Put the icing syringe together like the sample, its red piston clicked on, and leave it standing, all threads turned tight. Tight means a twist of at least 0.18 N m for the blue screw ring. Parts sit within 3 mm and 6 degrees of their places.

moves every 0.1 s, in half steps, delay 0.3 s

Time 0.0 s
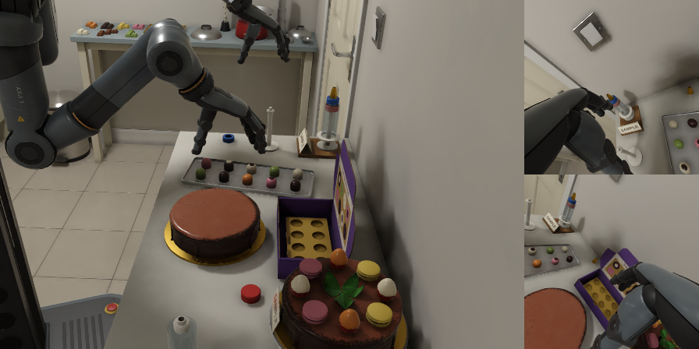C531 R487617467499600500594501534096t517487622i529606624m506607625r482607621e394618467 L504604561499600501406500467096t517513622i529394623m506393625r482393621e417551616

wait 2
Lr501511502
Lr504542495
Lr505563468
Lr504553450
Lr501526456
hold
Lr500501492
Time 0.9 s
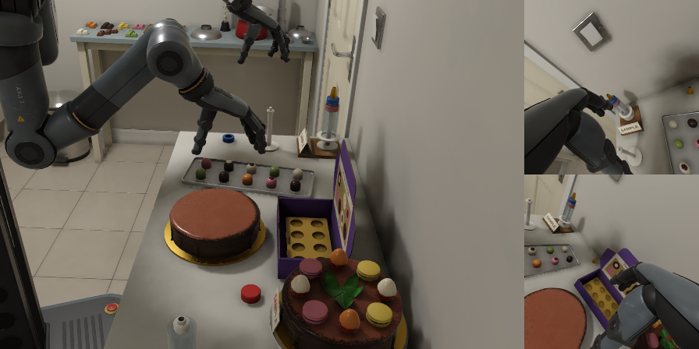C531 R487617467499600500594501534096t517487622i529606624m506607625r482607621e394618467 L504604561499600501406500467096t517513622i529394623m506393625r487448605e417551616

Lr500500495
Lr500499496
Rr501490501
Rr504458495
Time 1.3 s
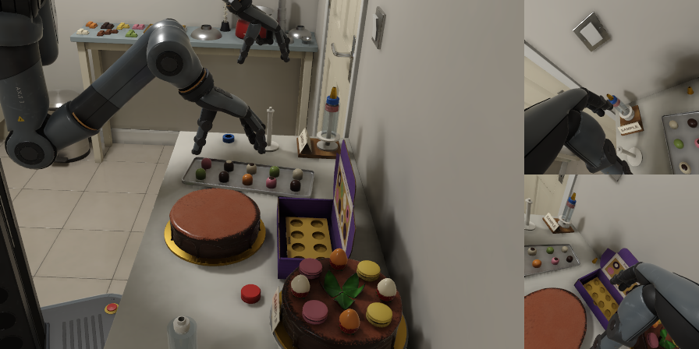C531 R487617467499600500594501534096t517487622i529606624m506607625r482607621e394618467 L504604561499600501406500467096t517513622i529394623m506393625r487461570e417551616

Rr505437468
Rr504447448
Rr501475453
hold
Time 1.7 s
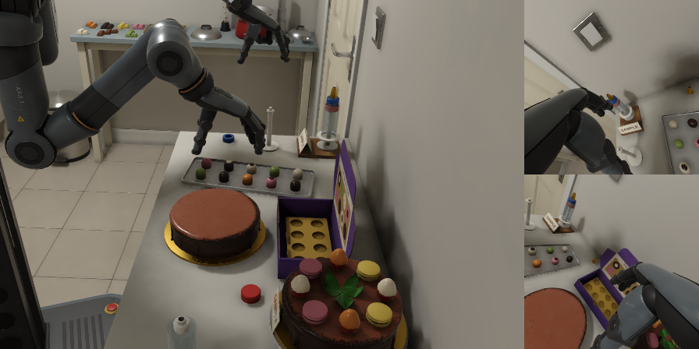C531 R487617467499600500594501534096t517487622i529606624m506607625r484580621e394618467 L504604561499600501406500467096t517513622i529394623m506393625r487460567e417551616

hold
R501502498500498500500r500500497
R506512490500492500500t500506502i499494501m500494500e501502472
R514524477500484500500t500511502i499489501m500488500e500502442
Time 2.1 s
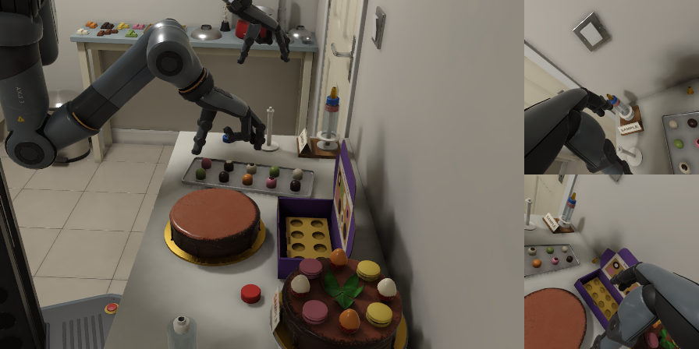C531 R487617467499600500594501534096t517487622i529606624m506607625r487540569e394618467 L504604561499600501406500467096t517513622i529394623m506393625r487460567e417551616

R525542460500470500500t500512502i499489501m500488500e502498406
R533560446500458500500t500512500i499488500m500488500e506488375
R537572435501450498500t500510500i499488500m500488500e512474366
R537576431501446498500t500509500i499489500m500488500e525470396
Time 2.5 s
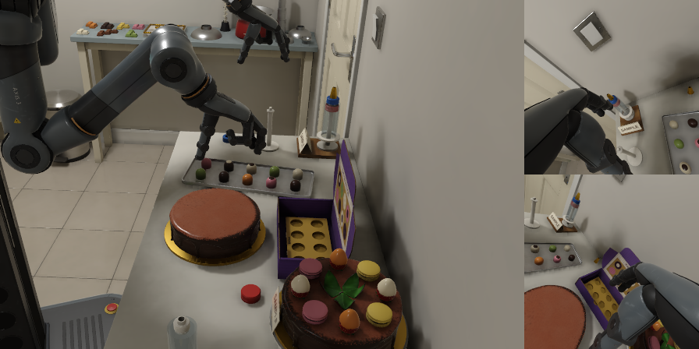C531 R489621463499600500590501543087t517495624i528597625m506599625r487540567e394618455 L504604561499600500406500467096t517513622i529394623m506393625r487460567e417551616

R535576430501446498500t500504500i500496500m500495500
R532574433501446498500t500503500i500497500m500496500
R527570435501446498500t500502500
R522570436501446498500t500503500
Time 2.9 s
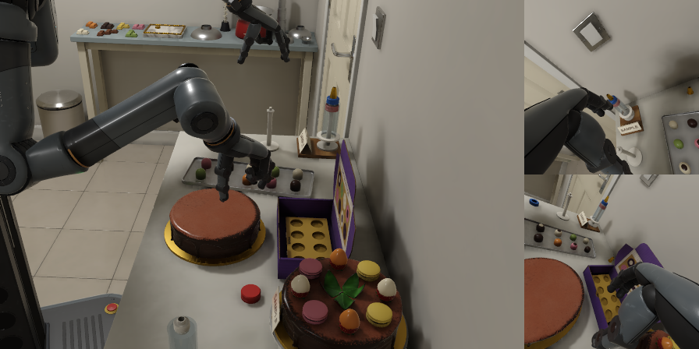C531 R497640447499600499564501577060t517507624i527583625m506584625r487540567e400613432 L504604561499600501406500467096t517513622i529394623m506393625r487460567e417551616

R518566440501448498500
R511558446498454499500t500503500i500497500m500497500
R505542461498466499500t501518498i499490499m500490498r500500498
R501526477498476499500t500500499i500499500m500499500r500501500
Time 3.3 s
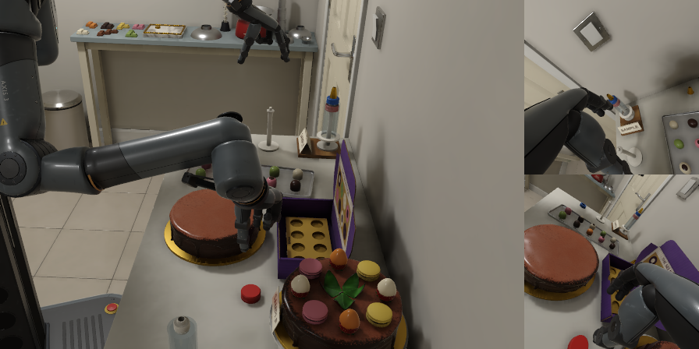C531 R502653435500600500533500595056t517510624i527582625m506582625r487540567e413607423 L504604561499600501406500467096t517513622i529394623m506393625r487460567e417551616

R500512489t499498500i500503500m500503500r500500501
Rr500500501
R497500501500500500500
Rt500499500
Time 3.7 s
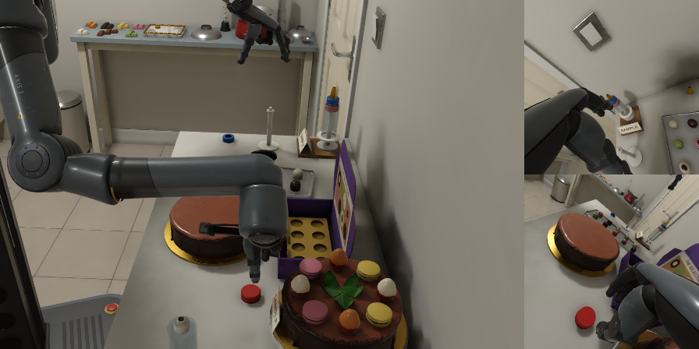C531 R503662427500600500509500600047t517515623i526579625m506579624r487541566e420603421 L504604561499600501406500467096t517513622i529394623m506393625r487460567e417551616

R500502500
R497514503
R491526505
R486538507
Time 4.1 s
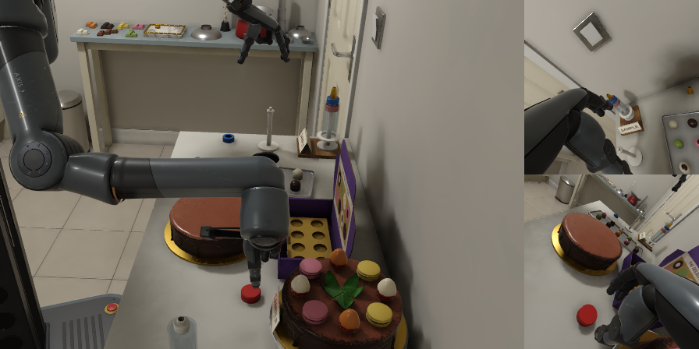C531 R503662427500600500509500600053t517512624i527581625m506582624r487540567e420603421 L504604561499600501406500467096t517513622i529394623m506393625r487460567e417551616

R488546508
R491548505
R497544501
R500534500
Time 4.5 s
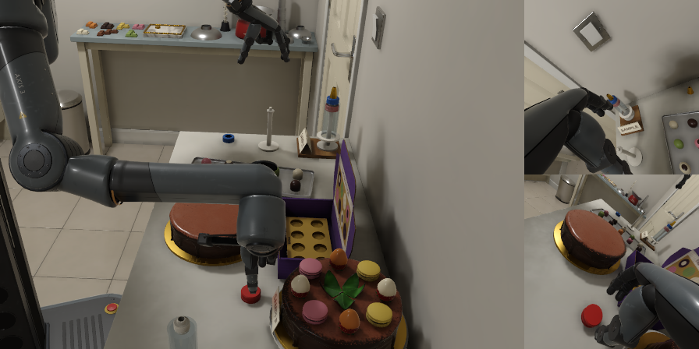C531 R501670429500600500509500600053t517512624i527581625m506582624r487540567e419605423 L504604561499600501406500467096t517513622i529394623m506393625r487460567e417551616

R500524500
R499516502
hold
hold
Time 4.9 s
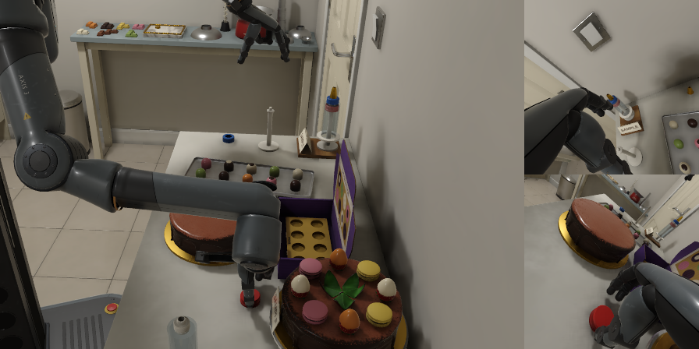C531 R500677429500600500509500600054t517511624i527581625m506582624r487540567e420605425 L504604561499600501406500467096t517513622i529394623m506393625r487460567e417551616

Rt500503500i500497500m500497500
Rt500509500i499492500m500492500
Rt500512500i499488500m500488500
Rt500512500i499488500m500489500
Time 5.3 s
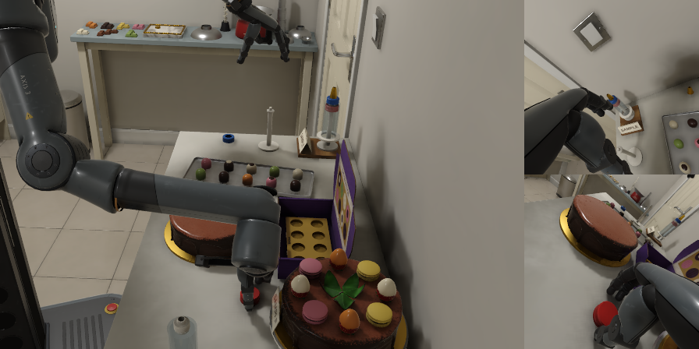C531 R500678429500600500509500600052t517511624i527581625m506580624r487540567e420605425 L504604561499600501406500467096t517513622i529394623m506393625r487460567e417551616

Rt500510500i500495500m500495500
R500504500502500501500t500499500
Rt502520495i499490497m500492497r500500499
Rt504539485i498479493m500482492r500500497
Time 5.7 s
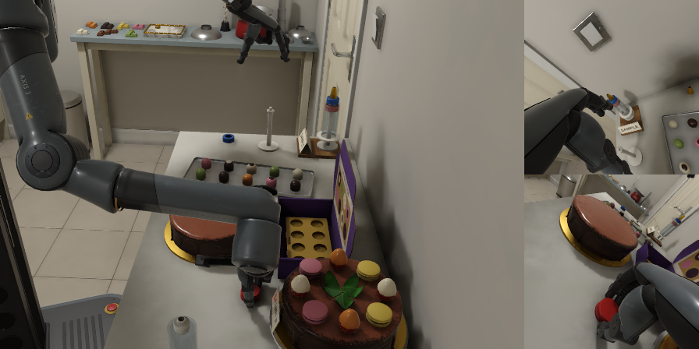C531 R500678429500600499509501600034t516520624i526571625m506570625r487540567e420605425 L504604561499600501406500467096t517513622i529394623m506393625r487460567e417551616

Rt507553473i498472489m500476488
Rt507550474r500500497
Rt508550474i497470488m500475488r500500497
Rt509546478i498473490m500477490r500500497
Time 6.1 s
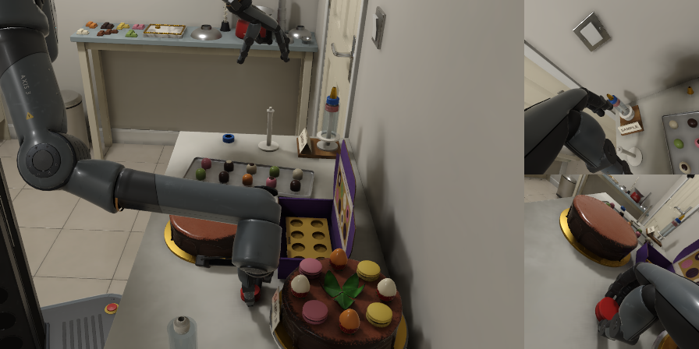C531 R500678429500600500509500600028t515524623i526569624m506567623r487540564e421605425 L504604561499600501406500467096t517513622i529394623m506393625r487460567e417551616

Rt508540483i498476492m500480492r500500497
R500500500t509540483i498475492r500500497
R500486500t510548476i498471489m500476489
R500468500t509547476r500501497
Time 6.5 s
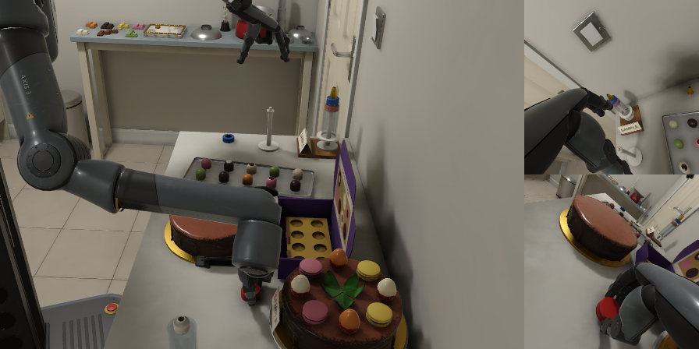C531 R500678429500600500509500600029t514523623i526569624m506568624r487540560e421605425 L504604561499600501406500467096t517513622i529394623m506393625r487460567e417551616

R498440499t507542482i498474491m500480492
R498418499t507537485i498477492m500482493
R498400499t507540483i498475492m500481492r500501499e485496485
R497390501t508545479i498473490m500478490r500502499
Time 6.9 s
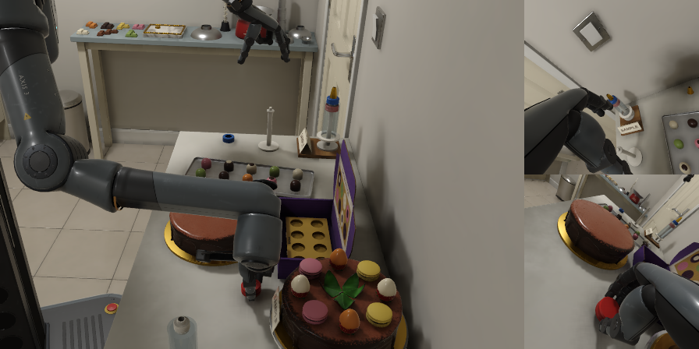C531 R500669429500600500509500600029t515523623i526570625m506567624r487541557e418605423 L504604561499600501406500467096t517513622i529394623m506393625r487460567e417551616

R497384501t508549475i498470488m500476488
R500382500t509551473i497469487m500475488
R498382499e502460453
R497384501e501440434
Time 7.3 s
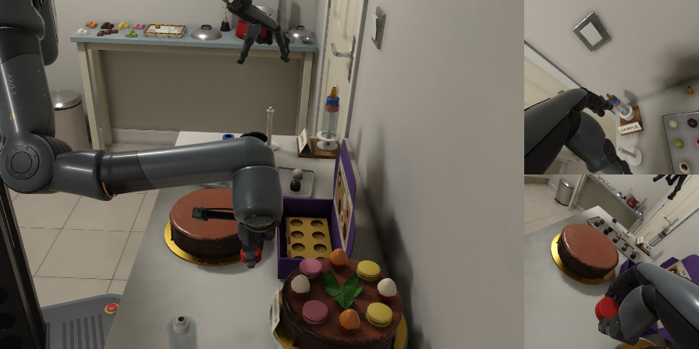C531 R500647429500600500509500600029t516523623i526570625m506567624r486543556e415603419 L504604561499600501406500467096t517513622i529394623m506393625r487460567e417552616

R497394501502498501500e504436437
R499408502e509448458
R500432500e508460471
R501456503t509549475i498470488m500477489e504466476
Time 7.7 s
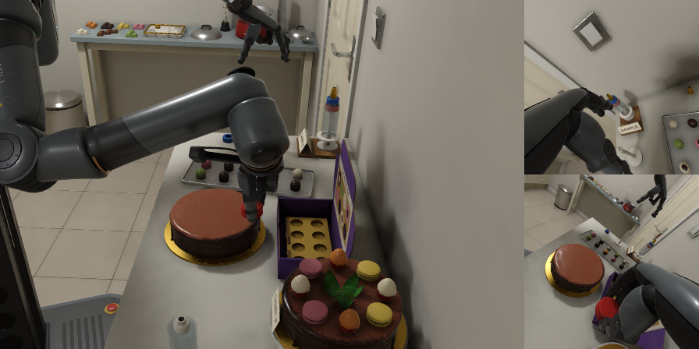C531 R500622429500600500509500600028t516523623i526569625m506567624r486543556e416592407 L504604561499600501406500467096t517513622i529394623m506393625r487460567e417552616

R500478500t508544479i498473490m500479490e502478486
Rt507538484i498476492m500482492
Rt506538485m500483493
hold
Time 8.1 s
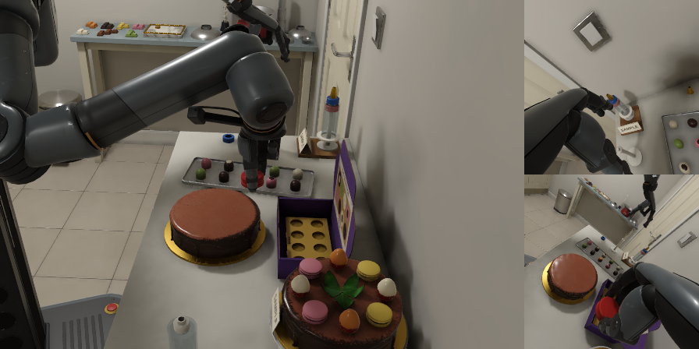C531 R500611429500600500509500600029t517523623i526570625m506567624r486543556e417585402 L504604561499600501406500467096t517513622i529394623m506393625r487460567e417551616

B501500500
B509500500
B524500500
B538500499
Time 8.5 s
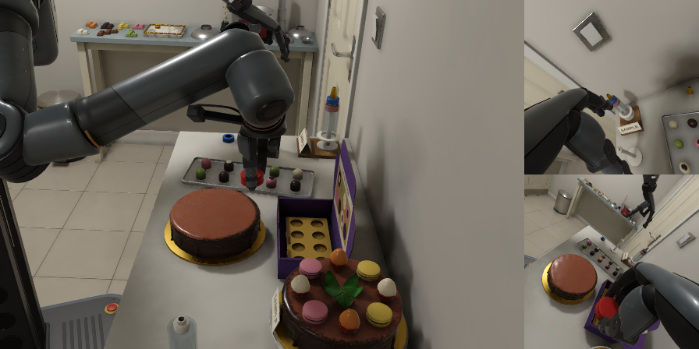C531 R500612429500600501509499600029t517523623i526570625m506567624r486543556e417585402 L504604561499600501406500467096t517513622i529394623m506393625r487460567e418551616

B545500499
B545500499
R503502503 B537500499
B522500499
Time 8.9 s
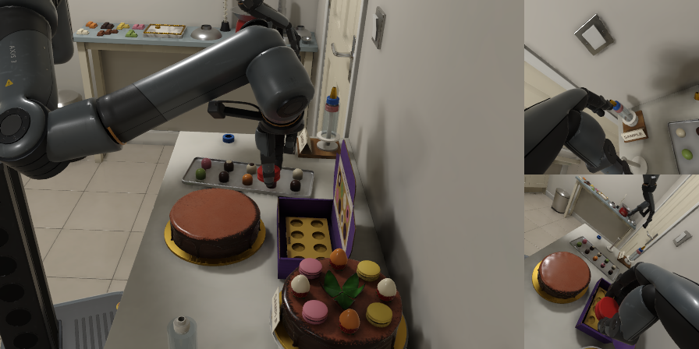C531 R513611433500600501509499600029t517523623i526570625m506567624r486543556e430585407 L517604565500600501406500467096t517513622i529394623m506393625r487460567e431551621

hold
hold
hold
R494496498
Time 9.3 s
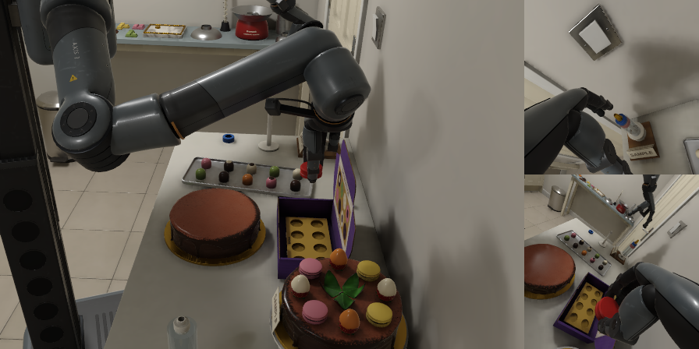C531 R525612438499600500509500600029t517523623i526570625m506567624r486543556e440585411 L530605569499600500406499467096t517513622i529394623m506393625r487460567e441551625

hold
hold
hold
hold
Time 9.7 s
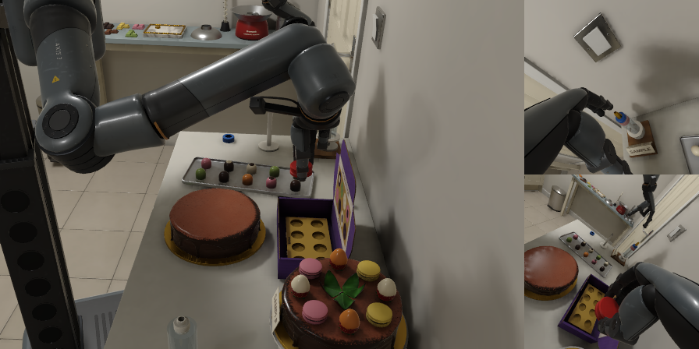C531 R522611437500600501509499600029t517523623i526570625m506567624r486543556e439585410 L527603568500600501406500467096t517513622i529394623m506393625r487460567e441551624

hold
hold
R502504501 L504506502
R506518502e500516500 L506520502e500516500
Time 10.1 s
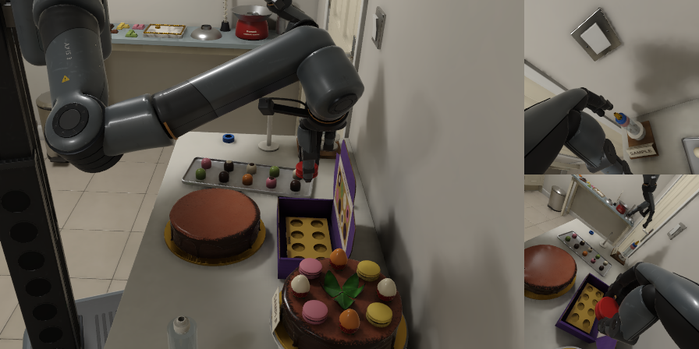C531 R523611437500600501509499600029t517523623i526570625m506567624r486543556e440585411 L527604569499600501406500467096t517513622i529394623m506393625r487460567e441551624

R502534501e500534500 L502534501e500534500
R498544499t504538485e500544500 L498544499e500544500
R498548499e499544502 L498546499e500544500
R500548500e499542502 L497546501e500542500
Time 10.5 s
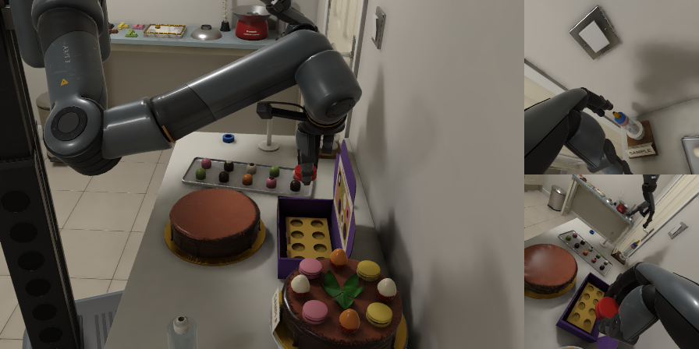C531 R523617437500600501509499600029t517523623i526570625m506567624r486543556e440589411 L528609569499600501406499467096t517513622i529394623m506393625r487460567e441555624

R500538500e500538500 L499540502e500540500
R499524502e503534499 L500526500e500532500
L500506500
hold
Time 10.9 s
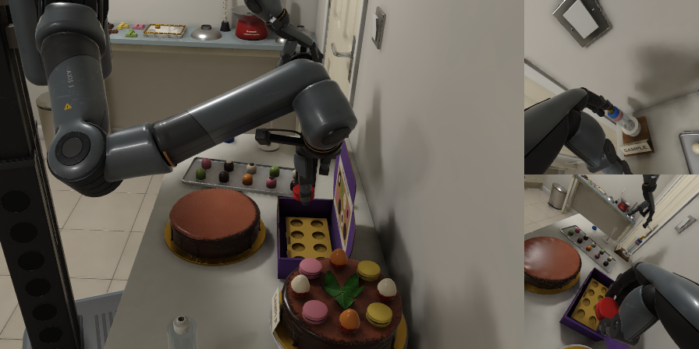C531 R523626437500600501509499600029t516523623i526569625m506567624r486543556e439598411 L528618569499600501406500467096t517513622i529394623m506393625r487460567e441565624

hold
hold
hold
R501502520 L487510505500494500500
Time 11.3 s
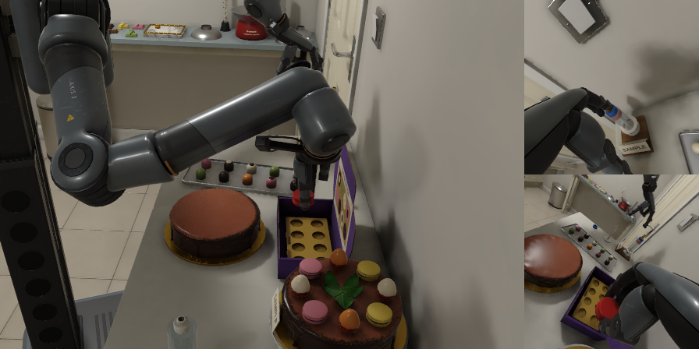C531 R523627437500600501509499600029t516523623i526569625m506567624r486543556e440600411 L528619569499600501406500467096t517513622i529394623m506393625r487460567e441566624

R500504543 L471518514500486500500
R497506575500498500500 L447530524500478500500
R494506604500496500500 L429540531500470500500
R494508621500496500500 L415550539500466500500
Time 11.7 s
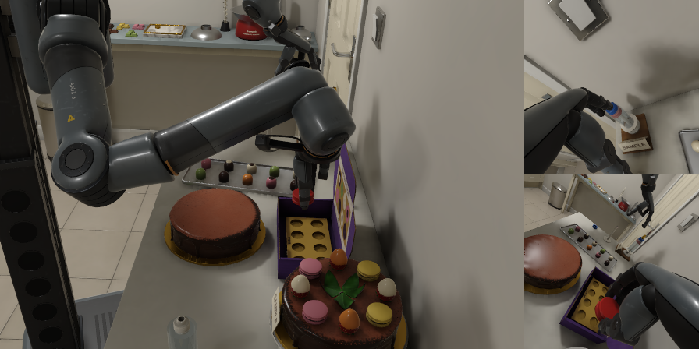C531 R523627441500600501509499600029t516523623i526569625m506567624r486543556e440601411 L525621570499600501407500462096t517513622i529394623m506393625r487460567e440567626

R495510628500496500500t507540483i498475491m500481492 L405554541500464500500
R496512630500496500500t508545479i498472489m500479490 L402556540499466502500
R495512632t509549475i498470488m500477489 L402556538499468502500
R494512630503496499500t509551473i497469487m500476488 L404558539500472500500e446520527
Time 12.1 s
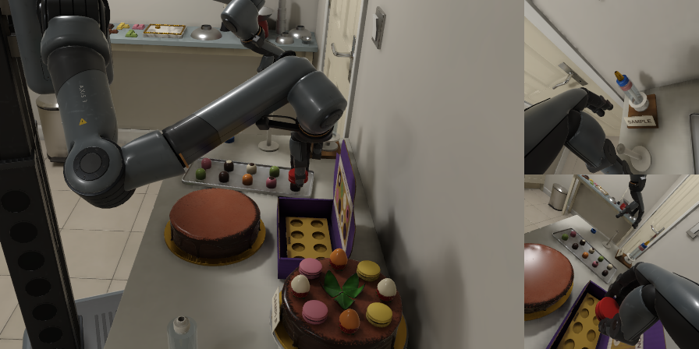C531 R523629466500600500506500600029t516523623i526569625m506567624r486543556e444604416 L507631578500600500419500441096t517513622i529394623m506393625r487460567e431570633

R494512631 L404558539500476500500e438520529
R495512632500498500500 L402556540501480503500
R495512632500498500500 L402556540501484503500
R496512630501496498500e547520571 L412552535500488500500
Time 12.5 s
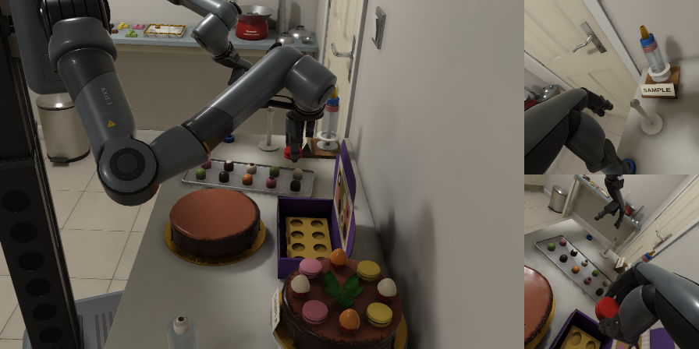C531 R522632495500600500503500600028t516523623i526569625m506567624r486543556e453608424 L486643586501600500434500425096t517513622i529394623m506393625r487460567e418574639

R496514630 L421546530500490500500
R496514630502498501500 L441534523
R496514630502498501500 L463522515
R496514630 L484512508
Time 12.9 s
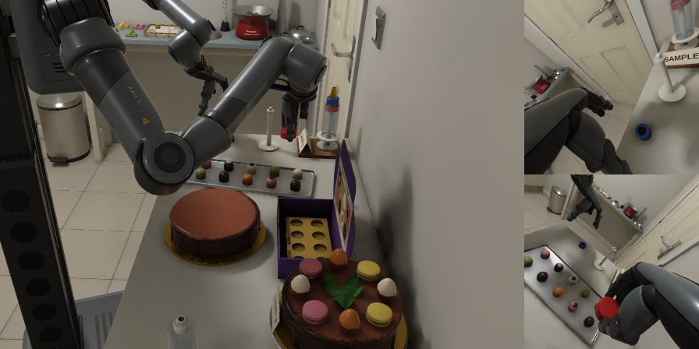C531 R520635528500600499501501600028t516523623i526570625m506567624r486543556e465612439 L464655595500600500442500418096t517513622i529394623m506393625r487460567e405574644

R496516630 L495504502
R496516630501498498500
R496516630 L500498500500498500500
R497516624
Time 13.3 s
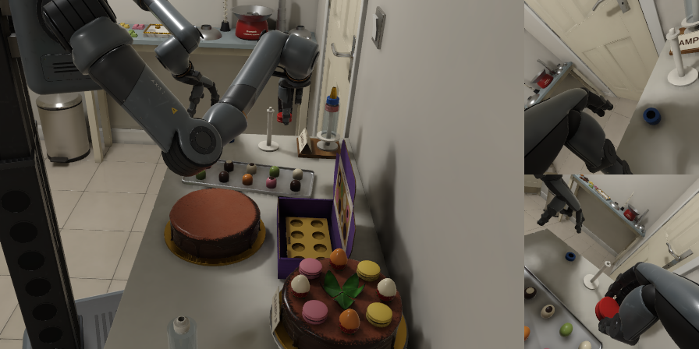C531 R519638557499600500499500600028t516523623i526570625m506567624r486543556e473612459 L461657596500600500442500418096t517513622i529394623m506393625r487460567e401574645

R497516613502500501500 L500500500
R498512584
R500508554
R501504524
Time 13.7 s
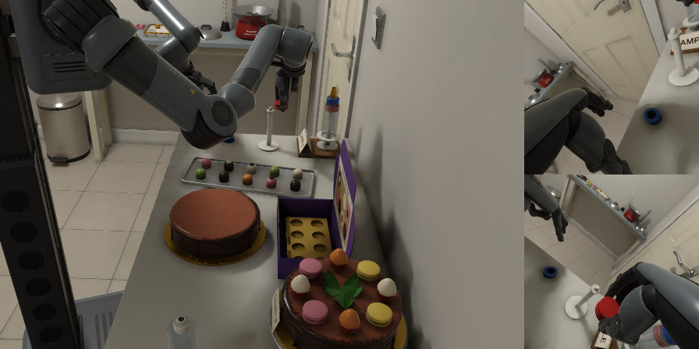C531 R518641582499600499498500600028t516523623i526570625m506567624r486543556e478608480 L461657596500600500443500418096t517513622i529394623m506393625r487460567e401574645

Rt509548476i497470488m500477489
R501500498t507542481i498473490m500480491
Rt507537486i498476492m500483493
R500500500t506537485
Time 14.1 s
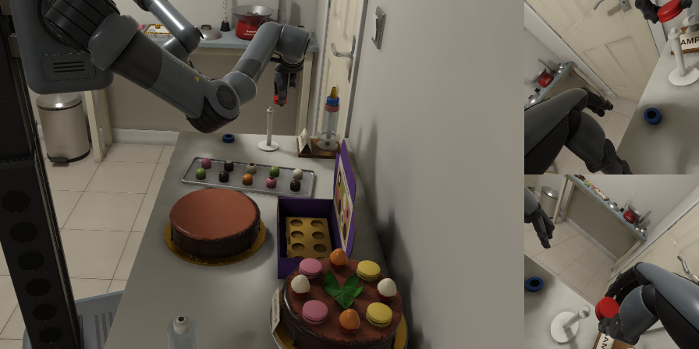C531 R518642587500600500498500600028t516523623i526570625m506567624r486543556e478606487 L461657596500600500443500418096t517513622i529394623m506393625r487460567e401574645

hold
R498500499
R493500497
R489502495
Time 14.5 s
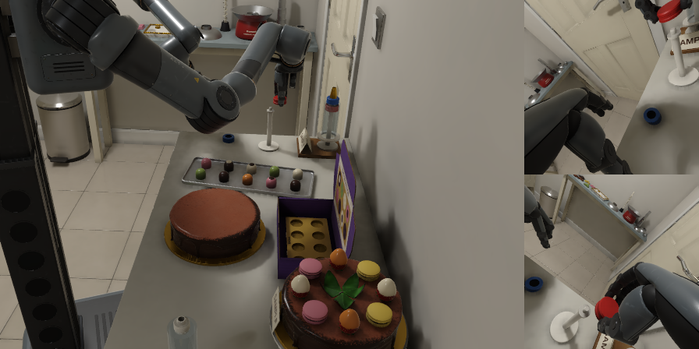C531 R518642587500600500498500600029t517523623i526570625m506567624r486543556e478606486 L461657596500600500443500418096t517513622i529394623m506393625r487460567e401574645

R489502495
R489502495
R488502497
R490502498
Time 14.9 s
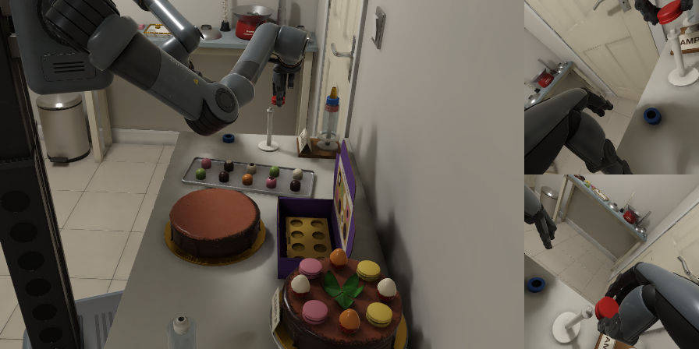C531 R517642587500600500498500600029t517523623i526570625m506567624r486543556e477607485 L461657596500600500443500418096t517513622i529394623m506393625r487460567e401574645

R491502496
R489502495
R489504495
R491506496
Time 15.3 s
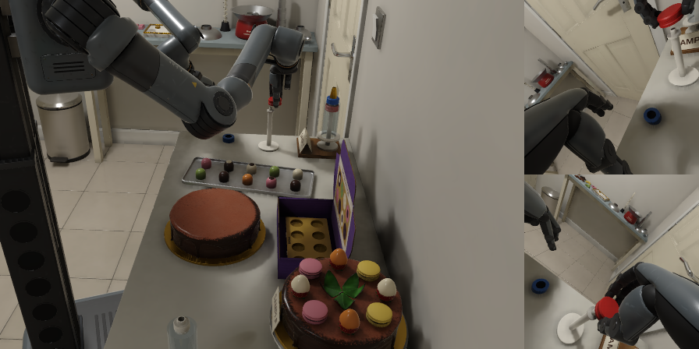C531 R514643586500600500498500600029t517523623i526570625m506567624r486543556e477608484 L461657596500600500443500418096t517513622i529394623m506393625r487460567e401574645

R490504498
R494506500
R498510499t504537485
R501512498
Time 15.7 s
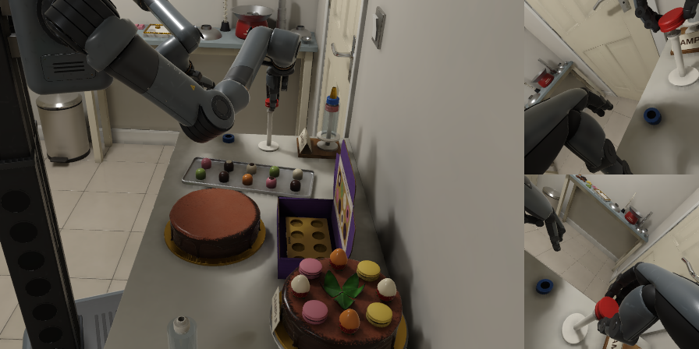C531 R512644585500600500498500600029t517523623i526570625m506567624r486543556e475610483 L461657596500600500443500418096t517513622i529394623m506393625r487460567e401574645

R500512500
R500512500
R500510500
R500510500
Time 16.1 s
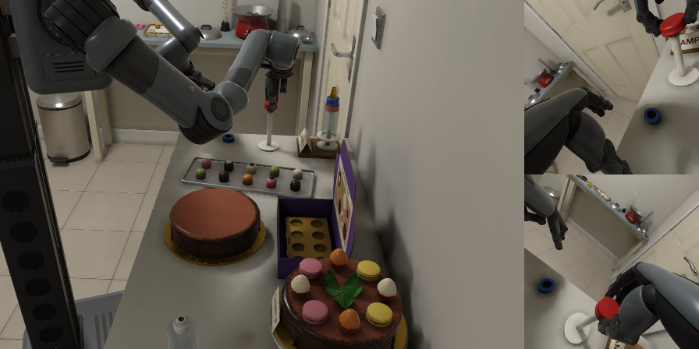C531 R512646585500600500498500600029t516523623i526569625m506567624r486543556e475610483 L461657596500600500443500418096t517513622i529394623m506393625r487460567e401574645

R500514500t506540484i498475491m500482492
R501516498t507545480i498472489m500480491
R501520498498500499500t508549476i498470488m500478490
R501526498t508551474i497469487m500477489
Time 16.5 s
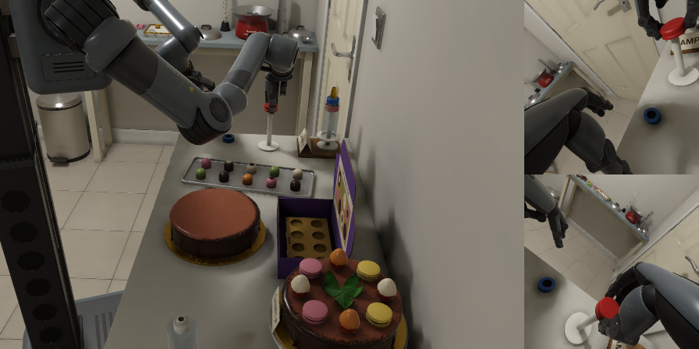C531 R512647585500600501498499600029t516522623i526569625m506566624r486543556e475611483 L461657596500600500443500418096t517513622i529394623m506393625r487460567e401574645

R501528498
Rt508552473i498471489m500476488
R504502502500500500500
R504502502497500501500
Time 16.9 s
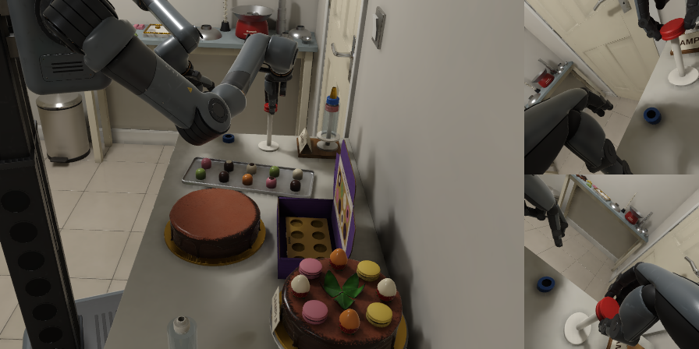C531 R512648585501600501498499600028t515522623i525568624m506566623r486543556e474611483 L460657596500600500443500418096t517513622i529394623m506393625r487460567e401574645

hold
hold
hold
R499506497500500500500
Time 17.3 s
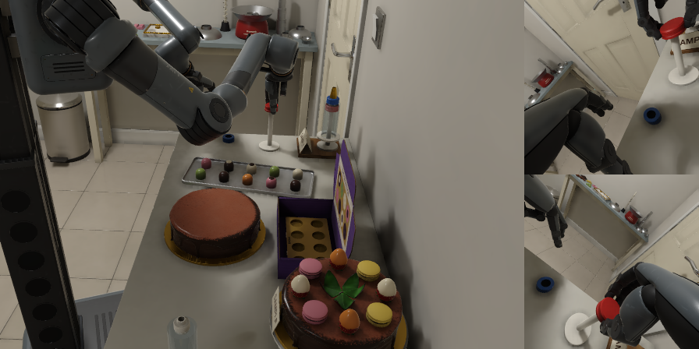C531 R512647586500600501498499600028t513523623i525568624m506566624r486543556e475611483 L461657596500600500443500418096t517513622i529394623m506393625r487460567e401574645

Rt512551474i498473490m500476489
R501504498497500501500t505527492i499487496m500488495
Rt500499500i500500501m500499500
Ri500501500m500501500
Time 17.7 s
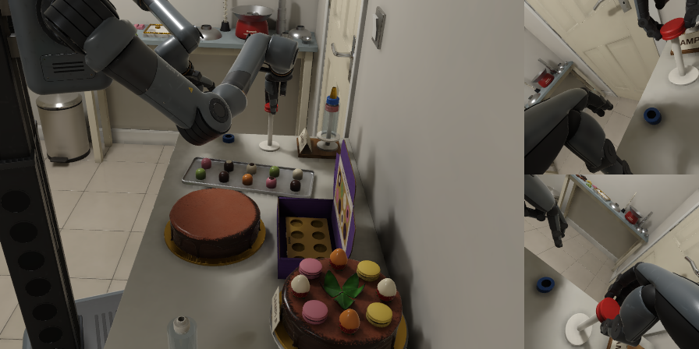C531 R512647586500600501498499600028t513522623i525568624m506566624r486543556e474611483 L461657596500600500443500418096t517513622i529394623m506393625r487460567e401574645

Rt499499500i500502500m500502500
Rt500500499i500502500m500502500
Rt500498500i500503500m500503500
Rt502493500i501509500m500510500r500498504
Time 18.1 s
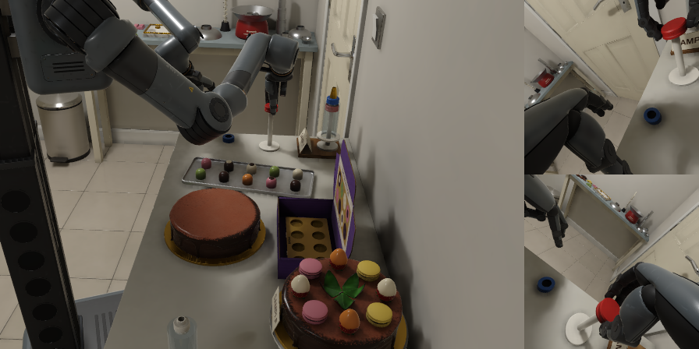C531 R512648586500600500499500600033t513519623i526570625m506568624r486543556e475611483 L461657596500600500443500418096t517513622i529394623m506393625r487460567e401574645

Rt503490500i501512499m500513500r500499505
Rt503493501i501508500m500510501r500499505
R500498500t502501500i500499500m500501500r500499506
R500488500t501498500i500502500m500503500r500499505
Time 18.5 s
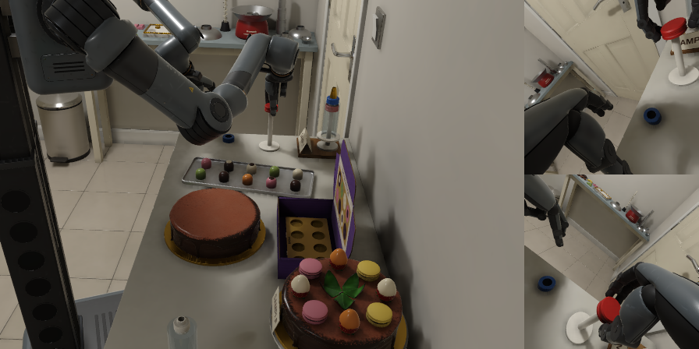C531 R512648585500600500499500600051t515512623i527580624m506579624r487542560e474611483 L461657596500600500443500418096t517513622i529394623m506393625r487460567e401574645

R499472497t501498500i500503500r500499504
R499456487500498500500
R497446471500494500500r500500501
R493438443500488500500r500500501
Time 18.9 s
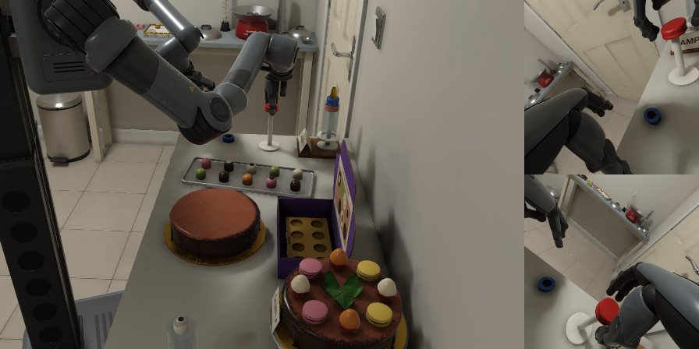C531 R512644585500600500498500600056t516510623i527583625m506583624r487541566e475610483 L461657596500600500443500418096t517513622i529394623m506393625r487460567e401574645

R489430416500482500500
R485432394500478500500
R483440383499476502500
R483452378497474501500
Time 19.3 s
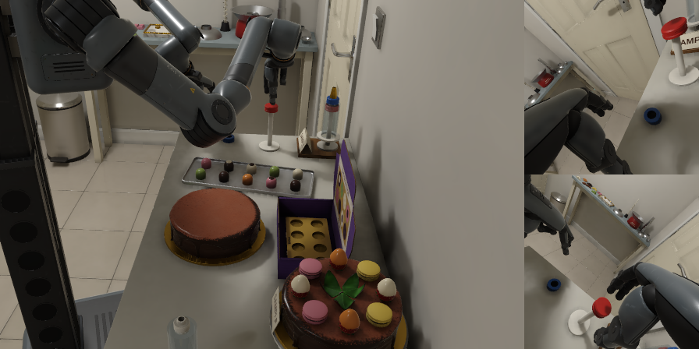C531 R511632574500600500490500600058t516509623i527584625m506584624r487541567e477609474 L461657596500600500443500418096t517513622i529394623m506393625r487460567e401574645

R479464377497472501500
R479474372497472501500
R478484370497474501500
R476492369497476501500e458500418
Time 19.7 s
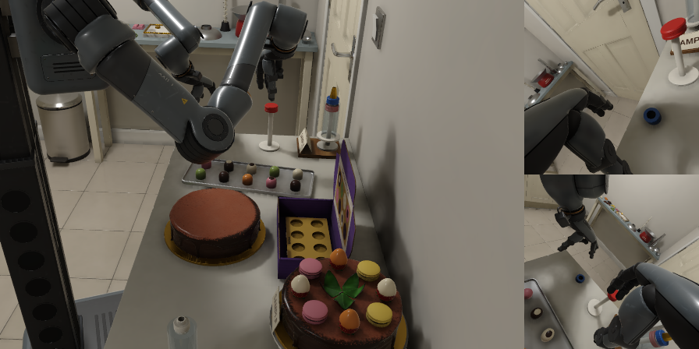C531 R507621548501600501472500596058t516509623i527584625m506584624r487540567e476609455 L461657596500600500443500418096t517513622i529394623m506393625r487460567e401574645

R476500369499476502500e452494417
R478506370498476504500e451470402
R478510370497476503500e447460403
R475514371497478501500e442450405
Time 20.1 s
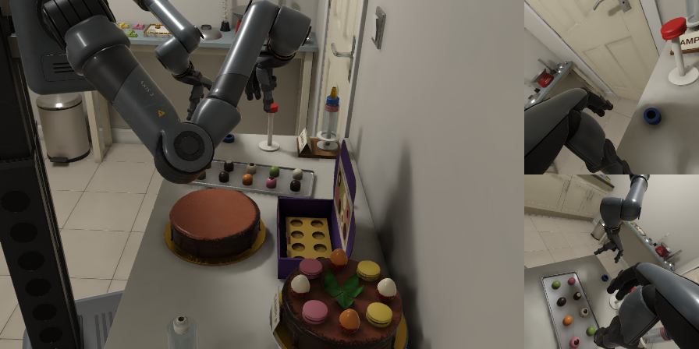C531 R501619516501600501453500588058t516509623i527584625m506584624r487540567e467608436 L461657596500600500443500418096t517513622i529394623m506393625r487460567e401574645

R475518371497478501500e435438406
R477518372499480502500e431436420
R476520374499480502500e427432429
R474524373497482501500e429432441
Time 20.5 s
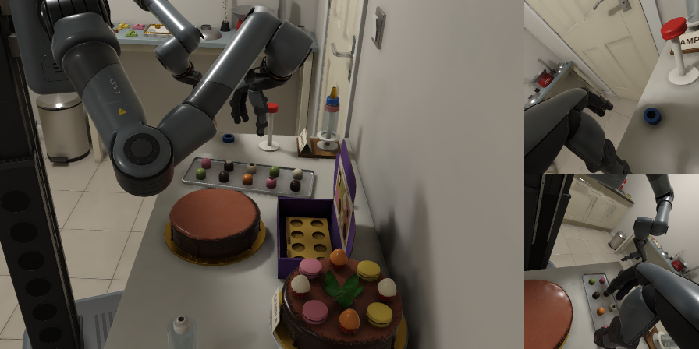C531 R496622488501600500439500579058t516509623i527584625m506584624r487540567e453597415 L461657596500600500443500418096t517513622i529394623m506393625r487460567e401574645

R477524372497484501500e430440454
R477524372499484502500e435442465
R477524372499484502500e441434469
R476526374497486501500e447436476
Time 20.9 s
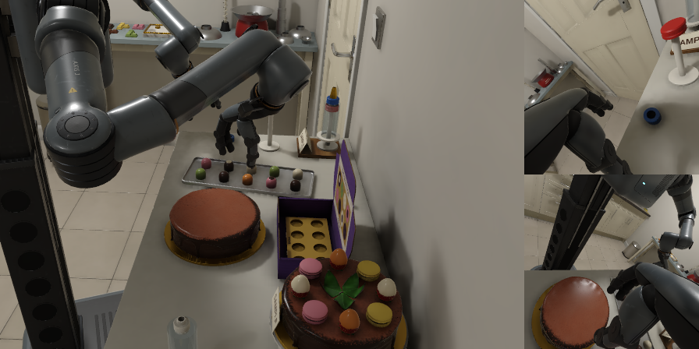C531 R490627460500600500429500571058t516509623i527584625m506584624r487540567e437584402 L461657596500600500443500418096t517513622i529394623m506393625r487460567e401574645

R479526372498488499500e457444484
R479524372498488499500e458470491
R478522370498488499500e460492497
R476524369497490501500e470498499
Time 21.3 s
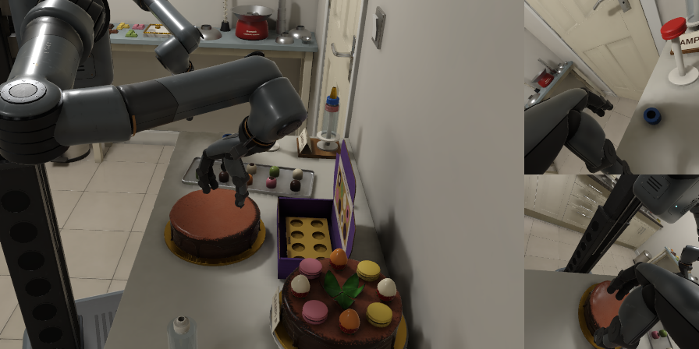C531 R485632432500600500423500563058t516509623i527584625m506584624r487540567e425571397 L461657596500600500443500418096t517513622i529394623m506393625r487460567e401574645

R476524369497492501500e482480497
R478522374498494499500e491470496
R479518381498494499500e499476497
R482514402
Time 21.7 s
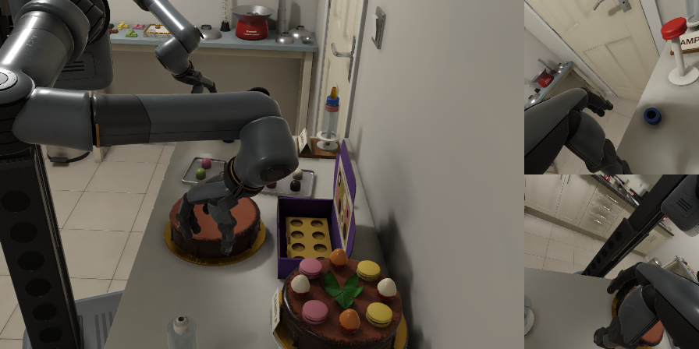C531 R480637404500600500418500557058t516509623i527584625m506584624r487540567e418569396 L461657596500600500443500418096t517513622i529394623m506393625r487460567e401574645

R488508430498498499500
R493504460498498499500
R495502485
hold
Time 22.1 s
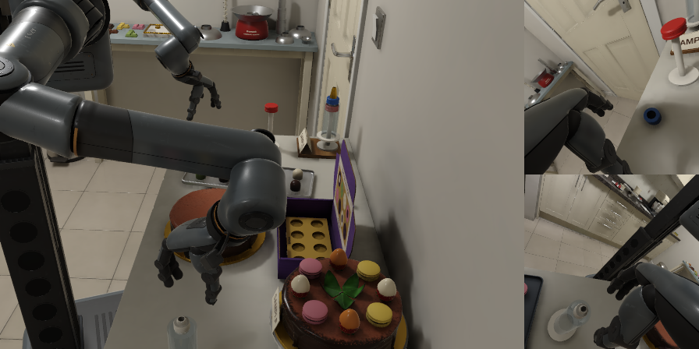C531 R476639386500600500417500555058t516509623i527584625m506584624r487540567e418566396 L461657596500600500443500418096t517513622i529394623m506393625r487460567e401574645

R500500500
hold
R497508497
R490522494
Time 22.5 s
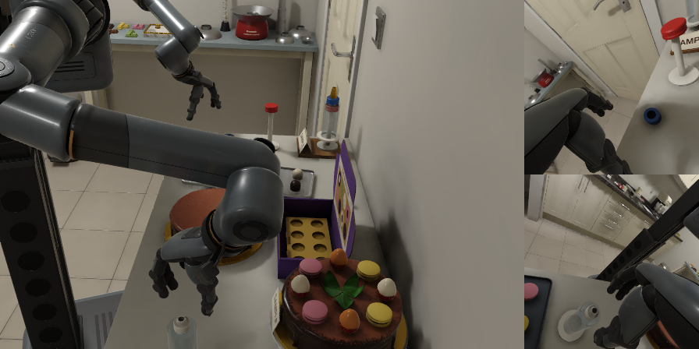C531 R476639385500600499416501555058t516509623i527584625m506584624r487540567e418566396 L461657596500600500443500418096t517513622i529394623m506393625r487460567e401574645

R488536493502500501500
R492546494
R497548497
R498546499
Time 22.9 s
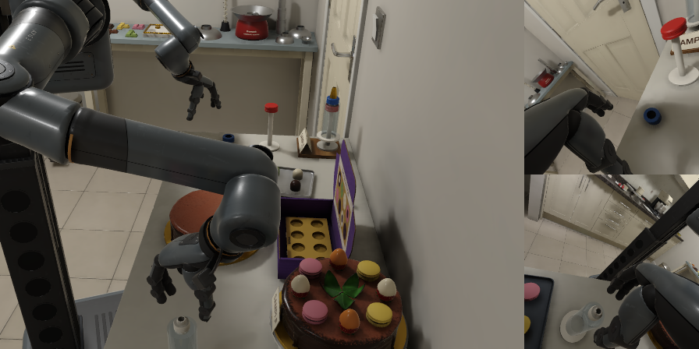C531 R474644384500600500416500555058t516509623i527584625m506584624r487540567e418568396 L461657596500600500443500418096t517513622i529394623m506393625r487460567e401574645

R500540500
R500530500
R500518500
hold
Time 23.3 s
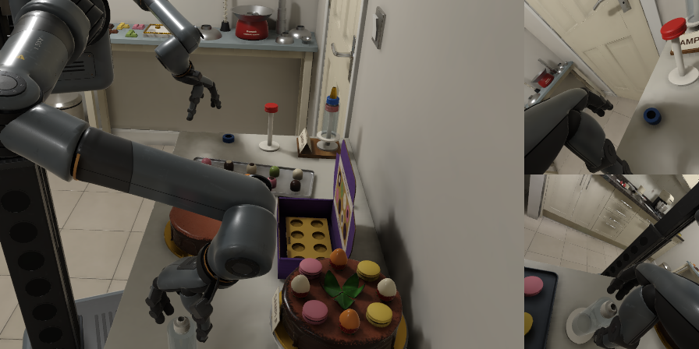C531 R474654384500600500416500555058t516509623i527584625m506584624r487540567e420572397 L461657596500600500443500418096t517513622i529394623m506393625r487460567e401574645

hold
Rt500504500i500497500m500497500
Rt500510500i499491500m500491500
Rt500512500i499488500m500488500
Rt500501500i500499500m500499500
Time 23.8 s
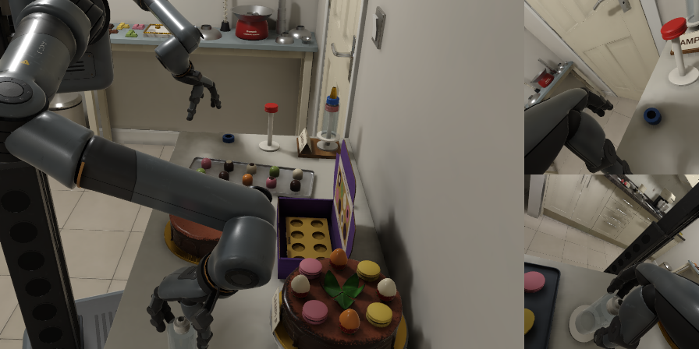C531 R474656384500600500416500555057t517509623i527583625m506583624r487540567e421573397 L461657596500600500443500418096t517513622i529394623m506393625r487460567e401574645

Rt501515498i500494499m500494499r500500499
Rt504535489i499483496m500486495r500500497
Rt507552476i498472492m500475490
Rt507550476i498471491m500475490r500500497
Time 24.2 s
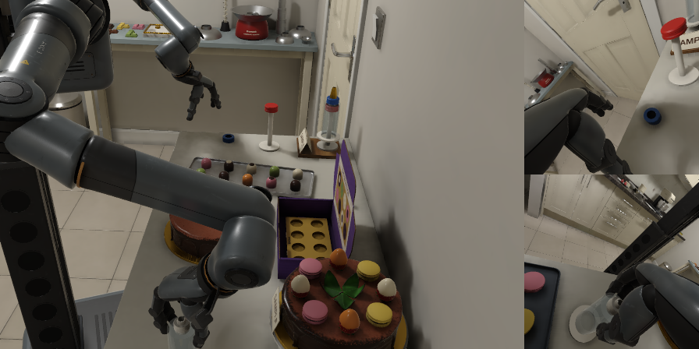C531 R474656384500600500416500555042t516518623i526577625m506576624r487541567e421573397 L461657596500600500443500418096t517513622i529394623m506393625r487460567e401574645

Rt506547478i497470491m500474490r500500497
Rt505541483i498473493m500477492r500500497
Rt505535488i498477495m500480494r500500497
Rt504529491i499483496m500485495r500500497
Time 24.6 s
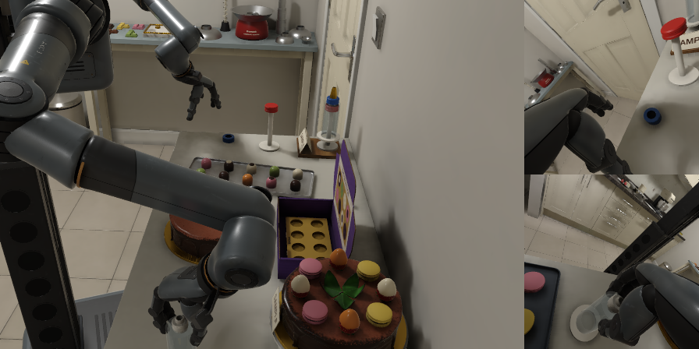C531 R474656384500600500416500555037t516522623i526576625m506575624r487541563e421573397 L461657596500600500443500418096t517513622i529394623m506393625r487460567e401574645

Rt504522494i499486497m500489497
R499496502t503515497i499490498m500492498r500501497
R500484504t503514497e499486497
R504470512t502521495i499487497m500490497
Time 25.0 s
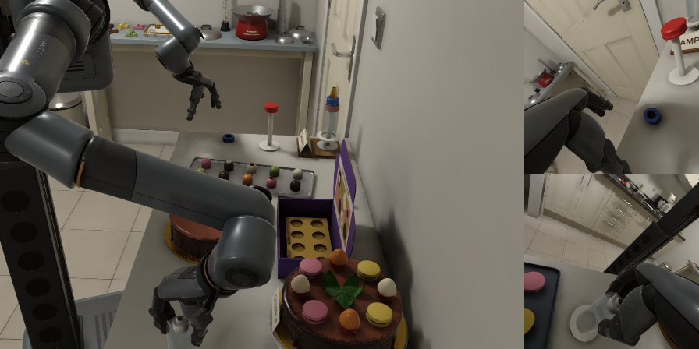C531 R474656384500600500416500555038t516521623i526575625m506574624r487541559e421573397 L461657596500600500443500418096t517513622i529394623m506393625r487460567e401574645

R514462534t503532490i499482496m500485495r500501499
R526460558499502502500t504540485i498478494m500481493
R538456582499504502500t506546480i498474492m500478491
R545454601500508500500t507550476i498472491m500475490r500501500
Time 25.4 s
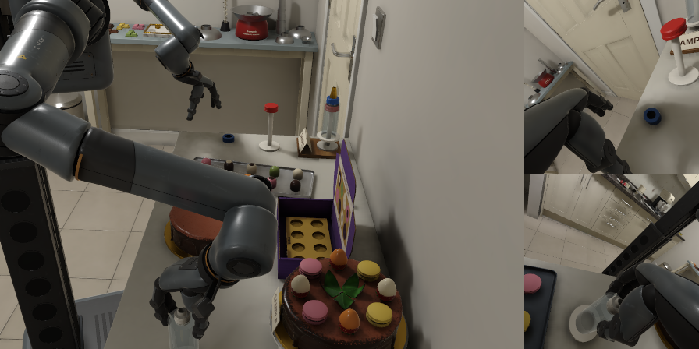C531 R475651387500600500416500555038t517520623i526575624m506573624r487542557e420570396 L461657596500600500443500418096t517513622i529394623m506393625r487460567e401574645

R548456610500512500500t508552474i498470490m500474489e528492501
R544460613502514501500t507550476i498471491m500475490e536492502
R544466615502516501500t507545480i498475493m500478491e535498504
R543472617503520499500t506539485i498478494m500481493e539498505
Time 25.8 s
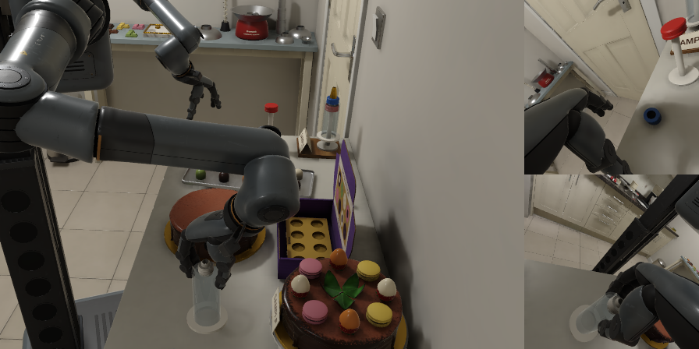C531 R485641408500600499420500559037t516521623i526575624m506573624r486543557e424568396 L461657596500600500443500418096t517513622i529394623m506393625r487460567e401574645

R542476619503524499500t506532490i499482496m500484495r500500499
R541480621502526501500t505526493i499485497m500487496
R539482620502530501500t504523494i499487498m500489497
R539486622501532498500t502521495i499488498m500491497
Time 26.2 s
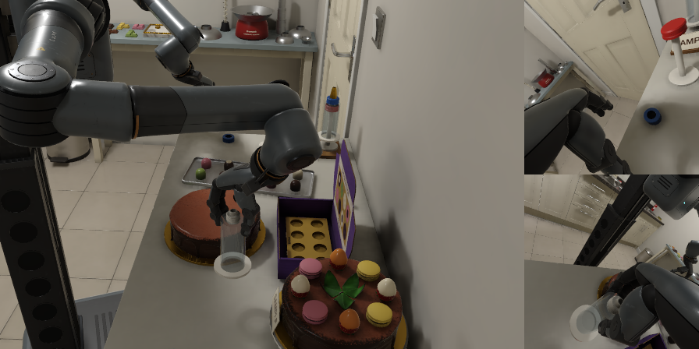C531 R494635433500600499429500570037t516521623i526575624m506573624r486543556e433568397 L461657596500600500443500418096t517513622i529394623m506393625r487460567e401574645

R536490623501534498500i499487498
R536492623503536499500t503533490i498481496m500485495r500500501
R536494623503538499500t505544482i498475493m500479492
R533496624503540497500t506549478i498473492m500477491
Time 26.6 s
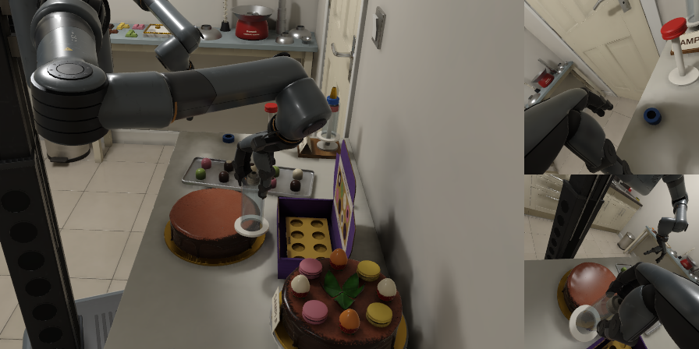C531 R503632460499600498447501585038t517520623i526575625m506573624r486543556e444568400 L461657596500600500443500418096t517513622i529394623m506393625r487460567e401574645

R531496625503542497500i498472491
R530496627503542499500t507547479i498473492
R527496628503544499500t507545481i498475493m500478492
R527496628501544498500t506538485i498479494m500482493
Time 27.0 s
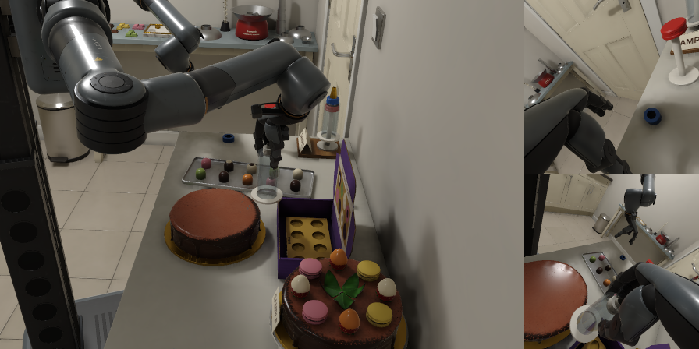C531 R510631487499600499474501596037t516521623i526575625m506573624r486543557e455575406 L461657596500600500443500418096t517513622i529394623m506393625r487460567e401574645

R526494627502546496500t505532490i499482496m500485495
R523492628503546497500t504525493i499486497m500488497
R520490629503546499500t503522494i499488497m500490497
R520488629501546498500t503519496i499489498m500491498
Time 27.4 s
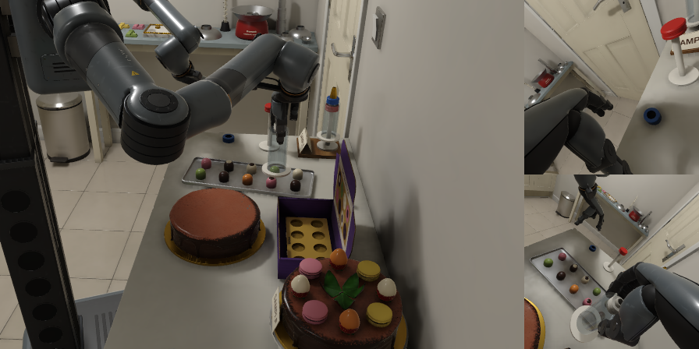C531 R517630518499600499511501599037t516521623i526575625m506573624r486543557e467585417 L461657596500600500443500418096t517513622i529394623m506393625r487460567e401574645

R519486629501546498500t502520495i499488497
R516484630501546498500t504532490i499482496m500485495
R514480629502546496500t505545481i498475493m500478492
R513476626502544496500t507550476i498471491m500475489
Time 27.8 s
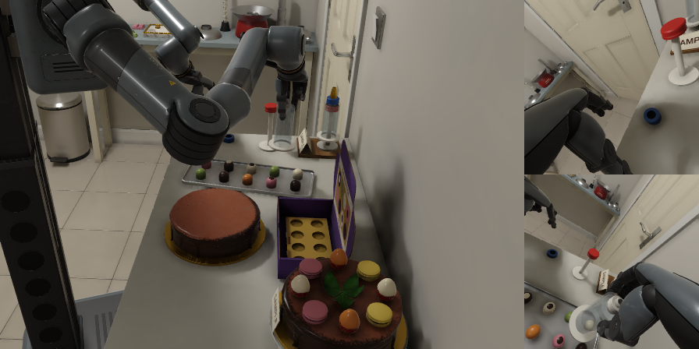C531 R520627542498600499539502592038t517520623i526575625m506574624r486543557e479594438 L461657596500600500443500418096t517513622i529394623m506393625r487460567e401574645

R510474619501542498500t507552474i498470490m500475489
R506476606501538498500t508551475i498471491
R504480580501528498500t507548478i498472492m500476490
R503486551499516497500t506542483i498477494m500479492
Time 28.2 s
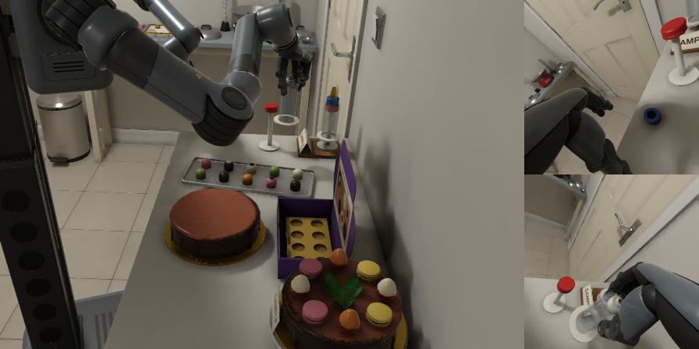C531 R523622572499600500570501572036t516521623i526575624m506573624r486543557e487597465 L461657596500600500443500418096t517513622i529394623m506393625r487460567e401574645

R502492522499508497500t505535487i498480495m500483494r500500499
R500498504t504528492i499484497m500487496r500501498
Rt503521495i499488498m500490497
Rt503518496i499490498m500492497
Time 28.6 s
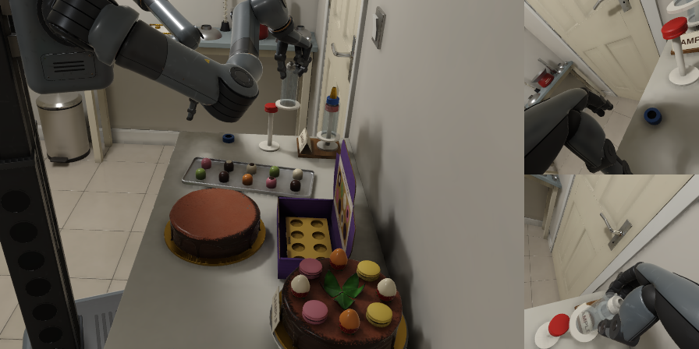C531 R524619581500600499577501563037t516521623i526575625m506573624r486543556e488595479 L461657596500600500443500418096t517513622i529394623m506393625r487460567e401574645

R497500501t502516497i499490498m500493498r500500501
R483500504t502522495i499487498m500490497r500499501
R468498509503500499500t504536488i498480495m500484495r500499502
R456498512t507551476i498472491m500476490
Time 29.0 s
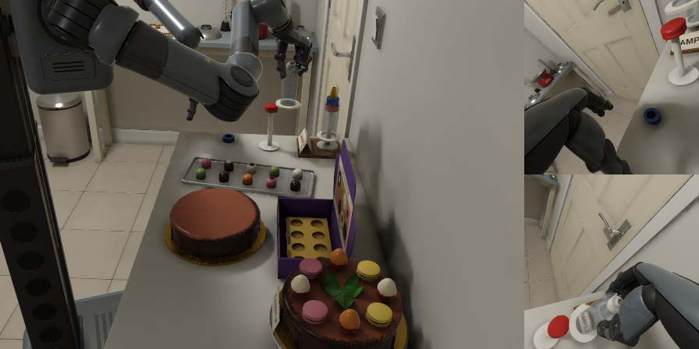C531 R523619581500600499577501563038t517519623i526575625m506573624r486544555e487595479 L461657596500600500443500418096t517513622i529394623m506393625r487460567e401574645

R454500511501500498500t507552474i498471490m500475489
R464502509t507553473i497469490m500473489
R477506508t507551475i498470490m500474489r500500499
R490510503t507547479i498473492m500476491
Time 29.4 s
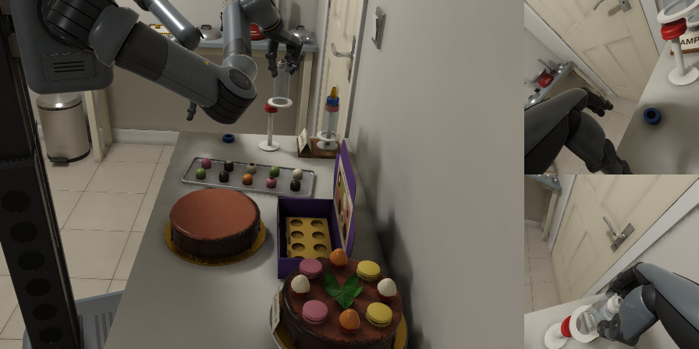C531 R515619583501600500577499563037t516521623i526575625m506573624r486543557e486597480 L461657596500600500443500418096t517513622i529394623m506393625r487460567e401574645

R498512499t507541484i498477494m500480493
R501514498t506534489i498481496m500483495r500501499
R500518500t505527493i499485497m500486496
R500524500t504519496i499488498m500490498
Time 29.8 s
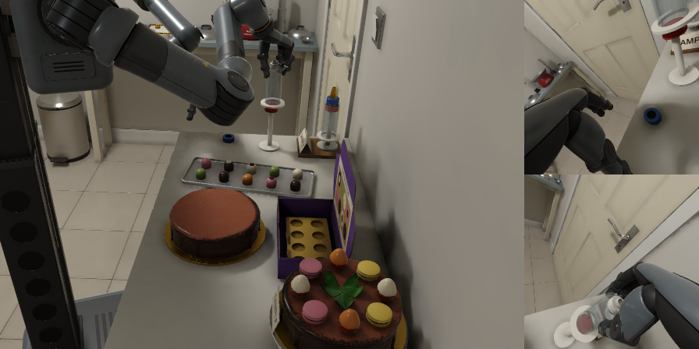C531 R512622584501600500577499563037t515521623i526575625m506573624r486543556e485598481 L461657596500600500443500418096t517513622i529394623m506393625r487460567e401574645

R500532500t502516497i499489498m500492498
R500546500t502515497i499491498m500493498
R500560500t502523495i499487498m500490497r500499501
R500564500t503530492i499484497m500487496
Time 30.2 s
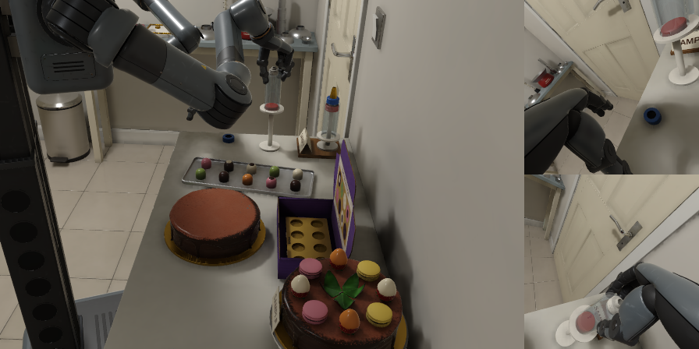C531 R512628585501600500577499563038t517519624i526575625m506573625r486544555e484600480 L461657596500600500443500418096t517513622i529394623m506393625r487460567e401574645

R500562500t504537487i498480495m500483494
R498556499t504538487i498479495e490514492
R500548500t503537488e494510493
R500536500t503535488i498480495e493508497
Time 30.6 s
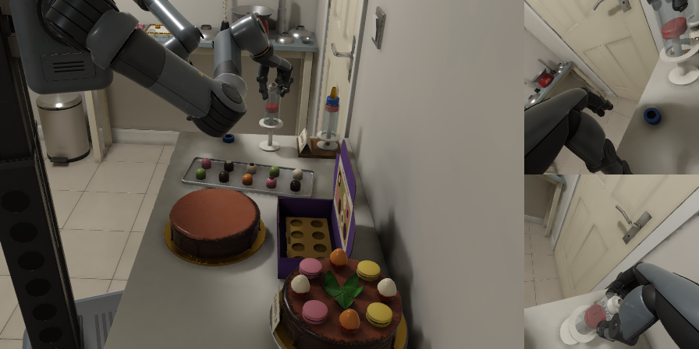C531 R512640585501600500577499564037t517520624i526575625m506573625r486543556e481605479 L461657596500600500443500418096t517513622i529394623m506393625r487460567e401574645

R500522500t502525493i499486497m500488496e494506498
Rt501508499i500496499m500496499
Rt501500500i500501500m500501500
R500506500t501499500i500502500m500501500
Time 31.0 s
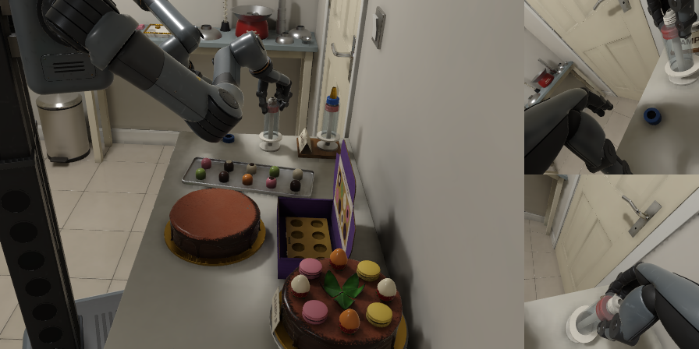C531 R512648585501600501577499564037t516520624i526574625m506573624r486543556e479606479 L461657596500600500443500418096t517513622i529394623m506393625r487460567e401574645

Rt501499500i500502500m500502500
Rt501498500i500502500m500502500
Rt500494500i501505500m500506500r500499502
Rt500495500i500504500m500505500r500499505
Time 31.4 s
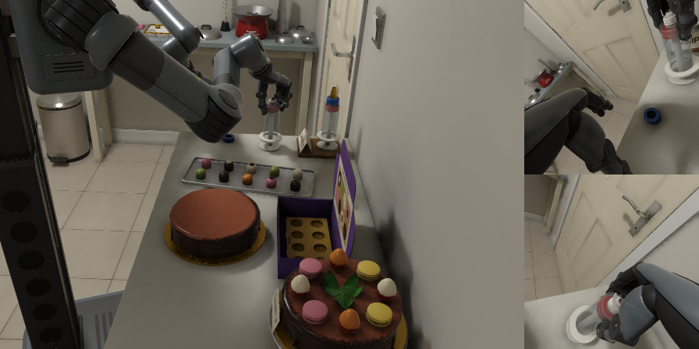C531 R512649585501600500577499564042t517517624i526577625m506575625r486543556e479607479 L461657596500600500443500418096t517513622i529394623m506393625r487460567e401574645

Rt500497500i500501500m500503500r500499505
Rt500501500r500499505
Rt500501500m500499500r500499505
Rr500499505
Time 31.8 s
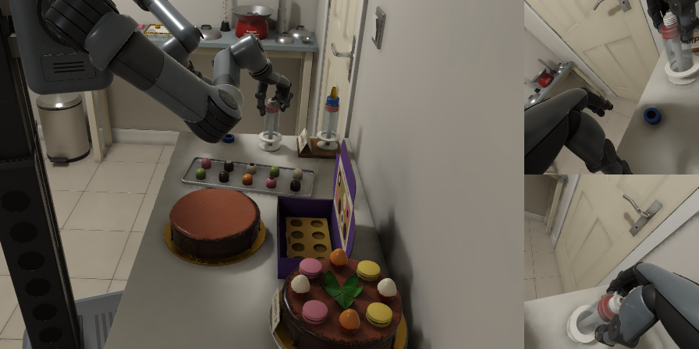C531 R512649585501600500577499564051t517513624i527581625m506580625r487541560e479607479 L461657596500600500443500418096t517513622i529394623m506393625r487460567e401574645

hold
hold
R500482500t500497500i500503500m500504500
R501464498t500496500i500504500m500505500
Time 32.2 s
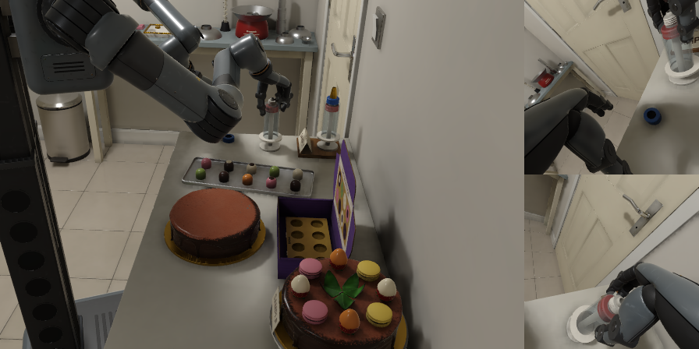C531 R512649585501600500577499564050t517514624i527580625m506580625r487540566e479607479 L461657596500600500443500418096t517513622i529394623m506393625r487460567e401574645

R501454498m500504500
R498452499500504500500t500504500i500497500m500496500 L503500499t500497501i500502501m500503500
R500460500500512500500t500511500i499490500m500489500 L516504498500498500500t500492502i499508501m500508500
R503470497498522499500t500512500i499489500m500488500 L534508497500496500500t500488502i499511501m500512500
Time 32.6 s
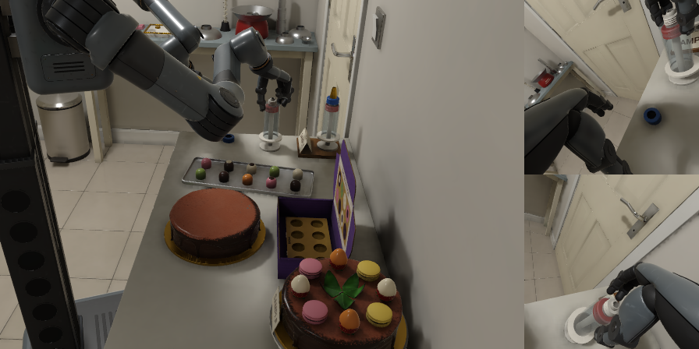C531 R512642585501600501577499564056t517510624i527583625m506584625r487540567e481605479 L461657596500600500443500418096t517513622i529394623m506393625r487460567e401574645

R512474492496534498500t500506499i500497499m500497499 L558514496500490500500t500490501i499512500m500512500
R520478482496546498500t502523494i499489497m500489496r500500498 L574516494500482500500t500489500i499511500m500512500
R528486468496552498500t500501500i500498500m500498500r500500501 L563514493500484500500t500490500i499512500m500512500
R533492455496554500500t501513497i499491499m500492498r500500499e499496513 L545508495500492500500t500490500i499512500m500512500
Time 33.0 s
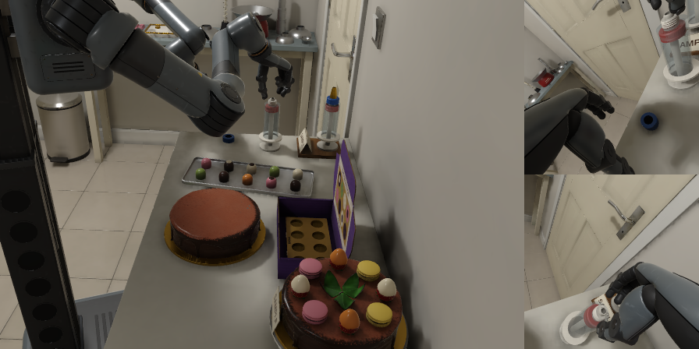C531 R513635584502600499587499550036t517521624i526573625m506573625r487540567e481604482 L468659596500600500446500416080t517502624i528406625m506404625r487460567e407578642

R540500445496554500500t499491502i500503501m500503502r500500501 L520504498500496500500t500490500i500505500m500505500
R547508433494554500500 L504502500t500497500i500504500m500505500
R554522421493556501500t499491502 Lt500498500
R562530413496556500500 Lt500502500i500501500m500501500
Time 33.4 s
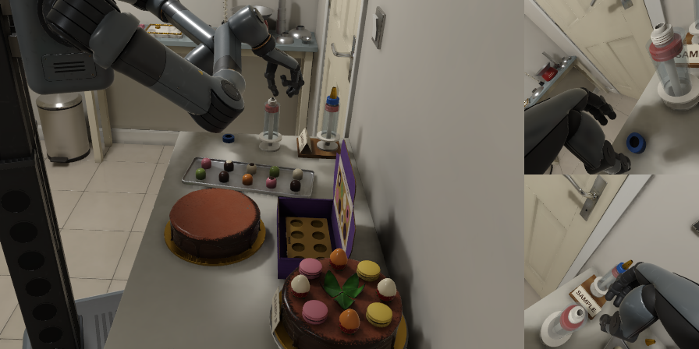C531 R522633572501600496600499507023t517529622i525568624m506568623r487540566e480604485 L479661595499600500454500411054t517489624i527419625m506418625r487460567e415582638

R567536406496554500500e500504478 L501500498t500487499i500506500m500506499r500500498
R567540400495552502500e503502477 Lt500499500i500501500m500501500r500500499
R565542399495548502500e502504479 Lt500493499i500504499m500504499
R563546398495546502500e501502481 Lt500503500i500497500m500498501r500500501
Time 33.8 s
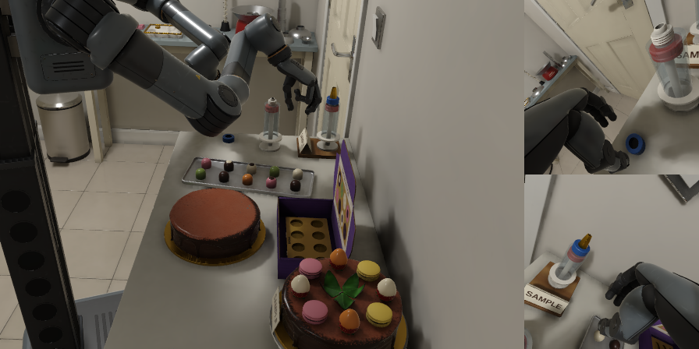C531 R534639555498600493595500470032t517523623i526571624m506571625r487540567e479606482 L479662595500600500454500411050t517487624i526421625m506420624r487460567e415582638

R561548404497544503500e502500484 Lt500502500i500498500m500498500
R557546409497542501500e505496489
R549542416497536501500 Lm500499500
R540536428497532501500
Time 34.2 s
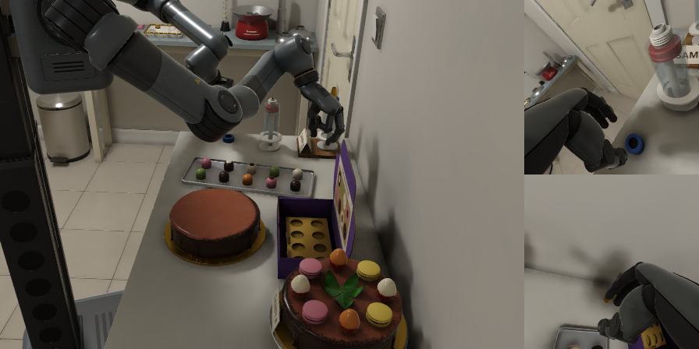C531 R549650531492599492576501435032t517522624i526571624m506571625r487540567e480606478 L478662595500600500454500411047t517485624i526421625m506421625r487460567e415582638

R532530444499526502500
R525524456500520500500
R516516467498514499500
R511510479498510499500
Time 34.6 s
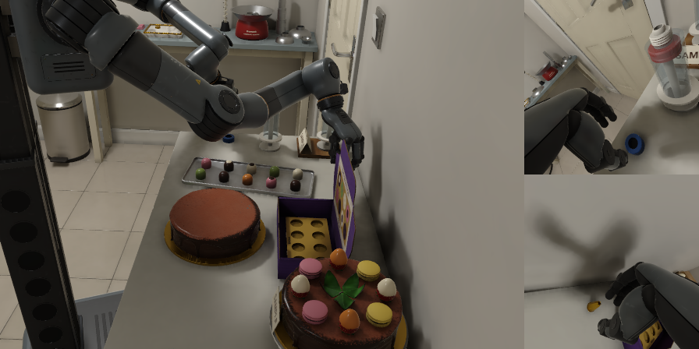C531 R557657517489599492561501421032t517522624i526571624m506571625r487540567e481605478 L479661595500600500454500411048t517486624i526421625m506420625r487460567e415582638

R506504490500506500500
R501502498
hold
hold
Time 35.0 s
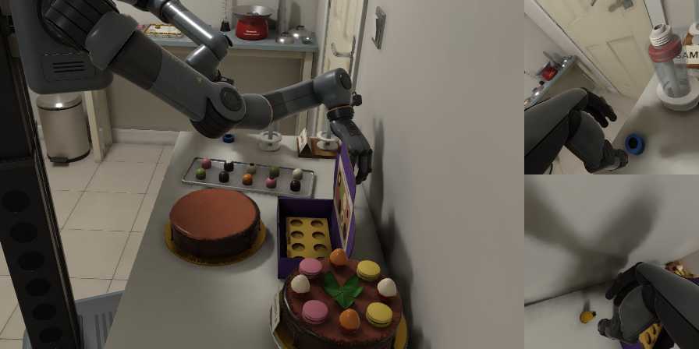C531 R559660512488599493554500416032t517522624i526571624m506571625r487540567e482604478 L479662595500600500454500411048t517486624i526421625m506421625r487460567e415582638

R498512499 L505510498
R498526499 L509522493
R498540499 L507538494
R500548500499498502500 L503548499
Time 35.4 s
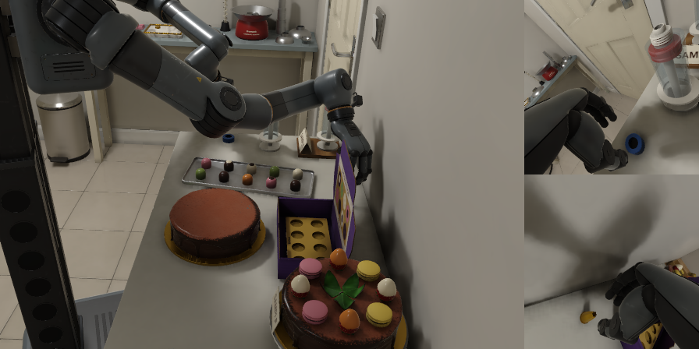C531 R559662512488599493554500416032t517522624i526571624m506571625r487540567e481604479 L479663594500600500454500411048t517486624i526421625m506421625r487460567e415583638

R500546500 L502546501
R499540502 L500542500
R500532500 L500534500
R498522499 L500524500
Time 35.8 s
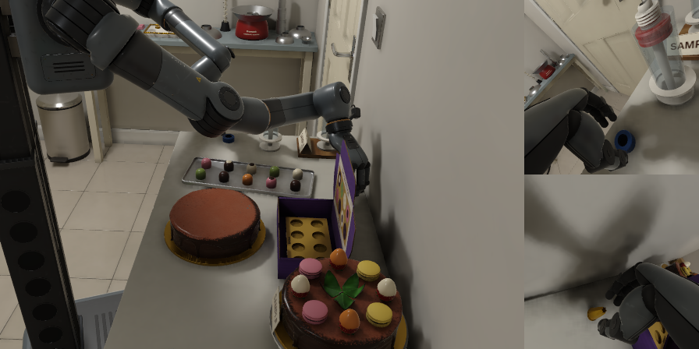C531 R559670512487599492555500416032t517522624i526571624m506571625r487540567e480605482 L480672594500600500454500411048t517486624i526421625m506421625r487460567e417588635

R498512499 L498512499
hold
hold
Rt500503500i500498500m500497500 Lt500497500i500503500m500503500
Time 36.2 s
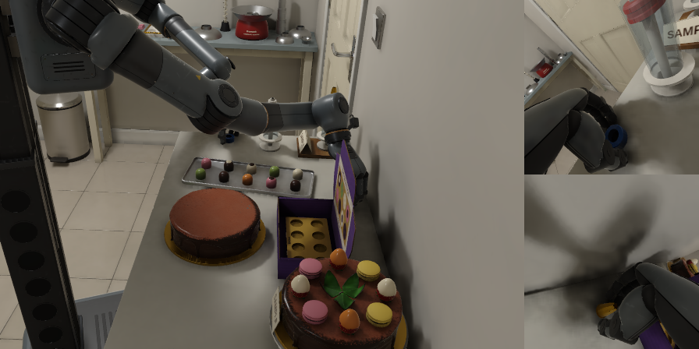C531 R559676512488599492555500416032t517522624i526571624m506571625r487540567e479605485 L480677594500600500454500411048t517486624i526421625m506421624r487460567e417590634

Rt500506500i500496500m500495500 Lt500491500i499508500m500508500
Rm500495500 Lt500488500i499512500m500512500
Rt500505500i500496500m500495500 Lt500496500i500501500m500501500
Rt500504500i500496500m500495500 L501502503t500491498i500503499m500503499r500500498
Rt500504500i500496500m500495500 Lt501489498i500504499m500503499r500500497
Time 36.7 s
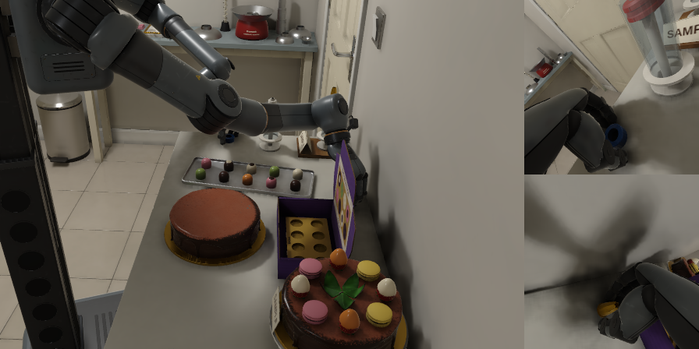C531 R559676512488599492555500416026t517526624i526569624m506567625r487540567e479605485 L480677593500600500453500411040t517482624i526426625m506425625r487460567e417590634

Rt500504500i500496500m500495500 Lt501488498m500506499r500500497
Rt500504500i500496500m500495500 Li500506499r500500497
Rt500504500i500496500m500495500 Li499506499r500500497
Rt500499500i500501500m500495500 Lt501491498i499507499m500504499r500500497
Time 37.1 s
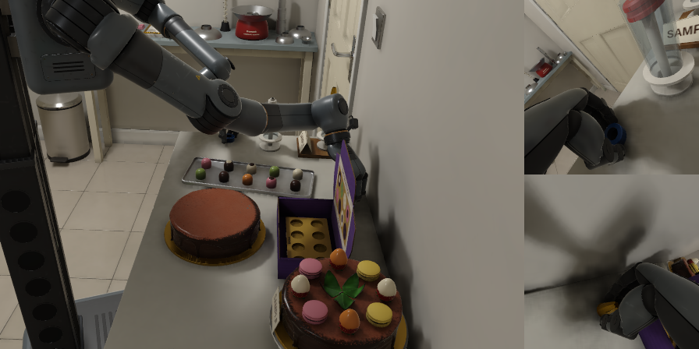C531 R559676512488599492555500416015t517531624i525564624m506562625r487540567e479605485 L480677594500600500453499411029t517475623i526429624m506430624r487460565e417590634

Ri500501500m500495500 Lr500500497
Rt500502500i500499500m500497500
Rt501507499i500496500m500499499r500500499 Lr500499497
Rt501508498i500495499r500500497
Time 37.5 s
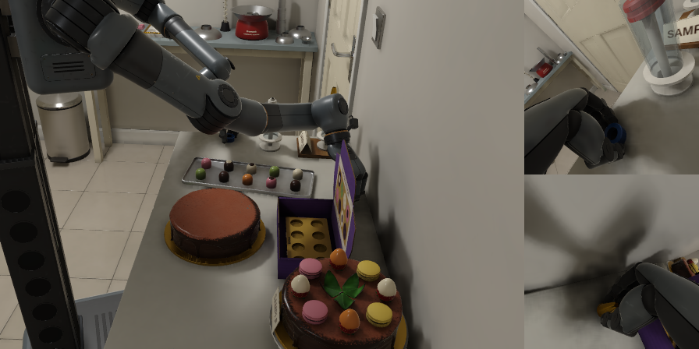C531 R559676512488599492555500416011t516532624i525563625m506556625r487540567e479605485 L480677594500600500454500411029t517475623i526429625m506431624r487460561e417590634

Rt501506498i500496499
Rt501506499i500495499m500499500r500500497 Lr500499499
Rr500500497
Rt501505499
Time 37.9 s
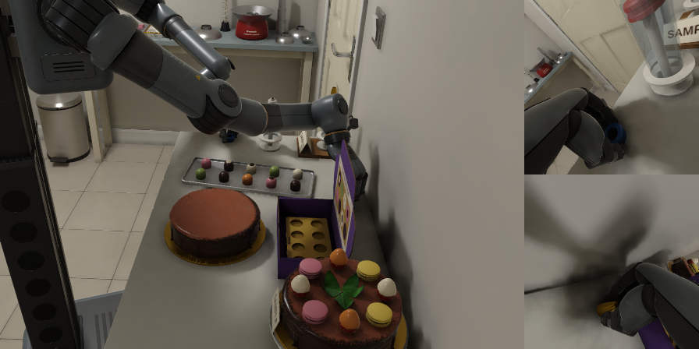C531 R559676512488599492555500416008t516534624i525563625m506554624r487540565e479605485 L480677594500600500454500411029t517475623i526430625m506431624r487459558e417590634

Rt501506498i500494498m500499499r500501498 Lr500499499
R500498500t501508498i499493498m500498499r500501498
R499486502r500501498
R500474504500496500500r500501497
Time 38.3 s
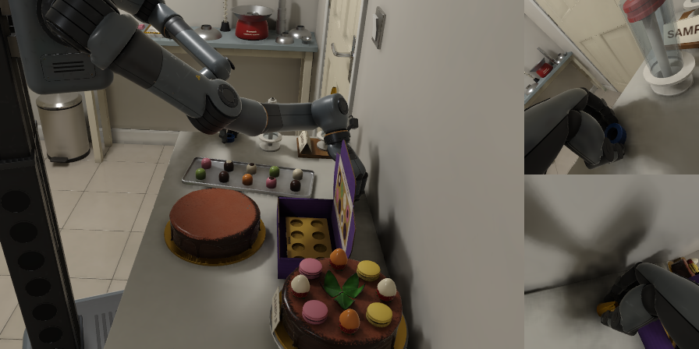C531 R559676512488599492555500416007t516534624i525563625m506553624r487540562e479605485 L480677594500600500454500411029t517475623i526430625m506431624r487458557e417590634

R495470513498486499500t502508498
R488472523498474499500r500501498e499508465
R484468539500462500500i499492498
R478460549500454500500t502509497r500501499
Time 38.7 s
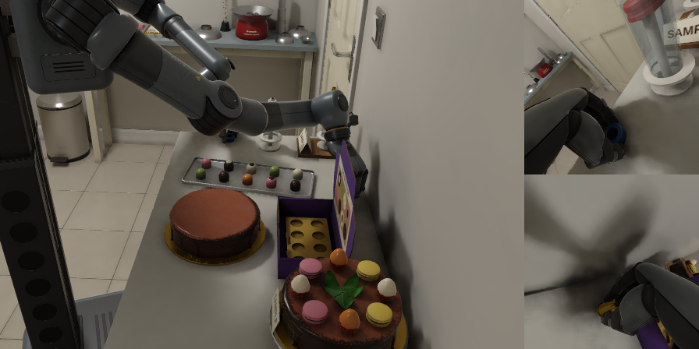C531 R559672513488599492557500418006t516535624i525563625m506552624r487542559e479606482 L480677594500600500454500411029t517475623i526430625m506431624r486457556e417590634

R471454560500448500500
R467454564500446500500t502510497i499492497
R466452568500446500500t502510497i499491497m500499499
R461450573500446500500e507492483
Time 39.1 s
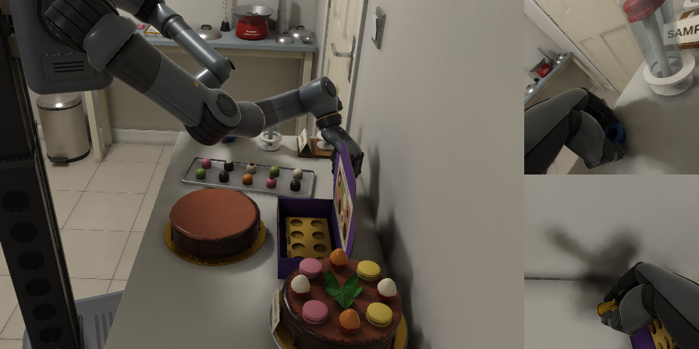C531 R554663524492599488582500443006t516535624i525563626m506552624r486543557e479608474 L480677594500600500454500411029t517475623i526430625m506431624r486457556e417590634

R453446582500446500500e510490496
R446444590500448500500e510490508
R437446595502454501500e508490523
R435450596502460501500e506490533
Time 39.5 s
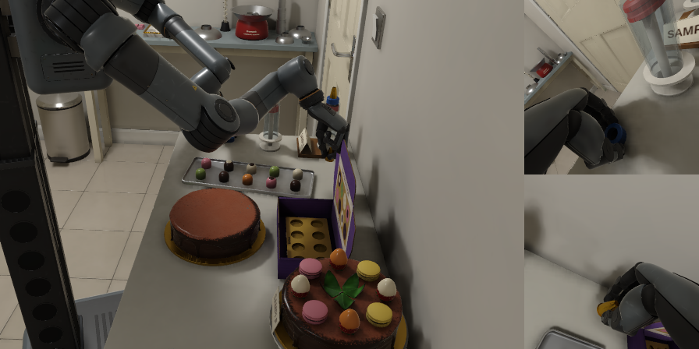C531 R547653538497599486597499476005t516535623i525563625m506552623r486543557e480607471 L480677594500600500454500411029t517475623i526430625m506431624r486457556e417590634

R431454595499464502500e504490543
R428458591499468502500e504490549
R429462588502470501500e500490548
R435470579500470500500e499490545
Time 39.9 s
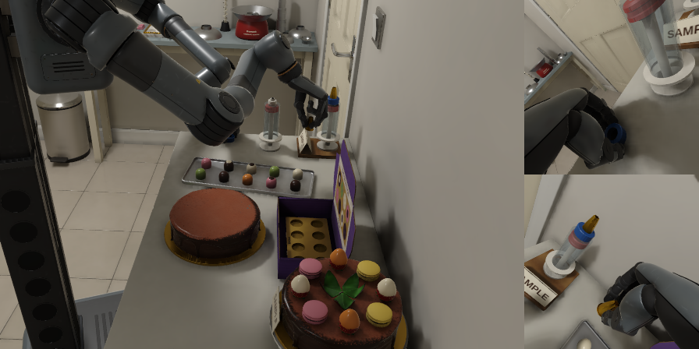C531 R531641561502599485599500513005t516535623i525563625m506552623r486543557e481605477 L480677594500600500454500411029t517475623i526430625m506431624r486457556e417590634

R452478560500476500500e499490534
R470486537502484501500
R487494516502492501500
R496498505
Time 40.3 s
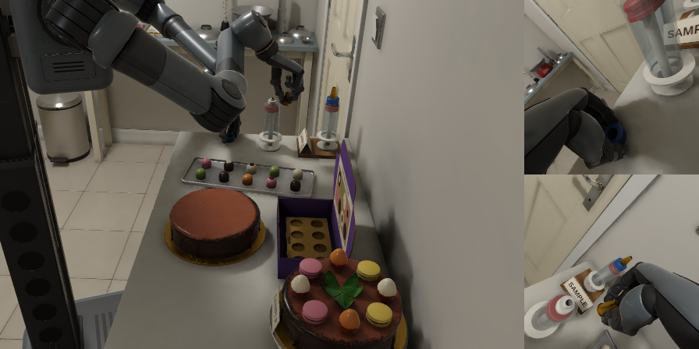C531 R518634577505599486595500532005t516535623i525563625m506552623r486543557e481602487 L480677594500600500454500411029t517475623i526430625m506431624r486457556e417590634

hold
Ri499490497m500500501
R499500502
R494500510
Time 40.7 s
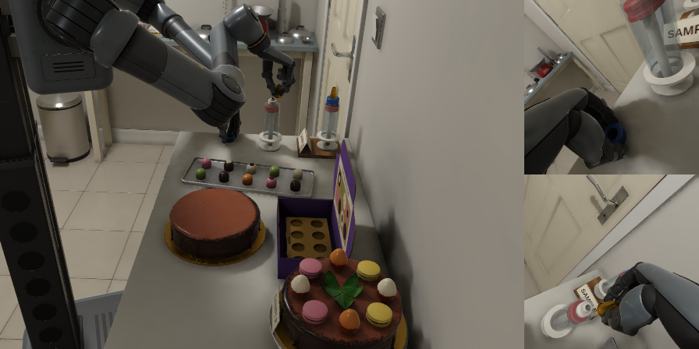C531 R516633580506599487593499537005t516535623i525563625m506552623r486543557e481602488 L480677594500600500454500411029t517475623i526430625m506431624r486457556e417590634

R485500520499500502500
R483502519
R488506514
R494508508
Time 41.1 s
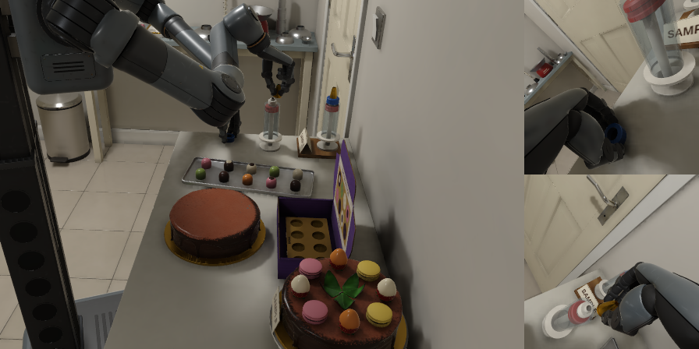C531 R515633582505599487593500537005t516535623i525563625m506552624r486543557e480602490 L480677594500600500454500411029t517475623i526430625m506431624r486457556e417590634

R498510504
R500512500
R498512499
R500512500
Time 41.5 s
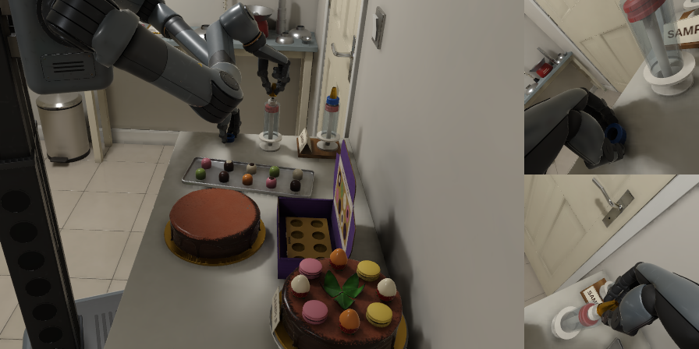C531 R512634584505599487593500537005t516535623i525563625m506552624r486543557e479602492 L480677594500600500454500411029t517475623i526430625m506431624r486457556e417590634

R500510500t502508498i499492498
R500506500t501503499i500497499
Rt500499500i500501500m500501500
Rt500499500i500501500m500502500
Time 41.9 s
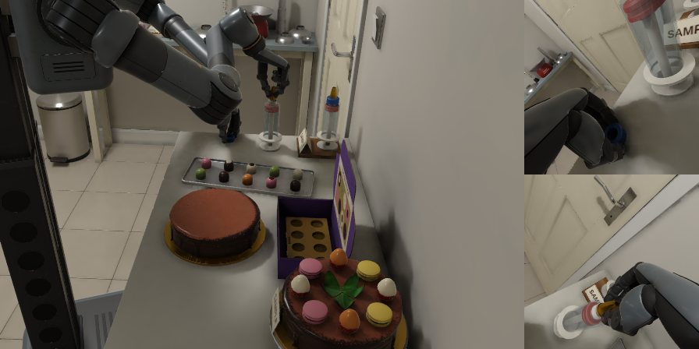C531 R512637584505599487593500537006t516535623i525563625m506552624r486543557e479603492 L480677594500600500454500411029t517475623i526430625m506431624r486457556e417590634

Rt500498500i500502500m500503500
Rt500498500i500502500m500503500
Rt500494500i501505500m500508501r500499501
Rt501495500i500503500m500510501r500499505
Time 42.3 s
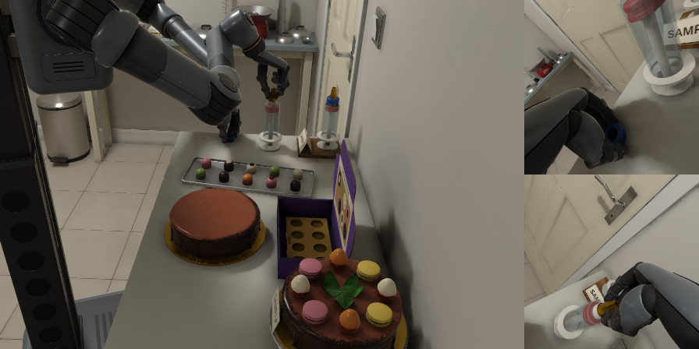C531 R512637584505599487593500537009t516534624i525564626m506553624r486543557e479603492 L480677594500600500454500411029t517475623i526430625m506431624r486457556e417590634

Rt501497500i500500499r500497507
Ri500497499m500505500r500498507
Rr500499505
hold
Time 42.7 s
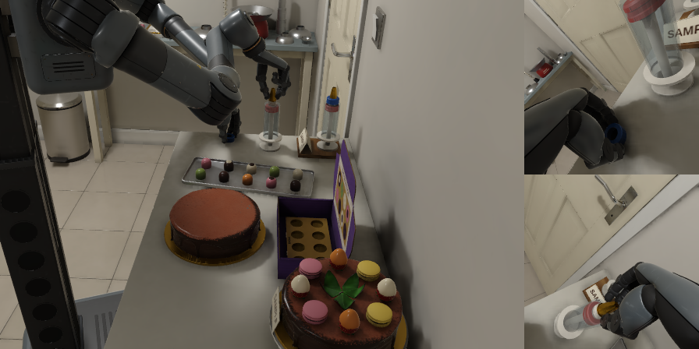C531 R512637584505599487593500537021t516528624i525568625m506563625r487541561e479603492 L480677594500600500454500411029t517475623i526430625m506431624r486457556e417590634

hold
R500482500t500495500i500505500m500506500r500500501
R500466500t500494500e516480498
R503458499504500502500e519478495
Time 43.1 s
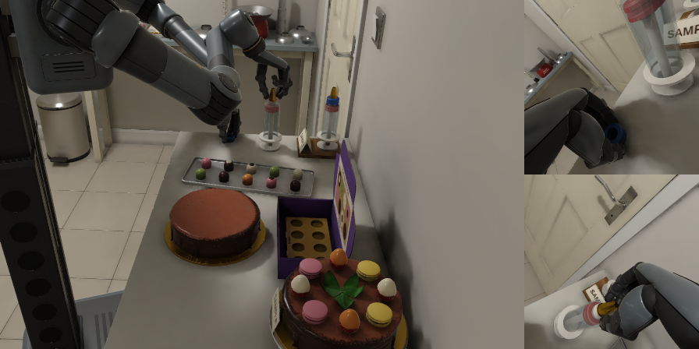C531 R512637584505599487593500537020t517528624i525565625m506565625r487540566e479603492 L480677594500600500454500411029t517475623i526430625m506431624r486457556e417590634

R506458496509500504500i500502500e513488488
R508462490520500508500
R511470483530500512500
R513478469541500517500
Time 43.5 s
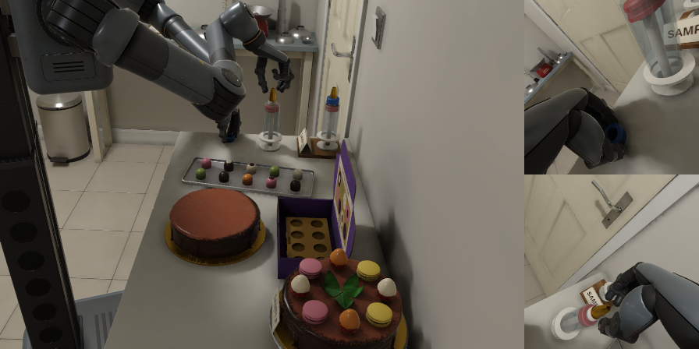C531 R513630584504599489593500537031t517523624i526570625m506571625r487540567e482600490 L480677594500600500454500411029t517475623i526430625m506431624r486457556e417590634

R513486453546500519500 L500498500
R509502435544500518500 L498484499
R500522420541500515500 L498468499500496500500
R490544407534502512500e431544374 L493458501500484500500
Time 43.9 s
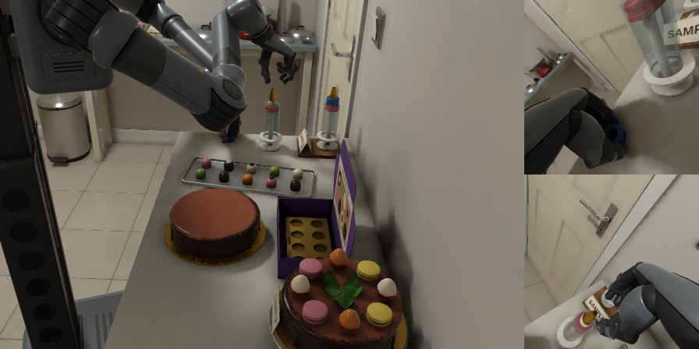C531 R514624580494599514593500537032t517523624i526571625m506571625r487540567e479607476 L480677594500600500454500411029t517475623i526430625m506431624r486457556e417590634

R486560397528500511500 L490454504500472500500
R483570400520500508500 L487442505500460500500e514482502
R484570411511500505500 L489432506500450500500e530466500
R490554435506500502500 L495428507500446500500e540454497
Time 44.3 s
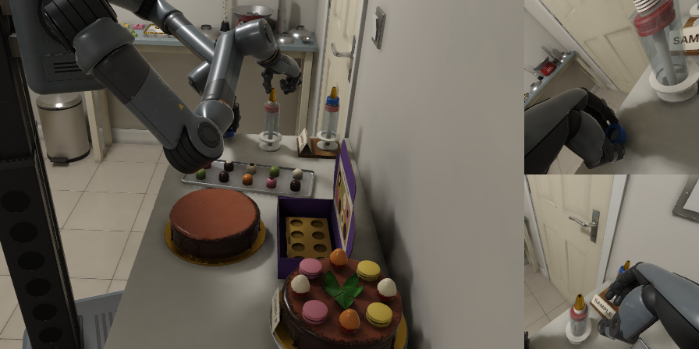C531 R514630563484589542593500537032t517523624i526571625m506571625r487540567e465616449 L479670594500600500461500408029t517475623i526430625m506431624r486457556e417587635

R495536459 L500430506500446500500e546444493
R499518482 L507432505499444502500e545446490
L512434503499444502500e545446486
L517438501499444502500e544444483
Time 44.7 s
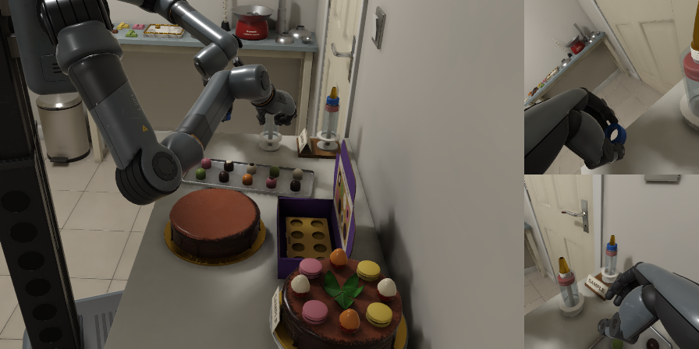C531 R511643546481585549593499537032t517523624i526571625m506571625r487540567e452617434 L477655595501600500497500400029t517475623i526430625m506431624r486457556e424578635

L522440500499444502500e543442479
L525444497499446502500e540444477
L530448495500446500500e536448476
L535454495500444500500e537450472
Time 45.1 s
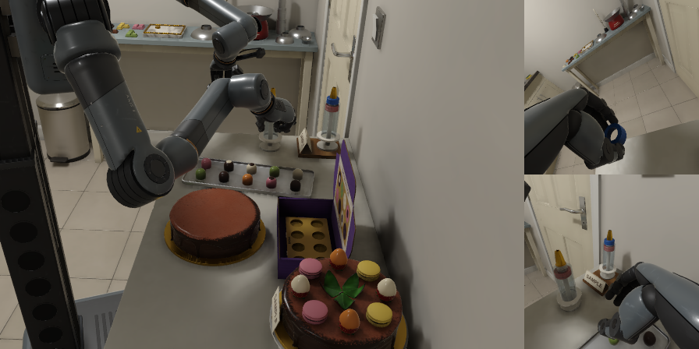C531 R511644545481585549593500537032t517523624i526571625m506571625r487540567e452617434 L480640596500600500543500410029t517475623i526430625m506431624r486457556e433566632

Re502498501 L537458494500444500500e535452467
L539464490500446500500e535456462
L542468487498446499500e533466462
L543472485498446499500e529470462
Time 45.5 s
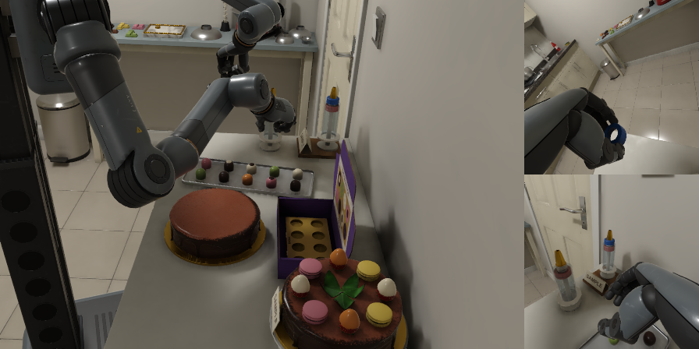C531 R511644545481585549593500537032t517523624i526571625m506571625r487540567e452617434 L487630595500600501573500432029t517475623i526430625m506431624r486457556e441555625

L543478485498446499500e529482462
L544484481498446499500
L543488479498446499500
L541496478500446500500
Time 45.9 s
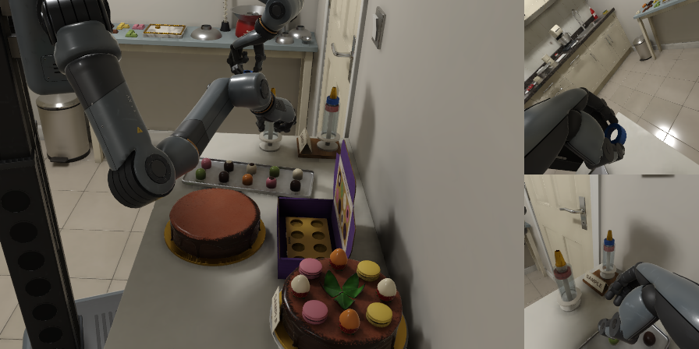C531 R511644545481585549593500537032t517523624i526571625m506571625r487540567e452617434 L496624592500600501595500467029t517475623i526430625m506431624r486457556e448549617

L542500476500446500500
L539506473498444499500
L536510469499446497500
L533516472501450498500
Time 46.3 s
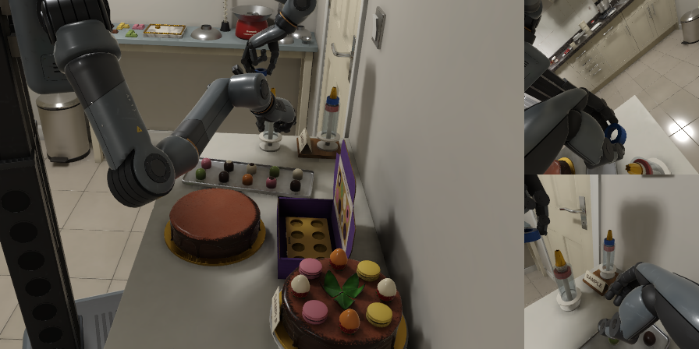C531 R511644545481585549593500537032t517523624i526571625m506571625r487540567e452616434 L505622587500600501600500509029t517475623i526430625m506431624r486457556e453555609

L528516473500454500500
L520514478498464499500
L512510486499478497500
L505506493501490498500
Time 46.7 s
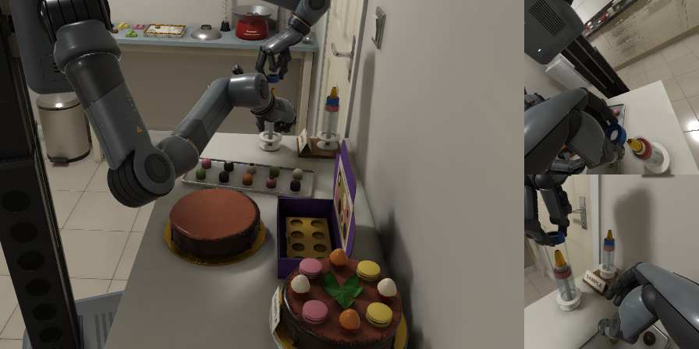C531 R511644545481585549593500537032t517523624i526571625m506571625r487540567e452616434 L513625581500600501588500547029t517475623i526430625m506431624r486457556e456561604

hold
hold
R503504514507500503500t500498500i500502500m500502500
R509506532517500507500t500492500i501508500m500508500
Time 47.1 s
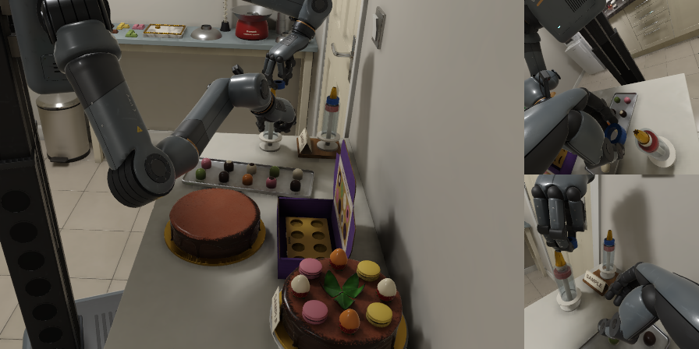C531 R511644545481585549593500537032t517523624i526571625m506571625r487540567e452616434 L516626578500600501580499560029t517475623i526430625m506431624r486457556e456563603

R517510554528500511500t500487500i501513500m500513500
R522516572537500515500t500485500i501515500m500515500
R525520582543500517500i501510500
R524520579543500517500
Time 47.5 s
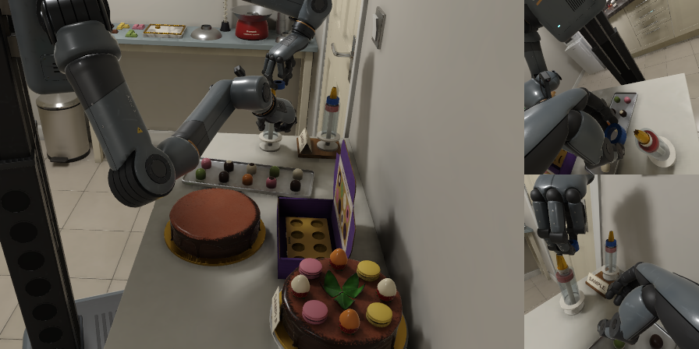C531 R512645550478580556593500537041t517518624i526575625m506575625r487540567e453619438 L516626578500600501580499560029t517475623i526430625m506431624r486457556e456563603

R521514560534502512500
R515510538523502507500
R506506518
R502500505
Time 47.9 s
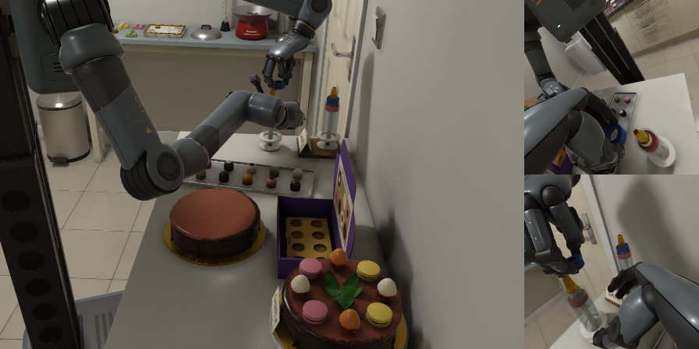C531 R517648567469556576593501538065t517506624i527588625m506588625r487540567e455622449 L516626578500600501580499559029t517475623i526430625m506431624r486457556e455563604

hold
hold
R494508510
R486516523
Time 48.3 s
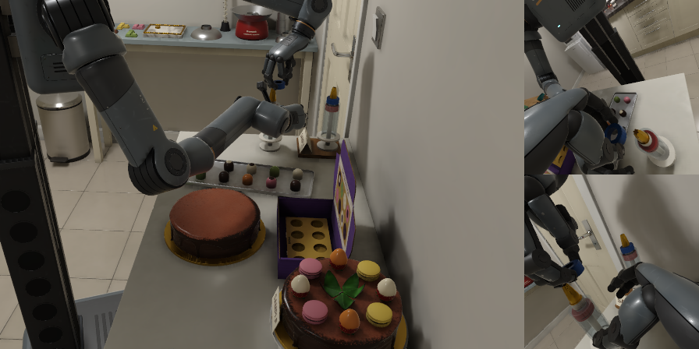C531 R518649571468550580593500537066t516506624i527588625m506588625r487540567e456622451 L516626578500600501580499559029t517475623i526430625m506431624r486457556e455563603

R483520532
R483522536502502501500t500503500i500497500m500497500
R485522537t500505500i500495500m500495500
R486522533500500500500t500505500m500495500
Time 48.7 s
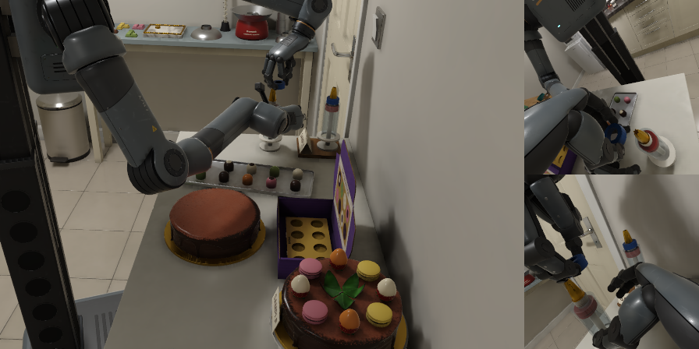C531 R516652575468550580593500537066t516506624i527588625m506588625r487540567e455624455 L516626578500600501580499559029t517475623i526430625m506431624r486457556e456563603

R489516528t500505500i500496500m500495500
R492512519t501513499i500494500m500494499r500500499
R496506509t500501500i500498500m500498500r500499500
Rt501512499i499493500m500494499r500500499
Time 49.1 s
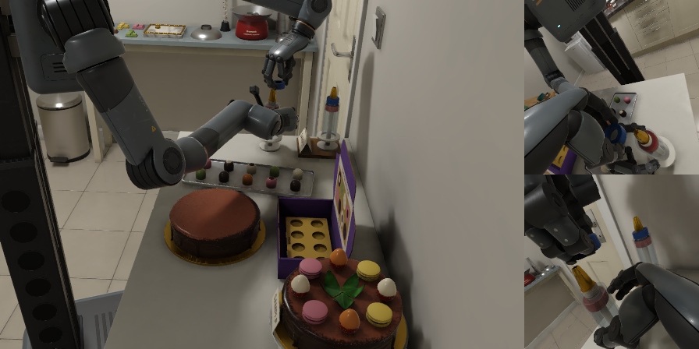C531 R513656583468550581593500537056t517511624i527583625m506583625r487540567e452626462 L516626578500600501580499559029t517475623i526430625m506431624r486457556e456563603

Rt500495500i500501500m500502500r500500501
Rt500501500i500498500m500498500
Rt500508499i500495499m500496499
Rt502531492i499483497m500485496r500500497
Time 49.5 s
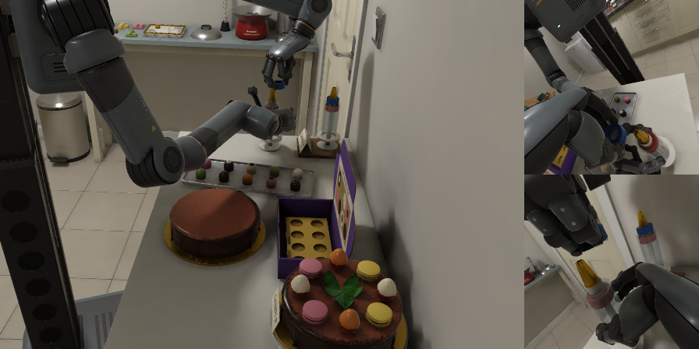C531 R512657584468550581593500537047t517516623i526579625m506579624r487540567e452627463 L516626578500600501580499559029t517475623i526430625m506431624r486457556e456563603

Rt505548480i498475493m500477492
Rt507551476i498472492m500474491
Rt507551475i498471491m500473490r500500497
Ri498470491m500472490r500500497
hold
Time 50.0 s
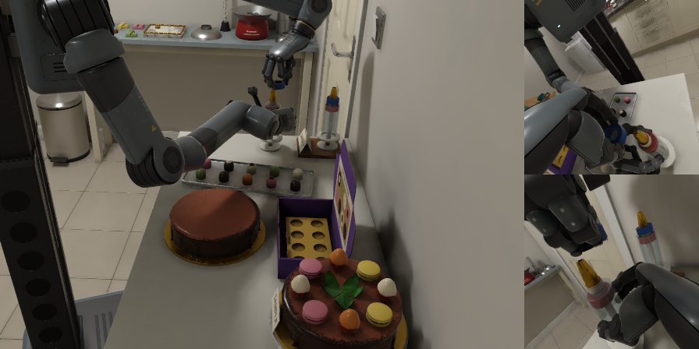C531 R512657584468550581593500537038t516522623i526575624m506577623r487540564e452627463 L516626578500600501580499559029t517475623i526430625m506431624r486457556e455563603

Rt508551474r500500497
L499500502
L494498515497500501500
Rr500501498 L487496527
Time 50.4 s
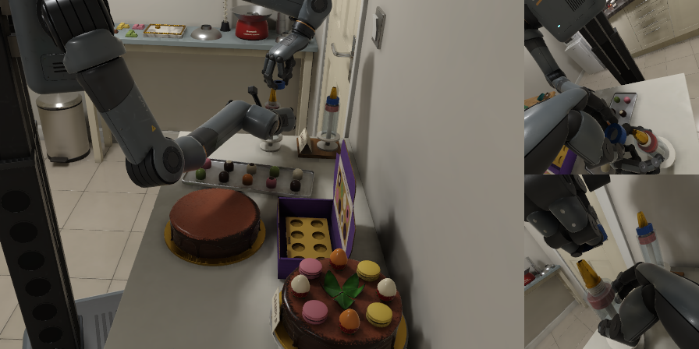C531 R512657584468550581593500537038t516521623i526575624m506576624r487540561e452627463 L516626578500600501580499559029t517475623i526430625m506431624r486457556e455563603

L485498531
L489502528
Rt509551474r500501499 L494506515
L498510506
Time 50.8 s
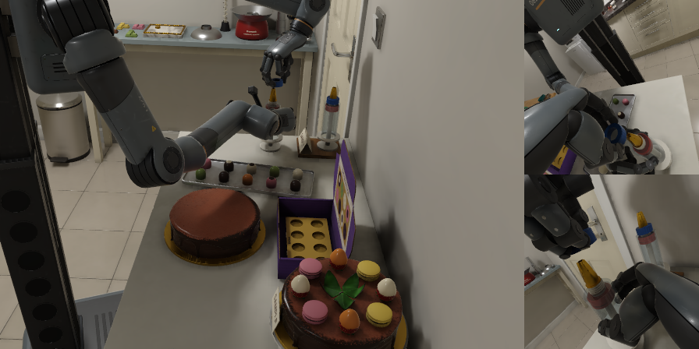C531 R512657584468550581593500537038t516521623i526575624m506576624r487541558e452627463 L513626584500600500580500559029t517475623i526430625m506431624r486457556e454562608

L500514500
L500516500
L500524500
L500532500
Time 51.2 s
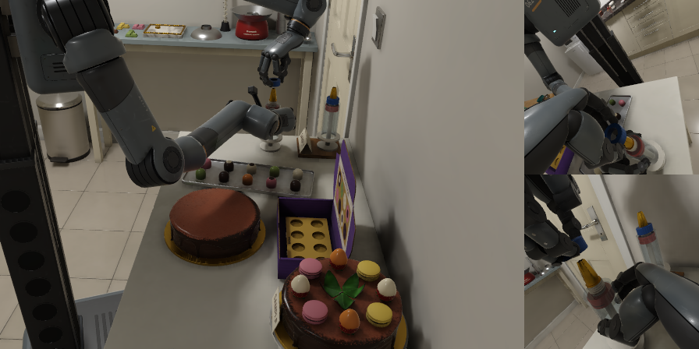C531 R512657584468550581593500537038t517521623i526575624m506576624r487542557e452627463 L513628585500600500580500559029t517475623i526430625m506431624r486457556e453563609

L501534498
L501532498
L500524500
L500516500
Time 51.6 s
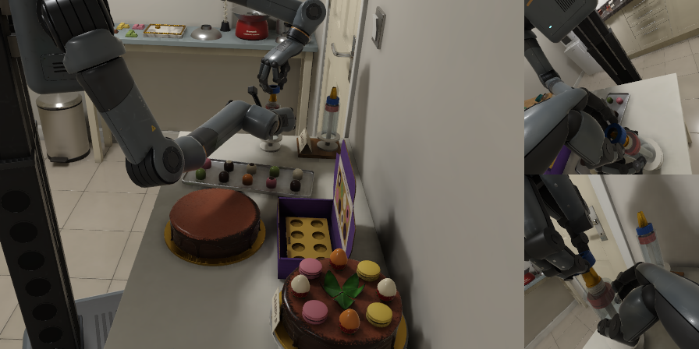C531 R512657584468550581593500537038t517521623i526575624m506576624r487542557e452627463 L513635585500600499580501559029t517475623i526430625m506431624r486457556e453566607

L499510502
hold
hold
hold
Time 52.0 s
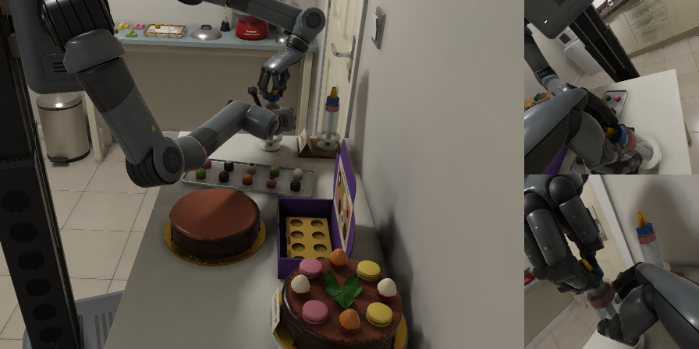C531 R512657584468550581593500537038t517521623i526575624m506576624r487542557e452627463 L513638585500600499580501559029t517475623i526430625m506431624r486457556e454569606

L500500500500516500500t503478494i499513496m500510496r500500501
L500502500500544500500t506461484i498522493m500518492r500501502
L499502497501570498500t508450473i498529489m500524488r500500501
L502502496503588499500
L501502498502596501500t508450472i498530488m500525488r500499499
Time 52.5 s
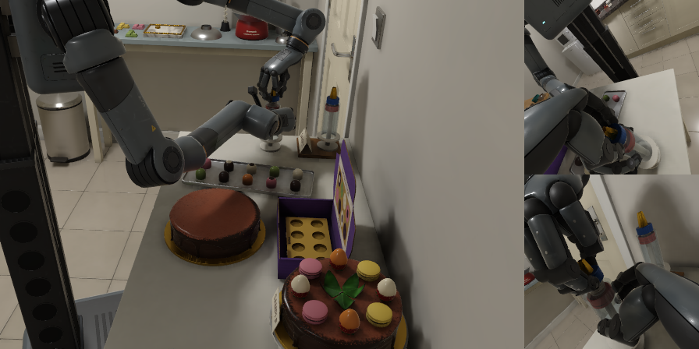C531 R512657584468550581593500537038t517521623i526575624m506576624r487542557e452627463 L513639585500600499586501552027t517475623i526430624m506432624r486457557e455569602

L501502498502600501500t507453475i498528489m500524489
L498502499503600499500t507457479i498525491m500521491r500500499
L498504499503600499500t506463484i498522493m500518493
L499502502502600501500t506470489i499518495m500515495r500500499
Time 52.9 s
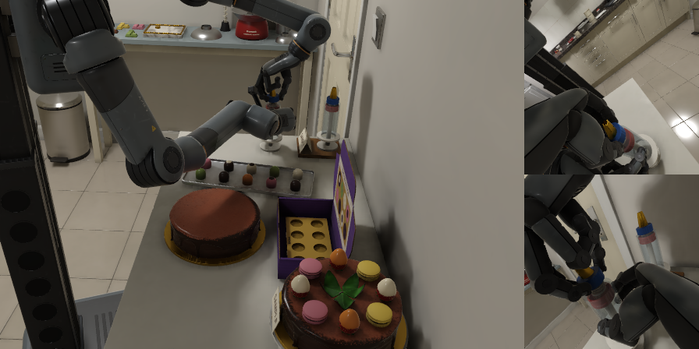C531 R512657584468550581593500537038t517521623i526575624m506576624r487542557e452627464 L513639585500600500598500478025t516473623i526431624m506432624r486457557e459564595

L502502501500600500500t504476492i499514496m500511496
L502502501500598500500t503480494i499512497m500509497
L500502500500598500500t503482495m500508498
L500502500500600500500t503478493i499513496m500509497
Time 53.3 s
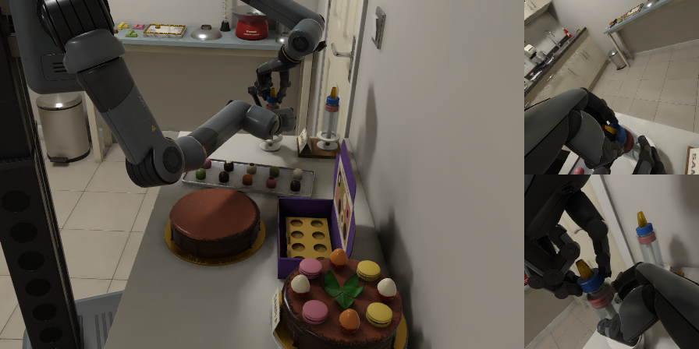C531 R512657584468550581593500537038t518521623i526575625m506576624r487542557e452627464 L513640585500600500555501417026t517474623i526431624m506432624r486457556e458552599

L500502500500600500500t504470489i499517495m500513495
L500502500501598498500t504463485i498520494m500516494
L500502500501592498500t502476493i499513497m500510497
L500502500500582500500t500496500i500502500m500502500
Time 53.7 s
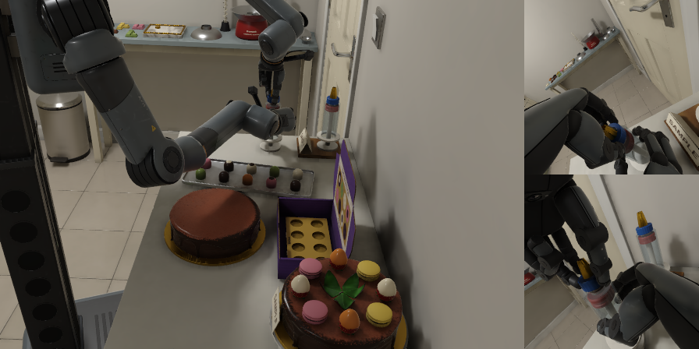C531 R512657584468550581593500537038t518521623i526575625m506576624r487542557e452627464 L513640585500600500492500400027t518475623i526431624m506433623r486457556e453541606

L502502501500550500500t500501500i500499500m500499500
L502502501500494500500t500501500i500498500m500498500
L502502501500442500500t500501500i500497500m500497500
L503502499500414500500t500501500i500497500m500497500
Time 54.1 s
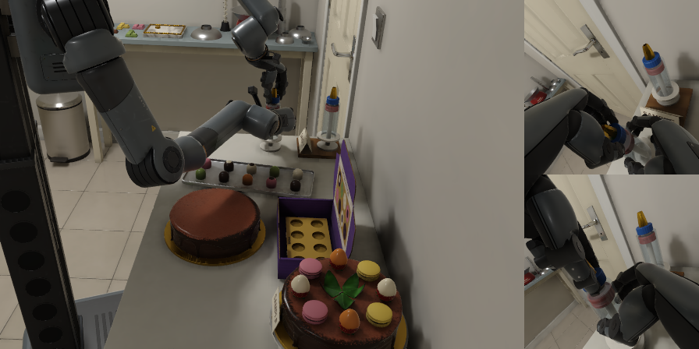C531 R512657584468550581593500537038t518521623i526575625m506576624r487542557e452627464 L512640585500600501433501426028t517476624i526431625m506433624r486457556e447535614

L501502498500402500500t501507499i501493500m500493500r500501503
L500500500498398499500i500495500m500494501r500502506
L498498499497398501500m500495501r500502507
L498494499499400502500t500501500r500502506
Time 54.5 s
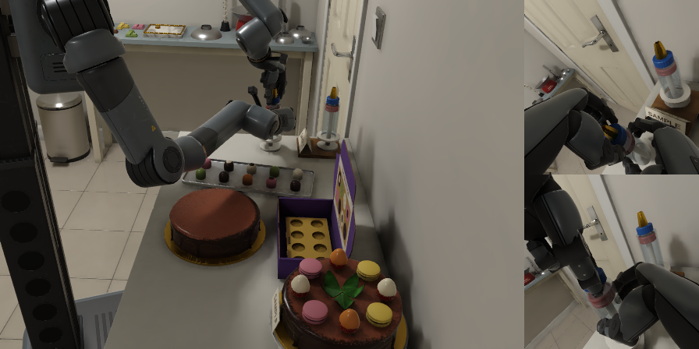C531 R512657584468550581593500537038t518521623i526575625m506576624r487542557e452627464 L513640585500600501481501402037t517480624i526426625m506428624r486457556e453541607

L500492500500402500500r500501505
L500494500500402500500t499499501
L500498500498402499500
L500500500498402499500
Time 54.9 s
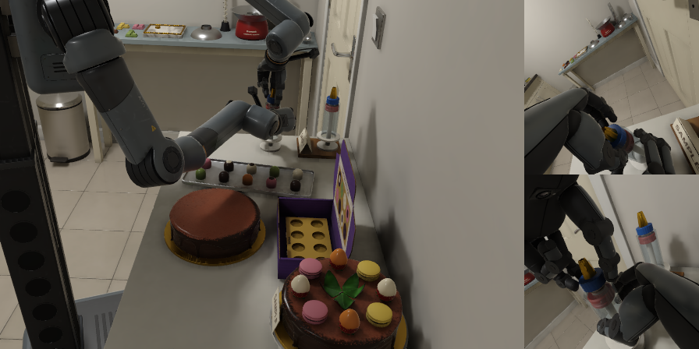C531 R512657584468550581593500537038t518521623i526575625m506576624r487542557e452627463 L513639585500600500554500416045t517485623i526423625m506424625r487460565e457553599

L499500502498400499500t500499500
Rt506551474m500473490r500501499 L499502502500400500500
L501502503500402500500
L499500502498404499500t500496500i500503500m500503500
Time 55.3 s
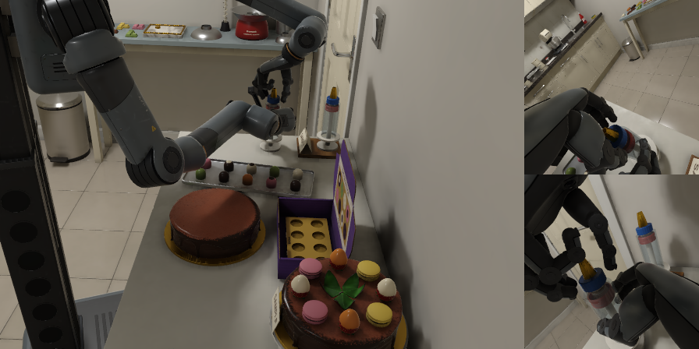C531 R512657584468550581593500537038t518521623i526575625m506576624r487542557e452627463 L513639585500600500594500467044t517484624i526423625m506423625r487460566e458564596

L499500502498416499500t500491500i499509500m500505500
L499500502500438500500t500495500i499510500m500505500
L500500500500494500500t500495500i500505500m500505500
L500500500500548500500t500495500i500499500m500505500
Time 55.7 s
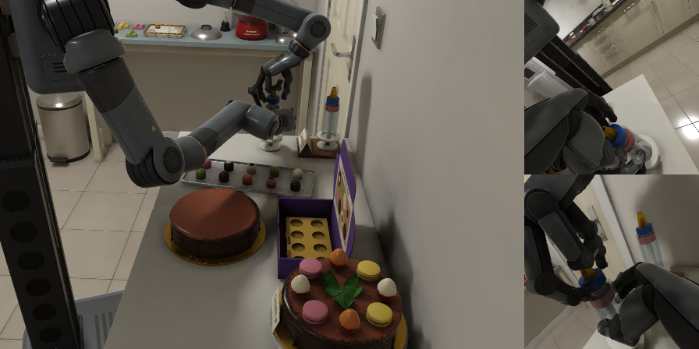C531 R512657584468550581593500537038t516521623i526575625m506576624r486543556e452627463 L513639585500600500592500539041t517482624i526425625m506425625r487460566e455570602

L502500496501582498500t500499500i500502500m500501500
L502502496501596498500t502477493i499514496m500510496r500500499
L500502500502600501500t504459482i498524492m500518492r500500497
L499500502502600501500t506454477i498526490m500521490
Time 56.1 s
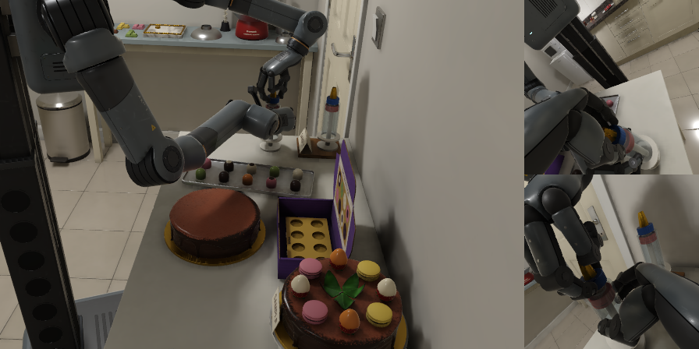C531 R512657584468550581593500537038t516521623i526575625m506576624r486543556e452627464 L512639585500600499595500532030t517476624i526429625m506430625r487460566e457569598

L500500500502600501500t506458479i498525491m500520491r500500497
L500500500502600501500t506459481r500500497
L500500500502600501500t505465485i498522493m500518493
L499500502501600498500t504470489i498519495m500515495r500500497
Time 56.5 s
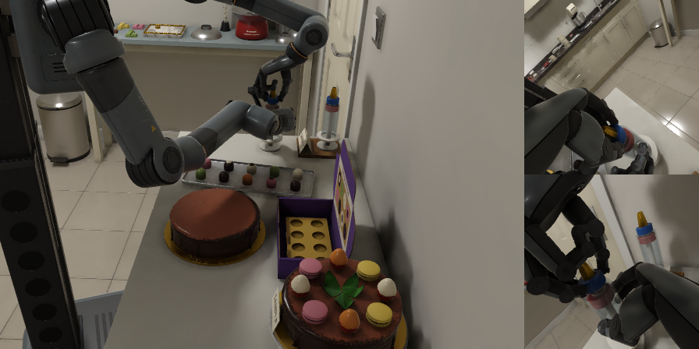C531 R512657584468550581593500537038t516521623i526575625m506576624r486543556e452627464 L513639585500600500591500458026t516473623i526431625m506431624r487460563e458561596

L499500502500598500500t504476492i499515496m500511496r500500497
L499502502500598500500t503482495i499511497m500508498
L500502500502598501500t503488497i499509498m500505499r500499498
L500502500502598501500t502490498i499507498m500504499
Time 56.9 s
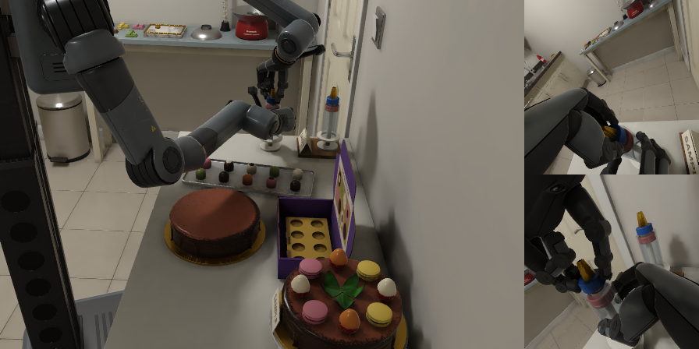C531 R512657584468550581593500537038t516521623i526575625m506576624r486543556e452627464 L513640585500600500528500404026t516474623i525432625m506431624r487460560e456549603

L500502500500598500500t501490498i499506499m500503499
L499500502500588500500t500496500i500502500m500501500
L499500502500572500500t499499500i500499500m500499500r500501501
L500502500500542500500t499500500i500499500m500498500
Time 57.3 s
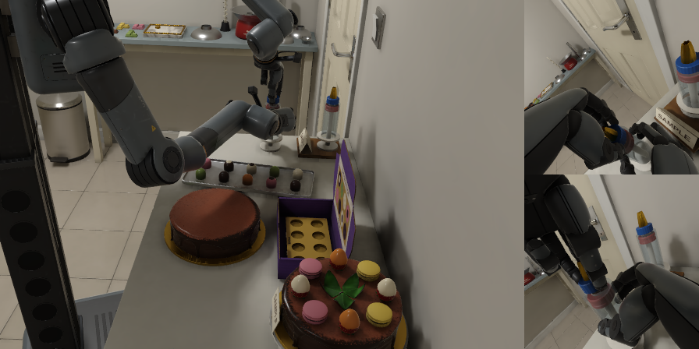C531 R512657584468550581593500537038t516522623i526575625m506576624r486543556e452627464 L513640585500600501455501411028t517477624i525432625m506432624r487459558e450539611

Lt499501500i500498500m500498500
Lt500502500i500498500m500497500
L502500501498500499500t500505499i501495500m500495500r500500501
Lt500507499i501493500m500493500r500500504
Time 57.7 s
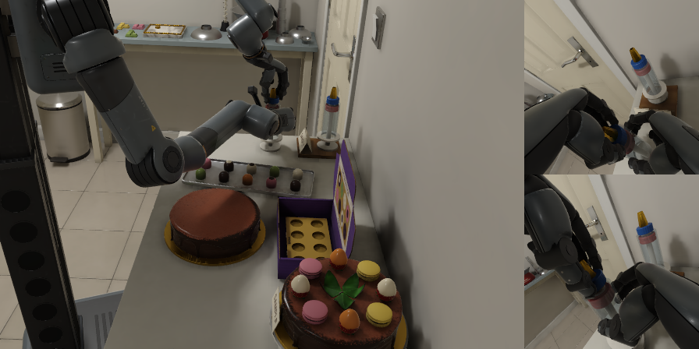C531 R512657584468550581593500537038t516521623i526575625m506576624r486543556e452627464 L512640585500600501427501432031t517478624i526430625m506430624r487460558e445536617

Lt500505499m500495500r500500505
Lt500502500r500500505
Lr500500504
L501500498500484500500r500500503
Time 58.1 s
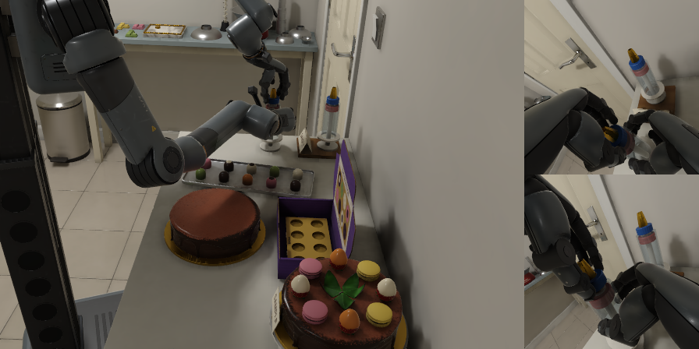C531 R512657584468550581593500537038t516521623i526575625m506576624r486543556e452627463 L513640585500600500427500432043t516483623i526425625m506424624r487460561e445536617

L500500500500456500500t500499500
L500500500500428500500
L501502498500406500500
L501502498500394500500
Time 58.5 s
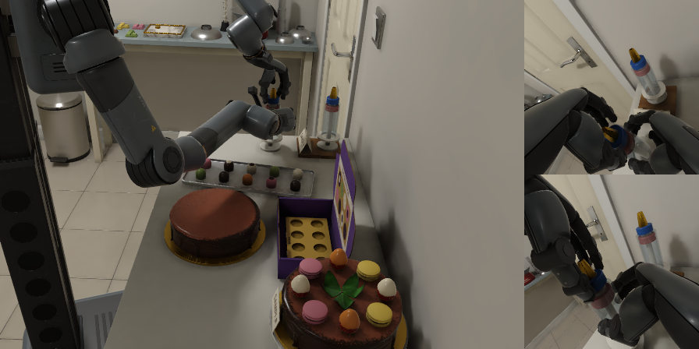C531 R512657584468550581593500537038t516521623i526575625m506576624r486543556e452627463 L513640585500600500438500422045t516484623i526423625m506423624r487460566e447537615

L501500498499390502500
L500500500499390502500
L499502502500392500500
L501502503500392500500
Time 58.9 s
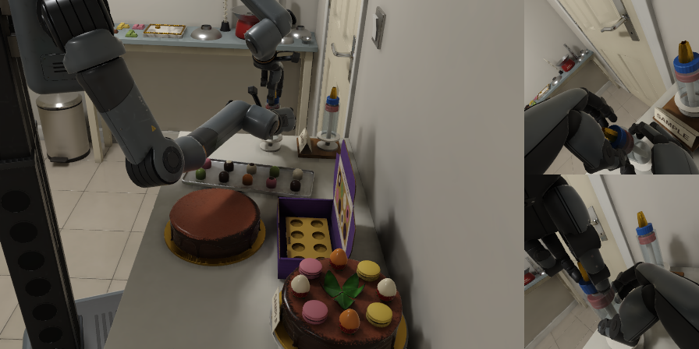C531 R512657584468550581593500537038t516521623i526575625m506576624r486543556e452627463 L513640585500600500500500400045t516484623i526423625m506423624r487460566e455547605

L501500503498390499500
L499500502498390499500
L501500503500392500500
L501502503500392500500
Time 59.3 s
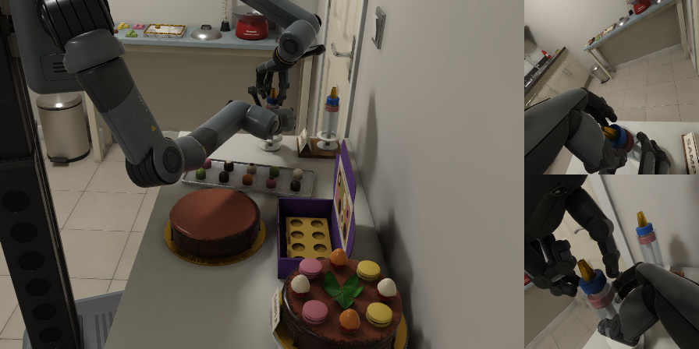C531 R512657584468550581593500537038t516521623i526575625m506576624r486543556e452627463 L513640585499600500581500441045t516484623i526423625m506423624r487460566e458560597

L501502503501390498500
L500500504500400500500t500495500i499506499m500505500
Rt509551474 L500500504498416499500t500489500m500510500
L499500502
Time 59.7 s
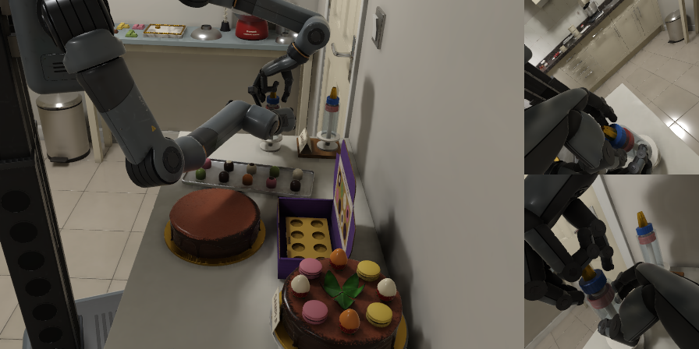C531 R512657584468550581593500537038t516521623i526575625m506576624r486543556e452627463 L513640584499600500600501509045t516484623i526423625m506423624r487460566e457570597

L500500500501518498500t500497500i500504500m500505500
L501500498503568499500t501503500m500499500
L502500496502596501500i500503501
L501500498502606501500t501491498i500503499m500505498
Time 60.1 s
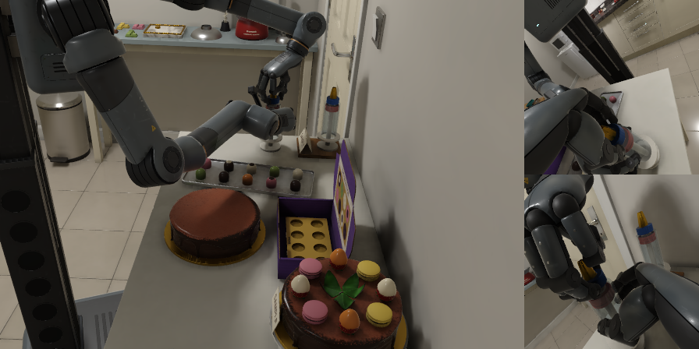C531 R512657584468550581593500537038t517521623i526575625m506576624r486543556e452627463 L512640585500600499585500552031t516477624i526428624m506430625r487460566e455571602

L499500502502610501500t503469490i499513496m500516494r500499498
L499500502502612501500t505452478i498522491m500524489r500500497
L500498500502612501500t506449473i498525491m500526488e497436518
L500498500500610500500i498526490m500526487r500500497
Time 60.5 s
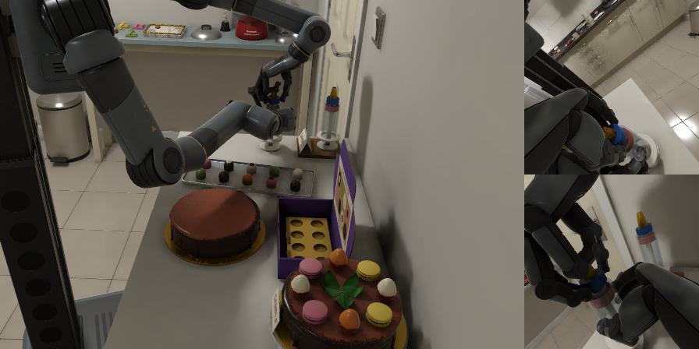C531 R512657584468550581593500537038t518521623i526575625m506576624r486543556e452627463 L513641585500600500596500473028t518476623i525432624m506432624r487460566e458566595

L498498499500610500500m500527487r500500497
R500500500 L498498499503610499500t506455478i498522492m500525489
L497498501503610499500t505461482i499519494m500521491r500500497
L497498501502610501500t504467487i499515495m500518493
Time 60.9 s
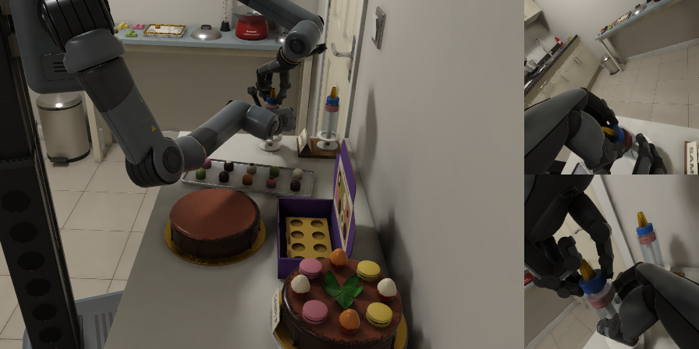C531 R512657584468550581593500537038t518521623i526575625m506576624r486543556e452627463 L513641585500600500545500411026t517474623i525433624m506431624r487460562e457553601

L499498502500612500500t503474491i499511497m500515495r500499497
L499498502500602500500t501486497i500506499m500508498r500500499
L499498502501584498500t499500500i500501500m500501500r500500502
L499498502501542498500t499501500i500500499m500500499
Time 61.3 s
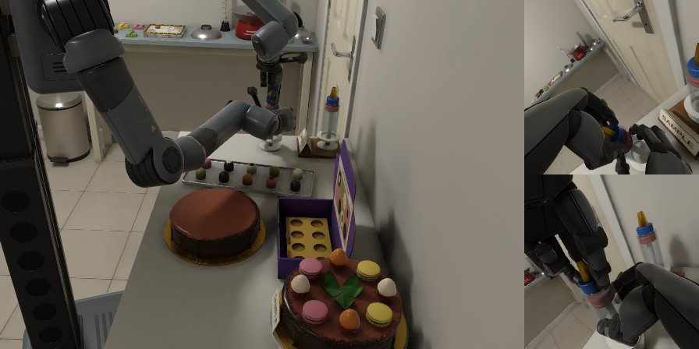C531 R512657584468550581593500537038t518521623i526575625m506576624r486543556e452627464 L513641585500600500463500407026t517474623i525432624m506431624r487459559e451541610

L499498502500482500500t500501500i500499500m500499500
L502500501500434500500i500498500m500498500
L503502499500404500500t500501499i500497500m500497500
L501500498500394500500t500508500i501492500m500492500r500500502
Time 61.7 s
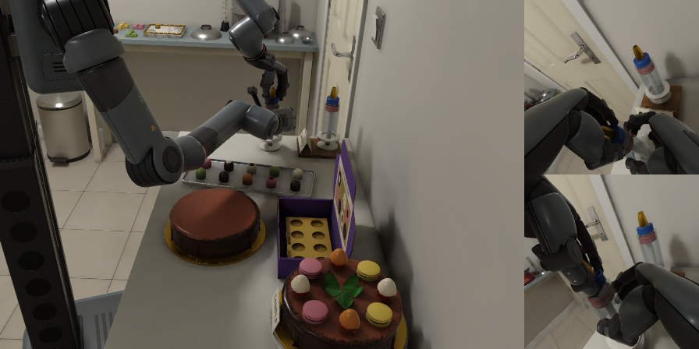C531 R512657584468550581593500537038t518521623i526575625m506576624r486543556e452627464 L512641585500600501434500425031t517477623i526431624m506430625r487460560e447538615

L500500500498390499500m500494500r500500504
L500500500498388499500i500496500r500500504
L500500500500390500500t500501500r500500504
Rt506551474 L500500500500392500500t500498500
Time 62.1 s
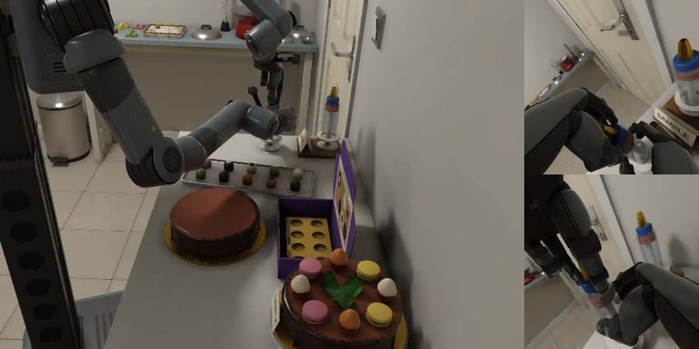C531 R512657584468550581593500537038t518521623i526575625m506576624r486543556e452627463 L513640585500600501499501400041t517482623i526425624m506425625r487460562e455548605

L500500500500392500500
L499502502498390499500
L501502503498390499500
L500500504500392500500
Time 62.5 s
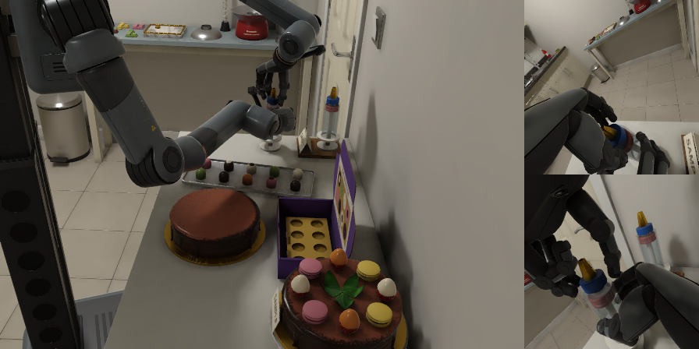C531 R512657584468550581593500537038t517521623i526575625m506576624r486543556e452627463 L513640585499600500581501441045t517484623i526423624m506423625r487460566e458561597

L499500502500392500500
L501500503500400500500t500495500i500505500m500506500
L501500503498416499500t500489500i499510500m500511500
L499500502498444499500t501487498i500505499m500506498r500500499
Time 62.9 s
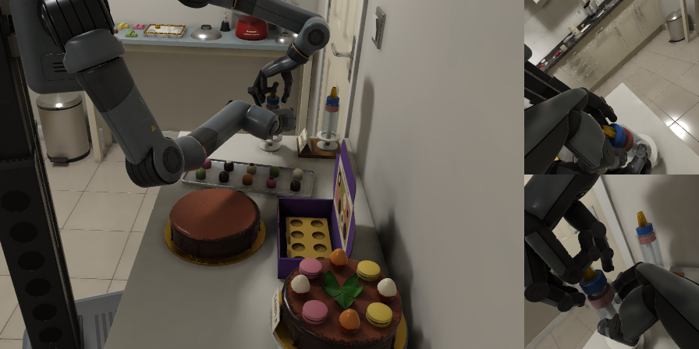C531 R512657584468550581593500537038t517521623i526575625m506576624r486543556e452627463 L513641585499600500600501509044t517484623i526423624m506423625r487460566e457570596

L499498502500474500500t499500500i500500501m500502500r500500501
Lt501492498i500505499m500506498r500500499
Lt503471490i499517496m500517494r500500498
Lt506455479i498525492m500524490r500500497
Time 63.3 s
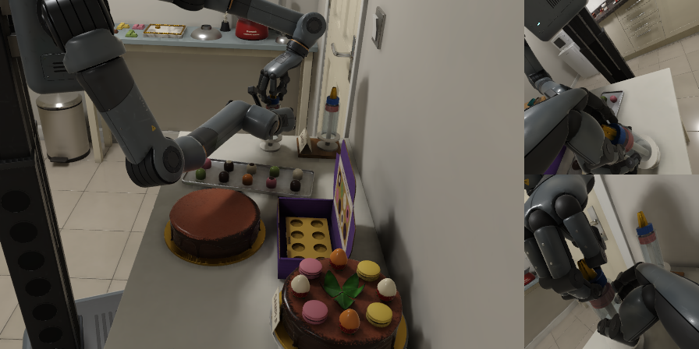C531 R512657584468550581593500537038t517521623i526575625m506576624r486543556e452627463 L512641585499600500581501559030t517476623i526429624m506429624r487460566e453572605

Lt505463484i499519494m500519492r500500497
L499500502501520498500t505463484i498519494m500520492r500500497
L500500500501550498500t505464485r500500497
L501500498503578499500t505466487i499518495m500519493r500500497
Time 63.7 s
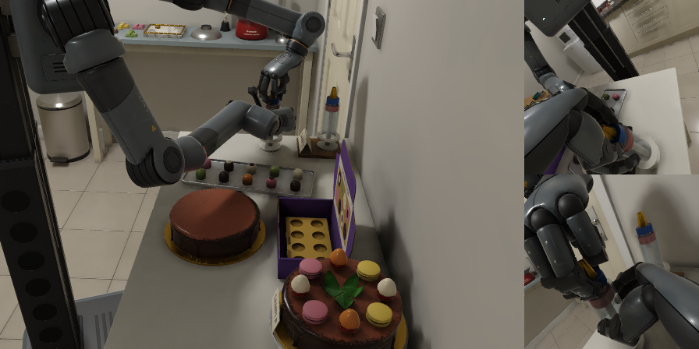C531 R512657584468550581593500537038t517521623i526575625m506576624r486543556e452627463 L513641585499600500580501560026t516474623i526431624m506431624r487460564e453572605

L502500496503598499500t504469488i499516495m500518493r500500497
L501500498502608501500m500517493
L499500502502610501500t503470489i499515496m500516494r500499497
L499500502503612499500t503473491i499514497m500515495
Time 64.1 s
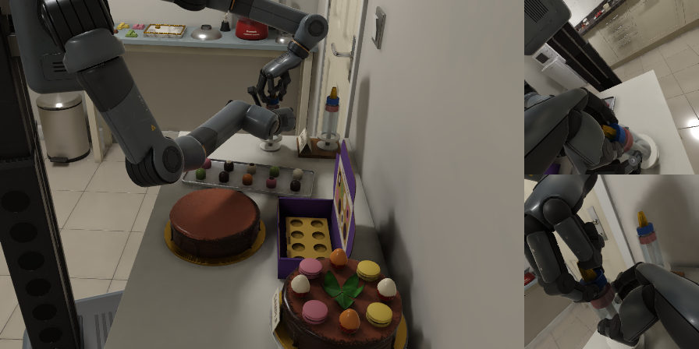C531 R512657584468550581593500537038t517521623i526575625m506576624r486543556e452627464 L513641585500600500598500520026t517474623i526431624m506432624r487459560e457569596

L499500502503610499500t503475492i499512497m500514495e500440522
L500500500503608499500t503477492m500513495r500499499
L500500500502608501500t502479494i499510497m500512496
L500500500502608501500r500499499
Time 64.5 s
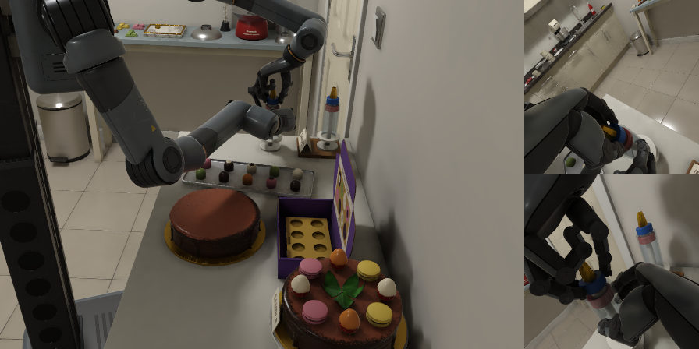C531 R512657584468550581593500537038t517521623i526575625m506576624r486543556e452627464 L513641585501600500574500432027t517474623i526431625m506432624r487459557e458559598

L499500502503610499500t502477493i499511497
L499500502503610499500t502475493
L500500500502608501500t502477493i499510498m500511496
L500500500502596501500t501489498i500504499m500505498
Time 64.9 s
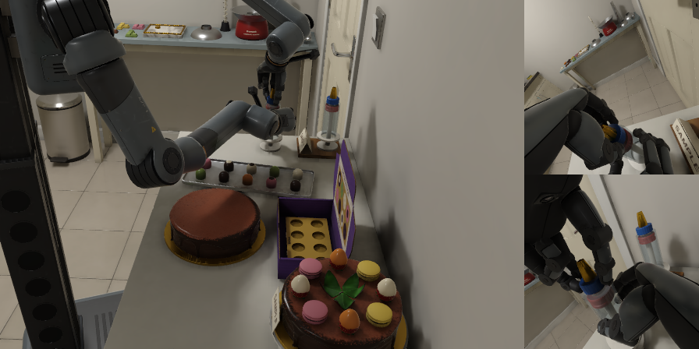C531 R512657584468550581593500537038t517521623i526575625m506576624r486543556e452627464 L513641585501600501510501401027t517475623i525432624m506432624r486458556e454546606

L499500502500578500500t500501500i500499500m500499500
L501500503500530500500t500501500
L502500501500472500500t500502500i500498500m500498500
L503500499498428499500t500501500i500498500m500498500e533522462
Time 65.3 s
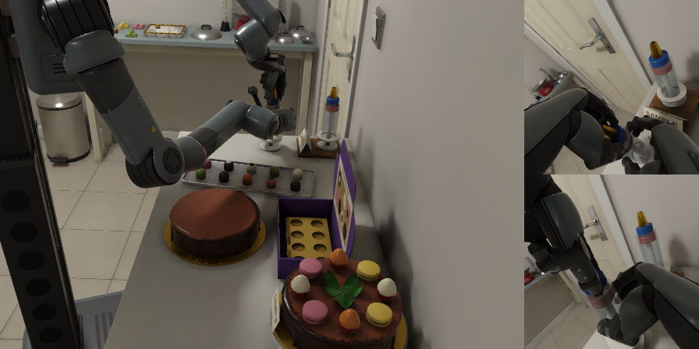C531 R512657584468550581593500537038t517521623i526575625m506576624r486543556e452627464 L512641585501600501433501426029t517476623i526431625m506432624r486457556e446538616

L503502497498406499500t500502500i500496500m500496500
L501502498500396500500t500506500i501494500m500493500r500501505
L498502499499394502500
L500500500497394501500t500503500r500501505
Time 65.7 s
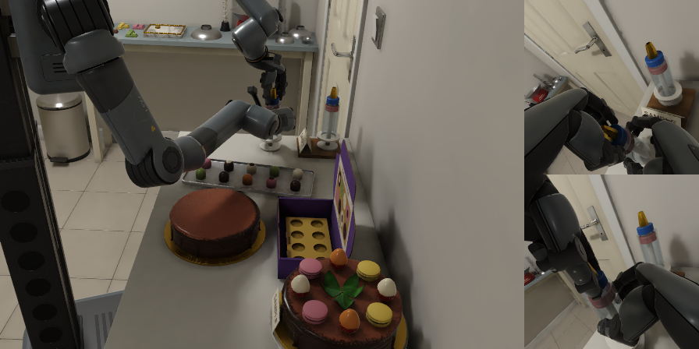C531 R512657584468550581593500537038t517521623i526575625m506576624r486543556e452627464 L513641585501600500469501405035t516480624i526428625m506429625r486457556e451541610

L500500500498394499500r500501505
L500500500498396499500t501499500r500501505
L500500500500398500500r500501504
L500500500500398500500
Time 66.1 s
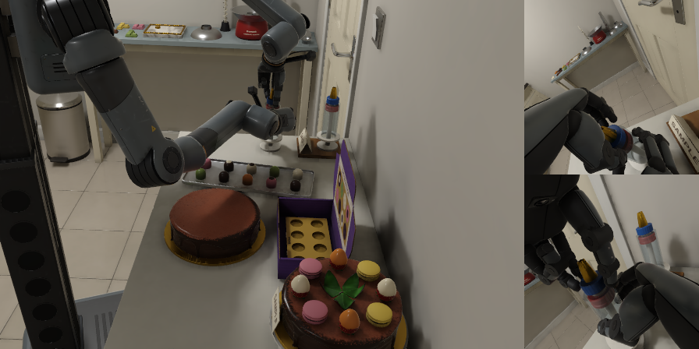C531 R512657584468550581593500537038t517521623i526575625m506576624r486543556e452627463 L513641585501600501548500412045t516485624i526423625m506423625r487459562e457554601

L499500502498396499500r500500501
L501500503498396499500r500500501
L501502503498396499500t500499500i500501500m500501500
L501502503498408499500t500493500i499506500m500507500
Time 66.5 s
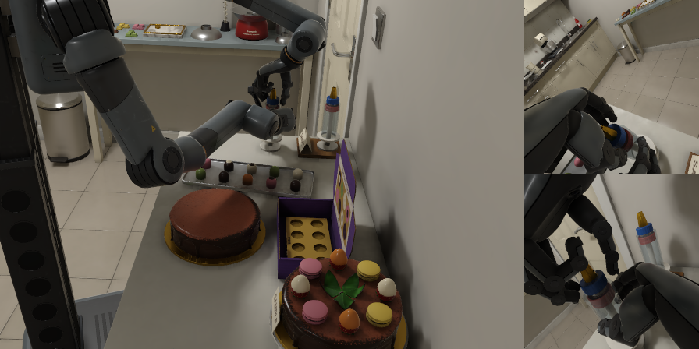C531 R512657584468550581593500537038t517521623i526575625m506576624r486543556e452627463 L513641584500600501596500472044t517484624i526423625m506423625r487460566e458565595

L500500504498426499500t500495500i500505500m500505500
L499498502500472500500t501483497i499508499m500508498r500500499
L500500500500528500500t500499500i500502500m500502500r500500501
L502500496501570498500t500502500i500501500m500500501r500500501
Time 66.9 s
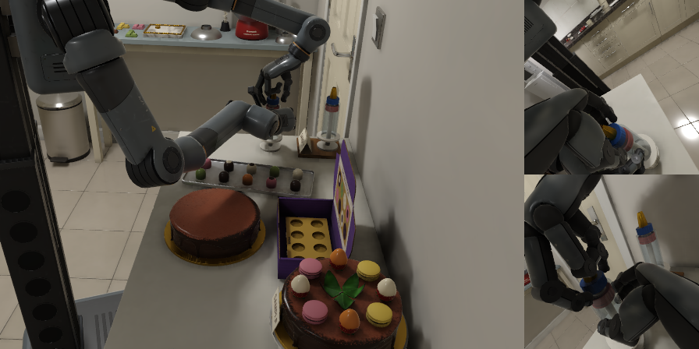C531 R512657584468550581593500537038t517521623i526575625m506576624r486543556e452627463 L513641585500600500592500540035t517479624i526428625m506428625r487460567e456571600

L502500496503594499500t501483495i499509498m500509497r500500499
L500500500503604499500t504461484i498520494m500519492r500500497
L499500502502606501500t506450473i498526490m500526487
L499498502502606501500t506452474i498526490m500525488r500500497
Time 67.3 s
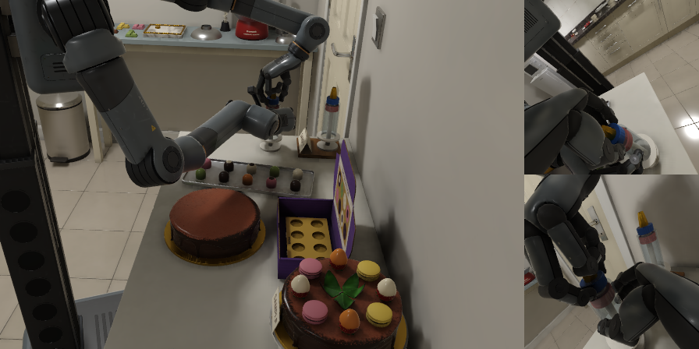C531 R512657584468550581593500537038t517521623i526575625m506576624r486543556e452627464 L513641585500600500600500498030t518476623i526430624m506430625r487460567e458568596

L500498500502604501500t507452474i498527490m500527488r500500497
L498498499503604499500r500500497
L498498499503604499500t508456477i498524491m500525489r500500497e488436530
L498498499502604501500t507461482i498520493m500521491r500500497
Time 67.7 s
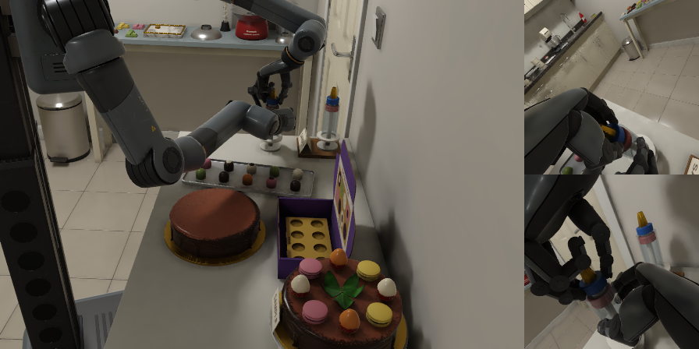C531 R512657584468550581593500537038t517521623i526575625m506576624r486543556e452627464 L513641585500600500575500434026t516473622i526431624m506430624r487460564e458558599

L499498502502604501500t507467487i499516495m500517493
L499498502502604501500t506474491i499513496m500514495r500499497
L499498502503602499500t504479494i499510497m500511496
L499498502503592499500t500490498i500505499m500505499r500500499
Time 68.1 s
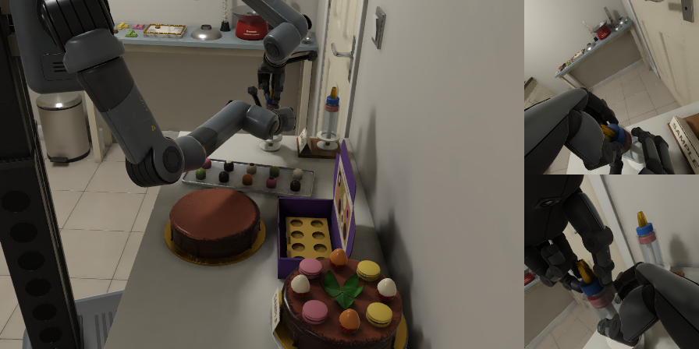C531 R512657584468550581593500537038t517521623i526575625m506576624r486543556e452626464 L513641585501600501505500400026t515474623i525432624m506431624r487460560e454545606

L499498502500576500500t498500500i500501500m500499500r500501502
L501498503500548500500t498500500i500499500
L502498501501518498500t498500500i500499500m500498500
Lt499500500i500498500m500498500
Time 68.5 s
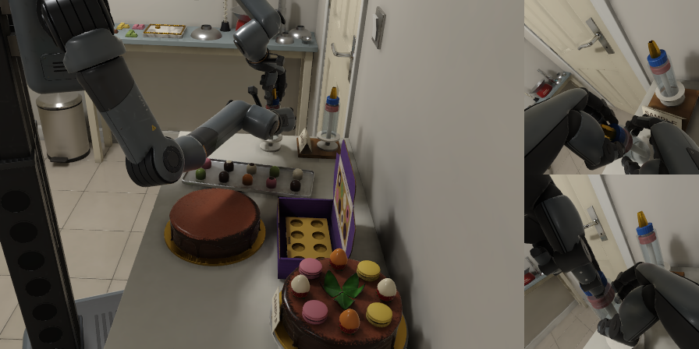C531 R512657584468550581593500537038t517521623i526575625m506576624r486543556e452626464 L512641585501600500432501426029t517476623i526431624m506430625r487459558e446537615

Lt499502499i500496500m500496500
Lt499508499i501492500m500493500r500500503
Lt500508500i501494500m500495500r500500505
L500502500500476500500i500497500r500500505
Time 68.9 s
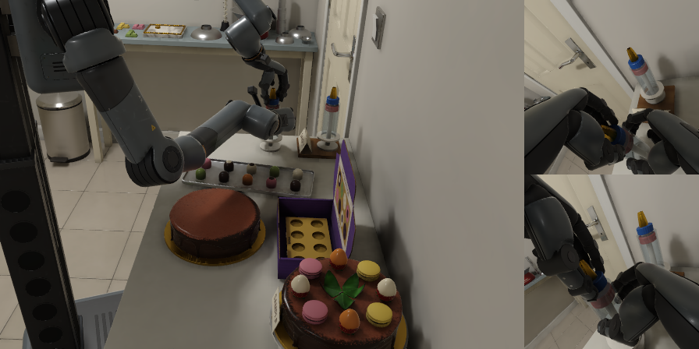C531 R512657584468550581593500537038t517521623i526575625m506576624r486543556e452626464 L513641585501600501426501432033t516478624i526430624m506428625r487460560e445536617

L500502500499448502500t501501501r500500504
L501500498497420501500t501498500
L503500499500400500500
L500502500500392500500r500500501
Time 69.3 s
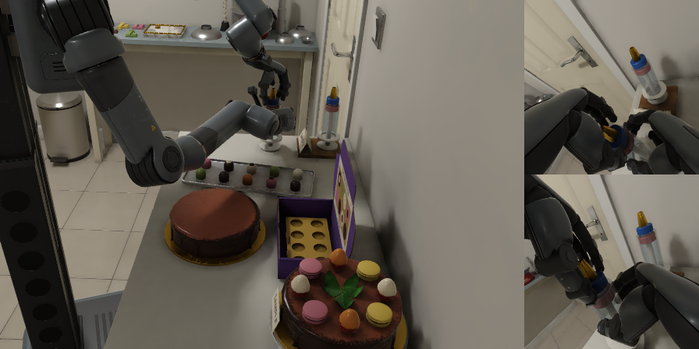C531 R512657584468550581593500537038t517521623i526575625m506576624r486543556e452626463 L512641585501600501436501423047t516486623i526423625m506423625r487460565e448539614

L500502500500390500500
L500500500499390502500
L500500500499392502500
L500500500500392500500
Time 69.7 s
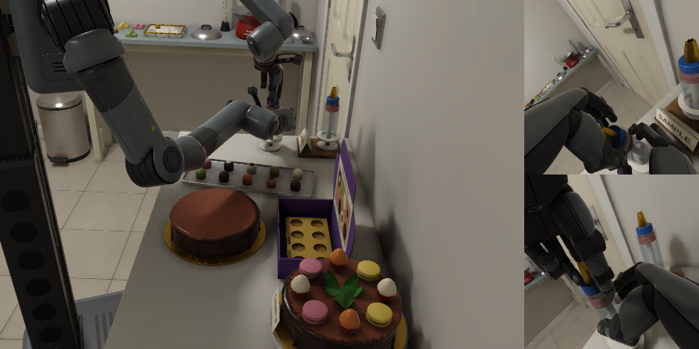C531 R512657584468550581593500537038t517521623i526575625m506576624r486543556e452626464 L513641585501600501516501401044t517484623i526423625m506423625r487460567e455549604

L502500501500392500500
L501500503498392499500
L500502504498390499500
L500502504500390500500
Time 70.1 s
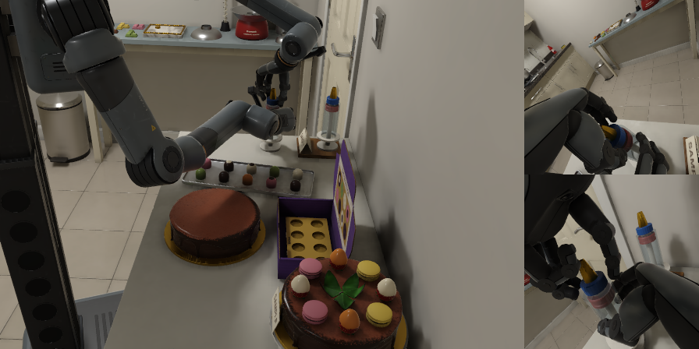C531 R512657584468550581593500537038t517521623i526575625m506576624r486543556e452626464 L513641584499600501584502445044t517484623i526423625m506423625r487460567e458562596

L501500503500392500500t500499500i500501500m500502500
L501500503500406500500t500493500i499507500m500507500
L500500504500424500500t500494500i500505500m500505500
L499498502500454500500t501482497i499508499m500508498r500500498
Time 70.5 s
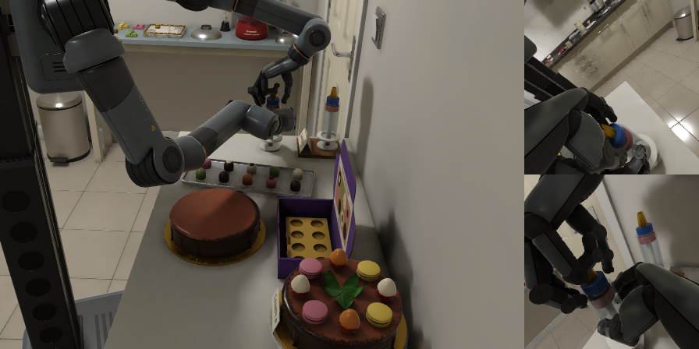C531 R512657584468550581593500537038t517521623i526575625m506576624r486543556e452626463 L513641584498600500597502525044t517484623i526423625m506423625r487460567e457572595

L500498500500482500500t500499500i500502500m500503500r500499500
Lt500501500i500501500m500501500
Lt502481495i499511498m500511497r500500499
Lt504460483i498521493m500520491r500500497
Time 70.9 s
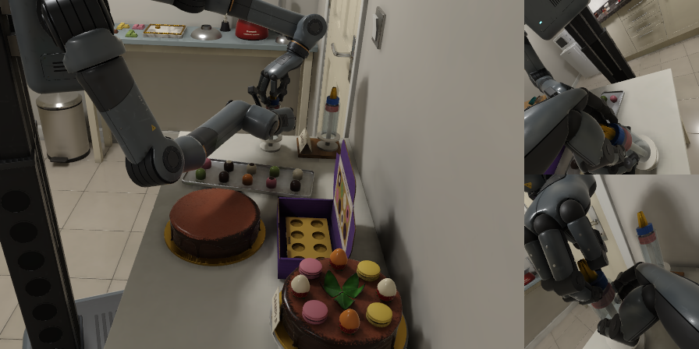C531 R512657584468550581593500537038t517521623i526575625m506576624r486543556e452626463 L512641585498600500581502559030t517475623i526429624m506429624r487460566e454573603

L499500502501504498500t507450473i498527490m500526487
L499500502501524498500t506452474m500525488r500500497
L500500500500548500500t507452473i498527490m500527487r500500497
L502500496500572500500
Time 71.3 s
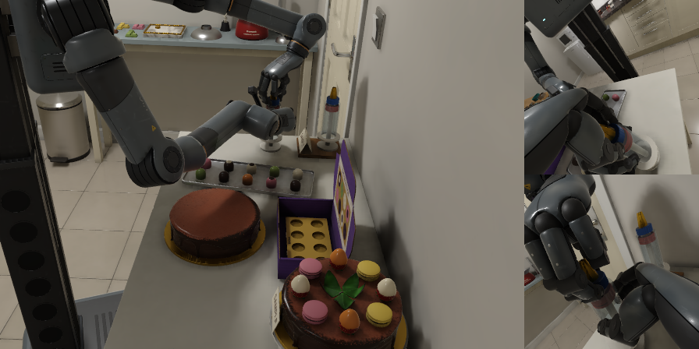C531 R512657584468550581593500537038t517521623i526575625m506576624r486543556e452626463 L513641585498600500581502559026t517474622i526431624m506430624r487459564e454573603

L502500496503590499500r500500497
L501500498503596499500i498526490
L498500499502596501500r500499497
L498500499502584501500
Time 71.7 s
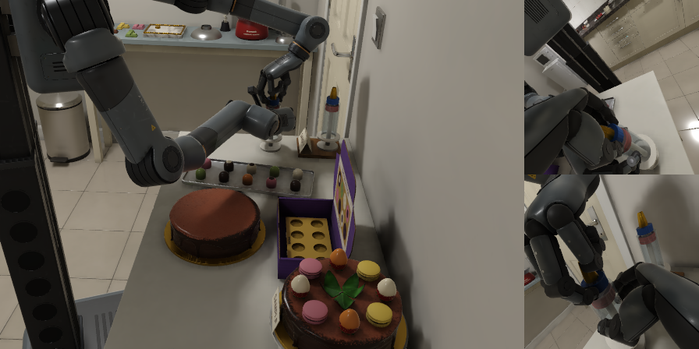C531 R512657584468550581593500537038t517521623i526575625m506576624r486543556e452626463 L513641585499600500599501512025t517473623i525432624m506430624r487459561e458571594

L500500500502570501500
L500500500502552501500r500499498
L498500499500540500500
L498500499500532500500
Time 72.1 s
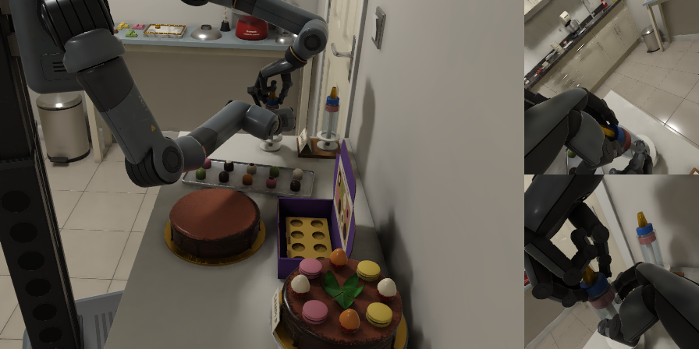C531 R512657584468550581593500537038t516521623i526575625m506576624r486543556e452627463 L513642585499600501588501452025t517473623i525432624m506430624r487458558e458564595

L498500499500532500500e502476505
L498500499500532500500
L498500499502532501500
L500500500502532501500
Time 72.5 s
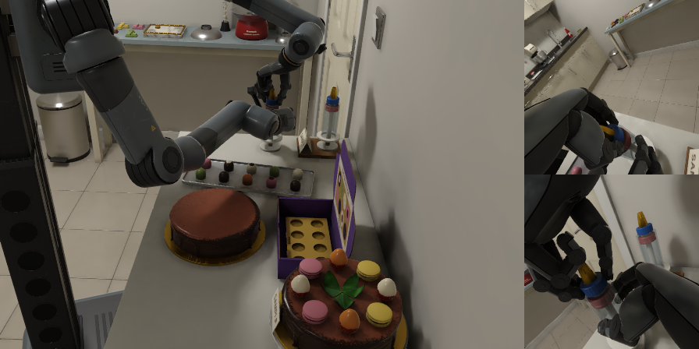C531 R512657584468550581593500537038t516521623i526575625m506576624r486543556e452627463 L513642585500600502573501432025t517473623i525432624m506430624r486458556e458559597

L499500502500532500500
L497500501500532500500
L497500501500532500500
L499500502501532498500
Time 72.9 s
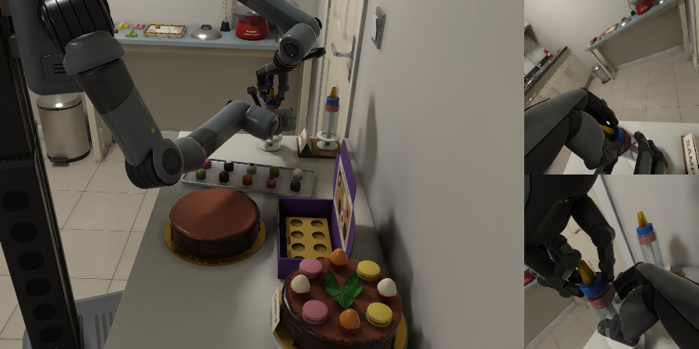C531 R512657584468550581593500537038t516521623i526575625m506576624r486543556e452627463 L513642585500600502554502416025t517473623i525432624m506430624r486458556e458555599

L499500502501532498500
L497500501502532501500
L499500502502530501500
L499500502500530500500
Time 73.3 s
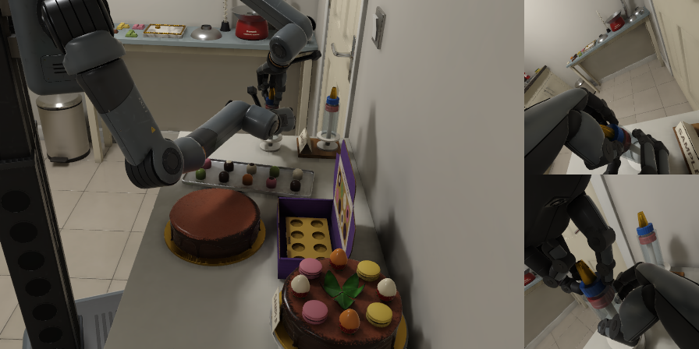C531 R512657584468550581593500537038t516521623i526575625m506576624r486543556e452627464 L513642585501600502529501404025t517473623i525432624m506430624r486458556e456551602

L499500502500532500500
L499500502500532500500
L499500502501532498500
L499500502503532499500
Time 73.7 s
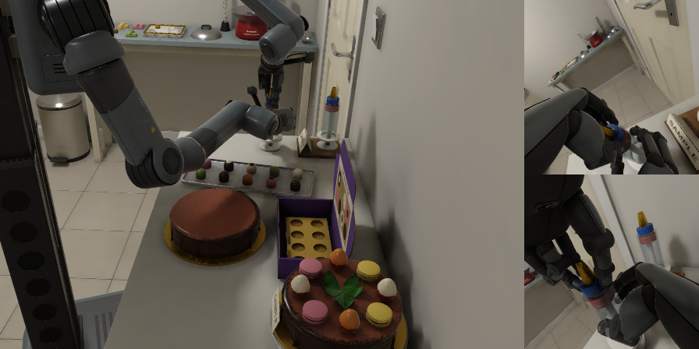C531 R512657584468550581593500537038t516521623i526575625m506576624r486543556e452627464 L513642585501600501509501400025t517473623i525432624m506430624r486458556e455547604

L498500504502532501500
L498500504500532500500
L501500503501532498500
L501500503501532498500
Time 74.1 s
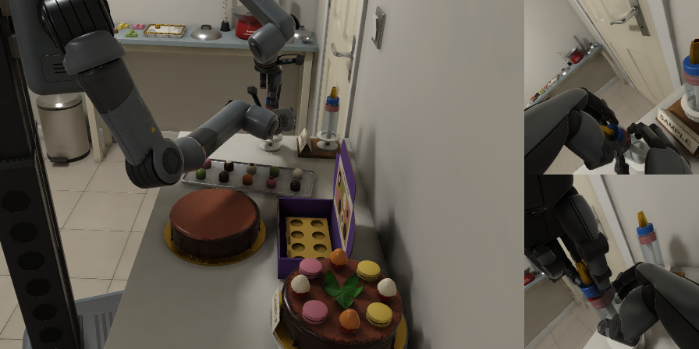C531 R512657584468550581593500537038t516521623i526575625m506576624r486543556e452627464 L513642584501600502481502402025t517473623i525432624m506430624r486458556e453544607

L500500504500532500500
L500500504502530501500
Rt509551474 L500500504503532499500
L500500504501532498500
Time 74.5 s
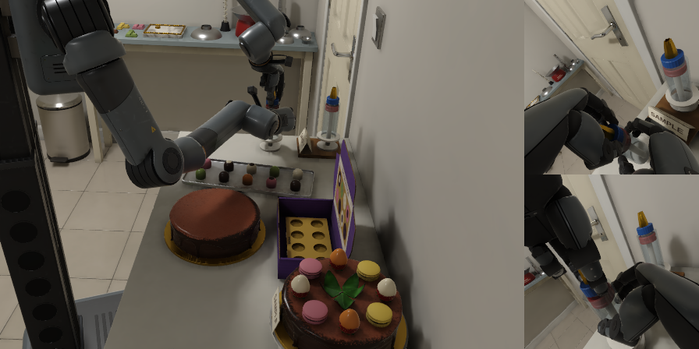C531 R512657584468550581593500537038t516521623i526575625m506576624r486543556e452627464 L513642584502600501458501409025t517473623i525432624m506430624r486458556e450540611

L500500504500532500500
L501500503500532500500
L501500503501530498500
L500498504501518498500
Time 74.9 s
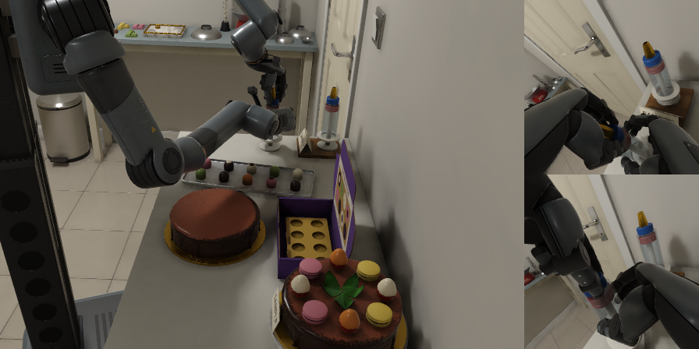C531 R512657584468550581593500537038t518521623i526575625m506576624r486543556e452627464 L512642584502600501440502420025t517473623i525432624m506430624r486458556e447538614

hold
hold
Lt506459481i498521493m500522491
Lt502483495i499508498m500509497
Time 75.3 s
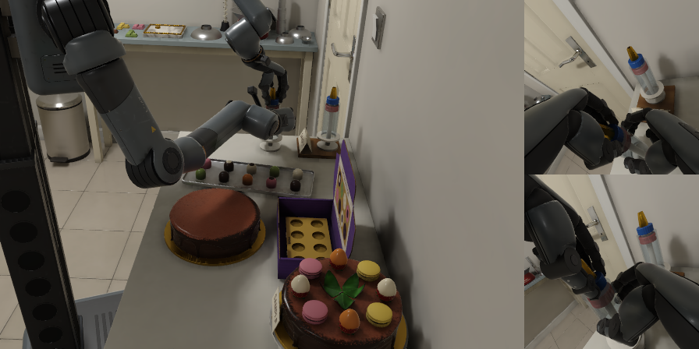C531 R512657584468550581593500537038t518521623i526575625m506575624r486543556e452627464 L512642585502600500427501432025t517473623i525432624m506430624r486458556e445537616

Lt500501500i500499500m500499500
Lt500501500
Lt500501500i500499500m500498500
Lt500501500i500499500m500498500
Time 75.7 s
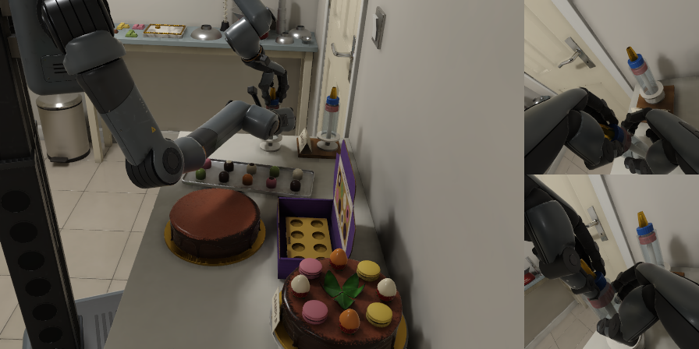C531 R512657584468550581593500537038t518521623i526575625m506575624r486543556e452627464 L512642585502600500427502432029t517475623i526430625m506429625r486458556e445537616

L502500501501498498500t499502500i500497500m500496500
L502500501500474500500t499509500i501491500m500493500r500501505
L502500501500444500500t499509500i501493500m500495500r500502506
L501502498500418500500i500497500m500498500r500503507
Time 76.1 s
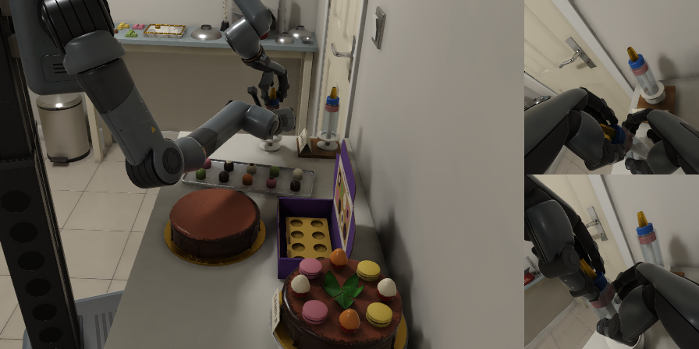C531 R512657584468550581593500537038t518521623i526575625m506575624r486543556e452627464 L512642585503600500427502432034t518478623i526429625m506427625r486458556e445537616

L501502498498400499500t500501500r500501506
Rt506551473m500474490 L501500498498392499500t500498500m500501500
L500500500498392499500r500499503
L500500500498392499500
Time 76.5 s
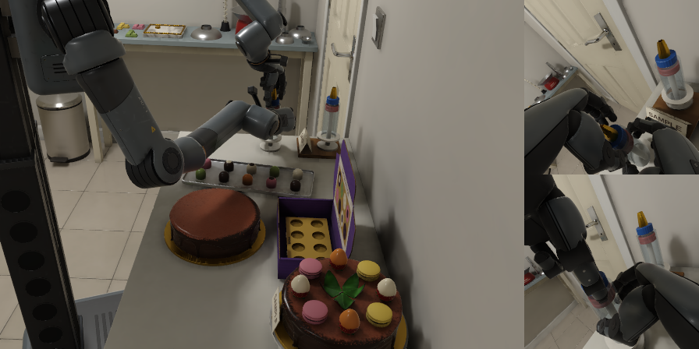C531 R512657584468550581593500537038t518521623i526575625m506575624r486543556e452627463 L513642585503600501476502403047t517486623i526423625m506422625r487461564e452543609

L500500500497390501500
L500500500497392501500
L501500503500392500500
L501500503500392500500
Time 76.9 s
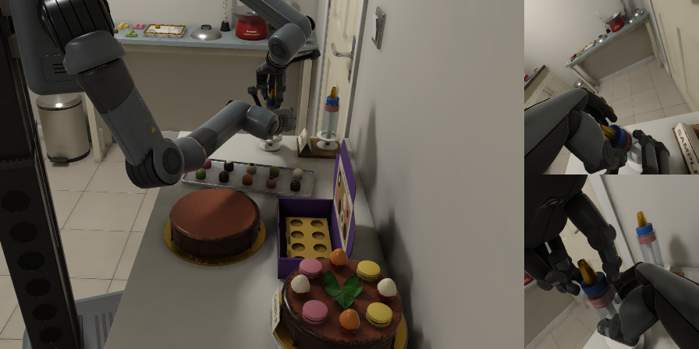C531 R512657584468550581593500537038t517521623i526575625m506576624r486543556e452627463 L513641585501600502556501417044t517484623i526423625m506423625r487460567e457556600

L501500503499390497500
L501500503499390497500
L500500504498392499500t500498500i500502500m500502500
L500500504498408499500t500493500i499508500m500508500
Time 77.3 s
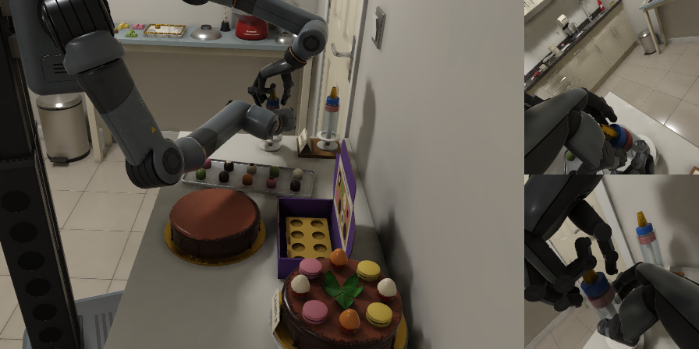C531 R512657584468550581593500537038t517521623i526575625m506576624r486543556e452627463 L513641584499600502599501486044t517484623i526423625m506423625r487460567e458568594

L500500504500426500500t500497500i500503500m500503500
L501498503500456500500t502480496i499510498m500509497r500500498
Lt500498500i500503500m500503500r500501500
L501500498t500502501i500500501m500501501
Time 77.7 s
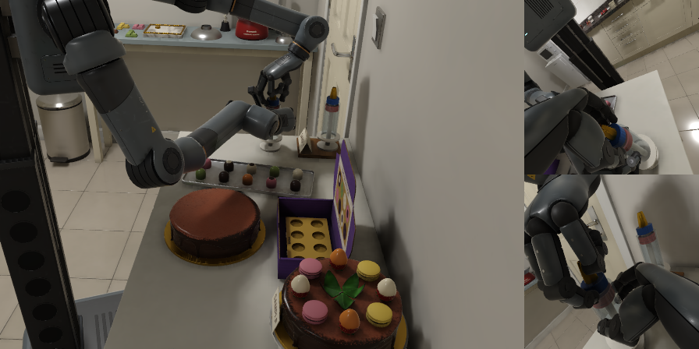C531 R512657584468550581593500537038t517521623i526575625m506576624r486543556e452627463 L512641585498600501582501557035t517479623i526428625m506428625r487460567e455573602

Lt502484496i499510498m500509498r500500499
Lt504462485i498520494m500518493r500500497
L501500503500502500500t507450473i498527489m500525487
L500500500500516500500t507452474m500524488r500500497
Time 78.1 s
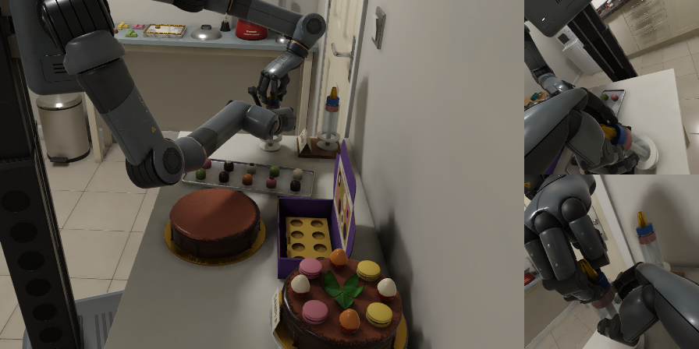C531 R512657584468550581593500537038t517521623i526575625m506576624r486543556e452627463 L513641585498600501581501559030t517476623i526430625m506430625r487460566e454573603

L501500498501534498500t508451473i498529489m500527487r500500497
L501500498501540498500
L501500498500542500500r500500497
L500500500502542501500
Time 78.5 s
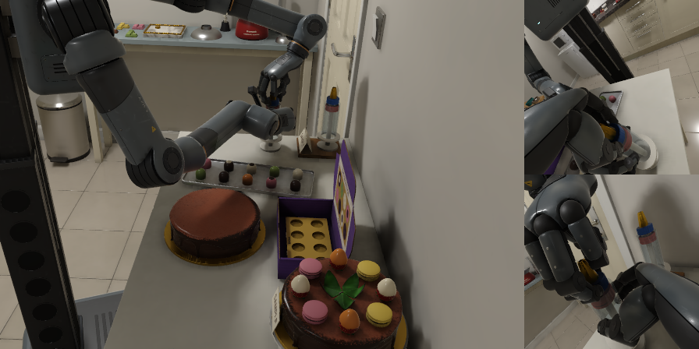C531 R512657584468550581593500537038t517521623i526575625m506576624r486543556e452627463 L513641585499600501588500548026t516473623i526431624m506431624r487460562e455573601

L500500500503542499500
L500500500500540500500r500499498
L500500500500540500500
L500500500503542499500
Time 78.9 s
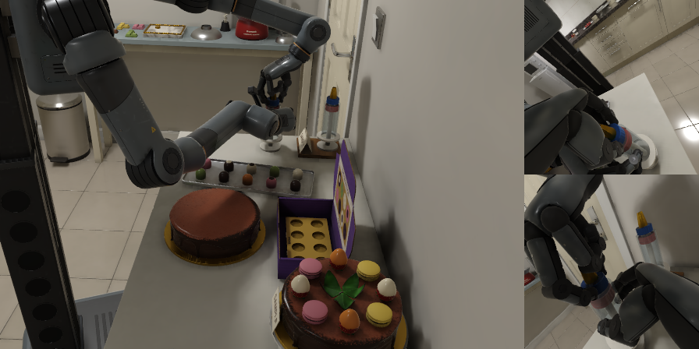C531 R512657584468550581593500537038t517521623i526575625m506576624r486543556e452627463 L513641585500600502598500518026t516474623i525432624m506431624r487460559e457571596

L498500499503542499500t508451472r500499499
L500500500500540500500
L499500502500540500500
L500500500500542500500r500499499
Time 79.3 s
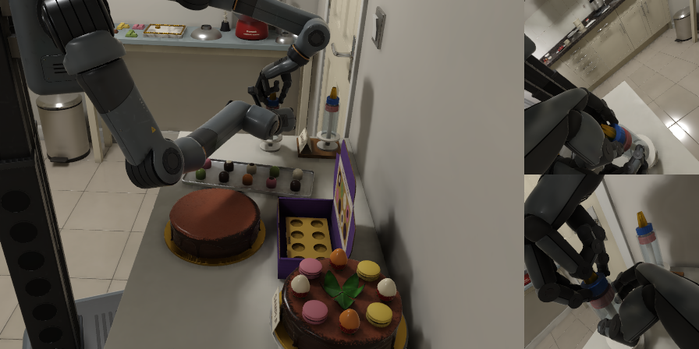C531 R512657584468550581593500537038t517521623i526575625m506576624r486543556e452627463 L513641585500600502599500487026t516474623i525432624m506431624r487459558e458568595

L500500500502540501500
L499500502503530499500
R500500500500500500500 L500500500498490499500
hold
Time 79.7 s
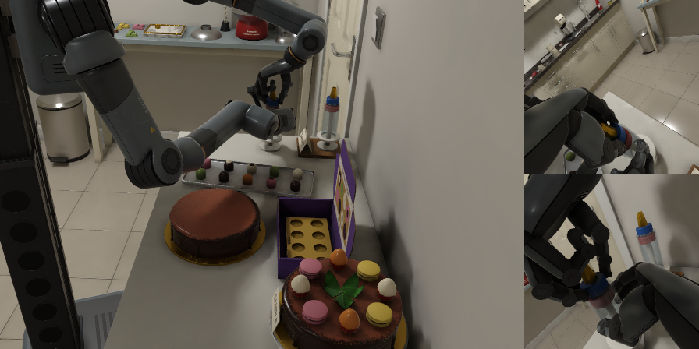C531 R512657584469550581593500536038t517521623i526575625m506575624r486543556e451628464 L513641585500600502591501458025t520473623i526431625m506432624r486458557e458565595

L502500501500492500500
L500500500
hold
Rt503534489i499482496m500484496 Lt502468487i499518494m500516493
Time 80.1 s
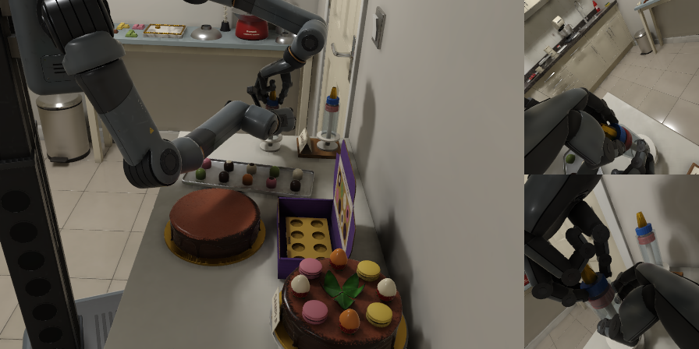C531 R512657584469550581593500536038t517521623i526575625m506575624r486543556e451628464 L513641585500600501593500463025t519473623i526431625m506432624r486457556e458565595

Rt500506499i500497500m500497500 Lt500494499i500503499m500503499
Rt500499500i500501500m500501500 Lt500501500i500499500m500499500
Rt500499500i500501500m500501500 Lt500501500i500499500m500498500
Rt500499500i500502500m500502500 Lt500501499i500498500m500498500
Rt500499500i500502500m500502500 Lt500501500i500498500m500498500
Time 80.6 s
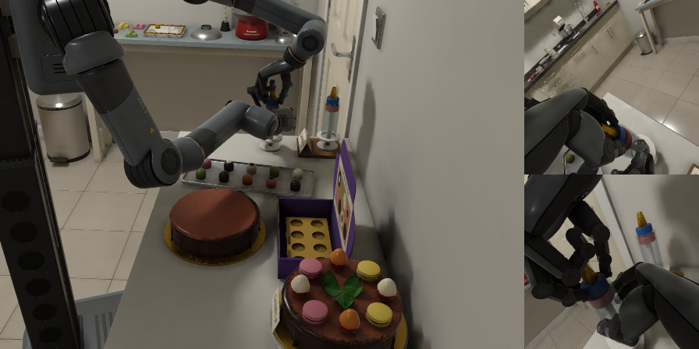C531 R512657584469550581593500536040t517519624i526576625m506576624r486543556e451628464 L513641585500600501593500463028t519475623i526430625m506431624r486457556e458565595

Rt500492499i501507500m500507500r500499503 Lt499508500i501493500m500493500r500501503
Rt500492500m500508500r500498506 Lt498508500m500492500r500502506
Rt500495500i500503500m500505500r500497507 Lt498505500i500497500m500495500r500503507
Rt500500501i500499499m500499500r500498506 Lt499501500i500501500m500501500r500501506
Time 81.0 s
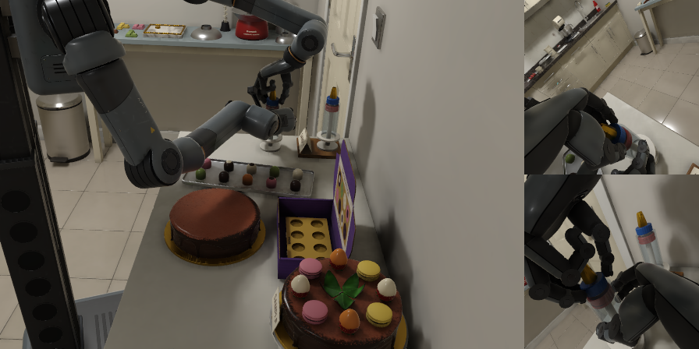C531 R512657584469550581593500536045t517517624i526578625m506579624r486543556e451628464 L513642585500600501593500463033t519477623i526427625m506428624r486457556e458565596

Rt500496500i500504500m500504500r500499504 L500496500t499504501i500497500m500497500r500500504
Rt500492500i501507500m500507500r500500503 L500488500t500506500i501495499m500495500r500499503
R502498496t500493500m500506500 L498476499t500505500i501495500r500500502
R502492490 L498464499
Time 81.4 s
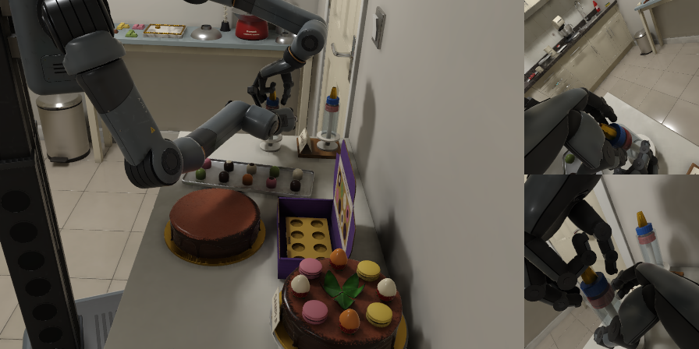C531 R512657584469550581593500536056t517511624i527583624m506584624r487540565e451628464 L513641585500600501593500463045t517484623i526423625m506423624r487460565e458565596

R506486481 L500456500
R511480468 L500450500
R517474459 L500442500
R518466456 L498434499
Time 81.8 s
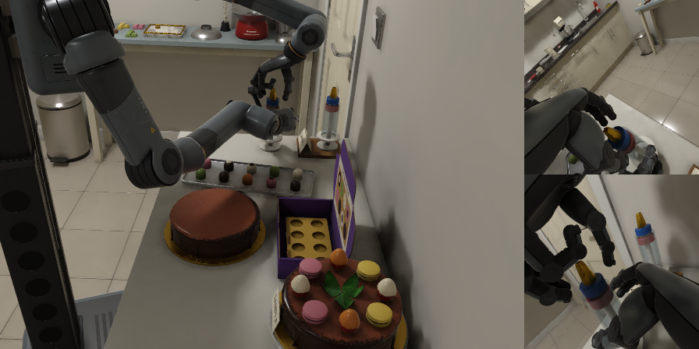C531 R513656582469550581593500536070t517504624i527589625m506590624r487540566e452627462 L513634585500600501593500463054t517489623i527418625m506418624r487460567e458561598

R517458453 L498436499e498454504
R516450450 L498450499e499454497
R516452455 L500466500e500468496
R514460465 Le499486497
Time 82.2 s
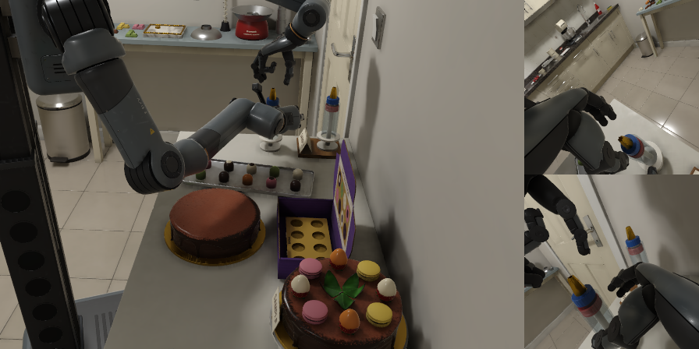C531 R516650574469550581593500536070t517504624i527589625m506590624r487540566e454624453 L513622585500600501593500463055t517489623i527418625m506418624r487460567e457552600

R510474476 L500498500
R505488489
hold
hold
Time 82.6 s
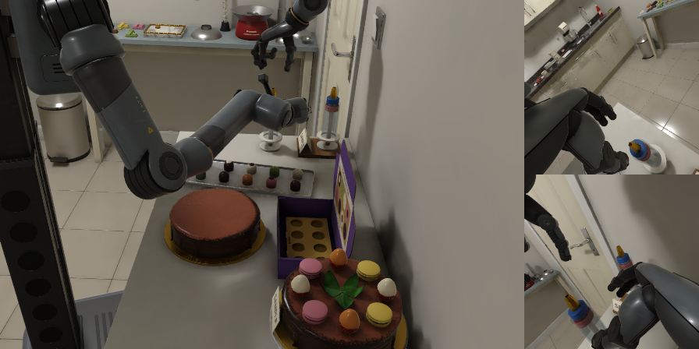C531 R520641565469550581593500536070t517504624i527589625m506590624r487540566e456621445 L513617585500600501593500463055t517489623i527418625m506418624r487460567e457548600

hold
hold
hold
hold
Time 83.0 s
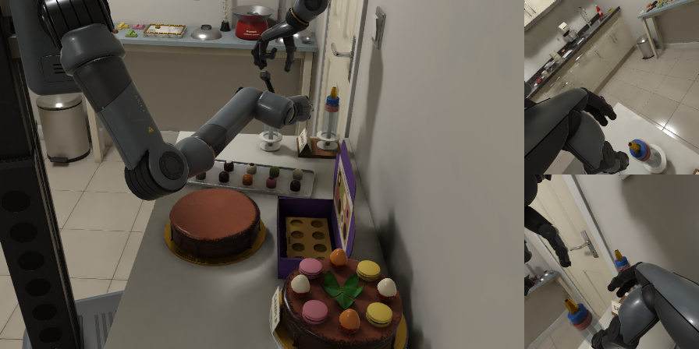C531 R520640564469550581593500536070t517504624i527589625m506590624r487540566e456620445 L513616585500600501593500463055t517489623i527418625m506418624r487460567e457548599

hold
hold
hold
hold
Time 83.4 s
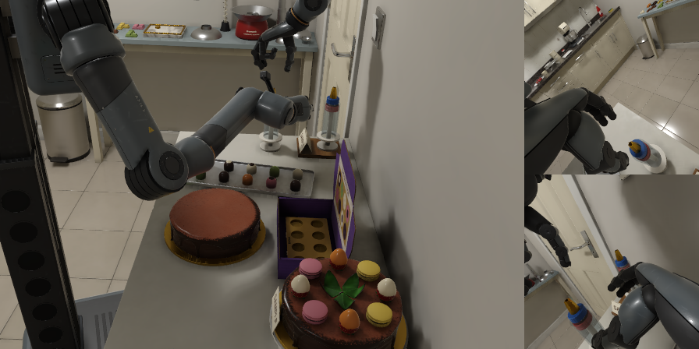C531 R520640564469550581593500536070t517504624i527589625m506590624r487540566e456620445 L513617585500600501593500463055t517489623i527418625m506418624r487460567e457548599

hold
hold
hold
hold
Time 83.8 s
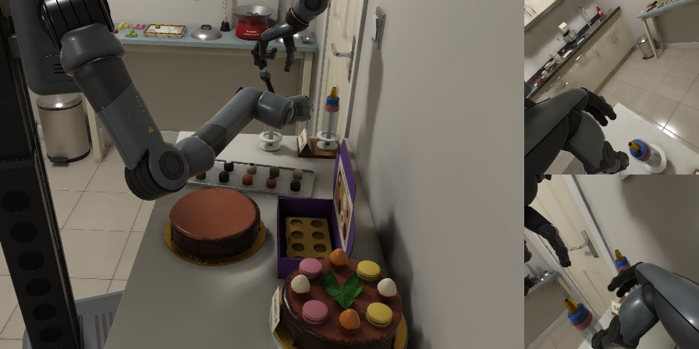C531 R520640564469550581593500536070t517504624i527589625m506590624r487540566e456620445 L513617585500600501593500463055t517489623i527418625m506418624r487460567e457548599

done
